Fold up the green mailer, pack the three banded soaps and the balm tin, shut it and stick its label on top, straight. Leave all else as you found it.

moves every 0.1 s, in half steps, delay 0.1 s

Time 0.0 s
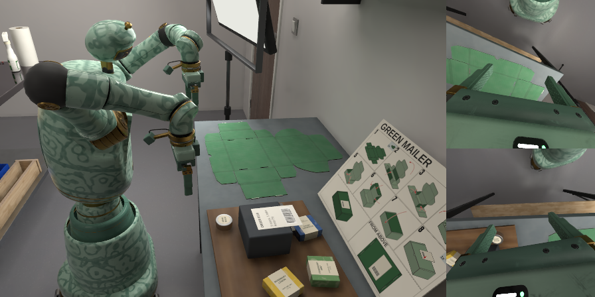C530 R477638438499600499470501595110e418555406 L474617531500600500470500595110e445567598

hold
R498494501 L498494501
R497482499e497478503 L497482499e490480497
R497468499e497460503 L496466500e483460494
R496454500501500497500e497450503 L495454498501500497500e479450491
R496446500e494448502 L496448500e479448491
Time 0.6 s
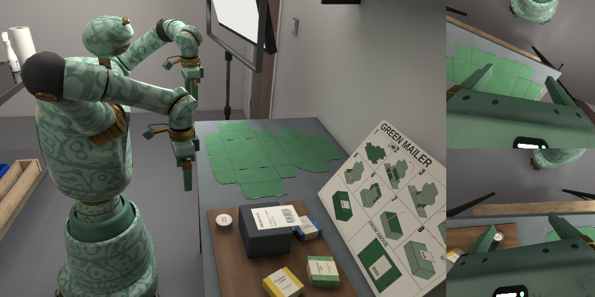C530 R476632438500600499470501595110e417548407 L473611531501600500470500595110e442560596

R500444500e496448501 L498444501e479446491
R500452500e502454499 L500452500e482452492
R500458500e503458497 L500458500e484456493
R498460501e503458497 L500460500e486458492
R498458501e503458497 L500458500e486456492
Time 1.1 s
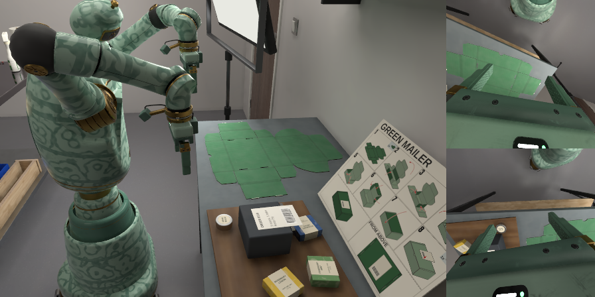C530 R476619438500600500470501595110e416535406 L473598531501600500470500595110e437547594

R500456500e503458497 L500458500e486456492
R500456500e504458499 L500458500e486456492
R500460500e506458498 L500460500e489458494
R500464500500500500500e509458496 L501464502498500501500e490460495
R501472502e511464496 L501472502e492466497
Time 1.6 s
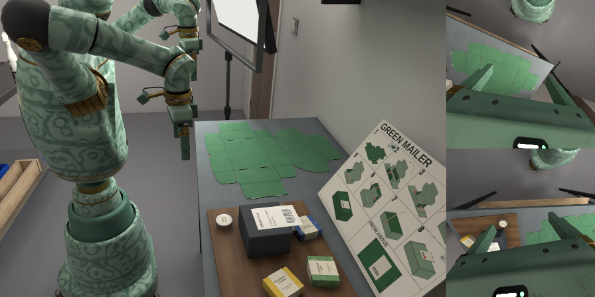C530 R476608438500600499470501595110e418523406 L473587531501600500470500595110e434535592

R501484502e510480498 L503484501e497480497
R500496500e504496500
R500498500500500500500e500502500 L500500500
R500498500
L498496501500500500500
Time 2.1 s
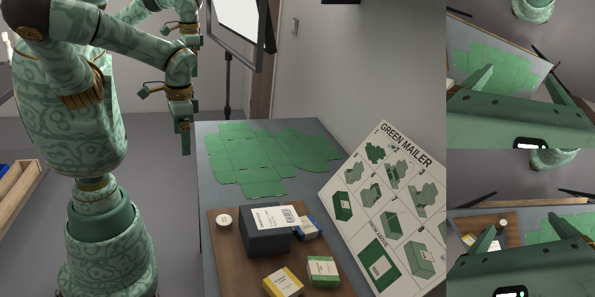C530 R477606438500600499470501595110e419521405 L474585531501600499470501595110e433533592

hold
L499500498
L499500496498498501500
L498500490492494501500
L497502482486492503500e500504506
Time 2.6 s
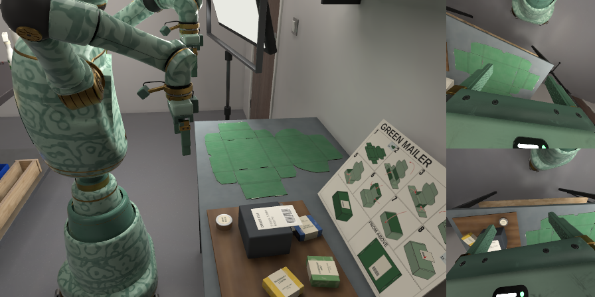C530 R477606438500600499470500595110e419521405 L474586531500600498469502595110e434533592

L494502474482488503500e502504506
L493500466476484505500e502508512
L492498458471480507500e504512516
L492496452466474511500e505516518
L493490443459468516500e503518520
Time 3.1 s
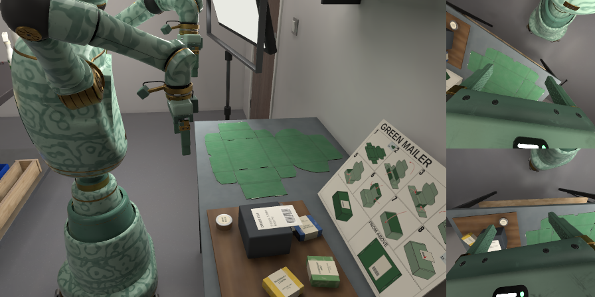C530 R477606438500600499470501595110e419521405 L472586520496596474452522585110e435536595

L493482438454462520500e505522524
L492470435450458526500e506524526
L496456433445452534500e504526528
L501444435441448542500e502530533
L510432443438444552500e504534533
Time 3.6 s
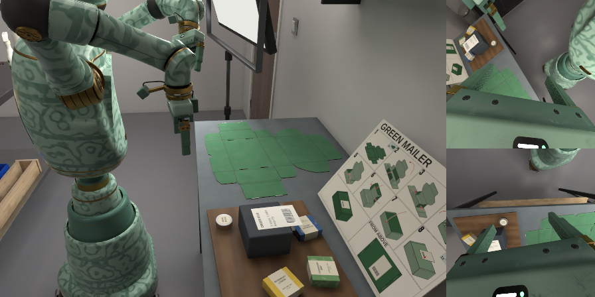C530 R477606438500600499470500595110e419521405 L472577503494572431416534543110e436542601

L521418453434440562500e504536533
L535410467433438571500e499536537
L550408485430438580500e498536535
L564408505427438588500
L580416529425438595500
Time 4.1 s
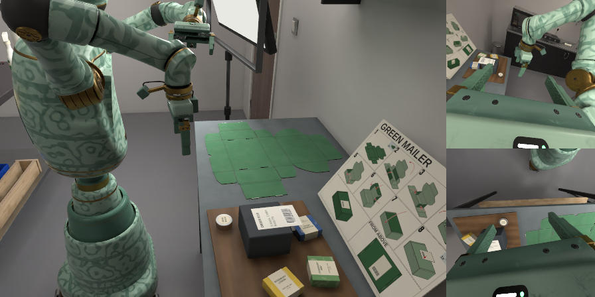C530 R477606438500600499470500595110e419521405 L483554496513519403405474483110e436550610

L593432552423442600500
L602452574420444604500
L604478593421444606500
L604506608419446606500
L595536620417446603500e490544530
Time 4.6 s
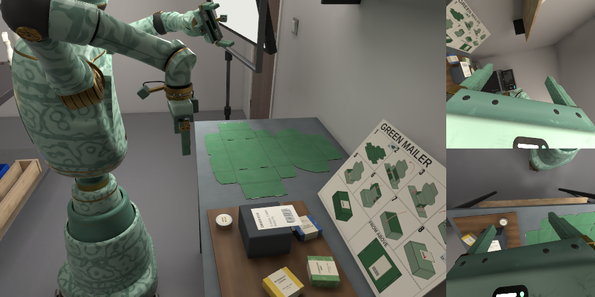C530 R477606438500600499470500595110e419521405 L509545517562488422480402500110e434561618

L583564627418444600500e487540528
L564588627421442595500e487540527
L542606625425442589500e486538525
L521620621432440584500e485534523
L499624614438440579500e481530524
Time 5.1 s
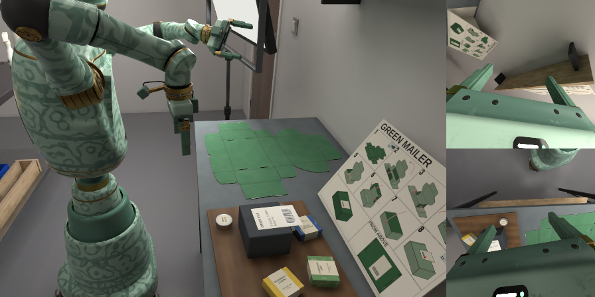C530 R477606438500600499470500595110e419521405 L523569550593516467536439571110e430571626

L478624605446440572500
L463618593454442565500
L451610583460442558500e485524517
L443600574469446553500e486524514
L437588565476450548500e487522511
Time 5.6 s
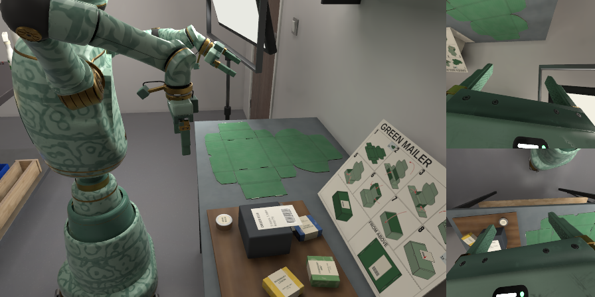C530 R477606438500600499470500595110e419521405 L513599574580560498509491599110e425579631

L435576559482454541500e485518512
L438562550486460535500e488516509
L444552543491464531500e488514509
L450542536493470526500e491510505
L456532530495474521500e493508505
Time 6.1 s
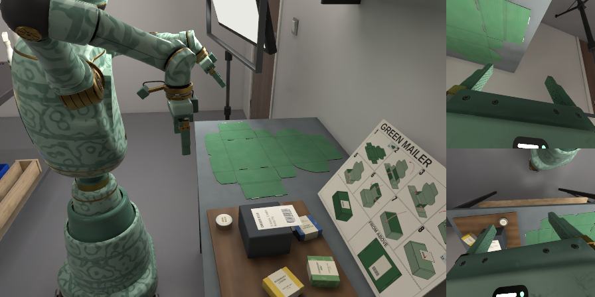C530 R477606438500600499470501595110e419521405 L497615587557581513474502597110e421583634

L464524523498480516500e495508504
L472516517501486513500e495506504
L481510512499490509500
L491504505
hold
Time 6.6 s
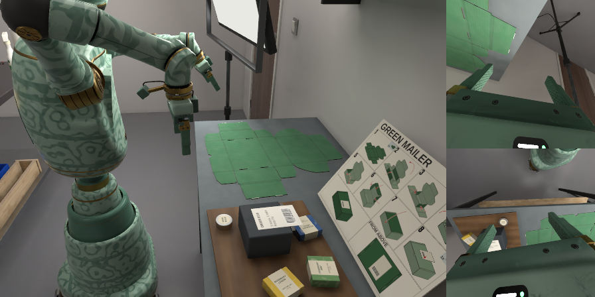C530 R477606438500600499470501595110e419521405 L491619591547587518463500593110e420584635

L498500501
hold
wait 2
R501500497
R503502497502504499500e500512489
R506506493506506498500e498524477
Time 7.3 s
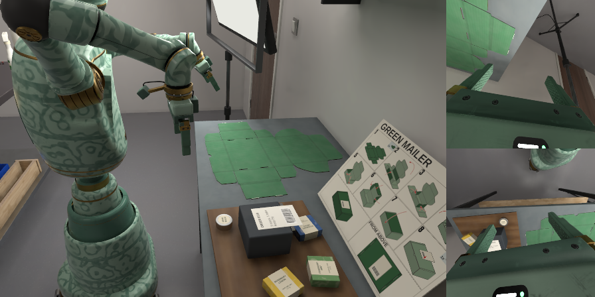C530 R477606438500600500471500596110e419522404 L491619591546587518463500593110e419584635

R512510491509508496500e496536467
R513514491513510495500e498548460
R517520494515512494500e498560456
R522526496518514495500e504572454
R527532503518514495500e510584453
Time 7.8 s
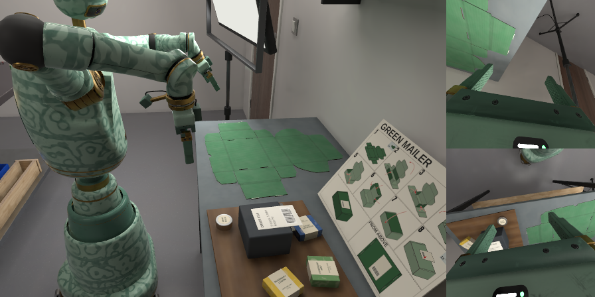C530 R481611436504599512481489598110e418536393 L491619591547587518463500593110e420585635

R530538512518512495500e520594458
R535542525520510497500e529602465
R540546538521510498500e542610475
R543548556518506497500e551612487
R546546575516502498500e568610504
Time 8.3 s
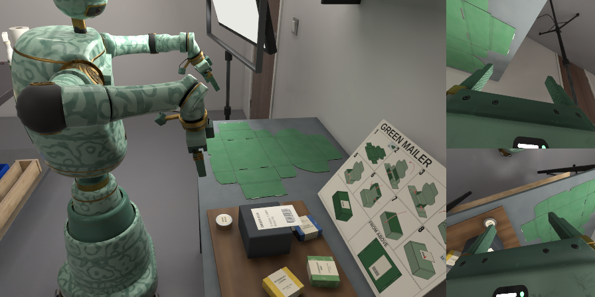C530 R490622442508596528490473596110e425558386 L491619591547587518463500593110e419584635

R550540590514500497500e579604521
R549532605511496496500e588592539
R547522621509492495500e594578554
R544510631503490492500e600560571
R538504633498490490500e598542582
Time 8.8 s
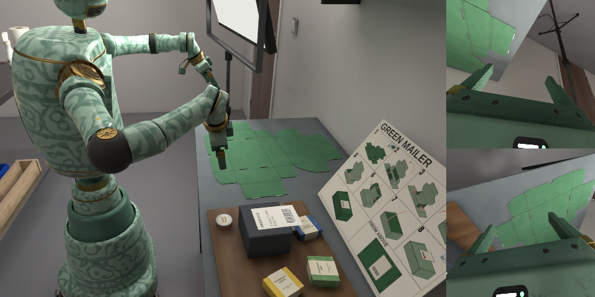C530 R503632470509592538485463592110e447585393 L491619591547587518463500593110e420584635

R534496633494490485500e593526591
R528488629491490482500e585514598
R523482622488490479500e577496601
R520478612485492478500e567484601
R515476601484494476500e554478597
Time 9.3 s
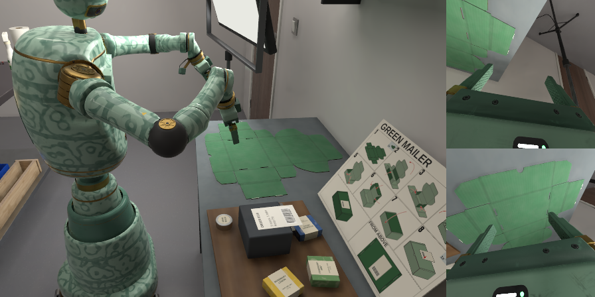C530 R512629507520593530471476593110e475589424 L491619591546587518463500593110e420584635

R512472592485496473500e543472590
R507470581487496473500e533468581
R505468569489496476500
R503472557491498478500
R502476544495498481500
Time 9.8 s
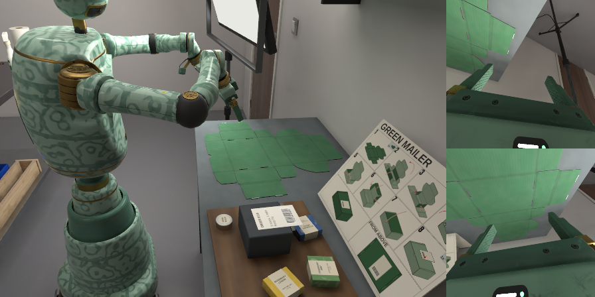C530 R514622528540589520464495593110e483582446 L491619591546587518463500593110e420584635

R501480532496498484500e507480534
R501486519496498491500
R499494509
hold
hold
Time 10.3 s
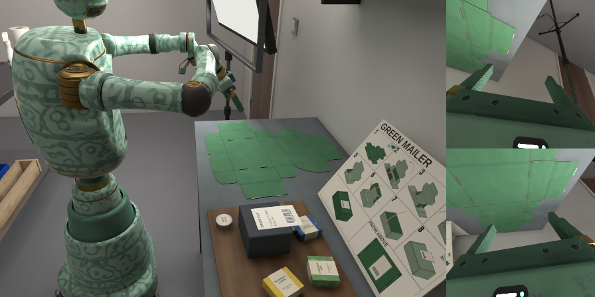C530 R515619533546587519462500593110e484579451 L491619591547587518463500593110e420585635

hold
hold
R497498499
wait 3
B501499498
B505495494
B509490488
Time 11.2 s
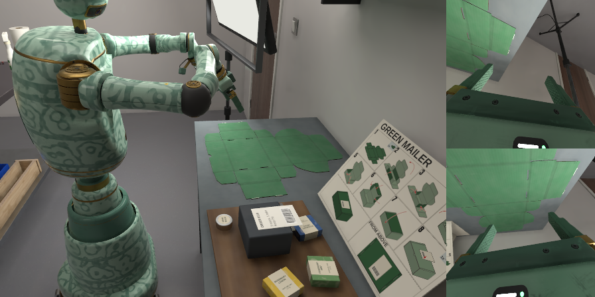C530 R515619532546587518463500593110e485579450 L492619590547587518463501593110e422585634

B513486483
R501500497 B517483478
B520480475
B521478473
B521477472
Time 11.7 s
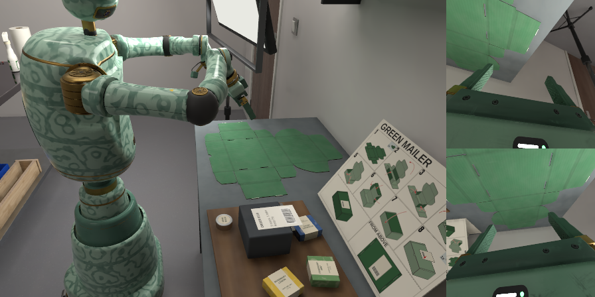C530 R528619513548587514471500596110e490579434 L510619573548587514471500596110e443585623

B521477472
B519479475
B516483479
B513487483
L497498502 B509491489
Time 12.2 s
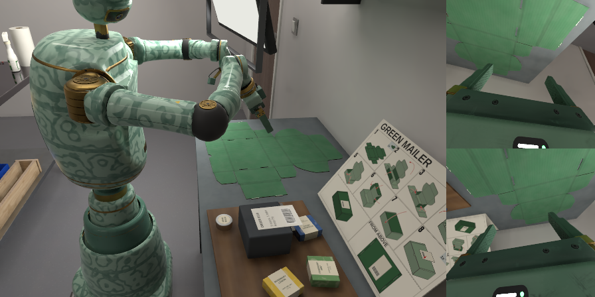C530 R539619492549587510479500598110e495579417 L527619554549587510480500598110e464585610

hold
hold
hold
hold
hold
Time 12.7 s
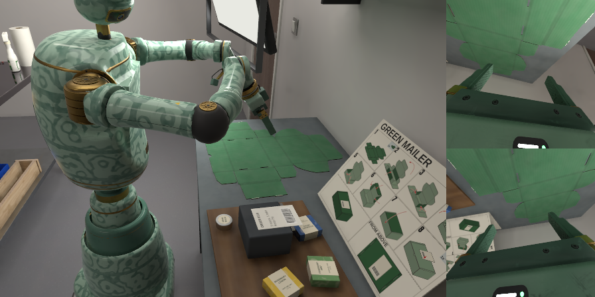C530 R540619491549587510480500598110e495579415 L528619552549587510480500598110e466585608

hold
hold
E501500
E517504
E545510
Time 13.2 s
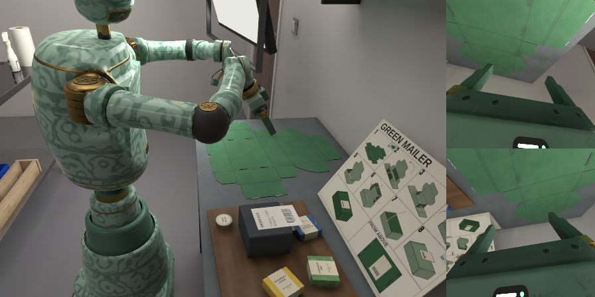C530 R540619491549587510480500598110e495579416 L528619552549587510480500598110e466585608

E577517
E597522
E596522
E573516
hold
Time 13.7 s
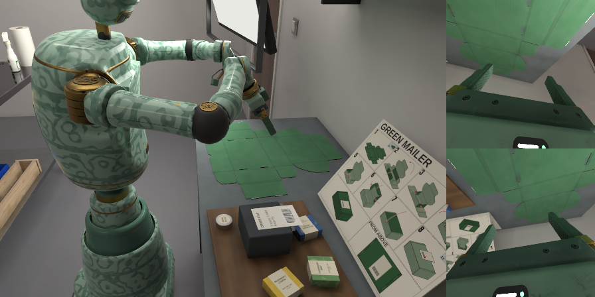C530 R540619491549587510480500598110e495579416 L528619552549587510480500598110e466585608

hold
hold
hold
hold
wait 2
R498522498500500500460 L498522498500500500460
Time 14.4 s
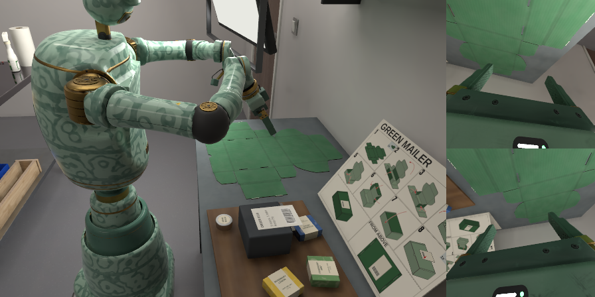C530 R540619491549587510480500598110e495579416 L528619552549587510480500598110e466585608

R498546496500502500460 L498546496500500500460
R500558496500502500460 L498558496500502500460
R500552496500500498460 L500552498500502500460
R498532498500500498460 L498532500502500500460
R498510498500500500470 L498510498500500500469
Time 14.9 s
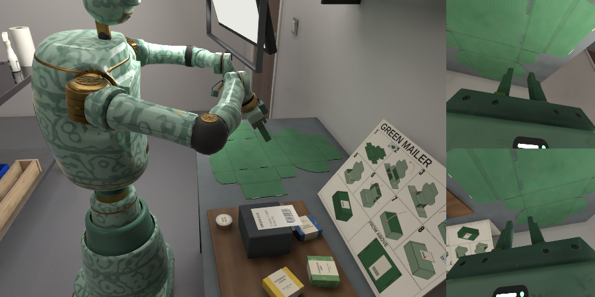C530 R540631490549587509481500598015e495586415 L528632551549587510481500598019e465592608

R498500500
hold
hold
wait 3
R517522485 L468520513498500510500
R537544471 L437542528497500522500
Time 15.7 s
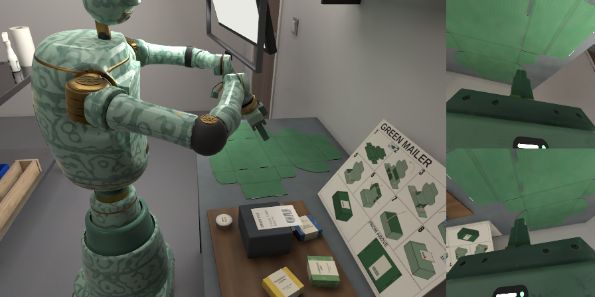C530 R540632490549587510481500598000e494588414 L527632551548587509481500598000e464592609

R545554464 L425552535495500526500
R543552466 L425550533495500528500
R543554464502500498500 L425552531495500528500
R545554464 L425552533495500528500
R543556466 L427554533495498530500
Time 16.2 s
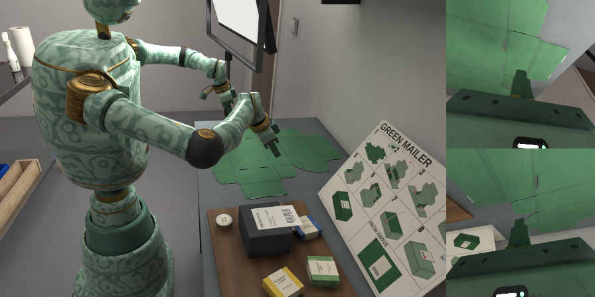C530 R552647480549587510481500598000e491596411 L508646560526596505481500598000e453595618

R539554471 L433556530495498530500
R527552479 L451558522495500528500
R514546487 L470556513495500526500
R506534496 L488542504497500516500
R502526498 L496528500
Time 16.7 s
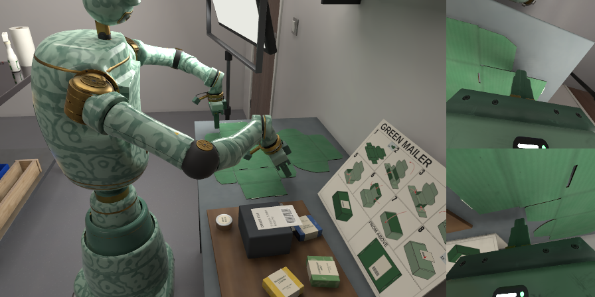C530 R559661474549587510480500598000e489602412 L495661566501600500480500598000e448599620

L498512500
R498504500 L498506500
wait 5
R500502500
R500506500
hold
hold
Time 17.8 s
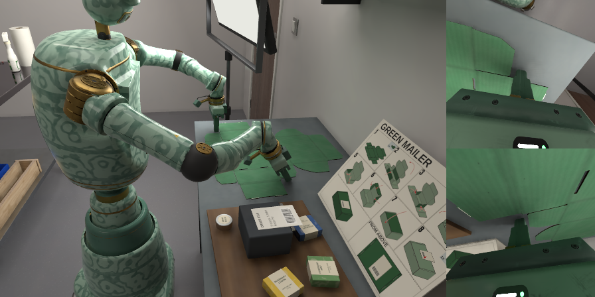C530 R559663474550586510480500598000e489603412 L495662566501600500481500598000e448599620

R490504504 L504504492
R478502507 L507502486
R470502505500502502500 L502500488500502500500
R466502497500504502500e495496484 L494500496498504500500
R458502492500508502500 L484500505498508498500
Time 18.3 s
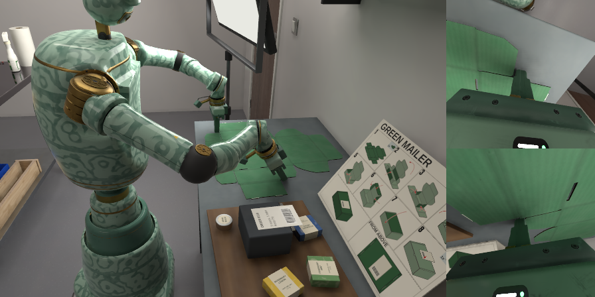C530 R554663475550586509482500598000e488603410 L495662564500600500482500598000e449599619

R448502488500510502500 L476500507500508498500
R454504488500508502500 L478502507500508500500
R466504491500506502500 L484502505500506500500
R480504497
hold
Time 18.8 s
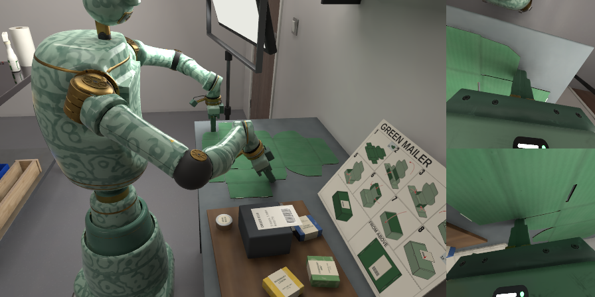C530 R545663473551586506488500599000e486604405 L491662565501600500488500599000e446599622

L496502502500500502500
hold
hold
hold
hold
R500496496 L498476502
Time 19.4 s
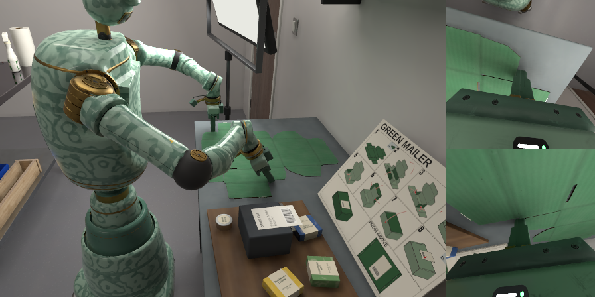C530 R545663473550586506488500599000e486604405 L491662566500600500488500599000e446599622

R504488492 L504454500500500498500
R510488492 L536460487502500490500
R512494496500502500500 L569484473503502482500
R512500498 L587496467503502478500
R510500498 L589498467501500476500
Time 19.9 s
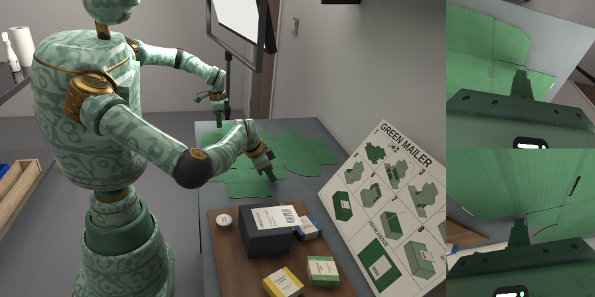C530 R547662471550587505489500599000e486603405 L503656561511599501489500599000e453598617

R506500500 L589496467501500476500
R504498500500502500500 L589496467503502476500
R506500498 L591496467503502474500
R506500498 L589498467503502474500
R504500500 L587498469501500474500
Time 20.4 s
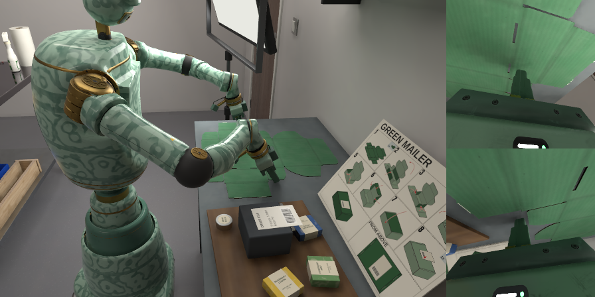C530 R549662471549587505490500599000e487603406 L527655553531595504490500600000e463602606

R502500500 L585500469501500474500
R504500500500502500500 L571512473503502474500
R504502500 L549524480503502476500
R506506500 L524526491501500484500
R506512498 L508522498500500492500
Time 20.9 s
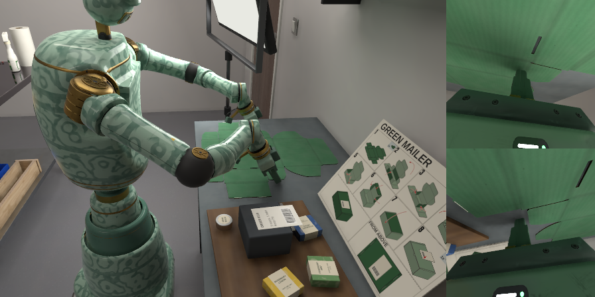C530 R550663471549587504491500600000e487603407 L543659547549587505491499600000e467607597

R504510498 L500514500
hold
hold
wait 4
R500504510 L504506500
R499500520 L506506502
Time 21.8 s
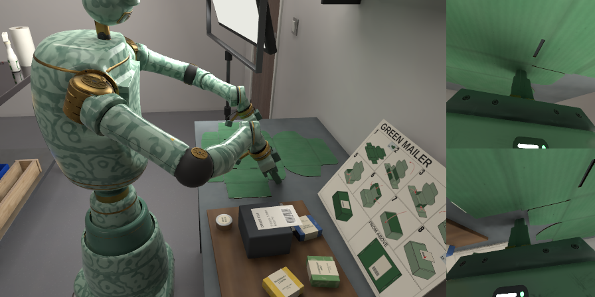C530 R551663471550587505491500600000e487603407 L543661547550586505491500600000e466608597

R499496522
R500492512
R498480508
R498468510
R497458520
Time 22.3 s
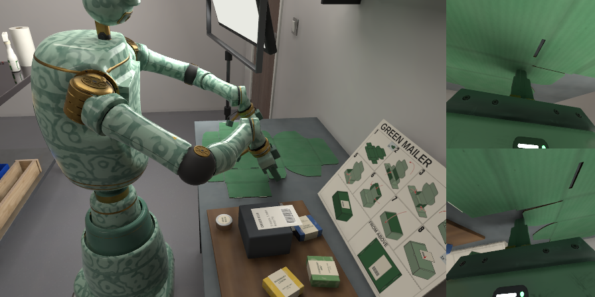C530 R550660474550587504491501600000e489602409 L544661547550586505491500600000e467608597

R495452528
R494452542
R494460556e519478537 L500506498
R493476570e522486551
R493498578e518500559
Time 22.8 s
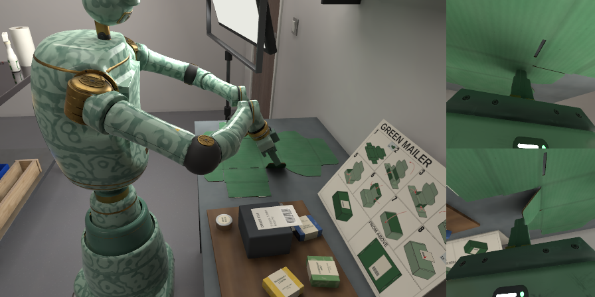C530 R550648483550586504491501600000e493596417 L544661547550586505491499600000e467608596

R493526576508498502500e508518552
R496532566516500501500
R494542548520500501500
R495548534520500501500 L500502500
R499546520 L500488500
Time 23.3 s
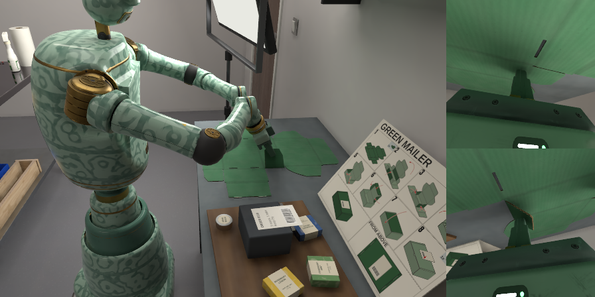C530 R548656500549586513491490599000e493603426 L544661547550586505491500600000e467608596

R498536510 L500472506
R498520504 L497472540
L491486576
L492498596
L493502594
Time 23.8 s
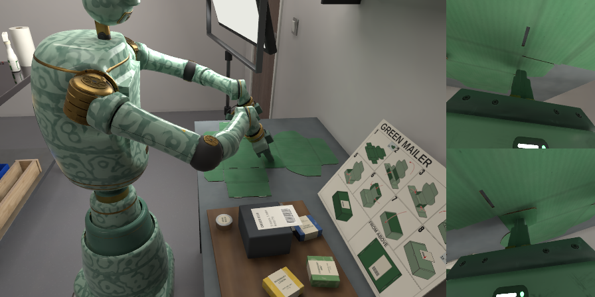C530 R548661502549586516491486599000e492606427 L543656558550587505491500600000e461605606

L495512576
L494522554
L497526530
L500522508
L502510488
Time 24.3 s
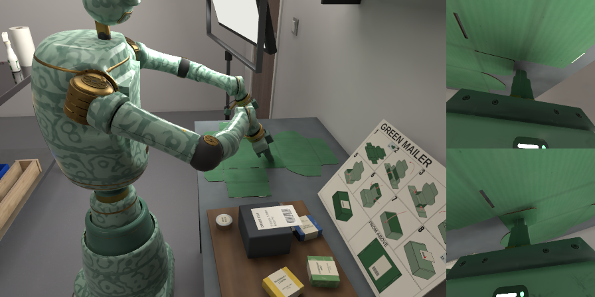C530 R548661502549586516491486599000e492606427 L542661573550587505491500600000e456606611

L501500478
L501496478
L502492490
L500480490
L499466486
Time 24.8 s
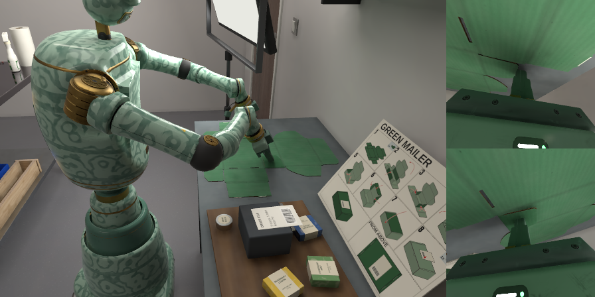C530 R548661502549586516491487599000e492606427 L542660570550587506490499600000e457606610

L501456478
L503452470
L504454456
L504460442
L505476428
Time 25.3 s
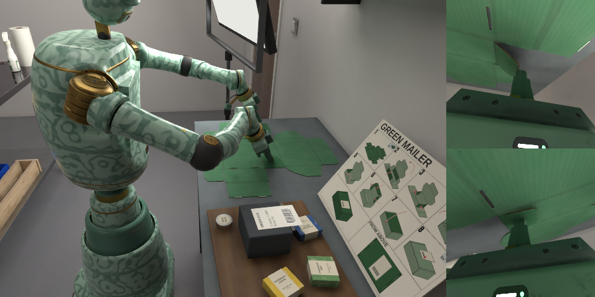C530 R548661502549586516491487599000e492606427 L542648564550586506490499600000e462601608

L507498420496502500500e534500457
L507524424490502500500
L508532436484500499500
L502544450482500499500
L503548464484500497500
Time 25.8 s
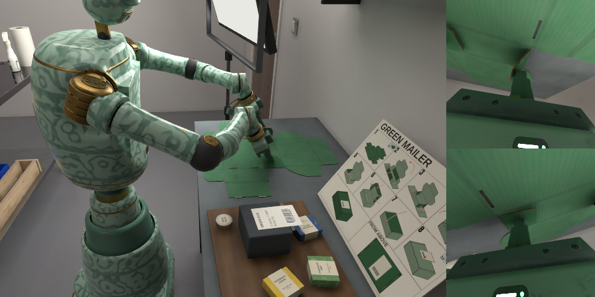C530 R548661502549586516491487599000e492606427 L544651546550586499490507599000e467606598

L501544480488500498500
L500534490
L500518496
L500506500
hold
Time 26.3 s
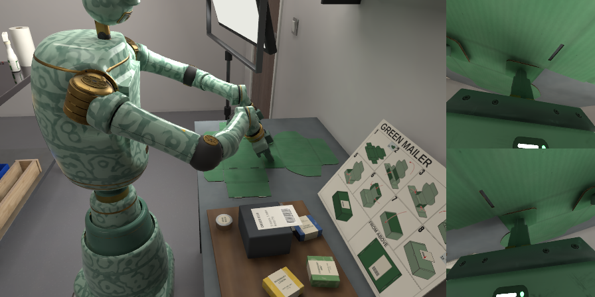C530 R548661502549586516491487599000e492606427 L544659541551586493490514599000e466610597

hold
R498468502 L500468500
R496430502 L500432500
R498408500 L500408500
R490414496e514452489 L490412504
R460446491498498506500 L459444522502502506500
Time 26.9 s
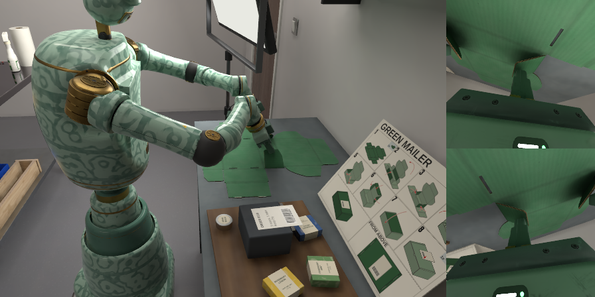C530 R548647502549586516491486599000e495598425 L544646541551586492491514599000e468603599

R427482487494498510500 L425480541504502512500e470474555
R409498483492500512500 L408498549505502514500
R405500481493500514500 L404500550505500514500
R405502481493500514500 L404502550505500516500
R407502481493500514500 L404502550505502516500
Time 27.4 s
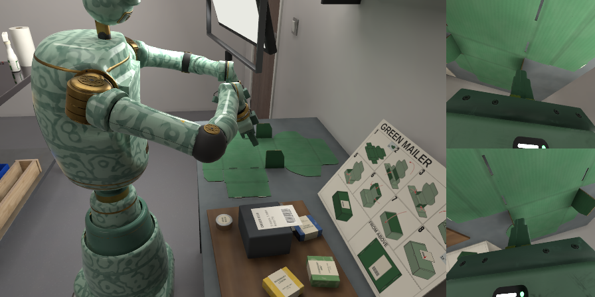C530 R527643498540591513492490599000e494595419 L524641552543590495491510599000e457597614

R407502481493500514500 L404502550505502516500
R405502481493498514500 L404502550505502516500
R407510481491498514500 L404506550505502516500
R415524483491500514500 L410516547507500516500
R440552490493500514500 L431546537507500516500
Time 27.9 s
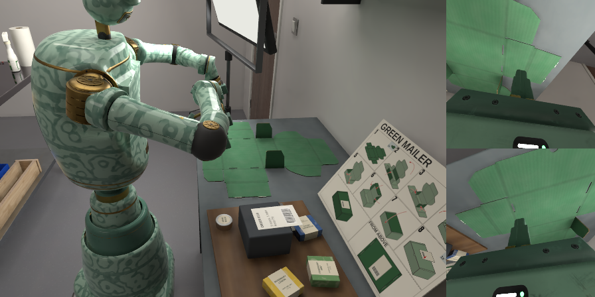C530 R503644494530595507492495600000e495591418 L499642565531595498491505599000e440592627

R468574495493500514500 L457576524505500518500
R490576496493500514500 L480586511505502516500
R498564498495500514500 L494576504505502514500
R498546500e490536502 L498552500
R498528500e492526500 L498530500
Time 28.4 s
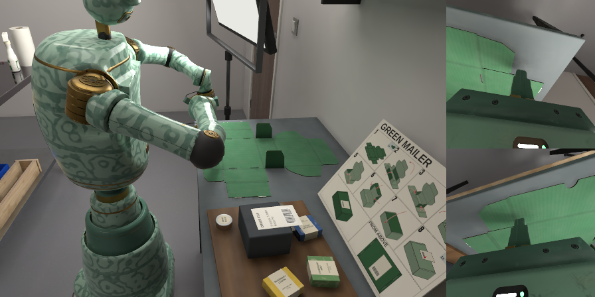C530 R497661493518598501492500600000e492602420 L491660569518598501492500600000e438599626

R498512500e494512500 L498512500
hold
L500506500500500502500
hold
hold
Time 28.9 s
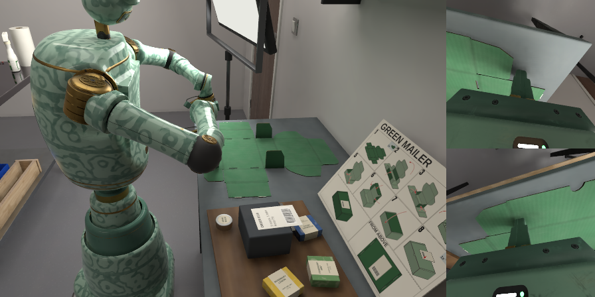C530 R497662493518598502492500600000e492602420 L491662569518598502492500600000e438599626

hold
hold
R494508500 L498504488
R492506498 L495500478
L495498476
L497492484
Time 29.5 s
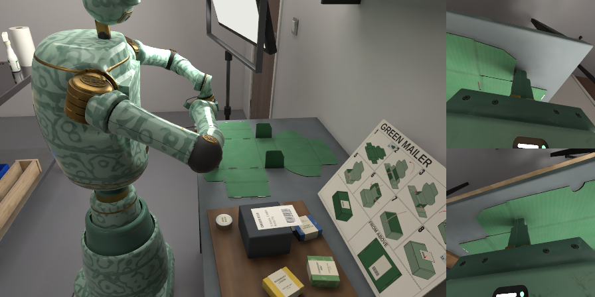C530 R497662493518598502492500600000e492602420 L490662566517598502492499600000e440600624

R494506498 L500480492
R494506500 L500466490
L501456480
L501452470
L502452456
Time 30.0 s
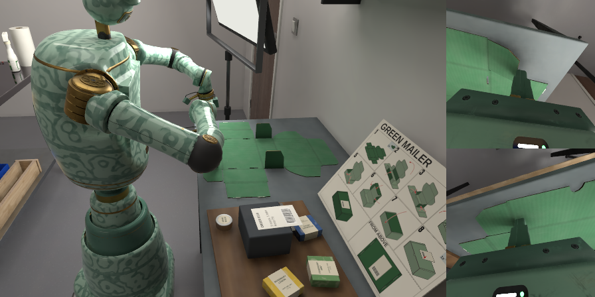C530 R496662493518598501492500600000e492602420 L491653563517598503492499600000e444597624

L504458444
L503476430
L505498422496500500500
L505516426490500500500
L504530436484500499500
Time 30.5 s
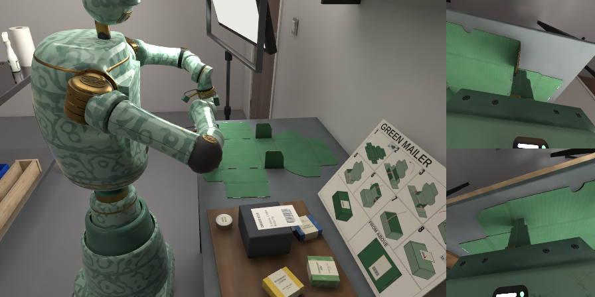C530 R496662493518598501492500600000e492602420 L492649546517599500492502600000e457597614

L502542452482500497500
R496502500 L503548466482500497500
R496486500 L501544480488500498500
R498468494 L502534490
R503470460500500500500 L500518496
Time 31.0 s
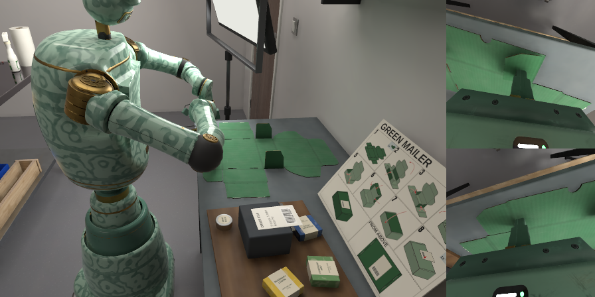C530 R496659492518598502492500600000e493600419 L493660538518598488492513599000e455607611

R505488424
R507500406
R507504410
R505514428
R504524448
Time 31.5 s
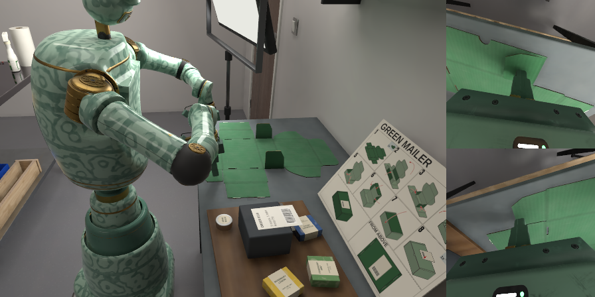C530 R498659471518598502492500600000e484598398 L493660538519597488492513599000e455607611

R503526472
R502522494
R498512512
R497500522
R499498522
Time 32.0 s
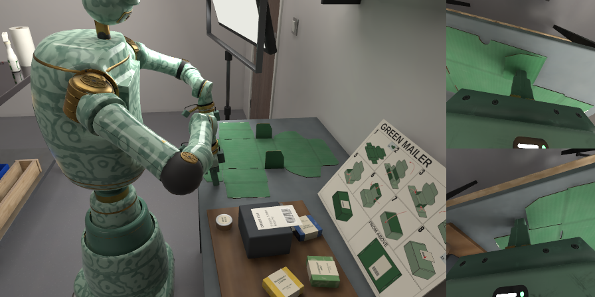C530 R497663469517598501492500600000e483600397 L493660538519597488492513599000e455607611

R500492512
R498480510
R497466514
R497456522
R495452532
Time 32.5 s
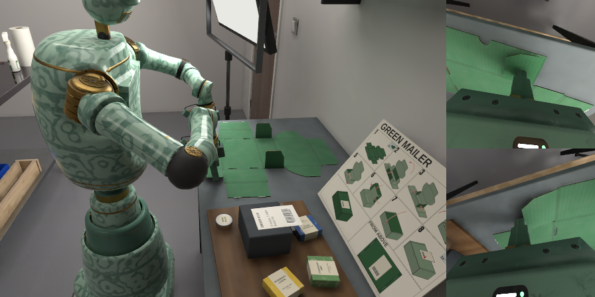C530 R498657471517598500492501600000e485596399 L493660538519598489492513599000e455607611

R496454546e527482537
R494460558
R493478570
R493498578
R495516572510500502500
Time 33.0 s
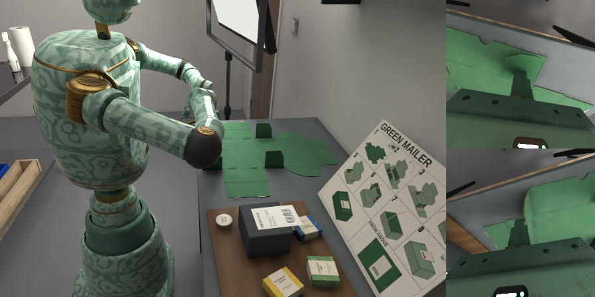C530 R496649487517598501492501600000e493592414 L493660538519598488492513599000e455607611

R496532564516500501500
R496542548520500501500
R497546534520500501500
R499544520514500499500
R500536510
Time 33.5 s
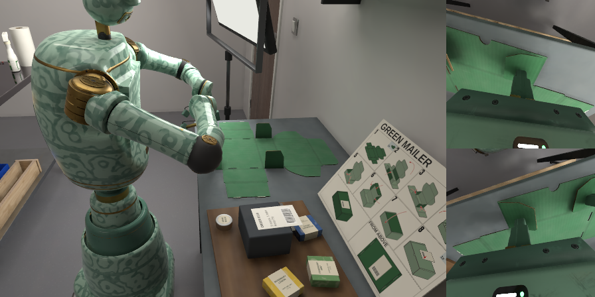C530 R495660498516598514492487599000e491604418 L493660538519598488492513599000e455607611

R500520504
hold
hold
R500470500 L500470498
R500434500e514462501 L498434498
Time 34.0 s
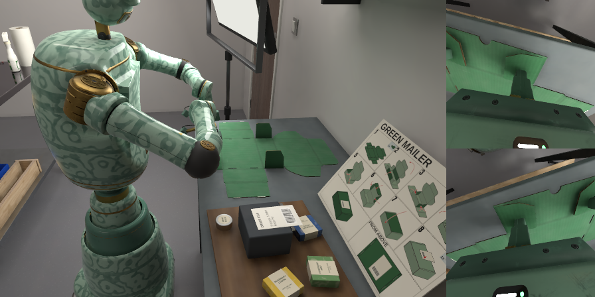C530 R495659499516598515492486599000e491604418 L493658538519598488492513599000e456606611

R498414498 L498412500
R504418496498500500500 L504416502
R540444495494500500500 L540444511504500502500
R578474487490500500500 L575474525510500502500
R587496463486500501500 L582496549514500501500
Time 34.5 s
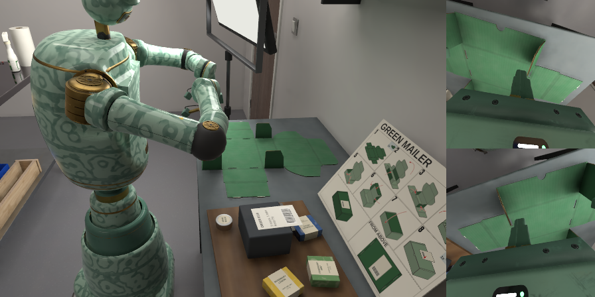C530 R504643498516598512492490599000e495591419 L501642540518598491492510599000e462594610

R578502439486500499500 L569504574514500499500
R565506424488500496500e486502458 L555508586514500499500
R557510418488500496500e484506457 L545510592514500499500
R547516412486500499500e480506453 L534516595514500499500
R533520407486500499500 L518520599514500499500
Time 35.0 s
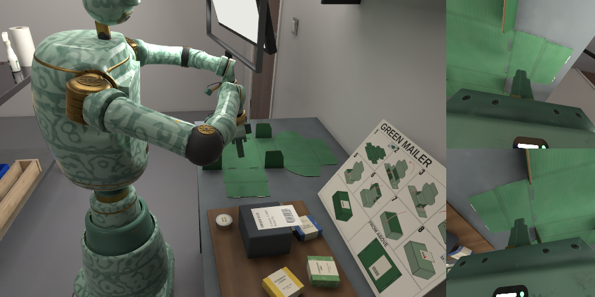C530 R521646478517599499492502600000e491591408 L515644562517598504492498600000e458593614

R516524403486500499500 L504524602514500499500
R508528404486500499500 L494526598514500501500
R508530404486502499500 L494532598514500501500
R507536410486502499500 L493536592514500499500
R504548436486500499500 L494548564514500499500
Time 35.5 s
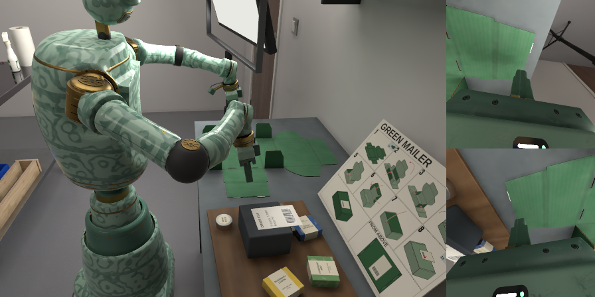C530 R525652454518598488492513599000e485592397 L515651586516598515493487599000e449594621

R503554466488500498500 L497556534514500499500
R501546486492500498500 L498546512
R500530498 L500530504504500500500
R498512500 L498512500
R498504500
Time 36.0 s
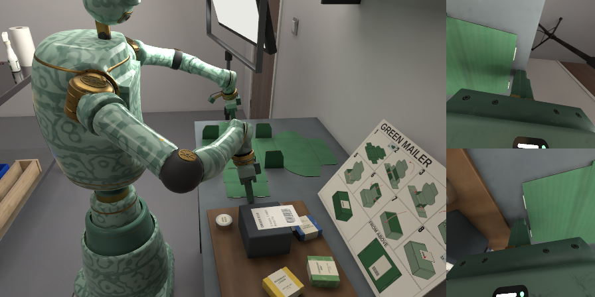C530 R525663447520596481492521598000e482597394 L514661593516596522493479597000e446598622

L498506498
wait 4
R494502510 L498504488
R493502518 L499502480
R493498518 L499498478
R496492512 L499492486
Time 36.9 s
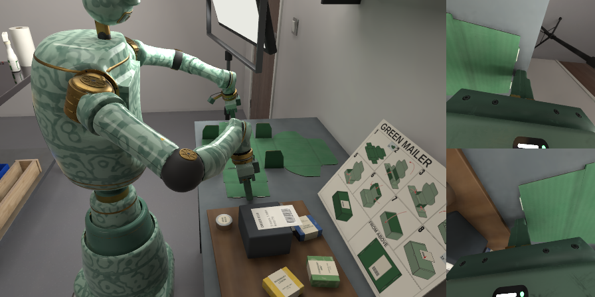C530 R524663450519596481492521597000e483598396 L514661591516596522493478597000e448599621

R498478506 L500478492
R496464508 L500464490
R495452518 L499452480
R495444532 L501444466
R494444550 L502444448
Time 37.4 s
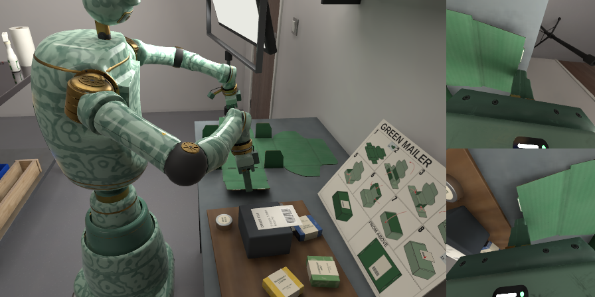C530 R524653453519596480493522597000e485592397 L514651588516596523492478597000e450595621

R494454554 L504456444
R497490518502500502500 L501492482
R501524474 L499524526
R503526470 L497526528
L498510510
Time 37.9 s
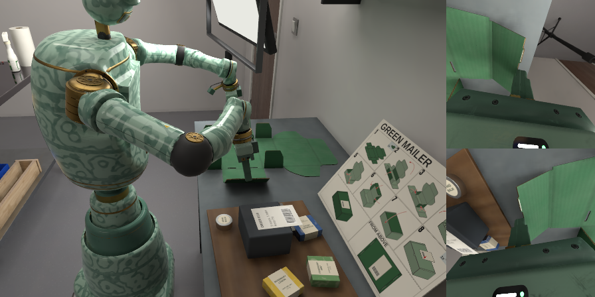C530 R524651454519596480492521597000e486591398 L515649586516596523493478597000e451594620

hold
hold
R499492486 L499492514
R497482474502498500500 L499484524498502500540
R480466493506486498500 L506474508498514502540
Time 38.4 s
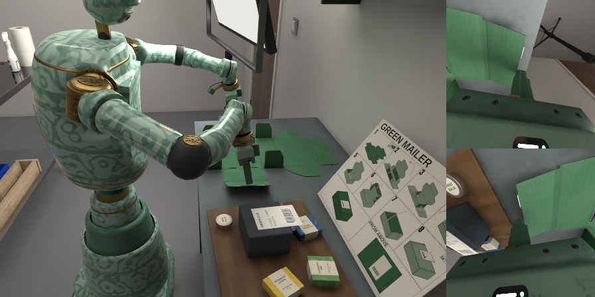C530 R524649451519596481492520598000e485590395 L515648589516596522493479598010e449593622

R461456521508472496500 L513470483500530506540
R453456538510466496500 L519470469500536508540
R454464548510464498500 L521474465498536506540
R454472556510464498500 L521480463498536506532
R452480560512464498500e506512512 L521484461500538506500e527508475
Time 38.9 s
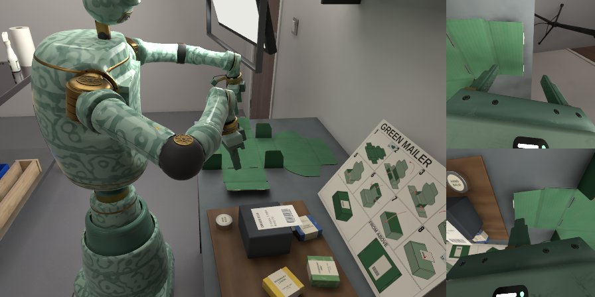C530 R513639462525597497464512592000e483587393 L519641582516598516525481595110e454591618

R454486562512464498500 L521488459500536506500
R454492562512464498500 L520492457498536506500
R454494562512464498500 L523492459498536506500
R450500562512466498500 L523494459498536506500
R450502562512466498500 L525496461500536506500
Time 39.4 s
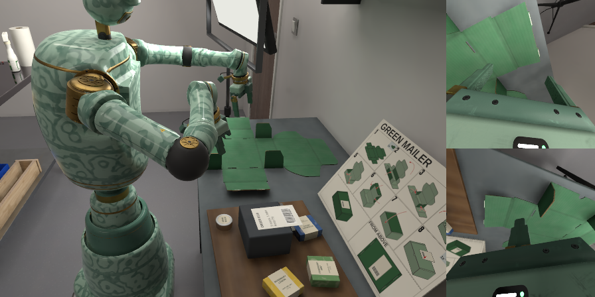C530 R500637479526595516436504576000e486592398 L526639571514599509557485581110e462593611

R450504560512464498500 L527496461500536506500
R450504560512464498500 L529496461498536506500
R450506560512464498500 L531498463498536506500
R452506562512464496500 L531498465500536506500
R452506562512466496500e503542538 L531500465500536506500
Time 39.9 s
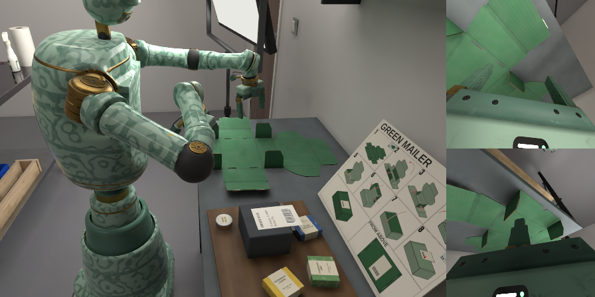C530 R487638495520592534414500551000e488600406 L534638561509600505582490557110e471593600

R458510564512466498500 L531502465498536506500
R464516567512464498500 L529508467498536504500
R475522569512464498500 L525518471498536504500
R483526571512464498500 L521530475498536506500
R487528571514464495500 L513538483500536506500
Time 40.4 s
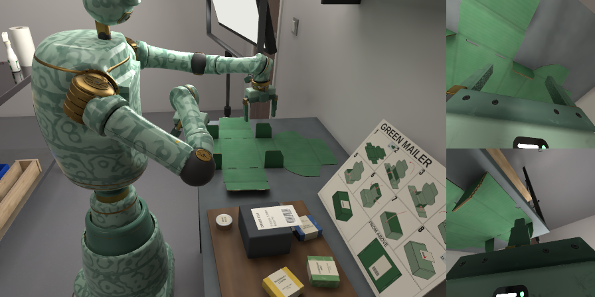C530 R479643513508587548402498520000e487611418 L541642552503600501596497526110e477595587

R489530570514464495500 L508544492500534504500
R491532570512466498500 L502546498500524502500
R491532570510470498500 L500548500500512500500
R493534570508482498500 L500546500
R496534566 L500542500
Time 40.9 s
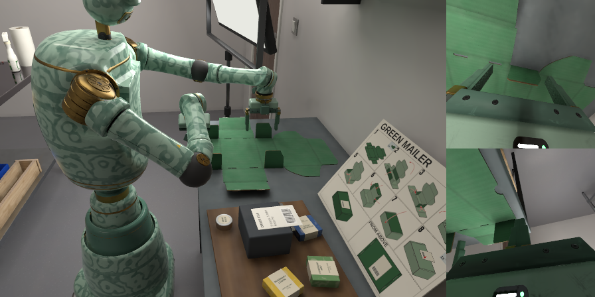C530 R476651531496582557400500493000e485619428 L542654551500600500600500508110e477600582

R500530556 L498532500500500500500
R504524544 L498524500
R503520532 L500520500
R503514520 L500520500
R502508510 L498512500
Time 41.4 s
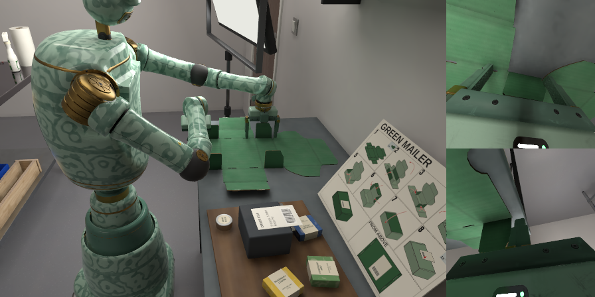C530 R476658544496582557400500492000e482624441 L542662551500600500600500508110e476604580

hold
hold
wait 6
R502498500
hold
hold
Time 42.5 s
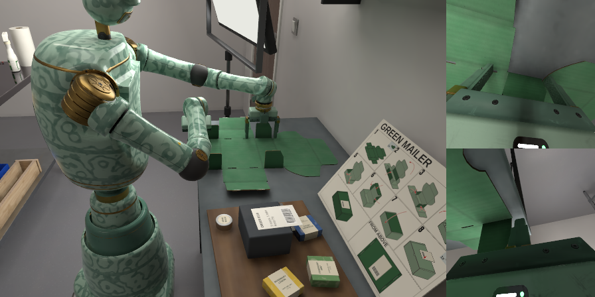C530 R476659544496582557400500492000e482624441 L542662551499600500600501508110e476604579

hold
R508500506 L498508500
R516498509 L498510500
R516494507
R514490503
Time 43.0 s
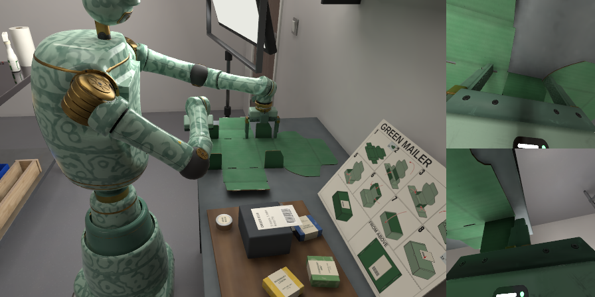C530 R479658545496582557400500492000e483623442 L542662551499600500600501508110e476604579

R514480501
R518472501e508488504
R524466501
R532462503
R544462502
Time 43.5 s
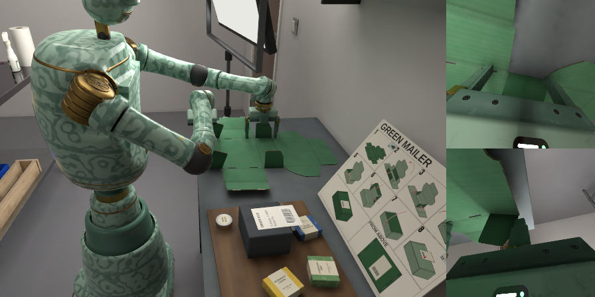C530 R483651546495582557400499492000e486619443 L542662551499600500600501508109e476604579

R554464502
R560472504
R562482504
R560492504
R550498500
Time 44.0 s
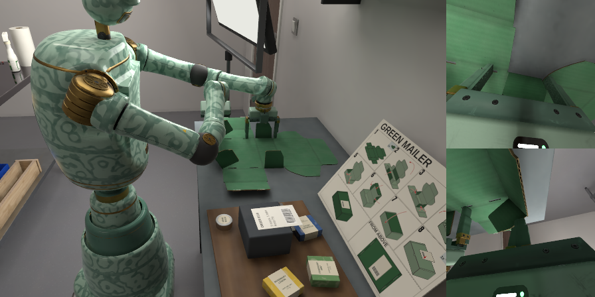C530 R497644547495582557400500492000e489612445 L542662551499600500600501508109e476604579

R519498481
R485496463500502500540
R462506459500500500540
R455518468500500500540
R453524472498500500526
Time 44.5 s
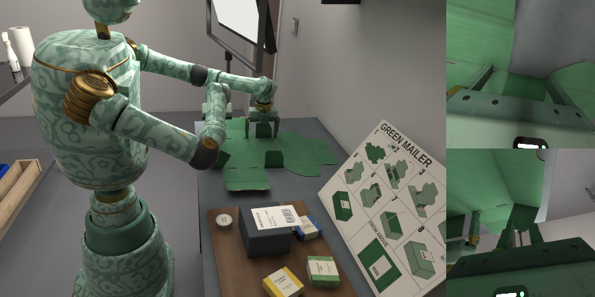C530 R493646539496582558400500493040e489614437 L542662551499600500600501508109e476604579

R455522474
R471514483
R490506494
hold
hold
hold
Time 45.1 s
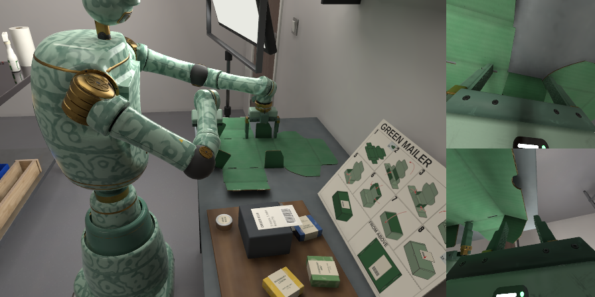C530 R487649535496582557400500493054e487617433 L542662551499600500600501508109e476604579

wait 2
R498514504500500500487
R496530504
R496538504
R500534502e482526499
R512514502
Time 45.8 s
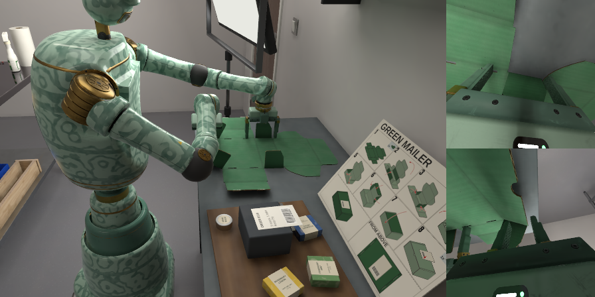C530 R486655536496582557400500492041e484621434 L542662551499600500600501508109e476604579

R522492501
R522480501
R524476501
R534472503
R546470504
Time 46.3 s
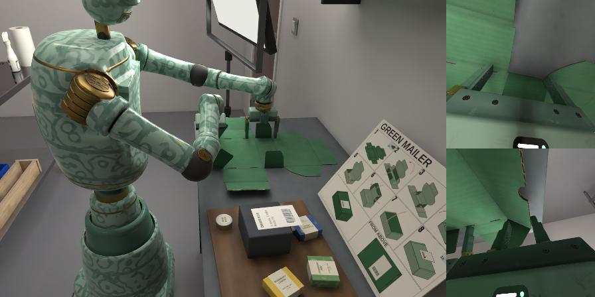C530 R491652537495582557400499492042e487617435 L542662551499600500600500508109e476604579

R552476504
R552484504500502498497
R542492502500500498497
R528500503502500498486
R510518502
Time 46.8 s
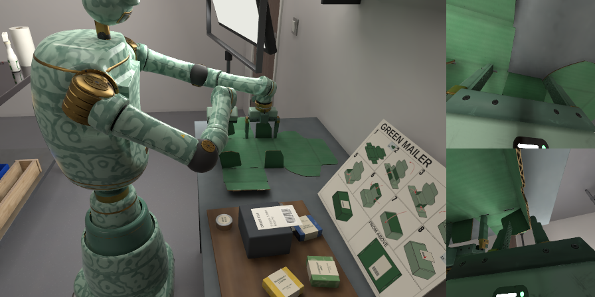C530 R502647537495582557400499492027e489613437 L542662551499600500600501508109e476604579

R496534498500502498488
R488528498
R486514499500500500485
R490504500500500500500
L500508500500502498487
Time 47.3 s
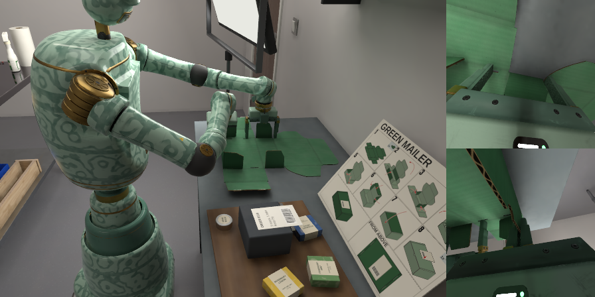C530 R500651537496582558400500492003e487616436 L542662551499600500600501508109e476604579

L500490502500506498500
L498472504500510498500
L494472500
L488486500
L488488500
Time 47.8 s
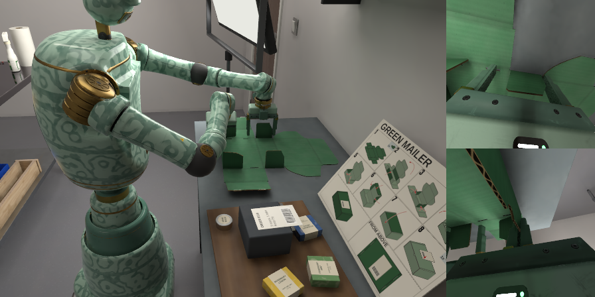C530 R500651537496582558400500493003e487617436 L542658552501600500600499503097e476603583

L490482498
L486476499
L482470497
L472464495
L460462495
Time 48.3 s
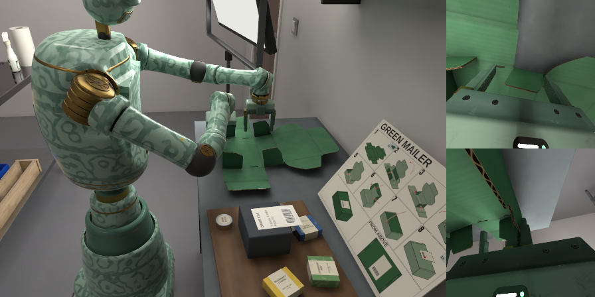C530 R499651537495582558400499492003e487616436 L538652551501600500600499503098e475601587

L448464496
L442472494
L440484494
L438494494
L444504496
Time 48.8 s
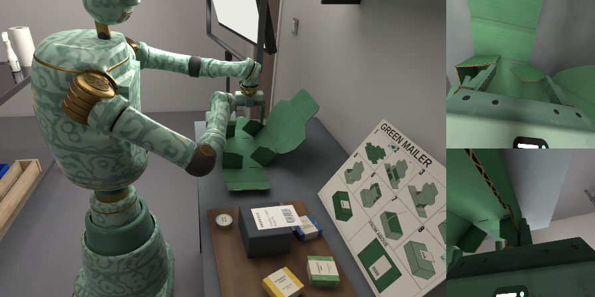C530 R499651537495582558400499491003e487616436 L525644550503600501600497503097e470599598

L452512496498500506491
L468512497
L480510499500500506491
L482510497
L486508497
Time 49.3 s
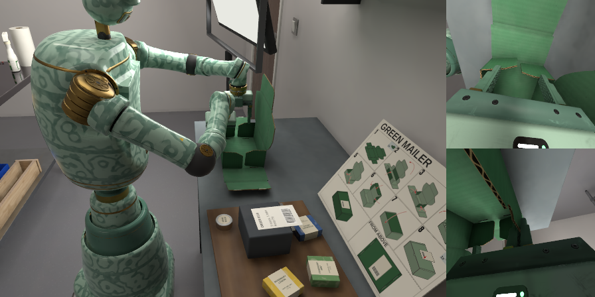C530 R499651537495582558400500491003e487617436 L517644550502600500600498503079e467599602

hold
L492510498
hold
L494508498
hold
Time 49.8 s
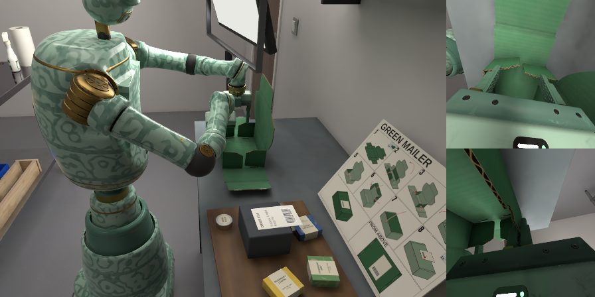C530 R499651537495582558400500491003e487617436 L516644550501600500600499503079e467599602

hold
hold
R504502500498504500513
R504496496
R503464476
R502432452
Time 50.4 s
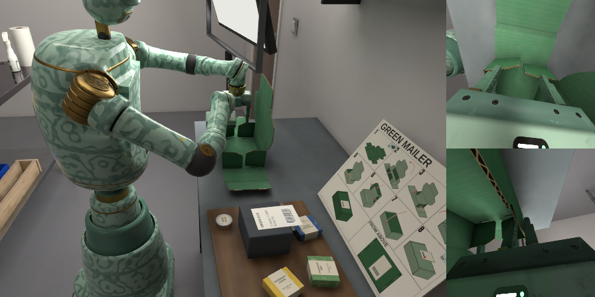C530 R500649535496582557400500493016e488615434 L515644550500600500600500503080e467598602

R508442438496516500500
R514470433494530500500
R516486433492536500500
R515488431492538502500
R517488431490538502500
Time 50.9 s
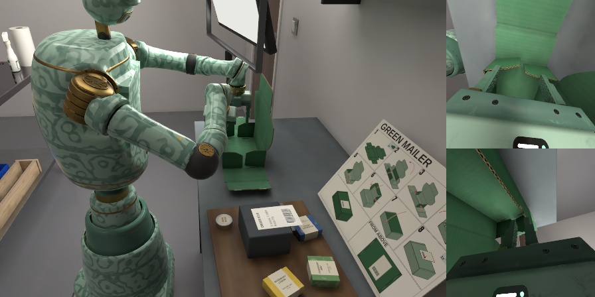C530 R503639518510585552402500518016e490607419 L515644550500600500600500503080e467598602

R517488431490538502500e494480456
R518488433492536502500
R518488433492538502500
R520490433490538500500
R520494433490538500484
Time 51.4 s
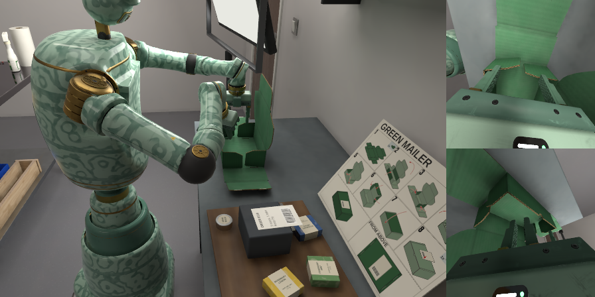C530 R508636500525588539414501551016e488601407 L515644550500600500600500503080e467598602

R522502433490538502500
R526508435492536502500
R528512437492536500500
R528516437490538500500
R528516437490538502500
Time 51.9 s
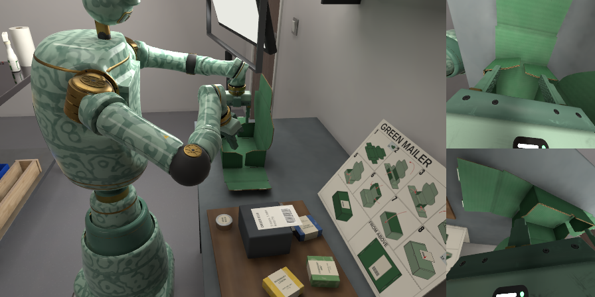C530 R515639482535591522436506577000e485597399 L515644550500600500600500503080e467598602

R528516439492538502500
R528516439492538500500
R528516439490538500500
R528518437490538500500
R526522439492536502500
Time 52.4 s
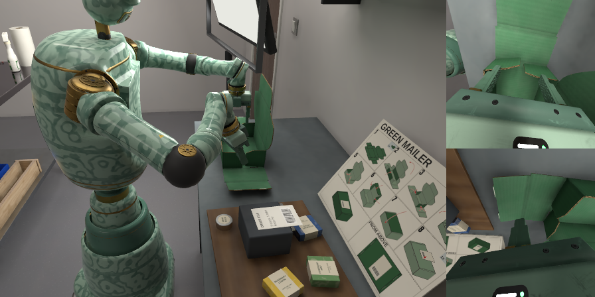C530 R522643465538593501467512594000e483594395 L515644550500600500600500503080e467598602

R524528441492536502500
R520536443492536500500
R516544449494524500500
R512548458
R507546472
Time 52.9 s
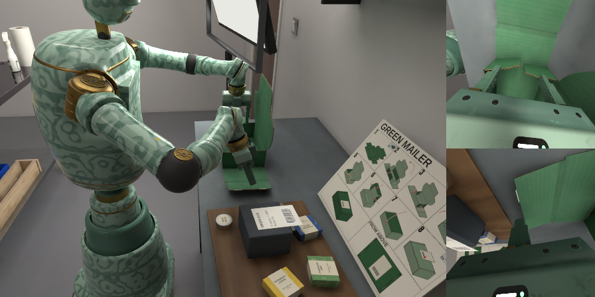C530 R527654451535593487490518598000e480597392 L515644550500600500600500503080e467598602

R503540484
R502530494
R500522500
R500512502
hold
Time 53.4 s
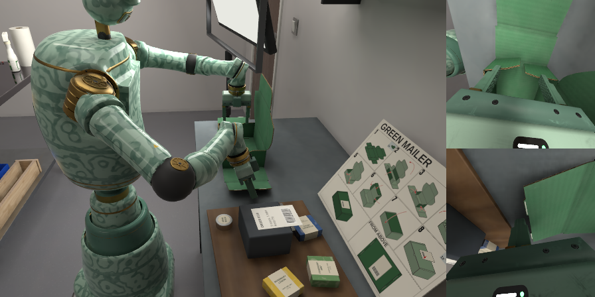C530 R528661449536593487490518598000e478600391 L515644550500600500600500503080e467598602

R498500500
hold
R500500500
hold
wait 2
R496498512
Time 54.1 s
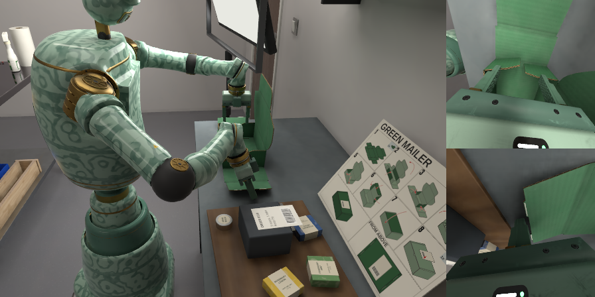C530 R528662449536593487490518598000e478600391 L515644550500600500600500503080e467598602

R495496524
R495486526
R495474524502500500500
R495464530506500500500
R493456536510500502500
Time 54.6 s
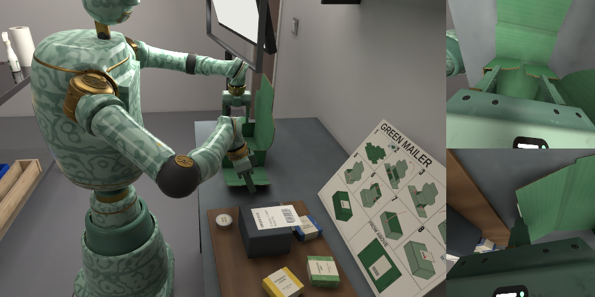C530 R527656454536593488491516598000e481599394 L515644549500600500600500503080e467598602

R494444552516498503500
R493438568522498503500
R491436572520498501500
R491442568514498501540
R492462564506500502540
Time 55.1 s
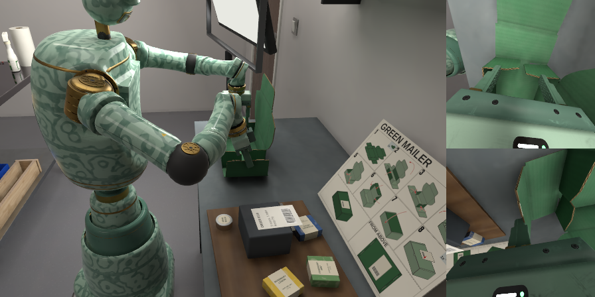C530 R525641470534594503490501599019e486593400 L515644549500600500600500503080e467598602

R494484562502500500540
R493500568502500496526
R493506574502500492500
R493514576502500492500e520520565
R493522570502500492500
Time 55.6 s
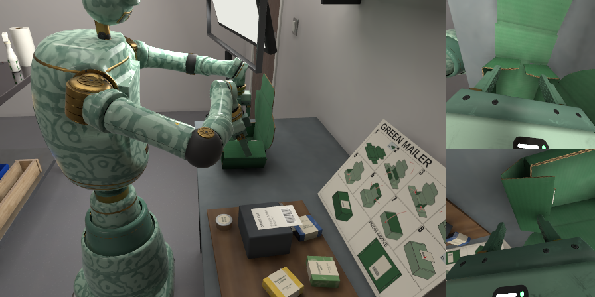C530 R523640489539592504490500600066e493594415 L515644549500600500600500503080e467598602

R496534546500498492500
R497538526500498492500
R498526510502500494500
hold
R500502498
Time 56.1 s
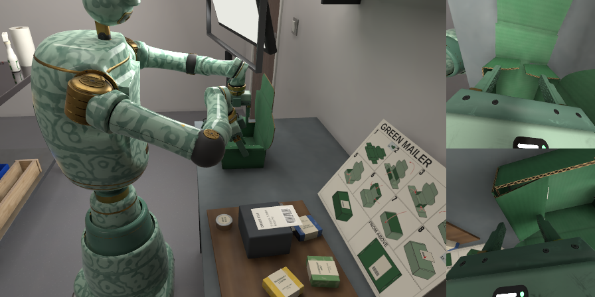C530 R522647496544590505490500600066e494599422 L515644549500600500600500503080e467598602

R500502498500498500481
hold
R500502500498500502500
hold
R500504500500500500500
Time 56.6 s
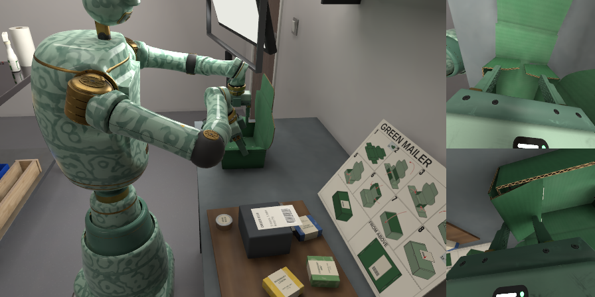C530 R522647496544590505490500599047e493599421 L515644549500600500600500503080e467598602

R502522500500500498500
R502540498500500496500
R504546490500500494500
R503536482500500492482
R501528480500500494500
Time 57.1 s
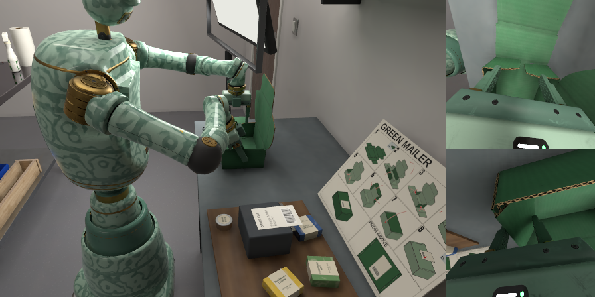C530 R523655494548588505490500599032e491605419 L515644549500600500600500503080e467598602

R503524484500500494479
R503528486
R502530496
R502524498
hold
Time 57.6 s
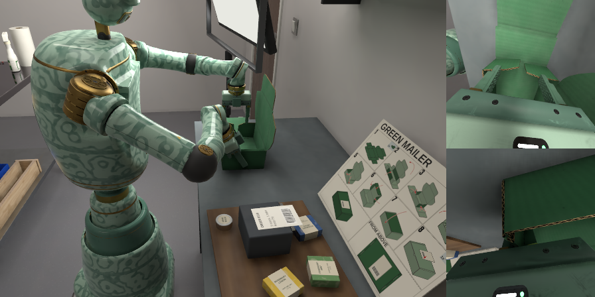C530 R523659492550586505490500599012e489607417 L515644549500600500600500503080e467598602

hold
hold
R500514500
R498518500
R498522500
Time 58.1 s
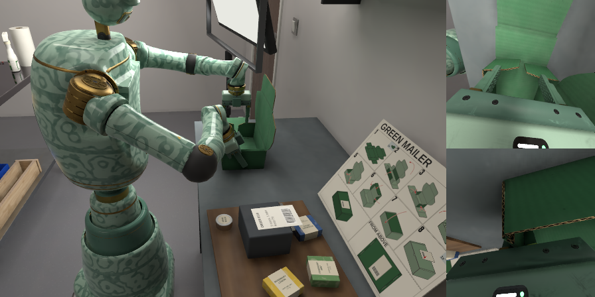C530 R523660492550587505490500600012e489608418 L515644549500600500600500503080e467598602

R498526500
hold
R498522500500500498494
R500516500500500498494
R500510500500498496494
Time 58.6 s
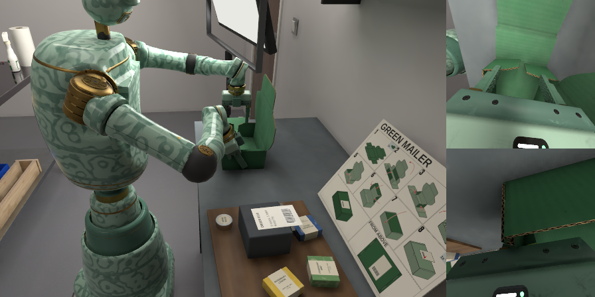C530 R522660492548587504490500600009e489608418 L515644549500600500600500503080e467598602

R500510502502498496495
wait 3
R500516502
R500520502
R500522502
R500524502502498496536
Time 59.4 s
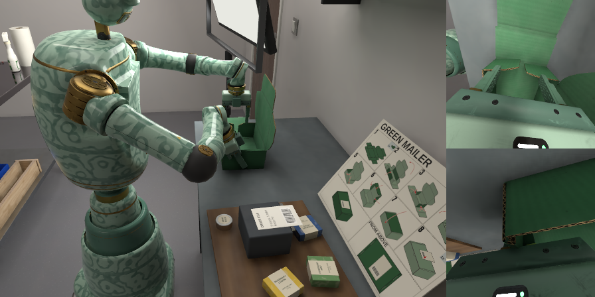C530 R522660492548587504490501600009e489608418 L515644549500600500600500503080e467598602

hold
hold
hold
hold
R502518500
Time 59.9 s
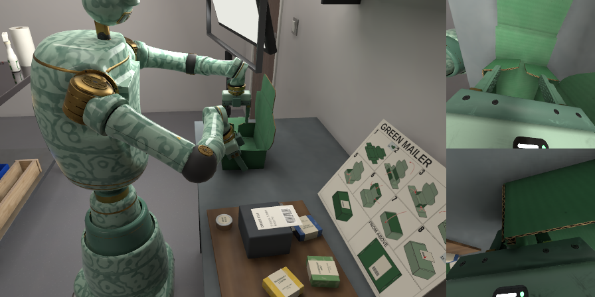C530 R522661492547588505490500599045e489608418 L515644549500600500600500503080e467598602

R502518498498500492500
R502518492484500491500
R503520486472500491500
R502520490478500493500
R502520496490502492500
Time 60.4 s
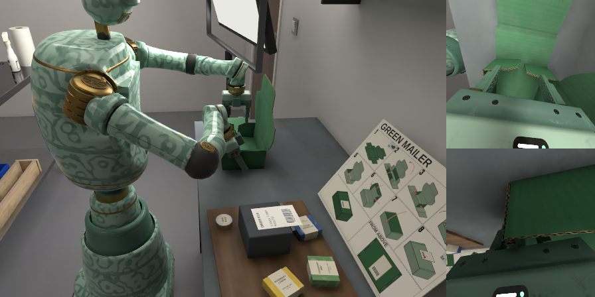C530 R522661490548587494489513599045e490607422 L515644549500600500600500503079e467598602

R502514498
R502508500
hold
hold
R500510500
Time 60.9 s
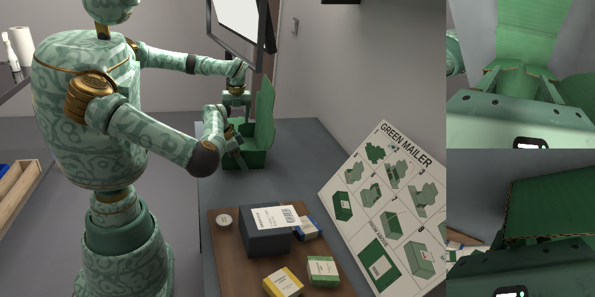C530 R522660490549587493490514599045e491607422 L515644549500600500600500503079e467598602

hold
hold
L502510498500490500500
L502506494500482500500
L502484494500486500500
L500462500500492498500
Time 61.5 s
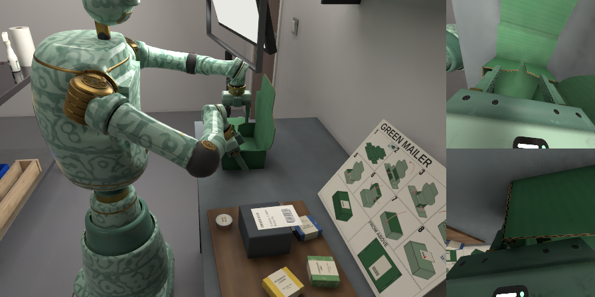C530 R522660490549587493490514599045e491607422 L515643549500600500599500511080e468597602

L501466516498484496500
L499484532498470492500
L499496540498464490500
L500498542498464490500e471504531
L499498540498464490500
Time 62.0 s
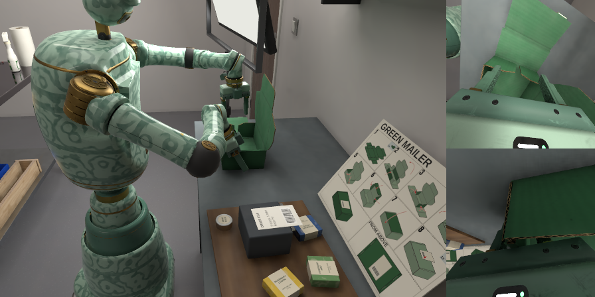C530 R522660490549587493490514599045e491607422 L515638555506600499594494532080e465593608

L499500540498464490500
L499504540498464490500
L497506540498464492500
L497508540498464492500
L497508538498464490460
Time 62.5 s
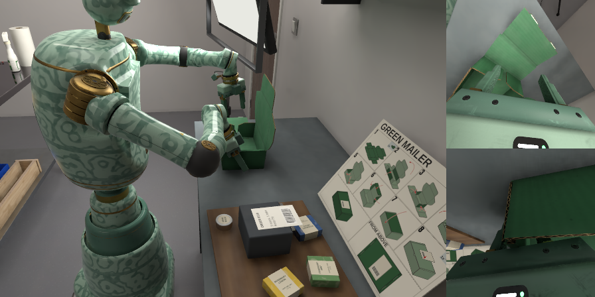C530 R522660490549587493490514599045e491607422 L514639567516599501575487565080e455594617

L497510538498464490460
L497512538498464490460
L497512538498464490460
L497512538498464490460
L497516538498466490500
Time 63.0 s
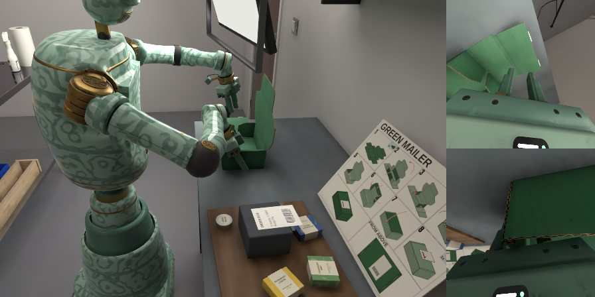C530 R522660490549587493490514599045e491607422 L513642578525597507547482586000e447594623

L497518536498466490500
L497520534498464492500
L499522534498464490500
L499524532498464490500
L501526530498464490500
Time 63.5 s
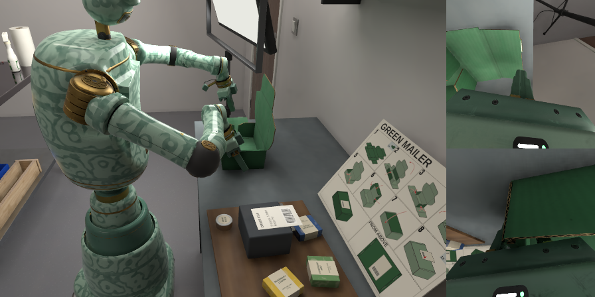C530 R522660490549587493490514599045e491607422 L513647587530594514515481597000e441596626

L501528528498464490500
L501530526498466490500
L501530520498478494500
L501528514500492498500
L500524508
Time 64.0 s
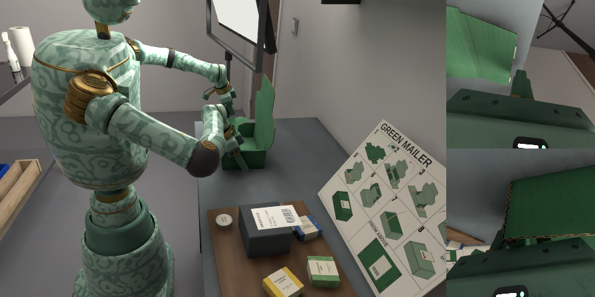C530 R522660490549587493490514599045e491607422 L513655593532593520490483598000e438599626

L500520504
L500520500
L500520500
L500512500
L500504500
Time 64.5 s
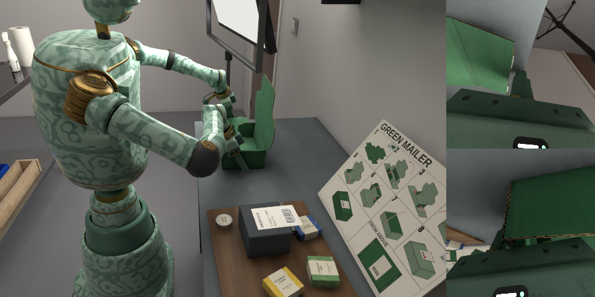C530 R522660490549587493490514599045e491607422 L513660593532593520491483598000e438601626

hold
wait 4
L503498486
L505496474
L505486472
L503474476
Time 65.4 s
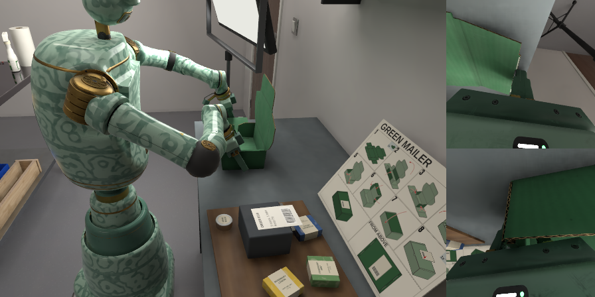C530 R522660490549587493490514599045e491607422 L513659590532592520490482598000e440601624

L503464470494500500500
L503458462490502500500
L506448446482502499500
L508438432476500497500
L505436426480500499500
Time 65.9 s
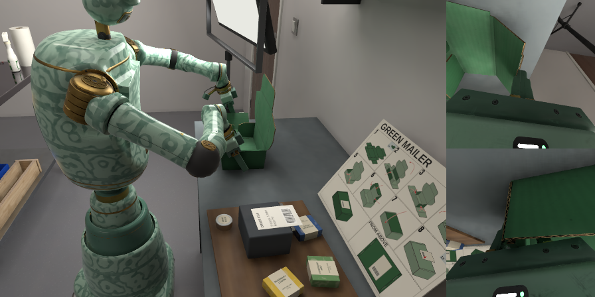C530 R522660490549587493490514599045e490607422 L515648581533594511491491599000e444598623

L505444430486500501540
R500510500 L506462436492500500540
L506482440498500498540
L507500432500500496532
L507508424500500494500
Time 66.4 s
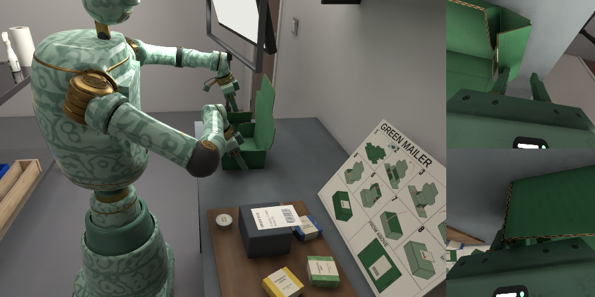C530 R522660490550587493490514599045e491607422 L516637563535594504490500600058e455596616

L507516424500500492500
L505522432500500490500
L504532454502502490500
L501538474502502492500
L500528490
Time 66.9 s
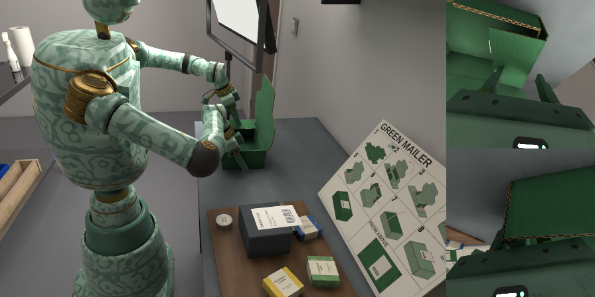C530 R522660490550587493490514599045e491607422 L518643546543590504491500600066e462602607

hold
L500502502500500500500
L500502502500500500481
hold
hold
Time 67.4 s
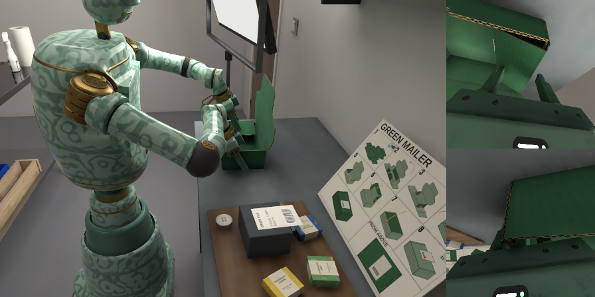C530 R522660490550587493490514599045e491607422 L518645545544590504491500600048e461603607

hold
L500504500500500500500
L502522500500500498500
L502540502500500496500
L500542510502500494500
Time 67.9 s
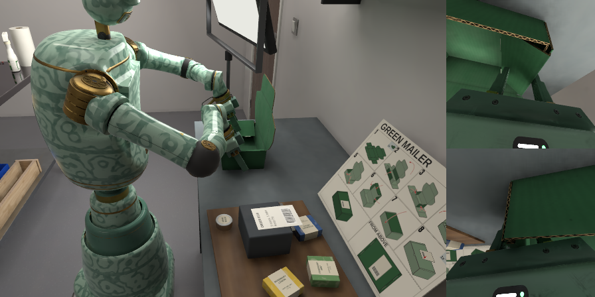C530 R522660490549587493490514599045e491607422 L518649545545589504491500600047e460606607

L499536518502500492482
L497530520502500492500
L499524518500500494470
L499526514
L500528506
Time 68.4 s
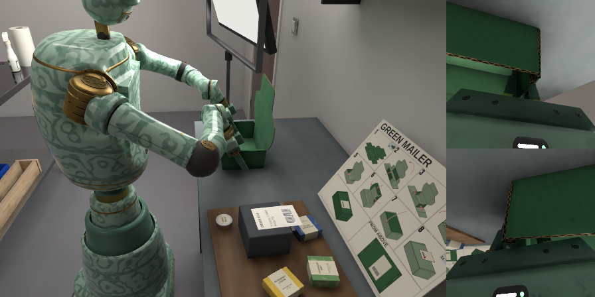C530 R522660490550586492490514599045e491607422 L517656549550586504491501600013e455609609

L502522504502500502497
hold
hold
hold
hold
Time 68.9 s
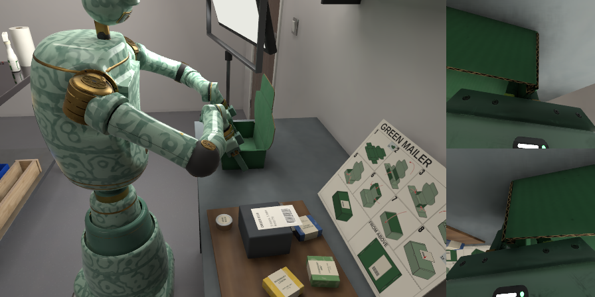C530 R522660490550587492491514599045e491607422 L517658549550586505491500600010e454610610

hold
hold
hold
L500514502
L500518502
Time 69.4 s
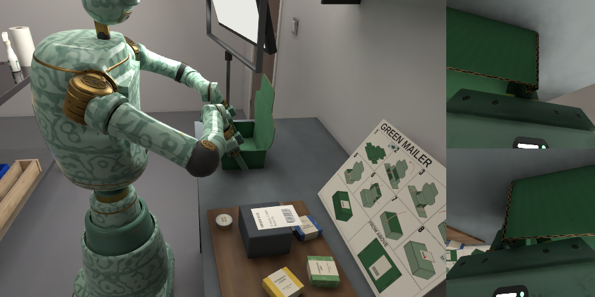C530 R522660490550587492491514599045e491607422 L517658549550586505491500600010e455610609

L500522502
L500524502
L500524502
L500520500500500498495
L502512502500500498495
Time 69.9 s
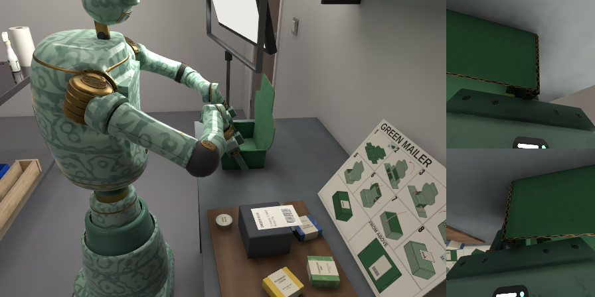C530 R522660490550587492491514599045e491607422 L517659549548587505490499599009e455611609

L502508500500502496495
hold
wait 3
L502512500
L502518500
L502520500
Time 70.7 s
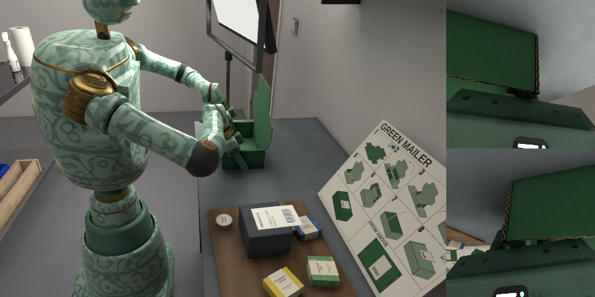C530 R522660490550586492491514599045e491607422 L517659549549587505490499600009e455611609

L502522500500500496536
hold
hold
L502520502
hold
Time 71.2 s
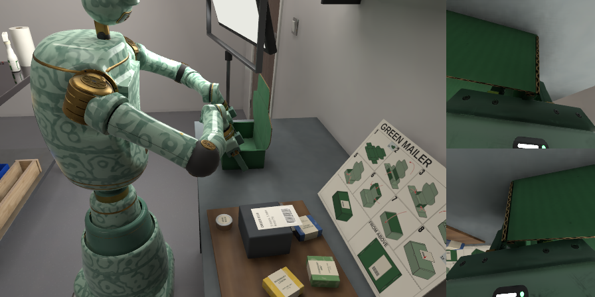C530 R522660490550587492491514599045e491607422 L517659549548588505490500600045e455611609

L502518502
L502516504504500496500
L502518510516500495500
L503518516528500497500
L500520512524500497500
hold
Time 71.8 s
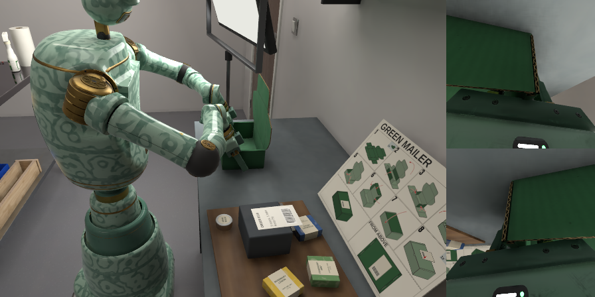C530 R522660490550587492491514599045e491607422 L517659551547587516491487599045e458611606

L502514502
L502508502
L502506502
hold
hold
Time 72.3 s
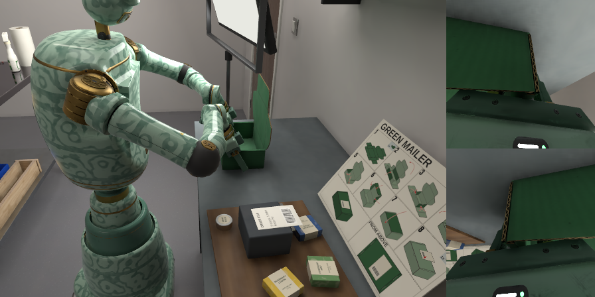C530 R522660490550587492491514599045e491607422 L517659551547587517491486599045e458611606

R500490500 L502490500
R498466500 L500466500
R488438502 L490438496
R474424505 L476424491
R468418507 L470418489
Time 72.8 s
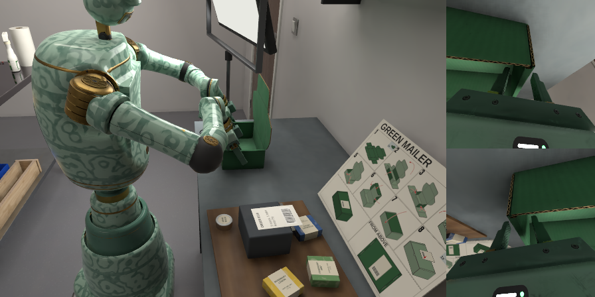C530 R520649491551586493491514599045e493601422 L514648551548586517490486598045e460606607

R470424507 L474424489
R480454505 L484452493
R492484500
R498498500
hold
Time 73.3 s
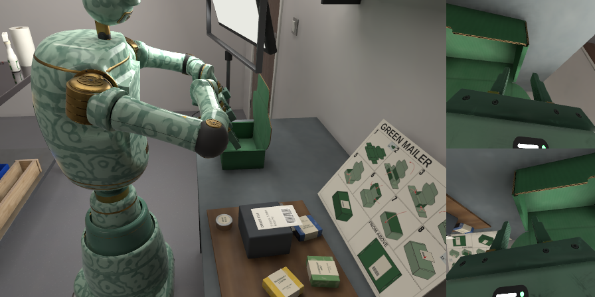C530 R516639492551586492491514599045e495593424 L511637549549586518490485598045e462600607

B500499501
B496494506
B489484515
B483475524
B480471529
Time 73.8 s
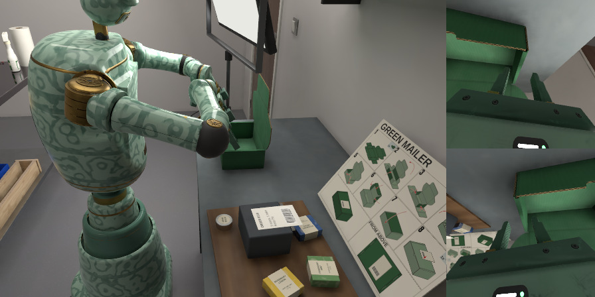C530 R513639490551586494487514598045e495593421 L505638547548586519486486598045e454600603

B481473527
B486479520
B493489510
hold
hold
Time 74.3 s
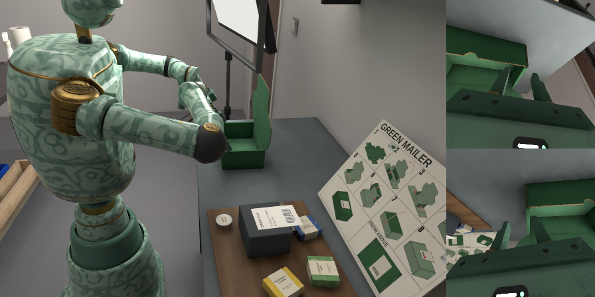C530 R508639487551586498481514597045e495593418 L497637544547586522480485597045e443600597

hold
hold
hold
hold
R522488463499498508540 L500474532496502506460
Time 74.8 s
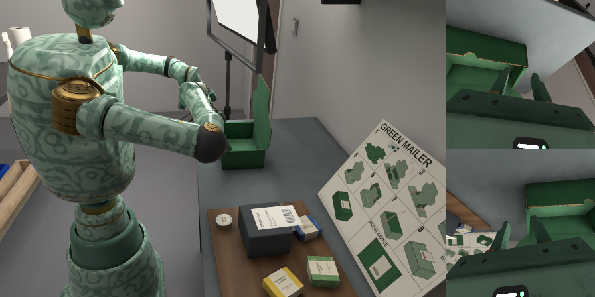C530 R508639487551586497481514597045e495593418 L497637544547586522480485597045e443600597

R545478427499496514540 L502450564489504513460
R556478409501494518538 L503438576487506515460
R558482412501494518500 L503440578487506515489
R563486416499496518500 L503440578489506515500
R565492418499496518500 L503442578489506517500
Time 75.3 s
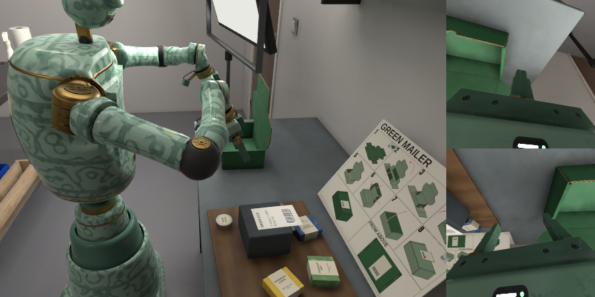C530 R523634466537593499475511596089e489592396 L498623563535593511487494599000e431590609

R567496418499496518500 L503442578489506517500
R567498416499496516500e482504467 L503446572489504515500
R569498418499494516500 L501464544494502508500
R569498418499494516500 L499488516
R567498418499496516500 L500498502
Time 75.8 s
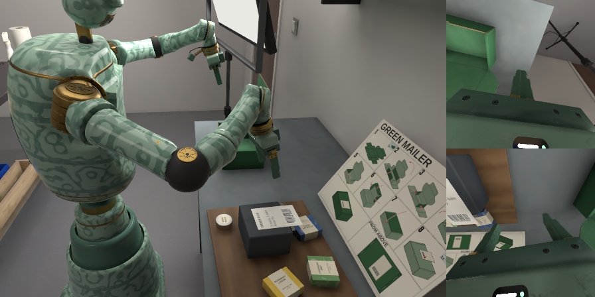C530 R541634443521598500469507595089e486591387 L498612578526597502490500600000e427583613

R567498418499496516500
R567500418499496516500
R565506418499494516500
R558518413499494516500
R545528419497496514500
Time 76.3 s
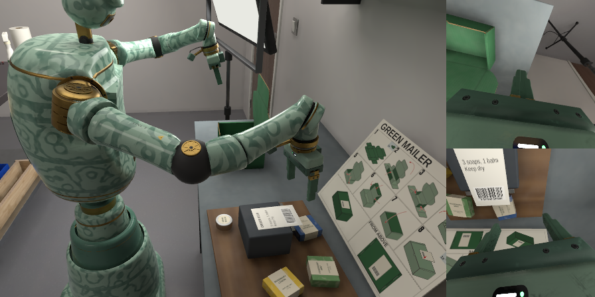C530 R559636420504600501464500593089e489589394 L498612577526597503490500600000e427583612

R523520449497498508500
R507506482
R500498498
hold
hold
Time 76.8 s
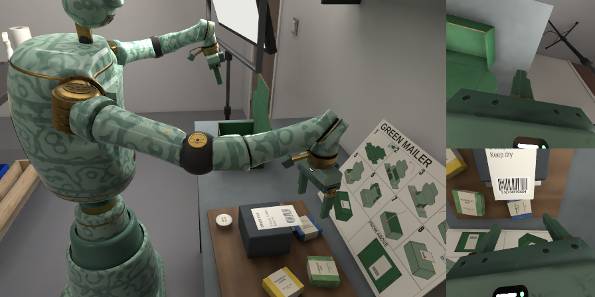C530 R561639414500600500463500593089e491588398 L498612577526597503490500600000e427583612

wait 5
R498498500
hold
hold
R498500500
hold
R496516500
R492546499
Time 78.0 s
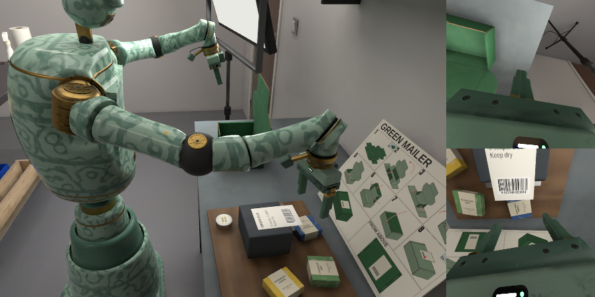C530 R561640414500600500463500593089e491589397 L498612577526597503490500600000e427583612

R490568497
R494574498
R496566500
R498552502
R500534500
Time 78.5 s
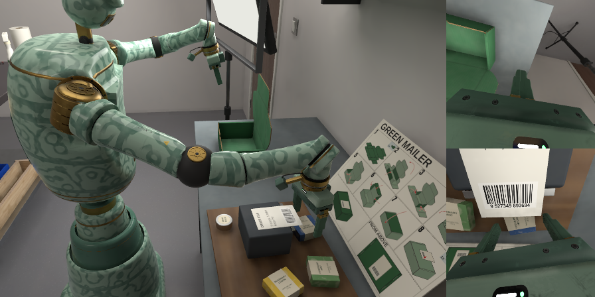C530 R559658414500600500463500593089e489597398 L499612577526597503490500600000e427583612

R500520500
R500510500
hold
hold
R498498500500500500460
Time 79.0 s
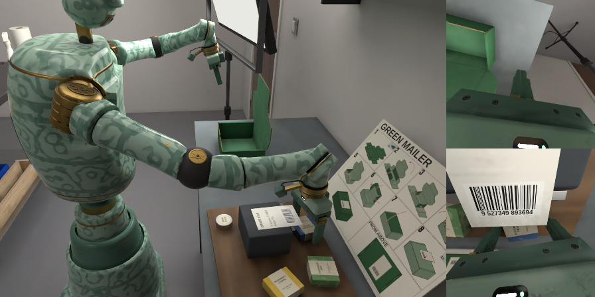C530 R560661414500600500463500593089e489598399 L499612577526597503490500600000e427583612

R498498500500500500460
R500498500500500500460
R500500500500500500460
R500496500500500500490
R508482501500500500490
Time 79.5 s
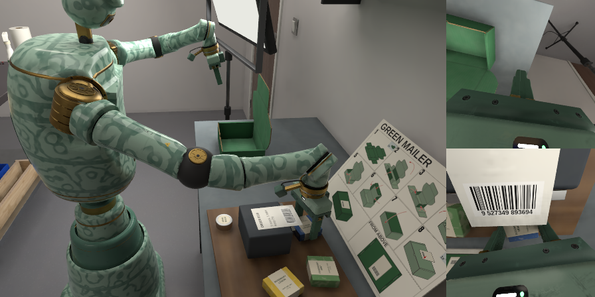C530 R559660414500600500463500593062e489598399 L499612577526597503490500600000e427583612

R518462503500500500490
R522442503
R520426503
R510410503
R500408502
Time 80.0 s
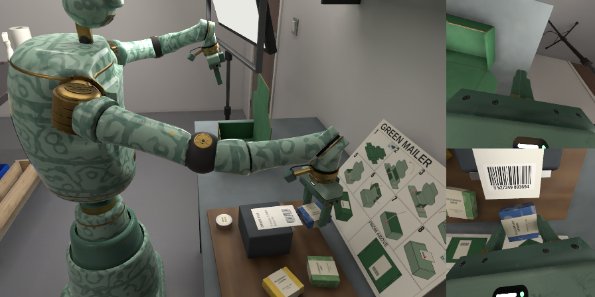C530 R564645415500600500463500593062e493589404 L499612577526597503490500600000e427583612

R498438498
R498478498500500500500
hold
hold
R470494532500502500500
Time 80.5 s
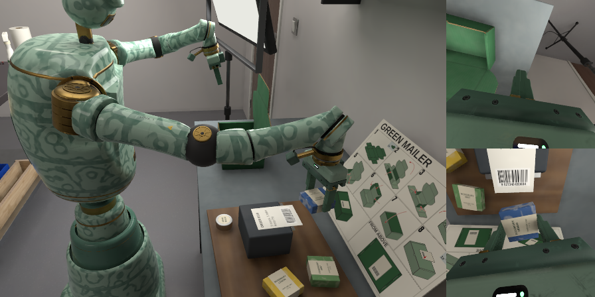C530 R564637414500600500463500593062e493586403 L499612577526597503490500600000e427583612

R440492566500506500500
R423496577500506500500e477518448
R423496577502506502500
R423496577502506504500
R425496579500508504500
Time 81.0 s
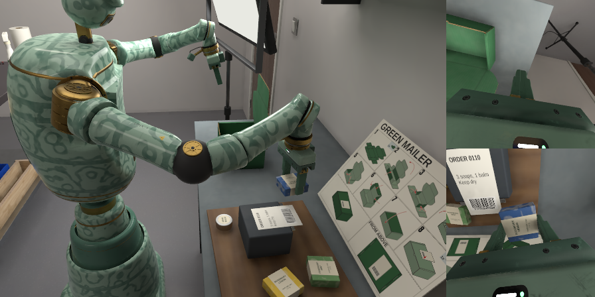C530 R547635434501600500468501595062e488590392 L498612577526597503490500600000e427583612

R425496579500508504500
R425496579502506502500
R427496579502506502500
R427494579500506502500
R433494584500506502500
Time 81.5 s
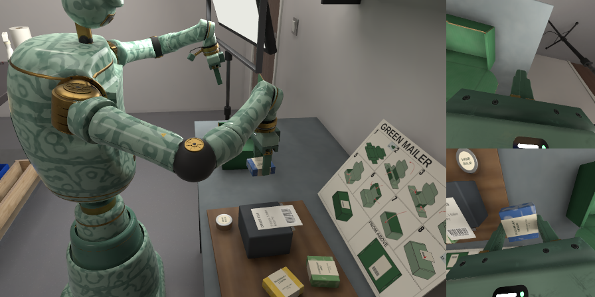C530 R528634455501600499474501597062e490588394 L499612577526597503490500600000e427583612

R440496588502508502500e519496547
R456498597502508502500e524498568
R473498603500506500500e523498582
R487498605500506500500
R491500606502506500500
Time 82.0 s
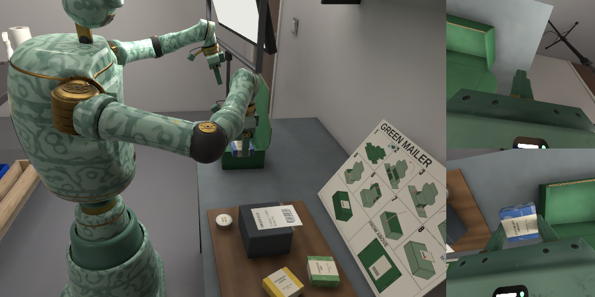C530 R518634481500600499481501598062e495587413 L499612577526597503490500600000e427583612

R493500606502506498500
R495500606502506498500
R495500606502506498500e493500604
R495500606502508498500e485500605
R493500606502508498500e477496609
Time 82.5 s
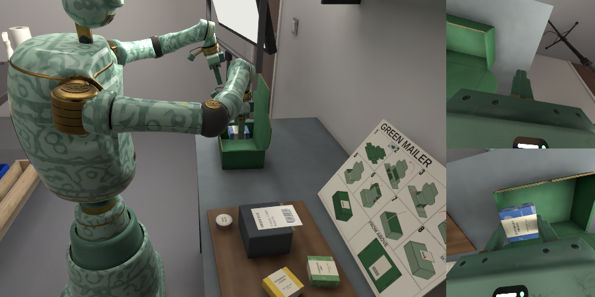C530 R517635509500600500487500599062e494586441 L499612577526597503490500600000e427583612

R493506602502506498500
R496530590
R497558572502502498500
R499584540
R501596514
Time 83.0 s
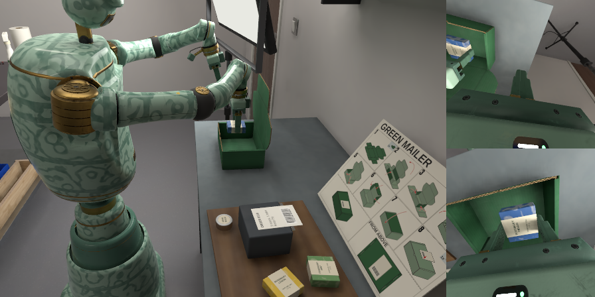C530 R516646530500600499490500600062e484589465 L498612578526597503490500600000e427583612

R502586500
R502564498
R502540498500500500500
R500522498500500500513
R500508500
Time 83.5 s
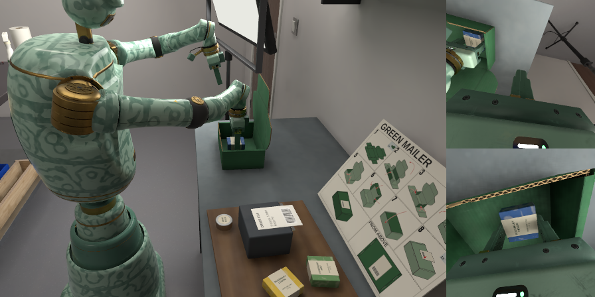C530 R516662530500600500490500600061e481596467 L498612578526597503490500600000e427583612

R500504500
hold
hold
hold
R498454498
R498408498
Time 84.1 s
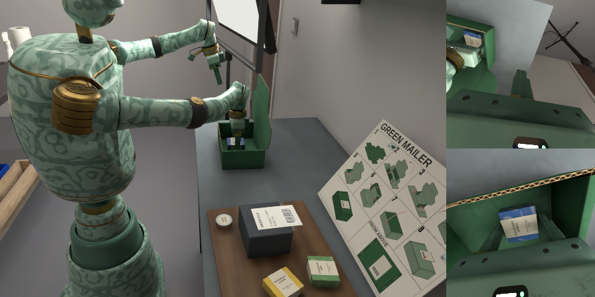C530 R516662530500600500490500600074e481595467 L498612577526597503490500600000e427583612

R498388498
R497396490500500500514
R501430454498496500500e536470442
R504468412498492500500e548492401
R505488388500492502500
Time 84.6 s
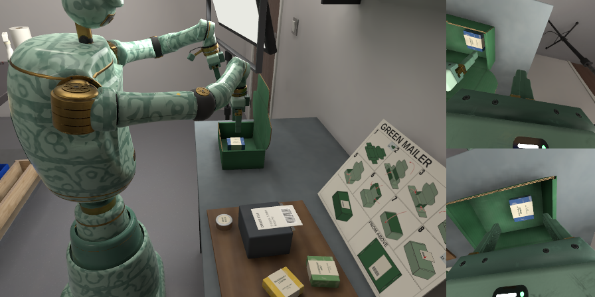C530 R516639527501600500489500599088e488587460 L498612578526597503490500600000e427583612

R505490386500490502500
R505490388498490502500
R503490390498490502500
R505490388498492502500
R505490386498492502500e495504397
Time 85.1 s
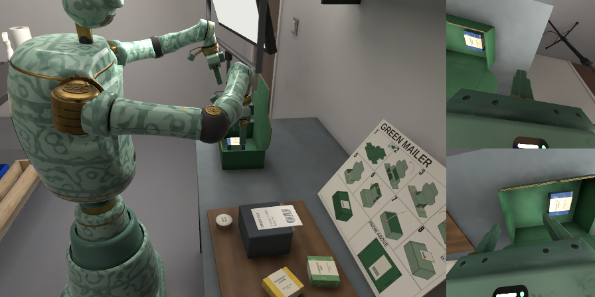C530 R518636498501600501480499598088e496588428 L498612578526597503490500600000e427583613

R505492388498490502500
R507494390498490502500
R511494388498490502500
R513494389500490500500
R515498391500492500500
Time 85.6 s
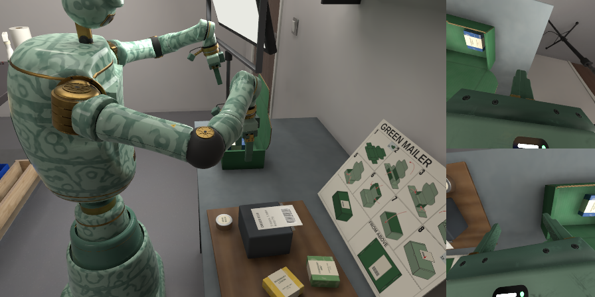C530 R520634465500600500471500596088e491588397 L499612577526597503490500600000e427583612

R517498391498492500500e465508426
R519498391498490502500
R519500391498490502500
R519500393500492500500
R519498393500492500500
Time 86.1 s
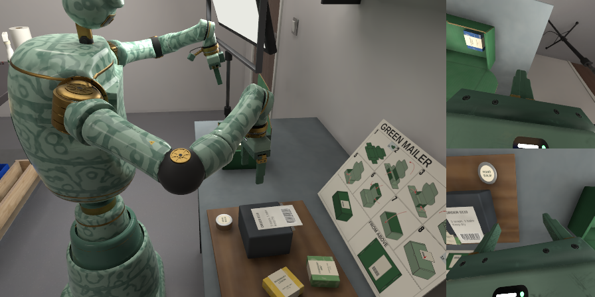C530 R525634436500600500463500593088e480589378 L499612577526597503490500600000e427583613

R519498393498490500500
R519500393498490500500
R519500393498492498500
R519498393500492498500
R519500393500490500500
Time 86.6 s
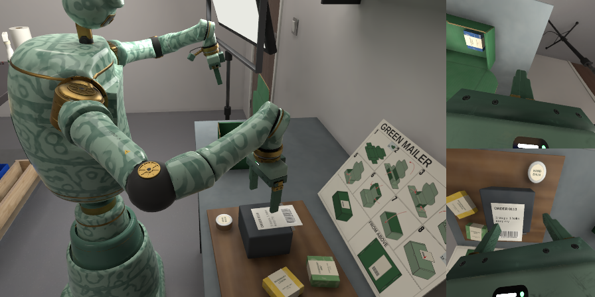C530 R531634407500600500455500589088e470588367 L499612577526597503490500600000e427583613

R521500393498490500500
R521502395498492498500
R523508395498492498500
R527520397498490498500
R528528410500492500500
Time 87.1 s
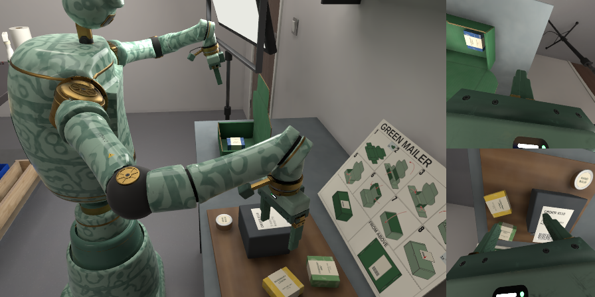C530 R536635378500600500447500585088e466588363 L498612577526596503490500600000e427583613

R518520445498496500500
R507508482498498498500
hold
hold
hold
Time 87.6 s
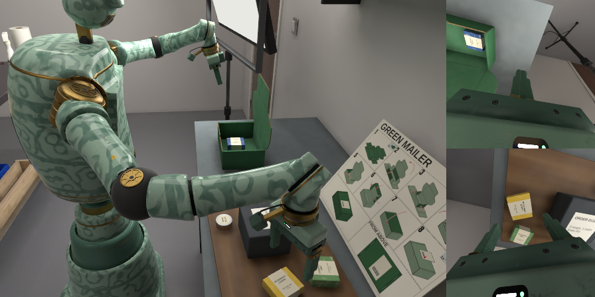C530 R539639369500600500444500583088e467589365 L498612577526597503490500600000e427583613

hold
hold
R492528497
R486558495
R490572495
R496572500
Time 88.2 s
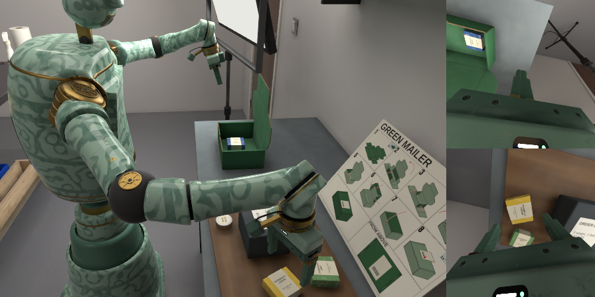C530 R538647368500600500444500583088e465592364 L498612577526597503490500600000e427583612

R500562502
R500546500
R500526500
R500514500
hold
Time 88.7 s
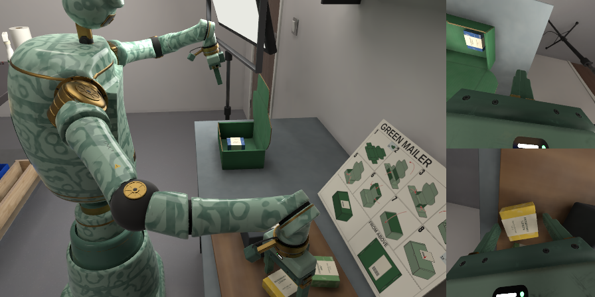C530 R537660368500600500444500583088e466596365 L499612577526597503490500600000e427583612

hold
hold
R498500500500500500460
R498500500500500500460
R500498500500500500460
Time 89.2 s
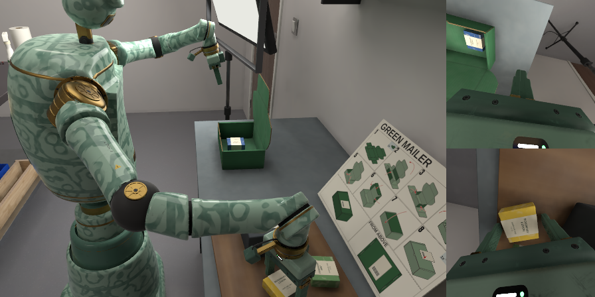C530 R537661368500600500444500583062e466596365 L498612577526597503490500600000e427583612

R500498500500500500490
R500490500500500500490
R498472500500500500490
R498448500
R498426500
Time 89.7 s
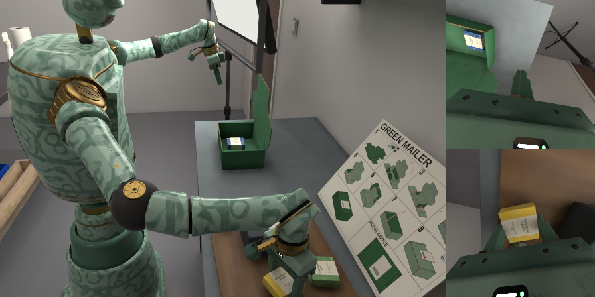C530 R537655368500600500444500583061e465594364 L499612577526597503490500600000e427583612

R496412498
R496408500
R498430500
R500466500
R500492500
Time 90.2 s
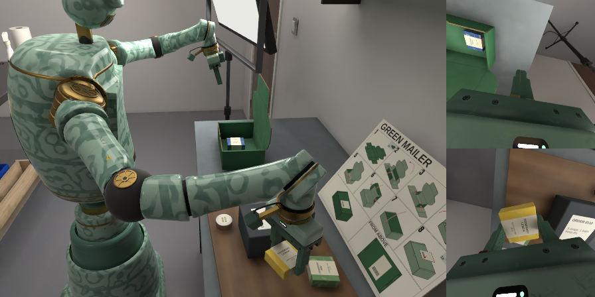C530 R537637368500600500444500583061e465588363 L498612577526597503490500600000e427583612

hold
hold
R489496543500504500500
R480496587500510500500
R477494605500512500500
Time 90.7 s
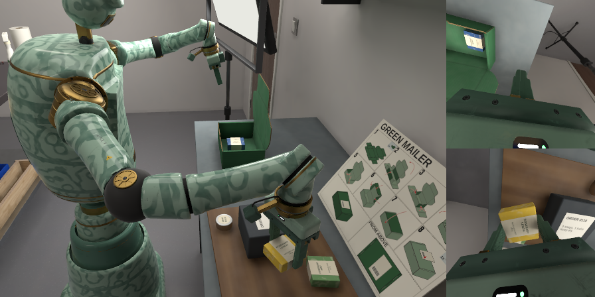C530 R536637377501600500447501585061e465588363 L499612577526597503490500600000e427583612

R477494605500510502500
R479496603502510502500
R479496603502510502500
R477496605502512500500
R477494605500512500500
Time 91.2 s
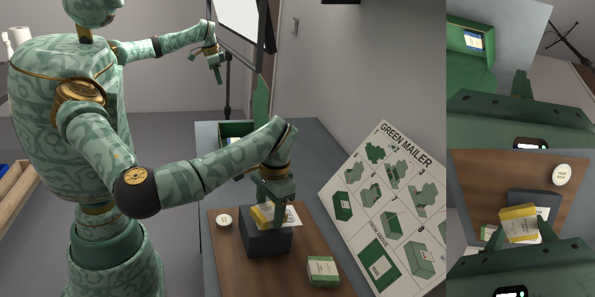C530 R531636402500600500455500589061e468589365 L499612577526597503490500600000e427583613

R477496603500510502500
R479496603502510502500
R479496605502510500500
R479494603500510500500
R480494601500510500500e541504555
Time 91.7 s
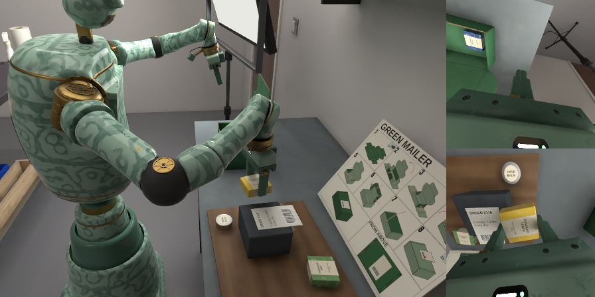C530 R525635433500600499465501594061e480589377 L499612577526597503490500600000e427583612

R479494603502512500500e540504561
R479496603502512500500
R480496601500510500500
R481496603500510500500
R485496603502510500500
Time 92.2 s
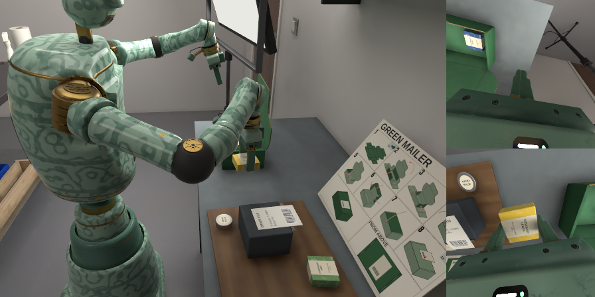C530 R520634460500600499476501597061e490588396 L499612577526597503490500600000e427583612

R489498604502510500500e528500588
R493500604502510500500e522502590
R495500604502510500500e518500593
R497500604502512498500e512498595
R497502604500512498500e504498598
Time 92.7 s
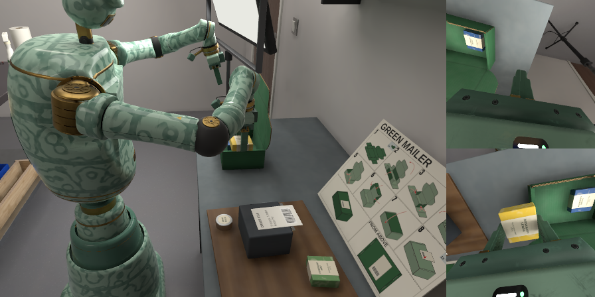C530 R518635489500600499486500599061e496587421 L499612577526597503490500600000e427583613

R495506602502510498500
R496532588
R500560566
R502584536
R501596512
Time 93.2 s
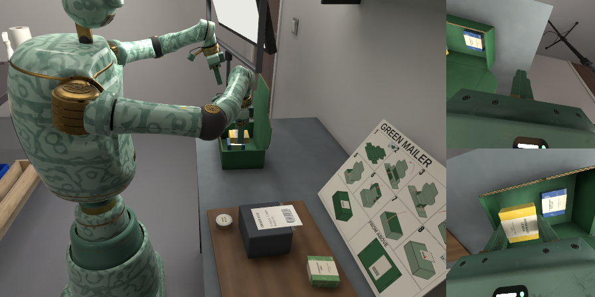C530 R518646509500600499490501600061e493593441 L499612578526597503490500600000e427583612

R502586500
R502566498
R500540498500500500500
R500522498500500500513
R500508498
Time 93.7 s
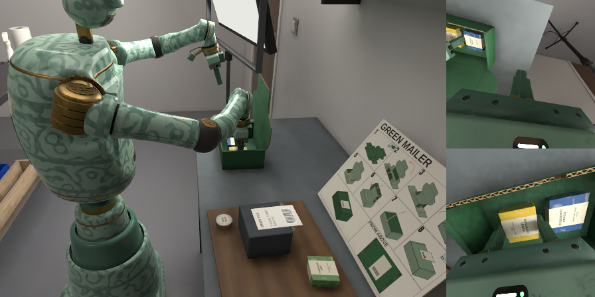C530 R518662509500600500490500599067e490602443 L499612577526597503490500600000e427583612

hold
hold
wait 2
R498454498
R498408498
R496388498
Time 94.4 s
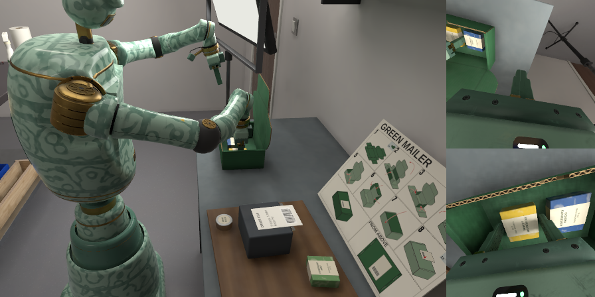C530 R518656509500600500490500599074e492597441 L499612577526597503490500600000e427583612

R497398492500500500524
R499430454500502498500
R502466412498502496500
R503484390498502496500e507498394
R501486388500504496500e499500394
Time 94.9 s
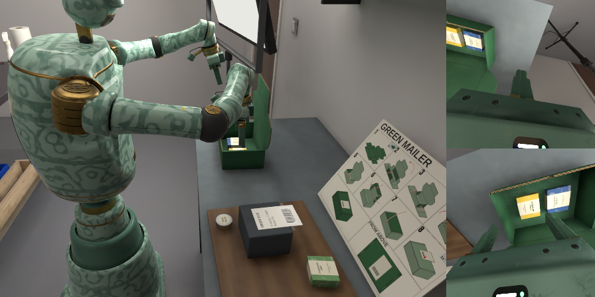C530 R518637497504600500491500600098e496589425 L499612577526597503490500600000e427583612

R503488390498504496500e491498393
R509488390498502496500
R517490391498502496500
R525492391498504496500
R535496396500504496500
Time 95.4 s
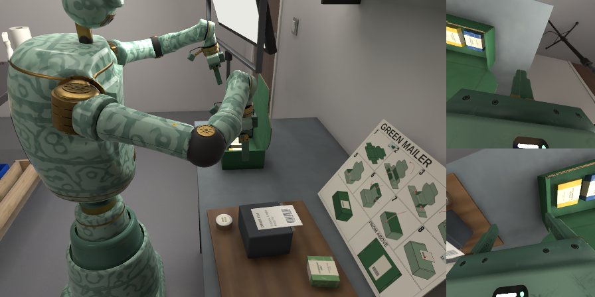C530 R521634468508600500494500600098e491588398 L499612577526597503490500600000e427583612

R542498401500502494500
R546500401498504494500e470510442
R548498401498504494500
R548498403500502494500
R550498403500504494500
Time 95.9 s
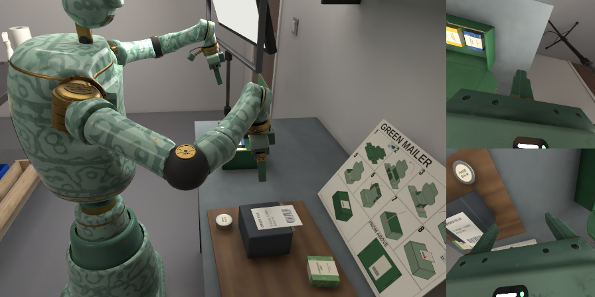C530 R534634441513599500497500600098e483589382 L499612577526597503490500600000e427583612

R548498403498504494500
R548498403498504494500
R548500403500504494500
R550498403501504492500
R550498403499502492500
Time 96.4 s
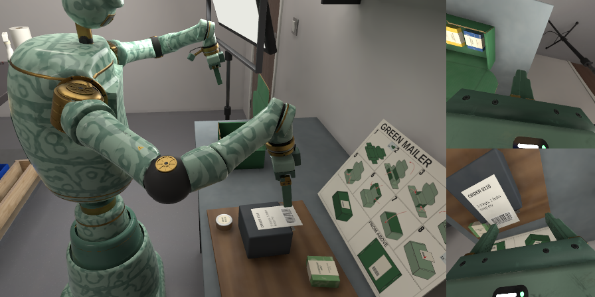C530 R547634415518598500500500600098e477589375 L498612577526597503490500600000e427583612

R548498405499502492500
R548502405501504492500
R548506403501504492500
R544518405501504492500
R538528414498504494500
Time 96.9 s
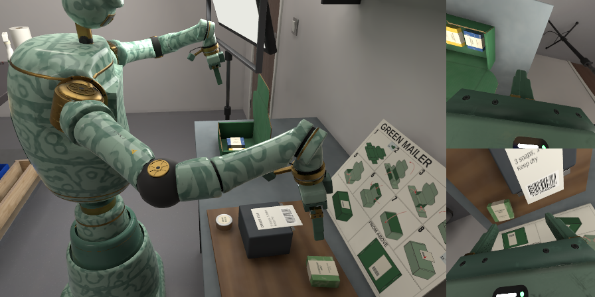C530 R560635389523597500502500600098e477590374 L498612577526597503490500600000e427583612

R521522447498502496500
R507508482
R502498500
hold
hold
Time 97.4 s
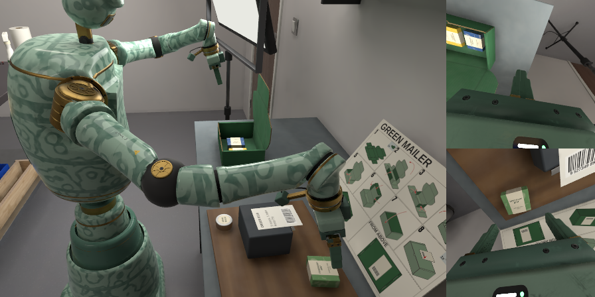C530 R564639379525597499503500600098e478590375 L498612577526597503490500600000e427583612

hold
hold
R492528497
R486558495
R490574497
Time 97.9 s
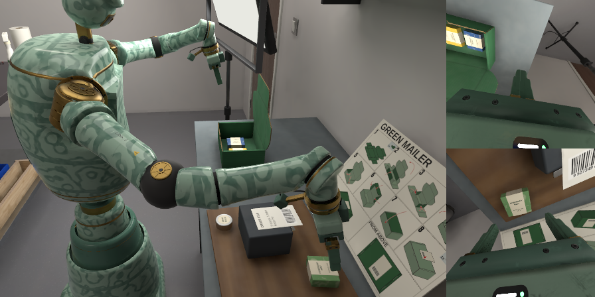C530 R563643379525597499504501600098e477591375 L498612578526597503490500600000e427583612

R496574500
R500562500
R500544500
R500526500
R498516500
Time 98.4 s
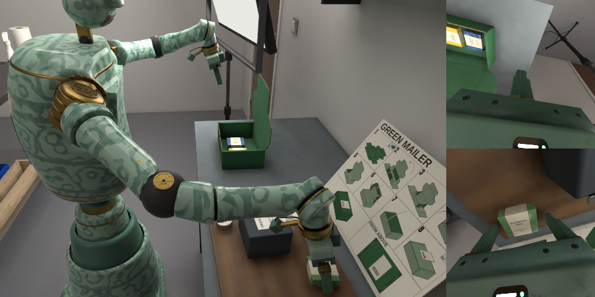C530 R562660378525597499503500600098e476598377 L499612577526597503490500600000e427583612

hold
hold
R500498500
R500498500500500498460
R500498500500500498460
R498498500500500500460
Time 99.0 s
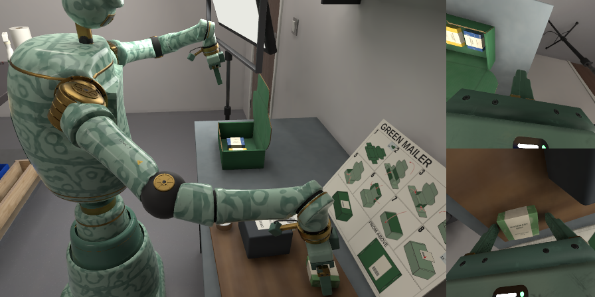C530 R562660378526596499503501600080e476599376 L499612577526597503490500600000e427583612

R498500500500500500460
R500500500500502500490
R500500500500502500490
R498490500502500500490
R498474500
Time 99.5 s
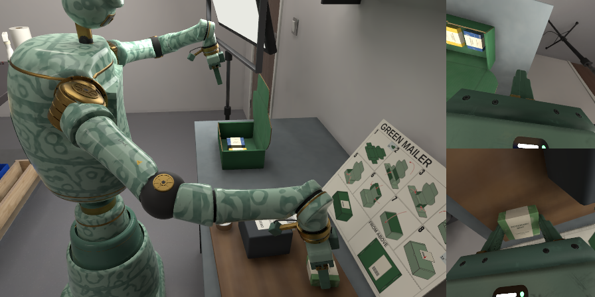C530 R562660378526596499504500600068e475599376 L499612577526597503490500600000e427583612

R498448500500500500500
R498424500
R496412500
R498410500
R498430498
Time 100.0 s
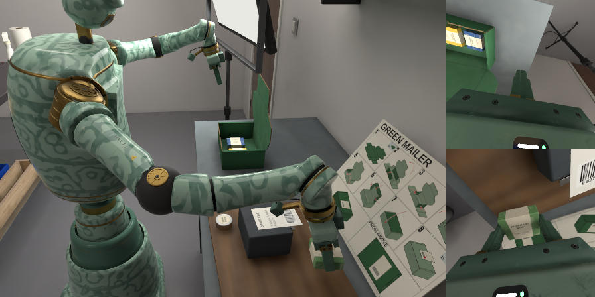C530 R562641378526596499504500600068e475592373 L499612577526597503490500600000e427583612

R498464500
hold
R500498500
hold
R489498521500498500500
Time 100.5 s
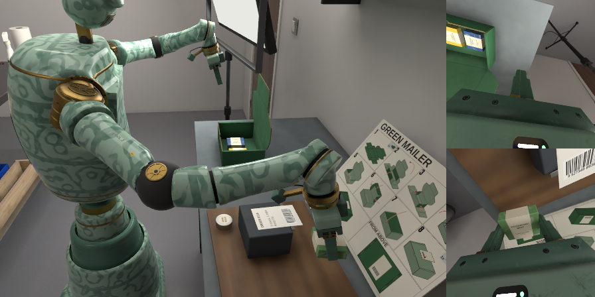C530 R562637378526597499504500600068e476590373 L499612577526597503490500600000e427583612

R468496560
R454496585500498502500
R450496593500496502500
R450496595
R450496595
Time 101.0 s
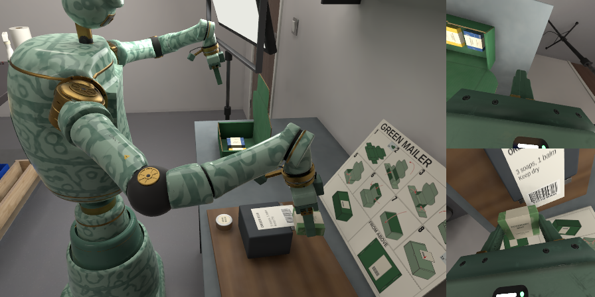C530 R552636399527596499502501600068e472591369 L499612577526597503490500600000e427583612

R450498595502496502500
R450496595
R450496595500496502500
R452496595
R452496595500496500500
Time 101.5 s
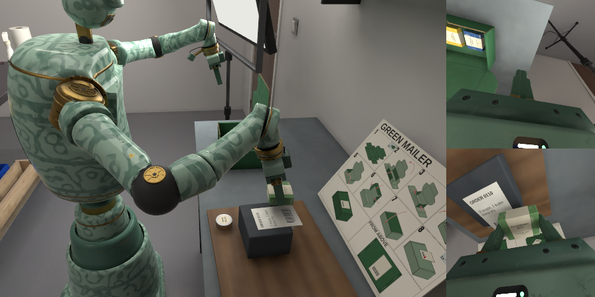C530 R539635425526597500499501600068e475592373 L499612577526597503490500600000e427583612

R452496595
R452496593500496500500
R452496593
R452494593500498502500
R452496595500496502500
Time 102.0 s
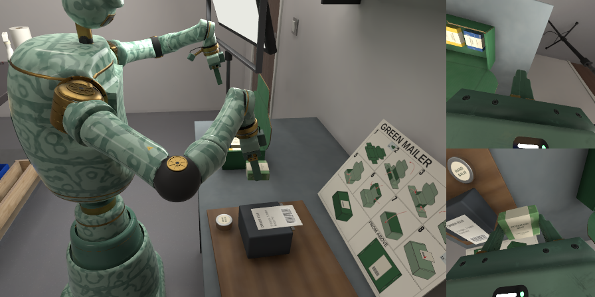C530 R526634450526597500497501600068e484592384 L499612577526597503490500600000e427583612

R460496598
R468498598502496500500
R478498601
R485498603
R491498606500496500500
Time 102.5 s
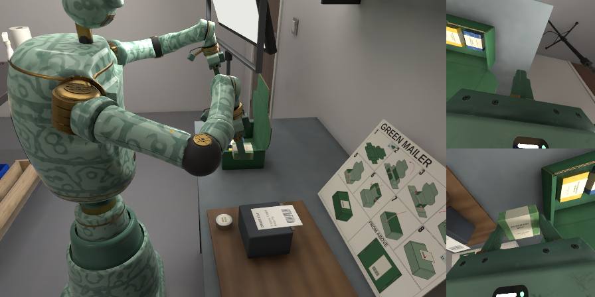C530 R518634477526597501494501600068e493590406 L499612577526597503490500600000e427583612

R493500606e516504599
R493500604502496500500
R493500606
R495500606502496498500
R495500606
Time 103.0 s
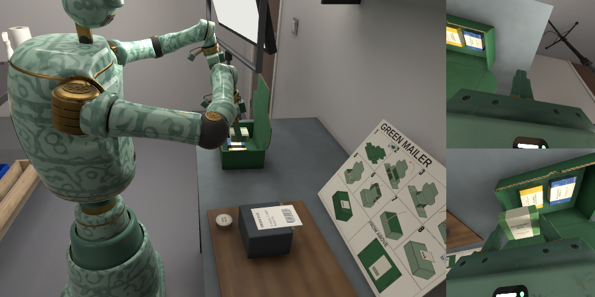C530 R517635506525597501491501600068e495590434 L499612577526597503490500600000e427583612

R495504604
R495512602e470510600
R497536584
R497570554
R500584524
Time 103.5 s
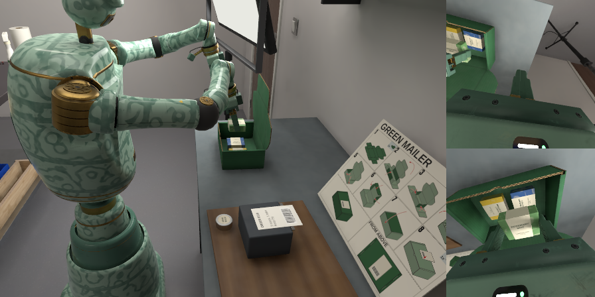C530 R515643529526597501491501600068e487594457 L498612578526597503490500600000e427583612

R502574506
R502552500
R500530498
R500514498500500500516
hold
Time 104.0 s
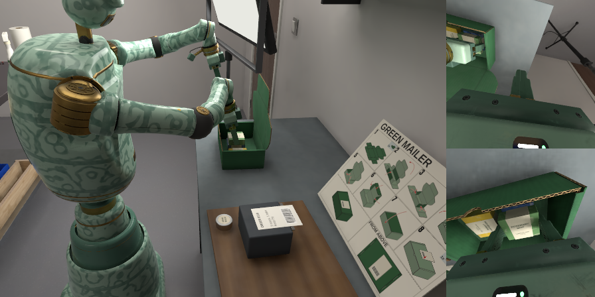C530 R516655530526596502490501600084e485600458 L498612577526597503490500600000e427583612

hold
hold
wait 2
R500466498
R498434498
R498418498
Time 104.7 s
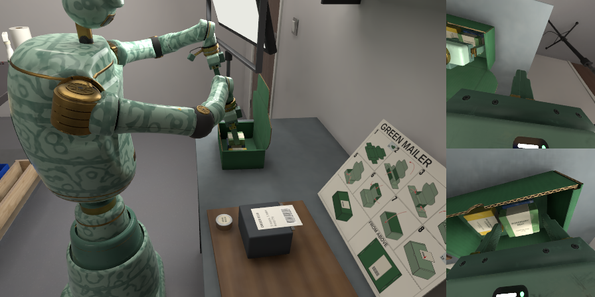C530 R516649530526597502490500600084e486597458 L499612577526597503490500600000e427583612

R499424492500500500492
R501450456500500504500
R503478414500500506500
R507490392499498508500
R505492390497498508500
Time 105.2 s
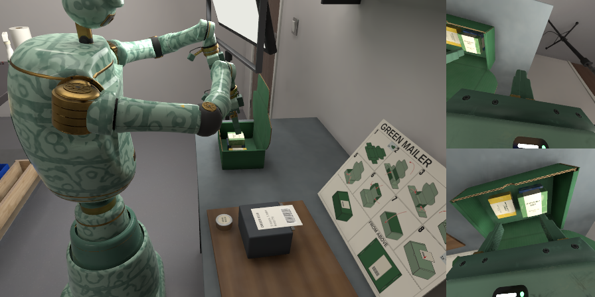C530 R517637515523597503490499599076e493593443 L499612577526597503490500600000e427583612

R505492392497500508500
R505492392497500508500
R505492390497500508500
R505492390497500508500e494498403
R501492392497500510500e488500405
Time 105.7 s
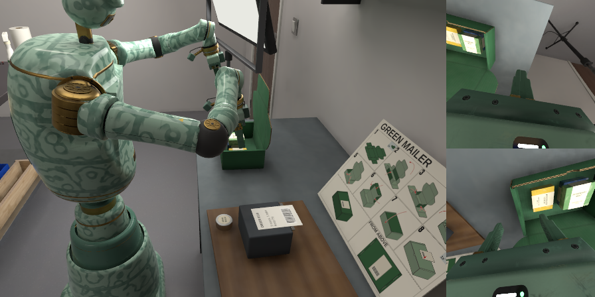C530 R518635486517598502489500599076e495592415 L499612577526597503490500600000e427583612

R495494391497500510500
R487496393497500508500
R479498392497500508500
R469500396497500508500
R462502399497500508500
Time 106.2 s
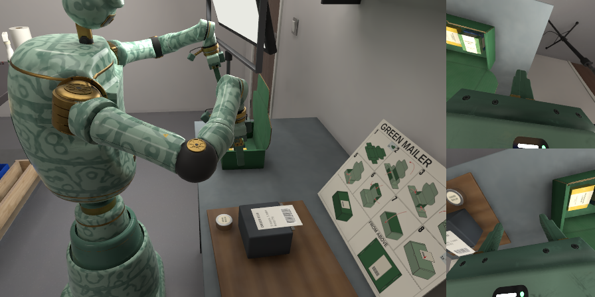C530 R514634458511599501489500599076e487590389 L499612577526597503490500600000e427583613

R460502399497500510500e445496412
R460502399499500510500e439496418
R462506397499500508500
R468510398497500508500
R488522401497498508500
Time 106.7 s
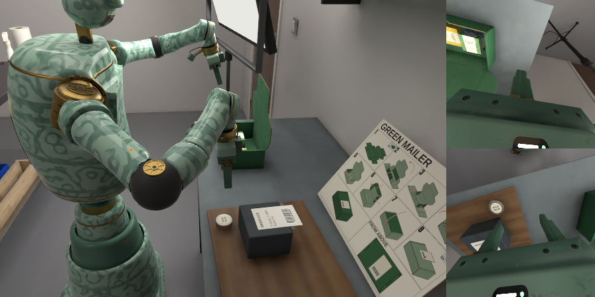C530 R505634431504600501488500599076e470588367 L498612577526597503490500600000e427583612

R506530408499500508500
R508522442500500506500
R503508478
R500500498498500500500
hold
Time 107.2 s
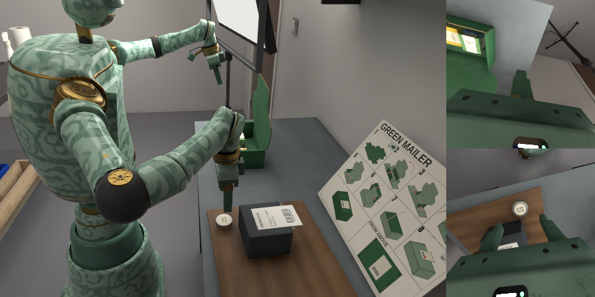C530 R506639418500600500488500599076e462587360 L498612577526597503490500600000e427583612

hold
hold
hold
hold
R496530500
R494562500
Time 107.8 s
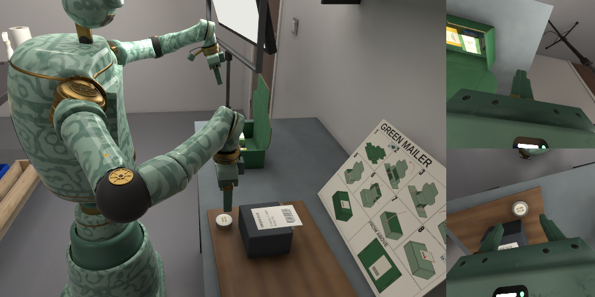C530 R506639419500600500488500599076e462588361 L498612577526597503490500600000e427583612

R496576500
R498572500
R498558500
R500542500
R500526500
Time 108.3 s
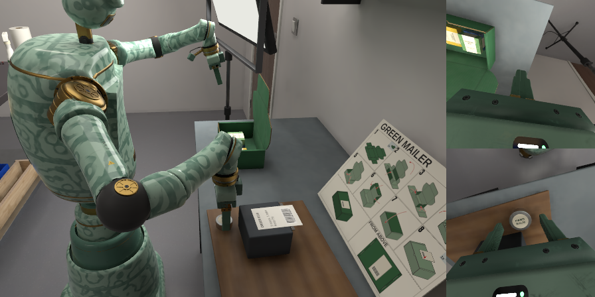C530 R505658418500600500488500599076e461594361 L499612577526597503490500600000e427583612

R500514500
R498506500
hold
hold
R500498500500500500460
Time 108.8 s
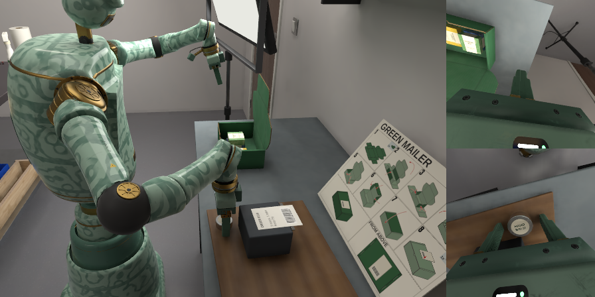C530 R505661418500600500488500599076e461595362 L498612577526597503490500600000e427583612

R500498500500500500460
R500498500500500500460
R500500500500500500490
R500496500500500500490
R498482500500500500490
R498462500
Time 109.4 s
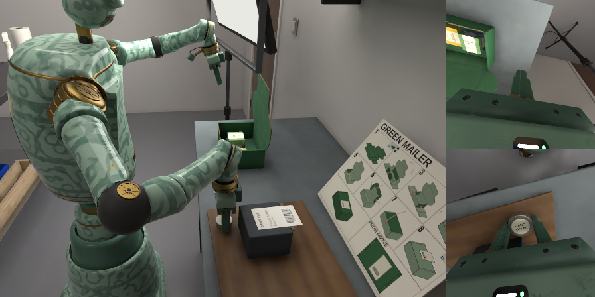C530 R505660418500600500488500599046e461594361 L498612577526597503490500600000e427583612

R498438500
R498420500
R498412500
R498416498
R498448500
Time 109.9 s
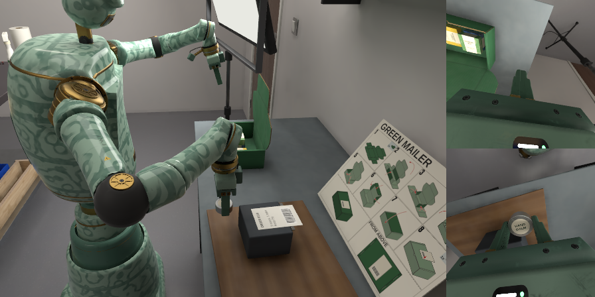C530 R505641419501600500488500599046e462587360 L498612577526597503490500600000e427583612

R498482500
hold
hold
R513496541
R525492584
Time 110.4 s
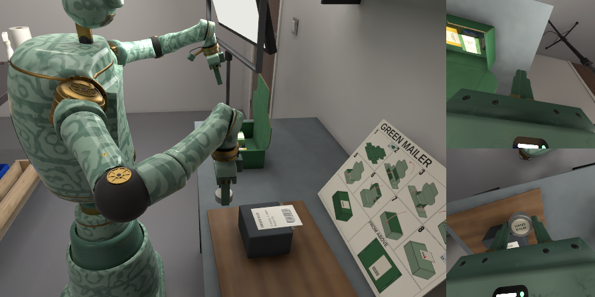C530 R505637419500600500488500599046e465587362 L498612577526597503490500600000e427583612

R532492602
R532492602
R530490600
R530490598502502498500
R530492600e553506588
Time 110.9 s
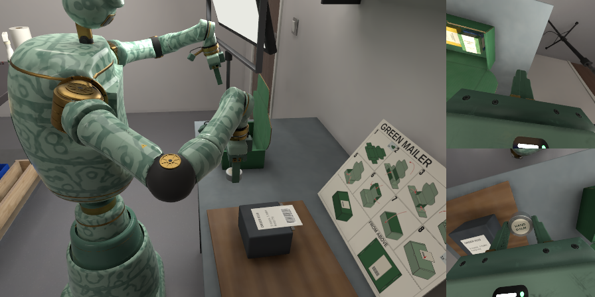C530 R512635443499600499488501599046e481589379 L499612577526597503490500600000e427583612

R526494602e546506593
R519494603e540502595
R511496603e532498594
R503500604e526498596
R499500606e518502595
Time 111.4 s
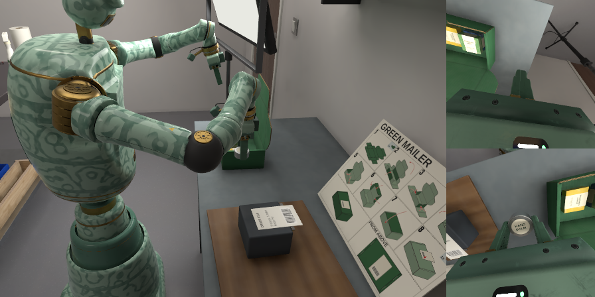C530 R519634474500600499489501599046e494589410 L499612577526597503490500600000e427583612

R497502606502502500500
R497504606
R495510604
R496524596
R498554568
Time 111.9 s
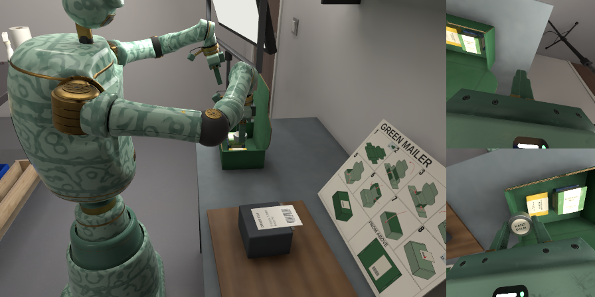C530 R518636502499600499490501599046e495589436 L499612577526597503490500600000e427583612

R500582538
R501580514
R502564504
R500542500
R500522498500500498516
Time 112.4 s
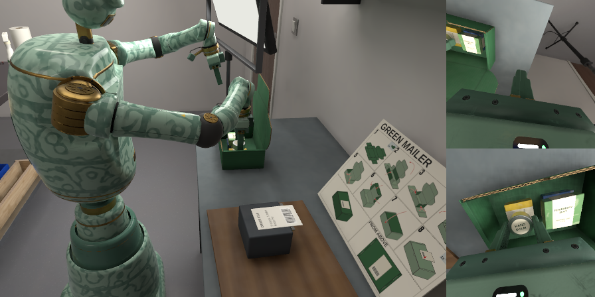C530 R518654509500600500490500599046e491599442 L499612577526597503490500600000e427583612

R500508498
hold
R498500500
hold
hold
R498466498e504490498
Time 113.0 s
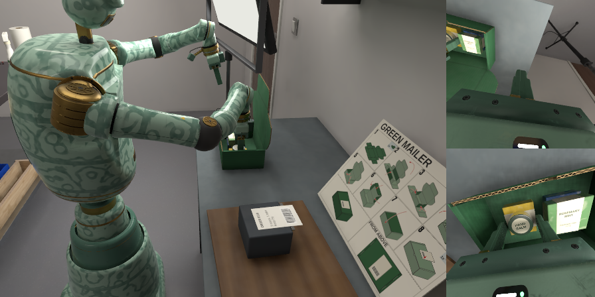C530 R518656509500600500490500599062e491600442 L498612577526597503490500600000e427583612

R498434498
R498420498
R498424496500498500478 L500498496
R499442484504484498500 L506488476500500502500
R498462470508470495500 L513476455
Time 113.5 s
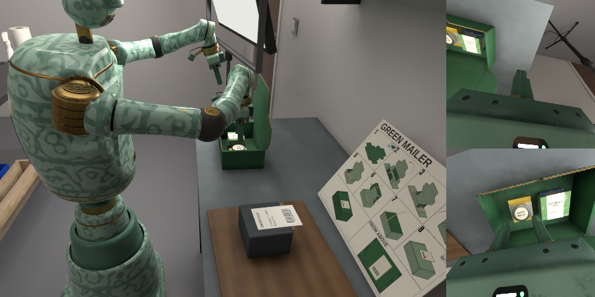C530 R518638508501600501485499599040e494591439 L499611576526597503490500600000e429583612

R499474458508464493500 L516470443500500502500
R497476458508464493500 L516468441500500502500
R497476460508462493500 L516468445500500502500e546478469
R499474460508462493500 L516470445500500502500e546480467
R501474460508464493500 L516470443500500502500
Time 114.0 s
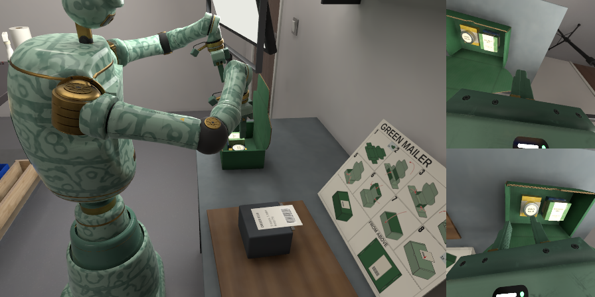C530 R517631497506599512452493587040e495593423 L504603561524597503490500600000e441576604

R502474462509464491500 L516470443500500502500
R508472464509462491500 L516468445500500502500
R512472467508462493500e490514465 L516470445500500502500
R518470471508464493500 L516470445498500502500
R522472475508464493500 L516470445498500502500
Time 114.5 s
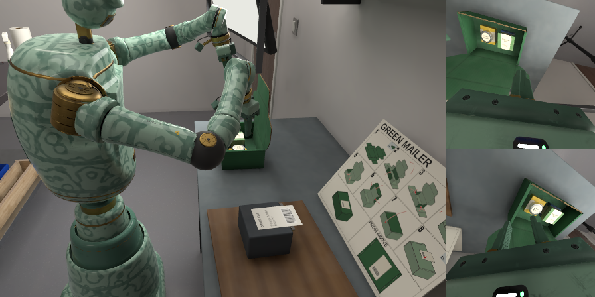C530 R520624488508597523425490565040e493596412 L509596546521598502490500599000e451567594

R525472478508462493500 L516470445500502502500
R529470478509462491500 L516470445
R529470480511464491500 L516470443500500502500e527476452
R529470480511464491500 L516470443e527480448
R531472480509464491500 L520474443
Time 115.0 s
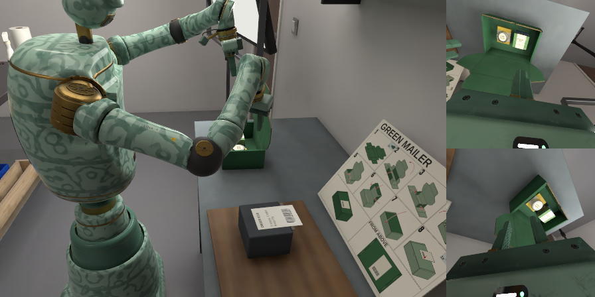C530 R528616482505594535406492534040e492597409 L513588531519598502490500600000e459560581

R533472482509464491500 L524476445500500502500
R535476486508462493500 L526484446
R539482488509462491500 L530490444
R542490495509464491500e504504532 L536494446498500500500
R542498501509466491500e506504538 L533496452
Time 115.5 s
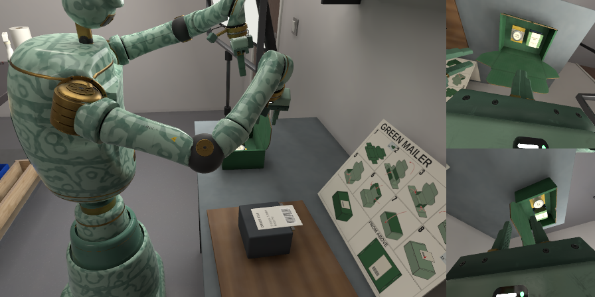C530 R537611479499591542400497503040e493596411 L520584517517598502490499600000e464556567

R526502504506478494500 L520500469500500500500
L507500490
hold
hold
hold
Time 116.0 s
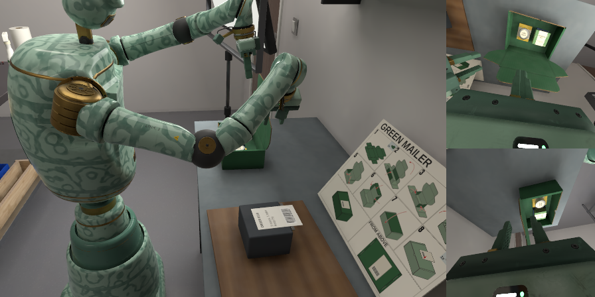C530 R542611479495589545401500490040e494596416 L524584512517599502490500600000e466555558

hold
hold
L498498500
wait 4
L498498500
hold
hold
R495526518500502500500 L498498500
R494550536500504500493
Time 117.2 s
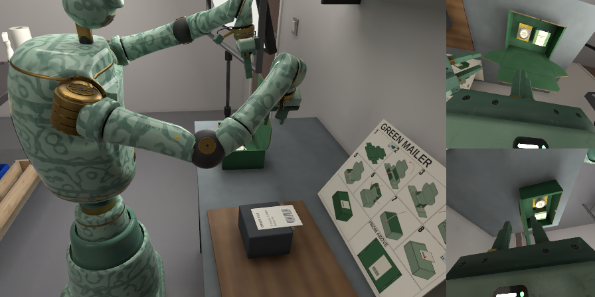C530 R542612479496589545400500490040e493598417 L524584512517599502490500600000e466555558

R496548534
R497532520
R497516508500500500500
hold
hold
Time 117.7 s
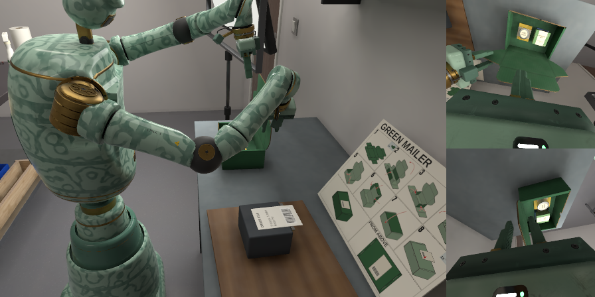C530 R541621485496589545400500492033e492602420 L524584512517599502490500600000e466555558

R498500500500500500467
hold
hold
R500498500
R498498500500500498500
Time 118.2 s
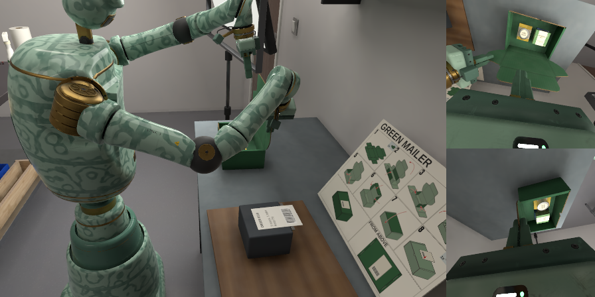C530 R541622485496589545400500491002e492603420 L524584512517599502490500600000e466555558

R490498499501500488500
R480500497502500476500
R472502496502500468500
R470504496502500466500
R472506496502500468500e467552478
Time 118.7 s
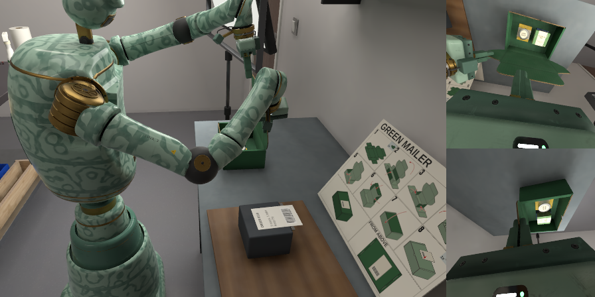C530 R537622485512587547402518492002e487612413 L524584512517599502490500600000e466555558

R476506496502500472500 L500504500
R486504499501500482500 L506532502
L512558505500502500500
L504558504e505548516
L490542499
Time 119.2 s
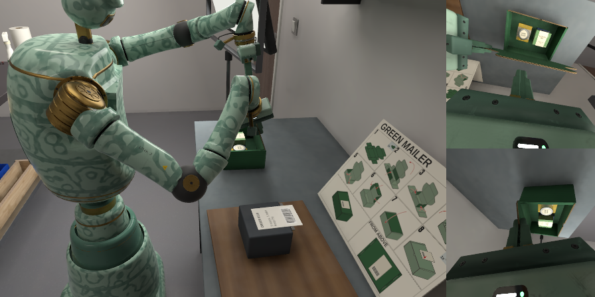C530 R533623485526583548406534493002e483618411 L526592513517599502491500600000e468562560

L486520497
hold
hold
hold
L480508499500500496500
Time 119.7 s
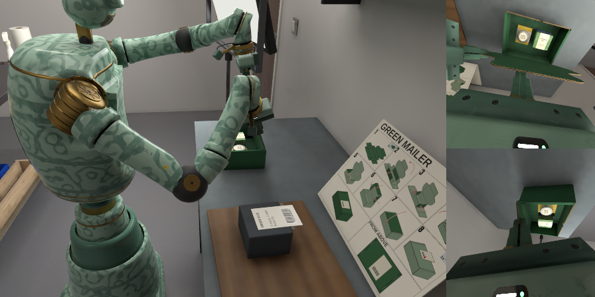C530 R533623485526583548406534492002e483618411 L524596512517599502491500600000e468564561

L462520498501500492500
L454534497501500490500
L456544497501500488500
L466558496501500488500
L480566497501500488500e495556522
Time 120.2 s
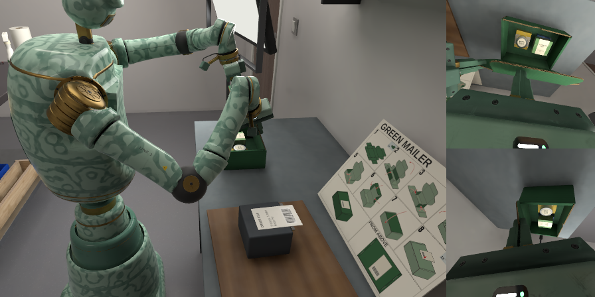C530 R533623485527583549407535492002e483619411 L515605512528596503491500600000e465570571

L496564500501500488500e497560510
L508558501501500488500
L520550501501500488500
L528544502501500488500
L534534504501500490500
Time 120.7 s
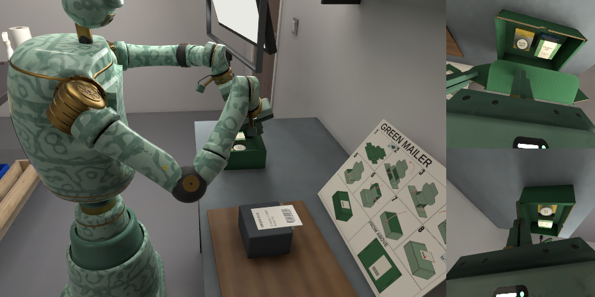C530 R533623485527583549407535492002e483618411 L517619512540592503491500600000e464584573

L530524504501500492500
L500502502
L468478500502502496500
L457466509504514494500
L461466522506528494500
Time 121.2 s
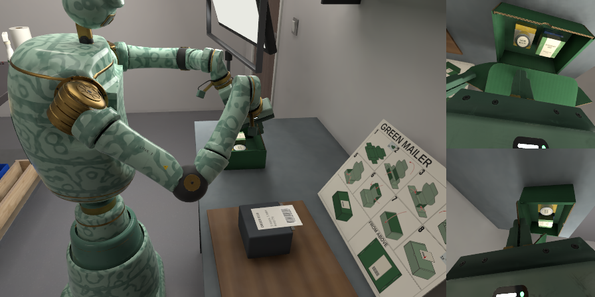C530 R533623485526583548406534493002e483618411 L515618512545589503495499600000e463584576

L470470534506536494500
L475476543506538494500e466516554
L483482551508538495500e463524554
L488486555508538493540
L494490556506538492500
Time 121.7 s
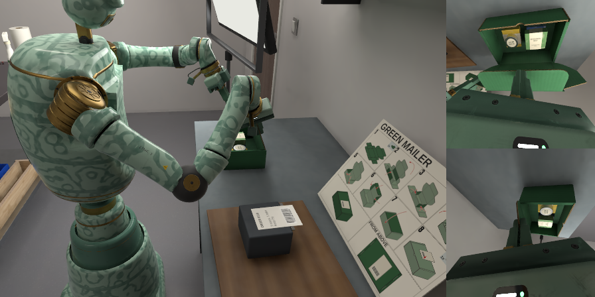C530 R533623485526583548406534493002e483618411 L509612524549587492529492595019e453588590

L496492556506536492500
L496494556508536495500
L496494556508536495500
L496492556506536492500
L496492558506536492500
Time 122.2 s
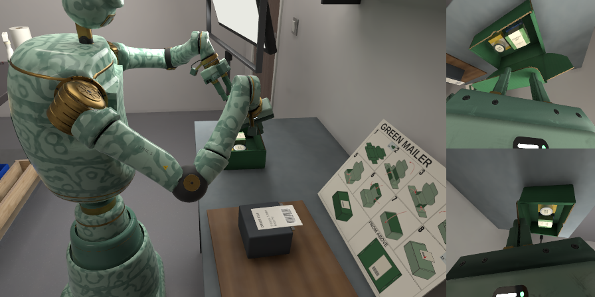C530 R533623485526583548406534492002e483618411 L508610539549585480559484579040e441593602

L494494558506538492500
L496494556506538492500
L500494556508536493500e467512518
L507496555508536493500
L517500549508536493500
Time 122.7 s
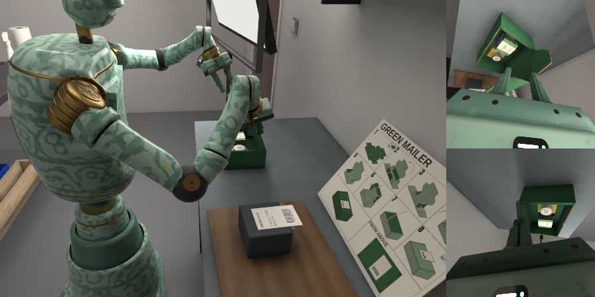C530 R533623485526583548406534492002e483618411 L508609554546584469581475553040e431596608

L527502544506536492500
L538506536506536492500
L544508529508536493500
L549510523508536493500
L547510519506534492500
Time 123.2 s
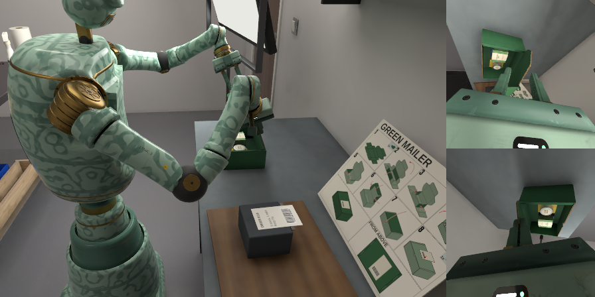C530 R533623485526583548406534492002e483618411 L519611564538583459592468521040e436598604

L529506512504522494500
hold
hold
L498498500502498500500
hold
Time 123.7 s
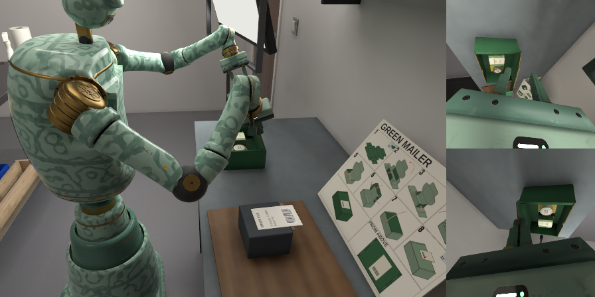C530 R533623485526583548406534493002e483618411 L522612565536583457593466511040e439598601

hold
hold
L509524481500500498500
L516548465500498496493
L516548467
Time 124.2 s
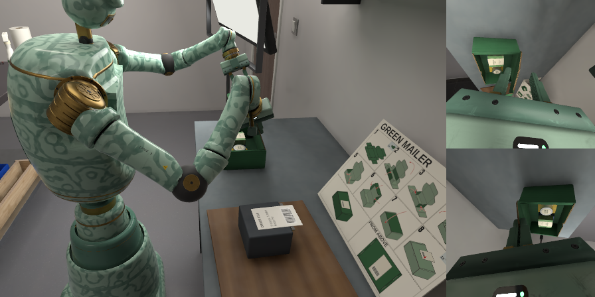C530 R533623485526583548406534492002e483618411 L524617561537583458593465511040e440601599

L511530481
L506514492
L502504498
hold
L498498500500500500467
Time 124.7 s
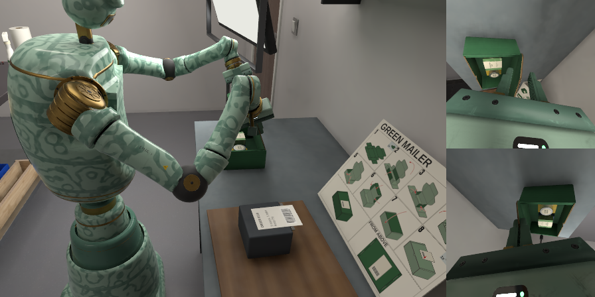C530 R533623485526583548406534492002e483618411 L526622559537583458593464512033e441603598

hold
hold
hold
R498500500 L498498500500498498500
R494502500504512498500 L494498500496488498500
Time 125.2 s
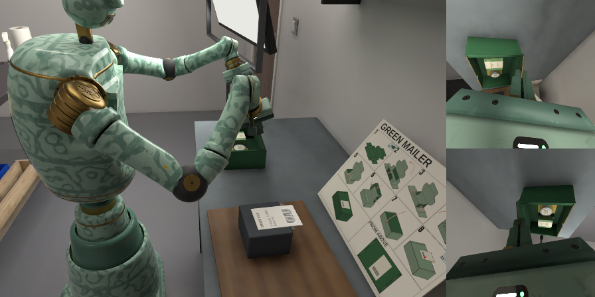C530 R533623485527583548406534493002e483618411 L526622559537583458593465512002e441603598

R492504501510524499500 L490500497492476497500
R488506501512530499500 L486502497488468497500
R486506501514532501500 L486502495486466499500e469524512
R486506503514534503500 L486504495486466499500
R486506503514534503500 L486504493486464501500
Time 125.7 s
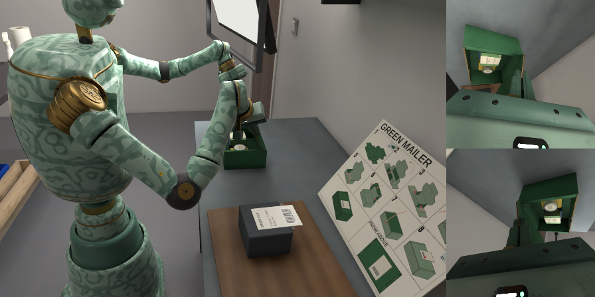C530 R530624485541578548409534522002e478624410 L523623558550578462585466540002e433609601

R484506505512534503500 L486504493486464501500
R484506507512534503500e481524515 L487504491486466501500
R486506507514534503500e481524521 L489502491486466499500
R488506507514534503500e483522521 L489502489488466499500
R487506509514534503500e484520525 L489502489486466501500
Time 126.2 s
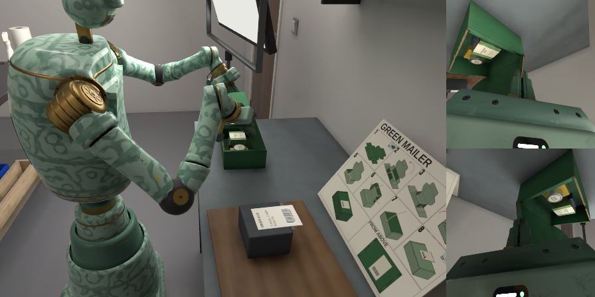C530 R527625486555573542421528555002e474630413 L520624556562573471566471570002e427612603

R487506509512532503500e484520529 L491504487486466501500
R487506511512532503500 L491504485486466501500
R487508511514534503500 L491504485486466501500
R487508513514534503500 L491504483486466501500
R489506513514532503500 L493504484486466501500
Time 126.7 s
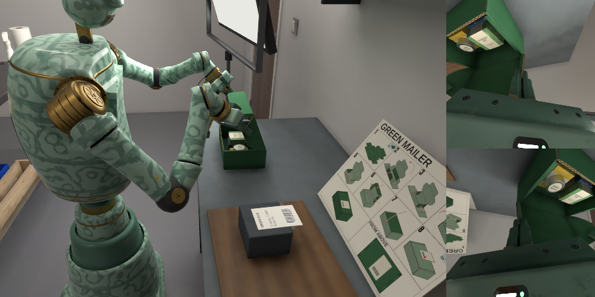C530 R524626489566569530443519580002e469636423 L518625553570569484539481590002e426616601

R489506515514532503500 L495504484486466501500
R491508515514532503500 L495504482486466501500
R491508515514532503500 L495504482486466501500
R493506518514532503500 L497502482486468501500
R493508518514534503500 L499502480486468501500
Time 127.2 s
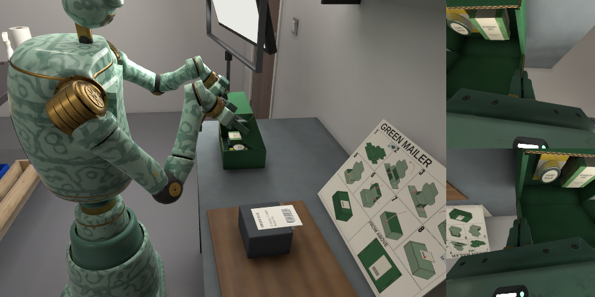C530 R522626492572567516471508595002e463639436 L517625549574567499508493599002e430621594

R493508518516534503500 L499502480486468501500
R493510518514530499500e484504527 L497506482486470495500
R491514515514526493500 L495510482489474489500
R489520511515522485500 L491516483491478481500
R485526509514516477500 L487522485494484476500
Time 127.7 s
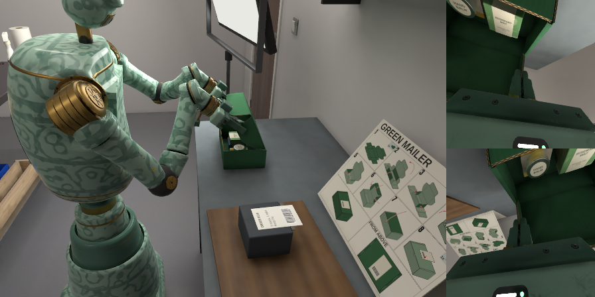C530 R520628496581559502500496600002e458641442 L516627546579559515478505598002e431629586

R484530507510508475500 L483526489498494474500
R484530503506500476500 L482524493502502474500
R488526501501494482500 L486520495505506482500
R492520499497492488500 L492516495507508490500
R496514500 L496510496504508498500
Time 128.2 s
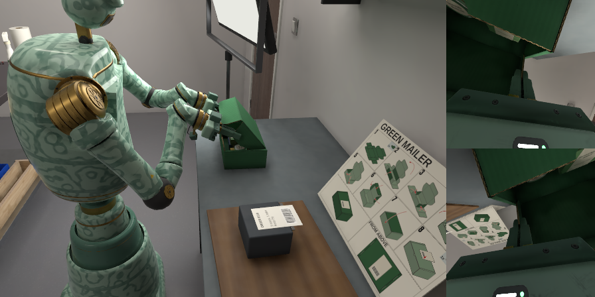C530 R517633496592540502501492600002e458643432 L513632545590540517477509597002e421633588

Re507498490
hold
hold
L498504494500504504511
hold
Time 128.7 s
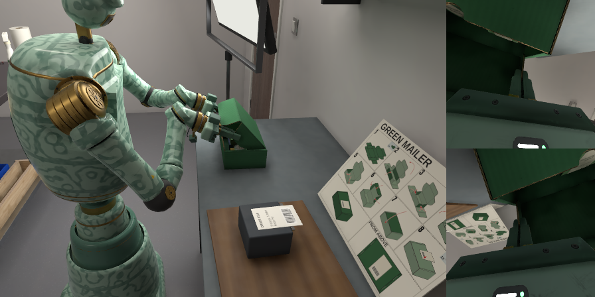C530 R517633496593538503500492600002e459642429 L512632545591538516479508597002e419632590

hold
hold
L498500500502502502500
L488494505508508503500
L477488509512514501500
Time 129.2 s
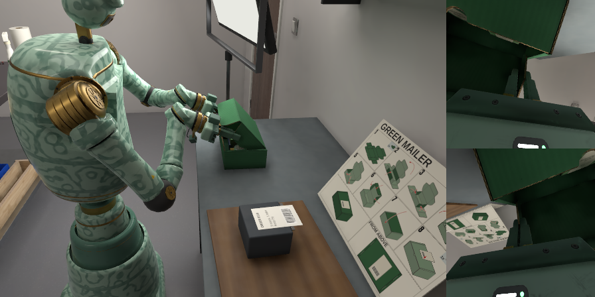C530 R517633496593537503500493600002e459642429 L511632545591540514483506598013e418631592

L469486510516520501500
L469486514516520505500
R498506502500498504500 L484482533503514514500
L501478552490510527500e496426556
R500506500 L510472559486506533500e507418553
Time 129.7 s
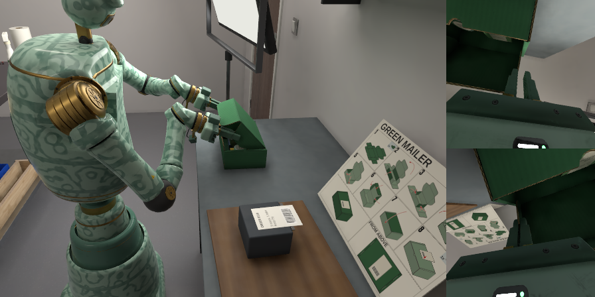C530 R517633496593537503499493600002e459642429 L506628552587548503497499600013e414618605

L513466551484506535500
L522456533484506535500
L529448516484506535487
L532446498484506535500
L533450486484506535500
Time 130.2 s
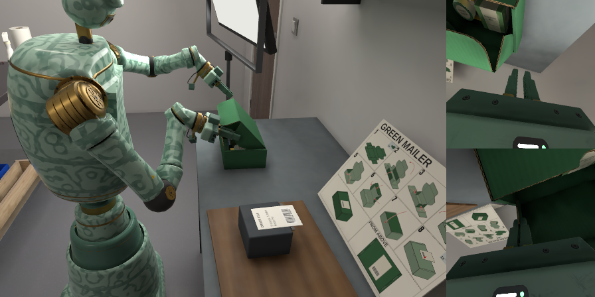C530 R517633496593537503499493600002e459642429 L512616560568573490500514599013e424602609

L536460470486506535500
L537472458486506535500
L533486448484506533500
L530500444484506533500
L528508444486506533500
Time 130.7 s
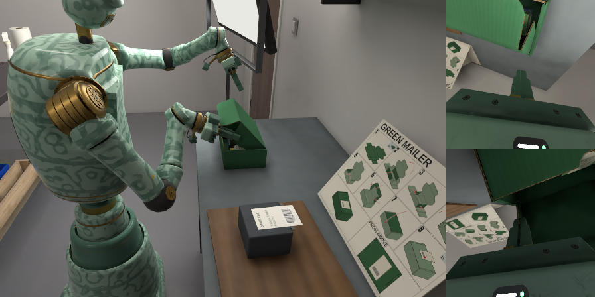C530 R517633496593537503499493600002e459642429 L522611549541588475499528596000e445592599

L526512444486506533500
L524512441486504533500
L524514441486504533500
L520516441486504531500
L510522444488504525500
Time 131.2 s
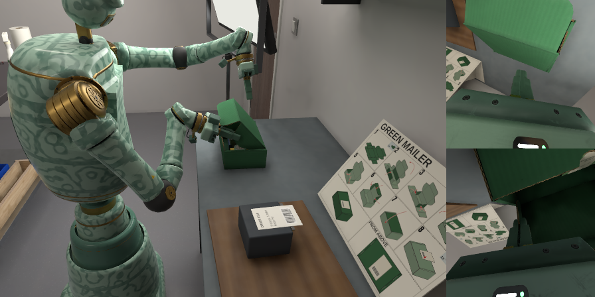C530 R517633496593537503499493600002e459642429 L528614533510592461493540591000e460587581

L489528457493502514500
L472536472
L469530488498500500500
R500506500502498504511 L476520494
L488508499
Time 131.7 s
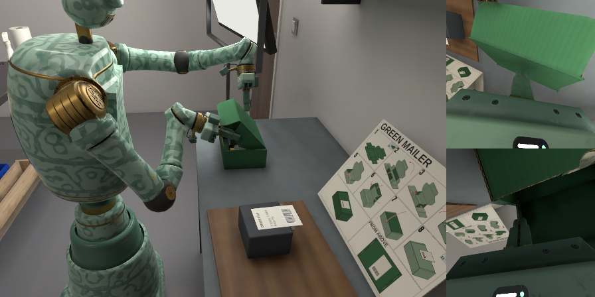C530 R517634496593538504499493600013e459643429 L523622527504591458491543590000e459591581

L494502500
R500500500500500502500
hold
hold
hold
R488492499494494500500
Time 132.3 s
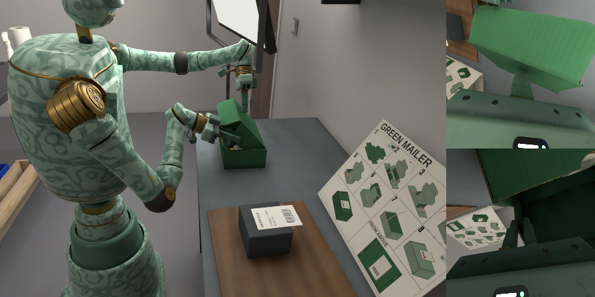C530 R517634496592539504499492600013e459643429 L523622527504590458491543590000e458592581

R476488496486486499500
R469486490482480499500
R467486484484480499500
R463492480497484510500
R459498479511488523487e475514480 L500500500
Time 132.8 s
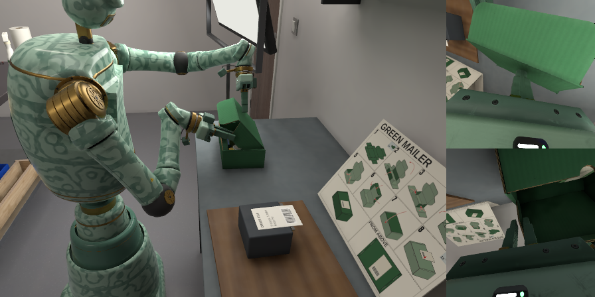C530 R511632494591539511486503599013e459643424 L523622527504590458491543590000e458592581

R457502485518490529500e468518492
R456502493518492529500e462520506 L498502500
R456502505518492529500 L490508499
R457500515518490529500 L482516499
R462498526518490529500 L478522499
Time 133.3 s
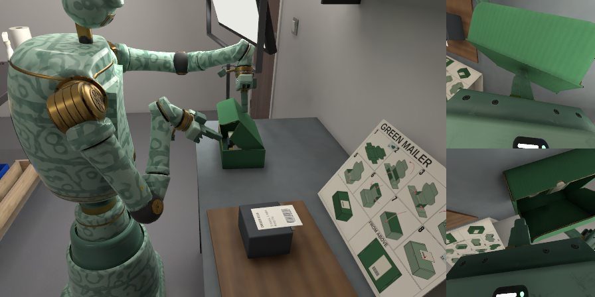C530 R500632491577558527478485596000e450647423 L522623527504590458491543590000e458592582

R470496534516492529500 L480522497
R477496541514492527500 L488514499
R485494543513492523500e486496559 L494506500
R489492545509496515500e499492548
R491492544
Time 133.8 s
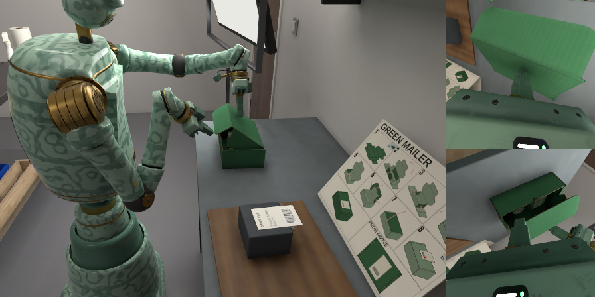C530 R492631502557570543477464590000e442649440 L518626526504590458491543590000e456595584

R494496528
hold
hold
hold
hold
hold
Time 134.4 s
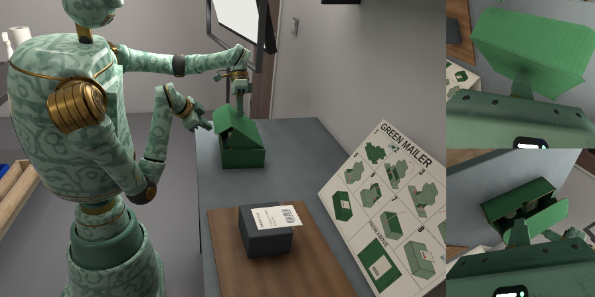C530 R491630507556571543478463590000e443648443 L518627526504590458491543590000e456595584

hold
R511484491
R523470491
R522476525500502500500
R516496559
R521528549e537490488 L496502500
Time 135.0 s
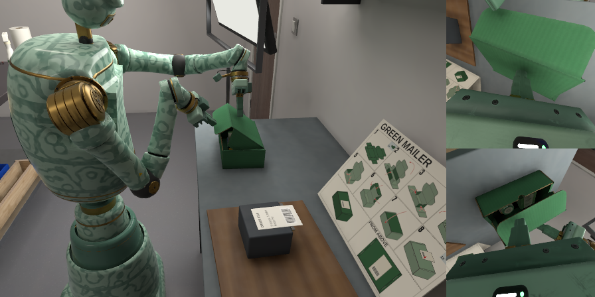C530 R496626512556571542479463590000e446645450 L518627526504590458491543590000e456595584

R533554520e539500446 L496504500
R538552502e534500444 L496506498
R534536500e525498461 L496504498
R520526499e514500475 L492508499
R504520498e503502482 L490512499
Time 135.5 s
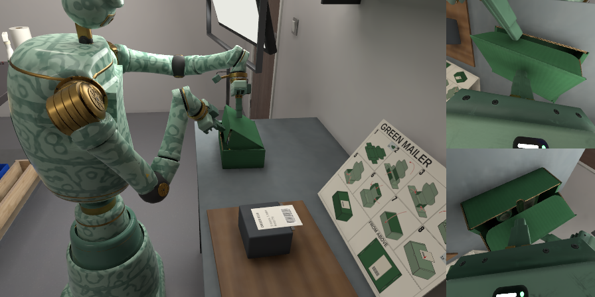C530 R503637515557571543478463590000e453644440 L517628526504590458491543590000e455597585

R494516498 L490514499e494516500
R492514497 L488518499
R490514499 L488520497
R488512499 L488522497
R476500492 L490518499
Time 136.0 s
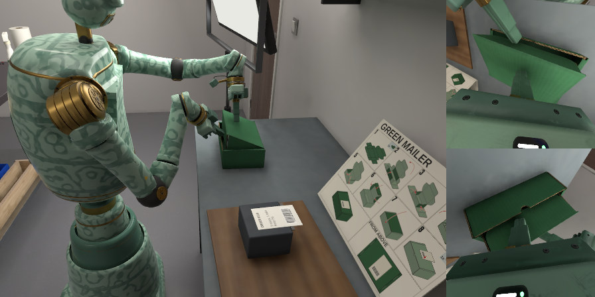C530 R501641514557571543478463590000e451646437 L515633526504590458491543590000e453600586

R469484484 L492516499
R478456469 L490524499
R499436452 L490534497
R524438437e505496520 L492538497
R541448430e517492509 L494534500
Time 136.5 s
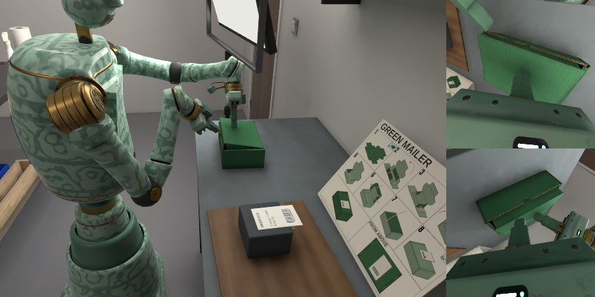C530 R499630504556570543478463590000e448647440 L513640526504590457491543590000e451605586

R555460429 L496524500
R563468430 L498516500
R568476432 L498510500
R570480432
R570482434
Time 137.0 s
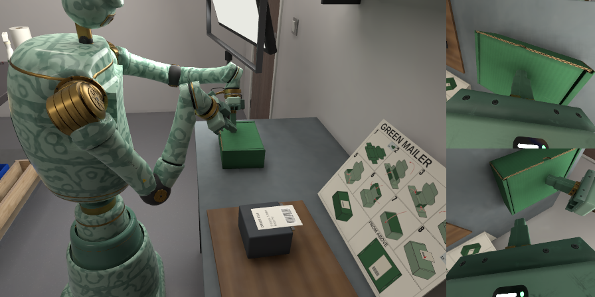C530 R514623488556571543478463590000e454644438 L512643526504590457491543590000e450607586

R566484438
R540488462
R513494487
hold
hold
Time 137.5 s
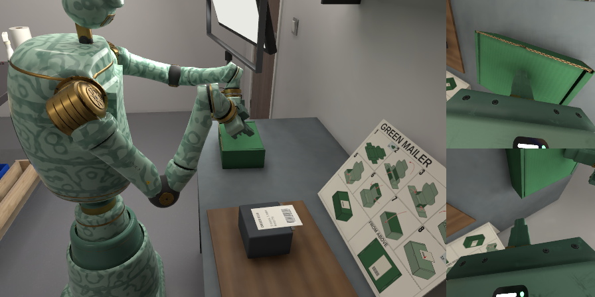C530 R525620477556571543479463590000e462641431 L512643526504590457491543590000e450607586

hold
L488476523506500502500
L481450549512502503500
L479448571512502501500
L481464579510502501500
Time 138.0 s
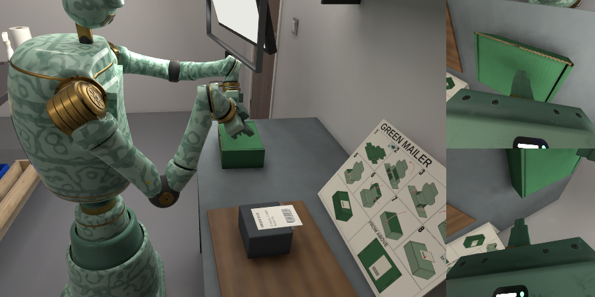C530 R525620477556571543479463590000e462641432 L509636535503593463491537592000e448601592

L488482555
L497492522504500500500
hold
hold
hold
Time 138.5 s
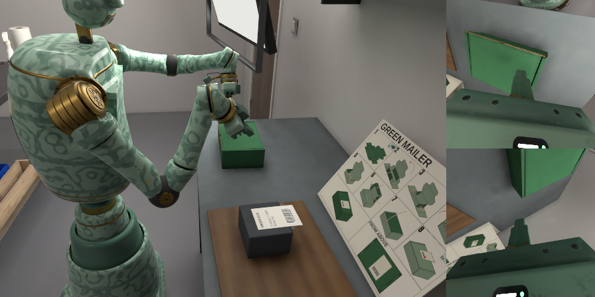C530 R525620477556571543479463590000e462641431 L508634542503594466492534594000e445598596

hold
hold
hold
R505502484484504501528
R512504469468508504500e532478502
R516504463463510508500e543468489
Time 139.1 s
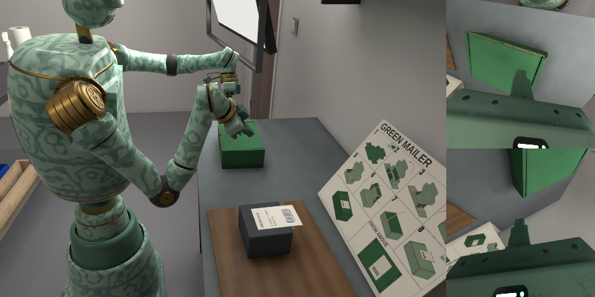C530 R526621475556574536481470593013e465638432 L508634542503594466492534594000e446598596

R516504465463510508500e552458463
R516502465462508506500e569436420
R516504465461508508500e579408393
R515506461461510510500e575390399
R513506461463510510500e561386424
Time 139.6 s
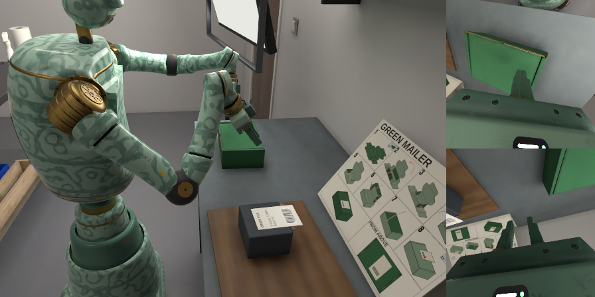C530 R530622467554584506489500599028e479625417 L508634542503594466492534594000e446598596

R512506463463508510500e547388447
R514504463463508510500e538392468
R515504461463510508500e529404484
R512506463463510508500e524412498
R512504463463510508500e519418509
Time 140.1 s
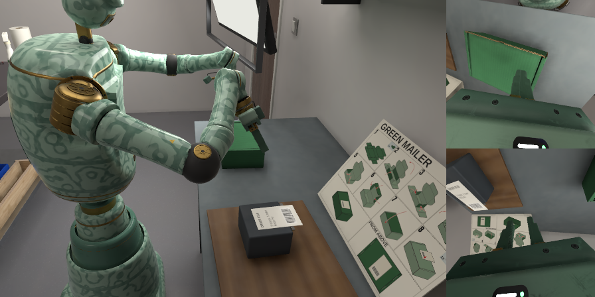C530 R535623455547582468497538592028e493592405 L508634542503594466492534594000e446598596

R514504463463508508500e517424519
R514504463463508508500e512432525
R514504463463510508500e510440535
R514502465463510508500e507448541
R512504465463510508500e505458542
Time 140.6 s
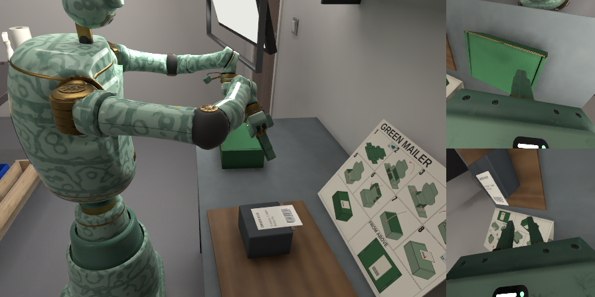C530 R539625445537568437501567574028e496574413 L508634542503594466492534594000e446598596

R514504463463508508500e505466548
R514504463463508508500e503474550
R514504465463510508500e500480556
R514506465463510508500e500494558
R514504465462508506500
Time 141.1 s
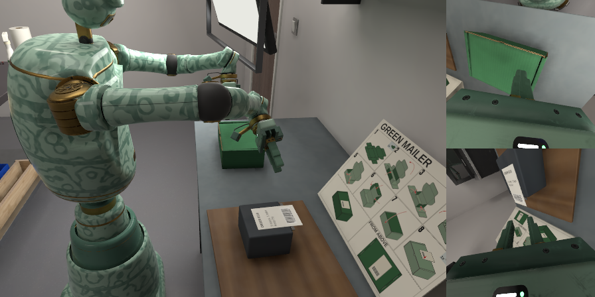C530 R544626435527545415501589546028e496569427 L508634542503594466492534594000e446598596

R514504463462508506500
R514506463463508508500
R514506467465508508500
R507504478478504505500
hold
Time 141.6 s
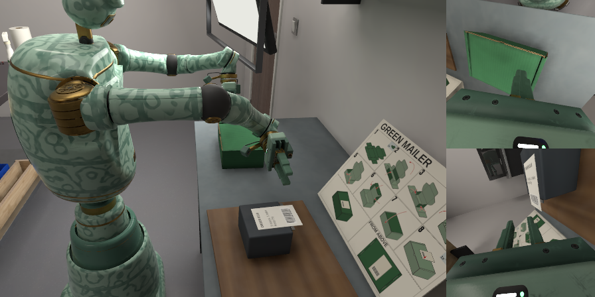C530 R548627426518515403497599515028e496577436 L508634542503594466492534594000e446598596

hold
hold
hold
hold
R500498500
hold
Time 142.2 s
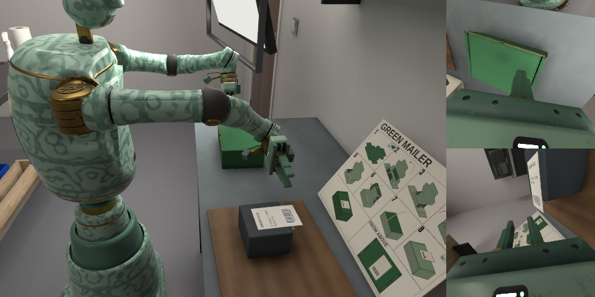C530 R548627425518514403497599513028e496577436 L508634542503594466492534594000e446598596

hold
hold
R496534494
R493568488
R498568474
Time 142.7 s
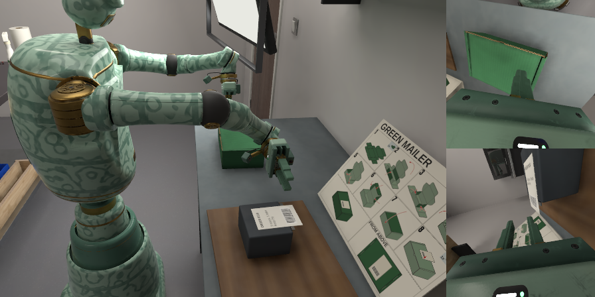C530 R547634424518514403497599513028e496583436 L508634542503594466492534594000e446598596

R504548464
R507524460e498528468
R504508464
R503500478
R501500492
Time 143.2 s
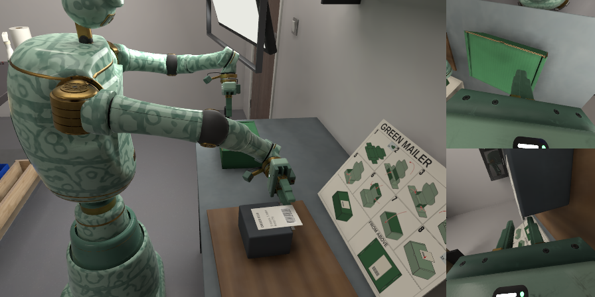C530 R549641415518514403497599513028e495590430 L508634542503594466492534594000e445598596

hold
R498500500500500500472
R498500500
hold
hold
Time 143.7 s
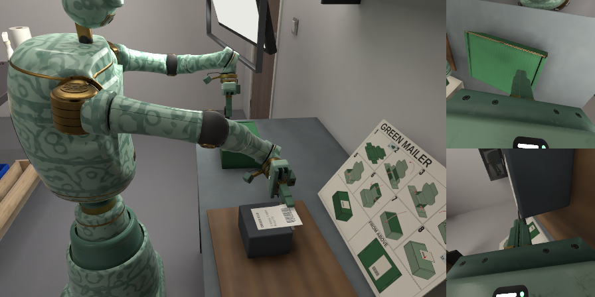C530 R549642415518514403497599514000e495590429 L508634542503594466492534594000e446598596

hold
hold
R500496500
R498486500
R496474500
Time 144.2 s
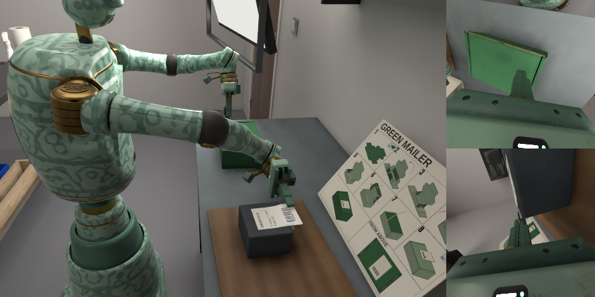C530 R549640415518514403497599513000e496589429 L508634542503594466492534594000e446598596

R494456500
R492438499
R486426497
R484424495
R488450497
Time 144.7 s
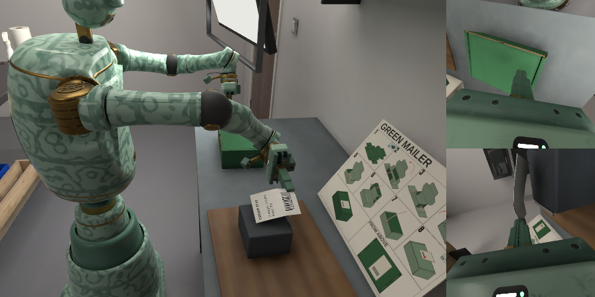C530 R546625415519514403497599514000e497572426 L508634542503594466492534594000e445598596

R494480498
hold
hold
hold
hold
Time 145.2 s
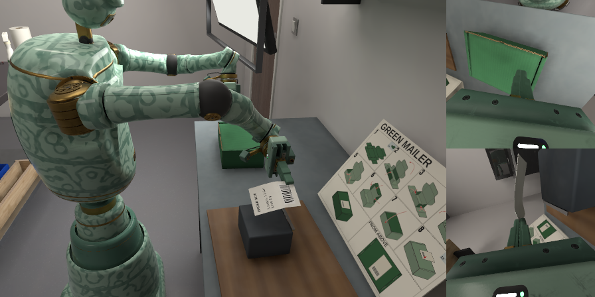C530 R546622415518514403497599513000e496569426 L508634542503594466492534594000e446598596

hold
R516498505500486500500e501510480
R530494508500472500500e501516458
R522494503500478498500
R508496501
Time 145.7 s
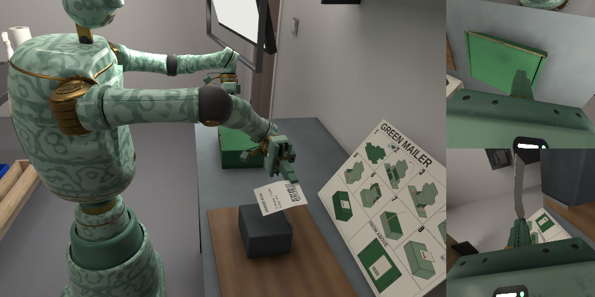C530 R550622416530514406495599513000e497571421 L508634542503594466492534594000e446598596

hold
hold
R516496507500484500500
R531494516498468500500e498512468
R535494522498464500500
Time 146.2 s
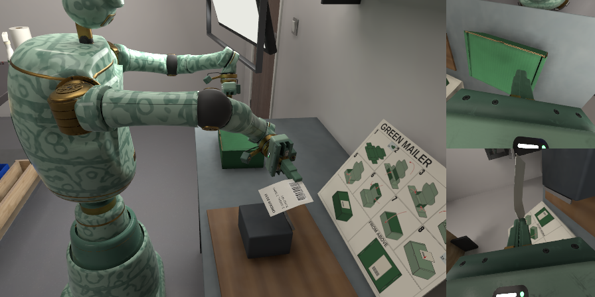C530 R553621417541514410494599512000e496573417 L508634542503594466492534594000e446598596

R536494528500462498500
R534492530500462498500
R532492532498462498500
R528494538498462500500
R527496544500462500500
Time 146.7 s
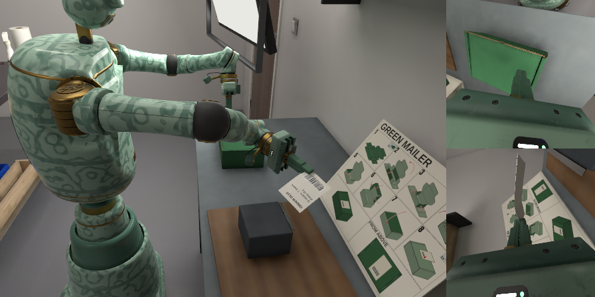C530 R562620426569513429491599509000e495575410 L508634542503594466492534594000e446598596

R525494548500462498500
R521494549500460498500
R517496553498460500500
R515496555500462500500e497496488
R510496559500462500500e495500482
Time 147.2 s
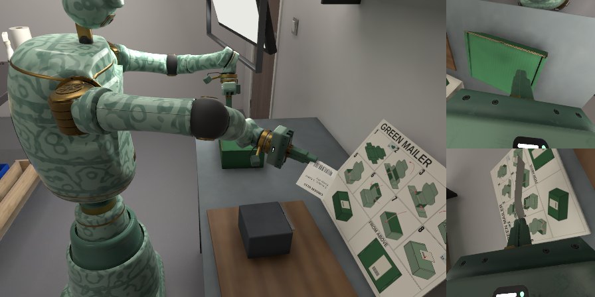C530 R568619440589512457489599505000e495573407 L508634542503594466492534594000e446598596

R506496559500462500500e497494488
R504496560500462498500e497496488
R502496562500460498500e497498488
R496498564500460500500e497498488
R490498563500462500500e497500488
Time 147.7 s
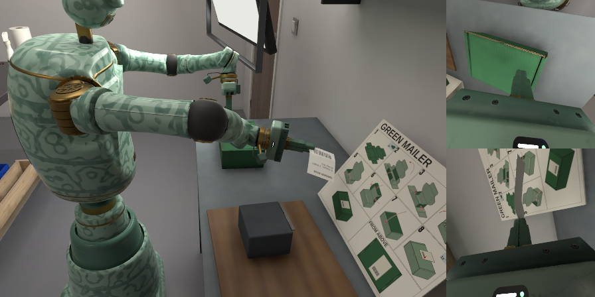C530 R569619457599512490488599501000e494572404 L508634542503594466492534594000e446598596

R488498563500462500500e497502488
R484500565500462500500e497500490
R480500565500462500500e497504488
R474500564500460500500e497504488
R470500562500460500500e497498490
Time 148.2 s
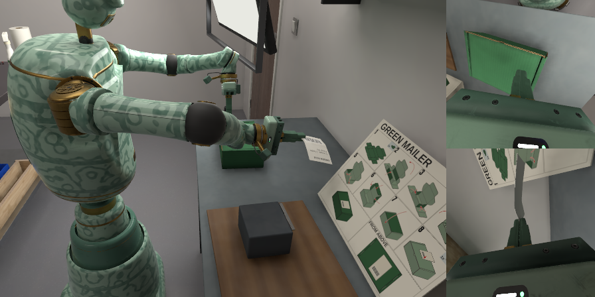C530 R564619474596512524488599496000e493573402 L508634542503594466492534594000e446598596

R468500562500462500500e498492496
R464500560500462500500e497504490
R460500560500462500500
R456500555500462500500
R453502553500462500500
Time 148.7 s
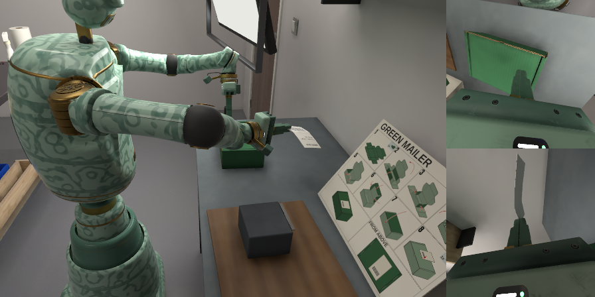C530 R555619490583512555490599492000e493573400 L508634542503594466492534594000e446598596

R451502549500462500500
R447502547500460500500e498498496
R445502545500460500500e498500496
R443502540500462500500e498504496
R440504536500462500500e498510494
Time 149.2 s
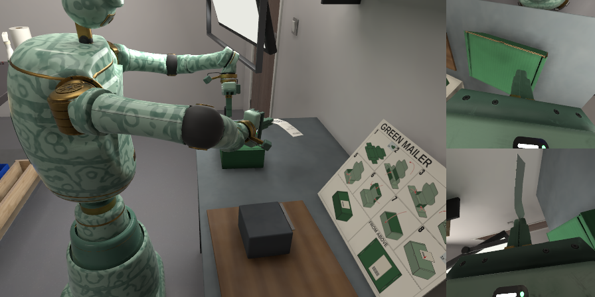C530 R541620502559512580494599489000e492574399 L508634542503594466492534594000e445598596

R438502534502462500500e497514490
R436502528502462500500e497518490
R434502524500460500500e495518488
R433504520500460500500e497520492
R435502516500462500500e498508496
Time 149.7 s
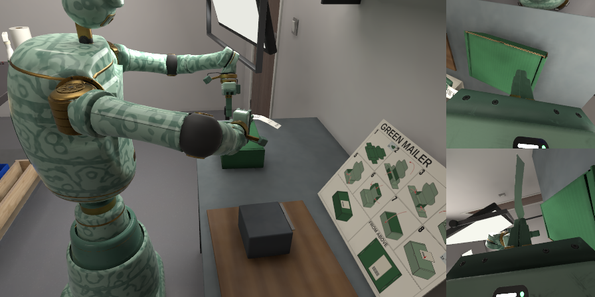C530 R526621509531512594497599488000e492577397 L508634542503594466492534594000e446598596

R435506510500462500500e503488508
R433506506500462500500
R432506504500462502500
R436504500498464502500
R460504497498476500500
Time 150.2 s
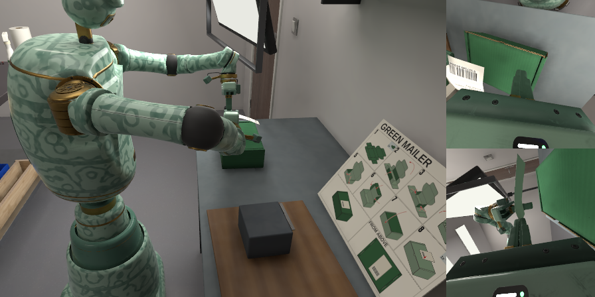C530 R508622511499512599501599488000e492574399 L508634542503594466492534594000e446598596

R484502497500490500500
hold
hold
hold
hold
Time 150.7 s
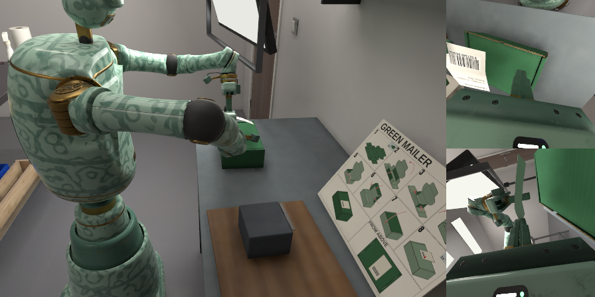C530 R505623511491512599502599488000e493571401 L508634542503594466492534594000e446598596

hold
R510524497500502500500
R520548495500504500500e502546502 L502500494
R516550497e500550500 L516502465
R508540497500504500500e500536502 L532502434
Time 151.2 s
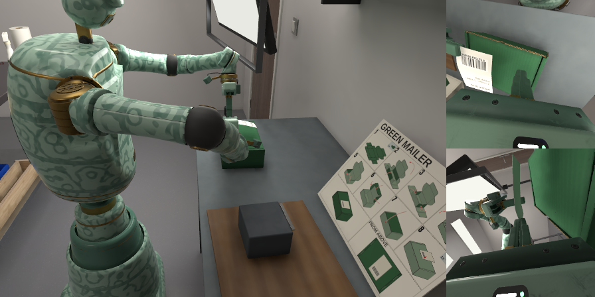C530 R508631510493512599501599488000e493578402 L510634539503594466492534594000e447598593

R498530498e500524504 L541506420
R494528498 L539512424500500500500
R494526500 L528528446
R496526500 L516542471
R496516500 L507540490
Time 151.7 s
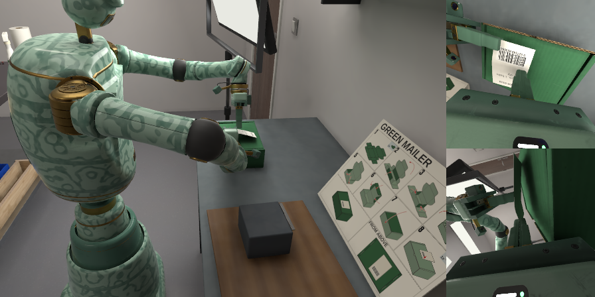C530 R507639510494512599501599488000e493584403 L518640523502594466492534594000e457600579

L500528496
L498512500e496516496
R498498500
hold
hold
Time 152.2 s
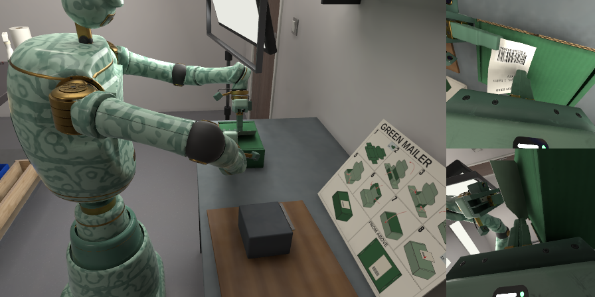C530 R507639510494512599501599488000e493584403 L518643522503594466492534594000e456603578

R498498500500500500513
hold
hold
hold
R501498492
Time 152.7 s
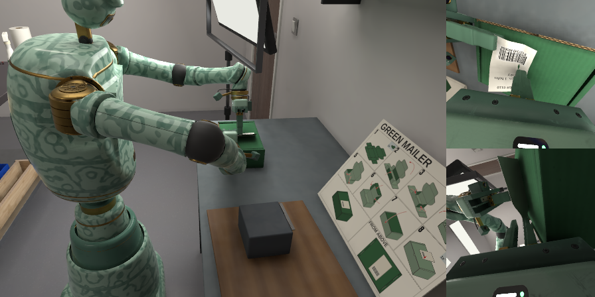C530 R507639510494512599501599488013e493584403 L518643522503594466492534594000e456603578

R501496478
R502494462
R503494450e487494459
R497478446e479488445
R487452445e474470436
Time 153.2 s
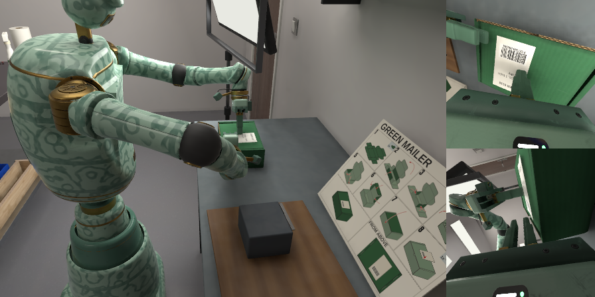C530 R507637499494513599501599487013e490582394 L518643522503594466492534594000e456603578

R473430448502498500540e468456434
R459424457502498500540e460460429
R450426465500498500536e456468433 L496496500
R446426466 L492480499
R455440475 L477474486
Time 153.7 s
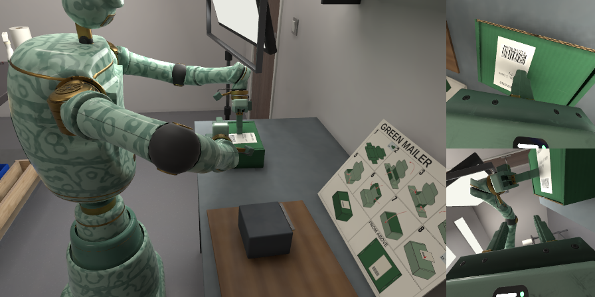C530 R497618488494512599501599488055e479572375 L518641522503594466492534594000e456603579

R475470488 L452484463
L451504459
L471518476
L490522493
L498520500
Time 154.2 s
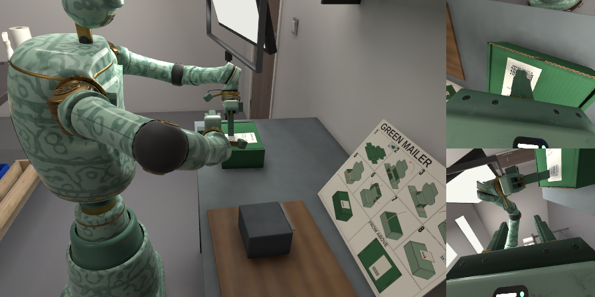C530 R494614486494512599501599488055e477570373 L510642516503594466492534594000e454604581

L500504500
L504480500
L524472504
L552482505
L554500503
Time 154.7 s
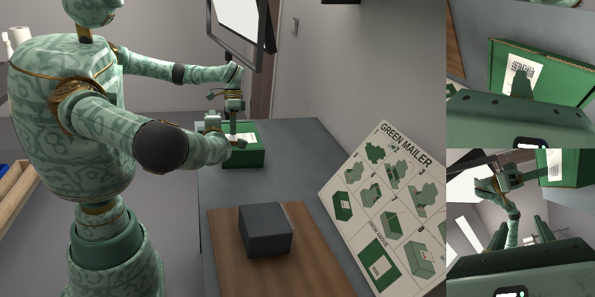C530 R494614486494512599501599488055e477570373 L515640516503594466492534594000e457602578

L530514502
L510520501
R498498500 L502518502
L502502500
L504482500
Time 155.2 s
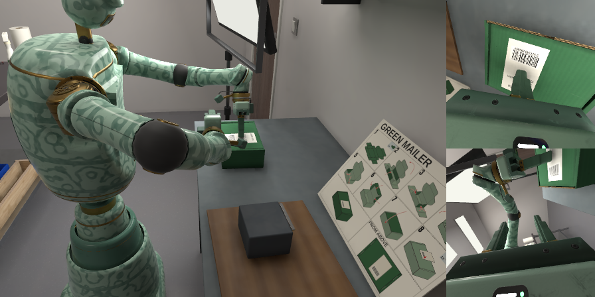C530 R494614486494512599501599488055e477570373 L519643517503594466492534594000e459602575

L522474503
L548482505
L550500503
L530514502
L508516501
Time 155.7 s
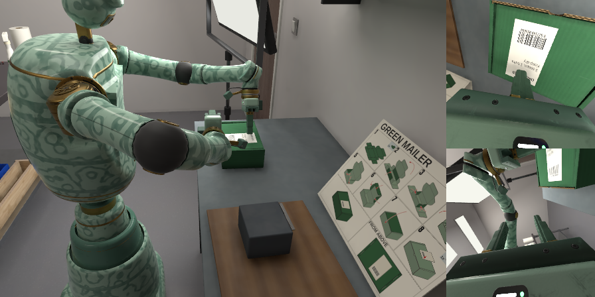C530 R495614486494512599501599488055e477570373 L529641517502594466492534594000e463598568

hold
hold
L500500500
hold
L500502500
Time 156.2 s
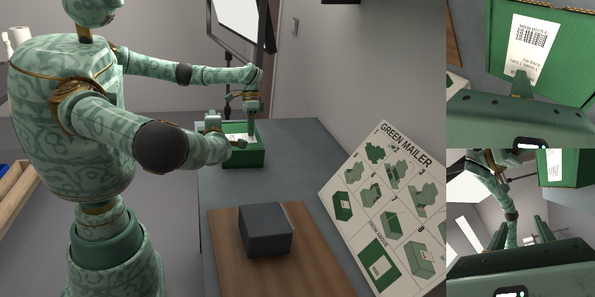C530 R494614486494512599501599488055e477570373 L529642517503594466492534594000e463599568

L498508500
L498500500
L498480500
L495460516
L487448547
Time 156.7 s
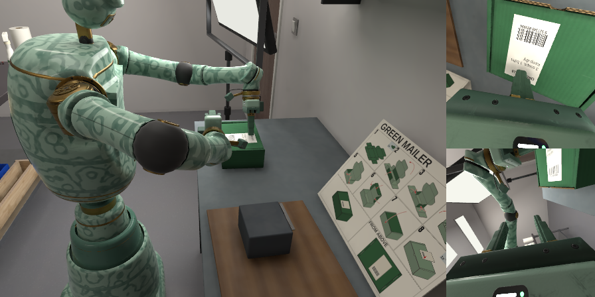C530 R495614486494512599501599488055e477570373 L528639519503594466492534594000e463597569

L478448569500500500540
L469452574500500500540
L459458574500500502539
L449464571
L444470569e454496567
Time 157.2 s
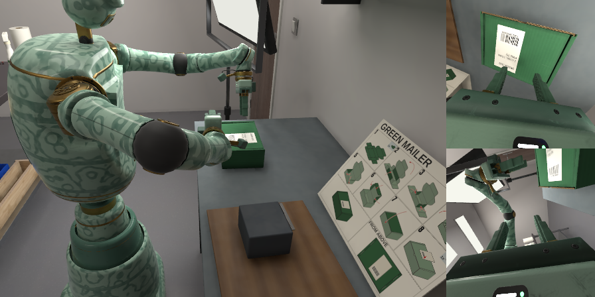C530 R494614486494512599501599488055e477570373 L519627537503594466491534594055e455593587

L440474568
L438474568
L438474566
L451480551
L474490524
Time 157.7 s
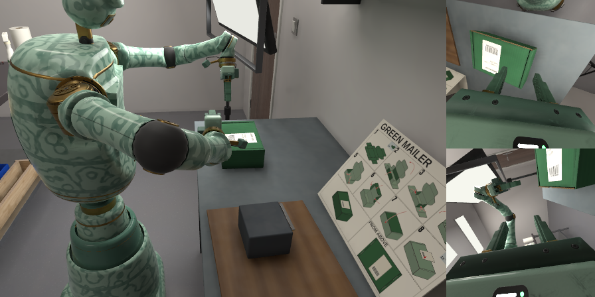C530 R494614486494512599501599488055e477570373 L504620554504594466491534594055e441590603

L494496506
hold
hold
L498500500
hold
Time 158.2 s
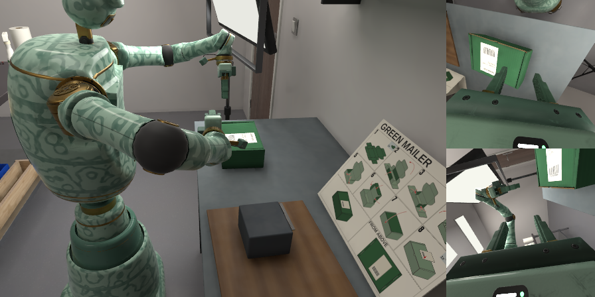C530 R494614486494512599501599488055e477570373 L503620555503594466491534594055e440590603

hold
hold
hold
hold
hold
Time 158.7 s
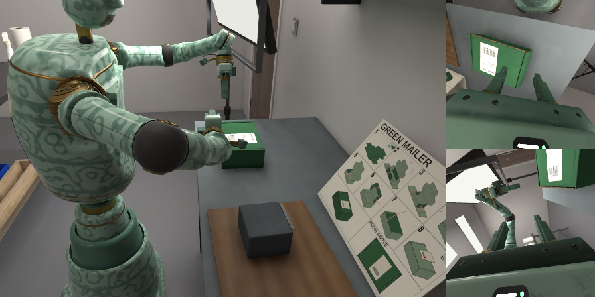C530 R494614486494512599501599488055e477570373 L503620555503594466491534594055e440590603

hold
hold
hold
hold
hold
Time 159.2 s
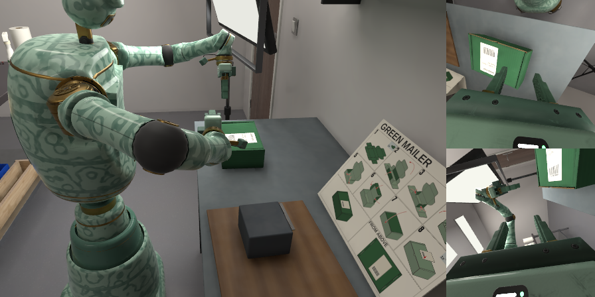C530 R494614486494512599501599488055e477570373 L503620555503594466491534594055e440590603

done
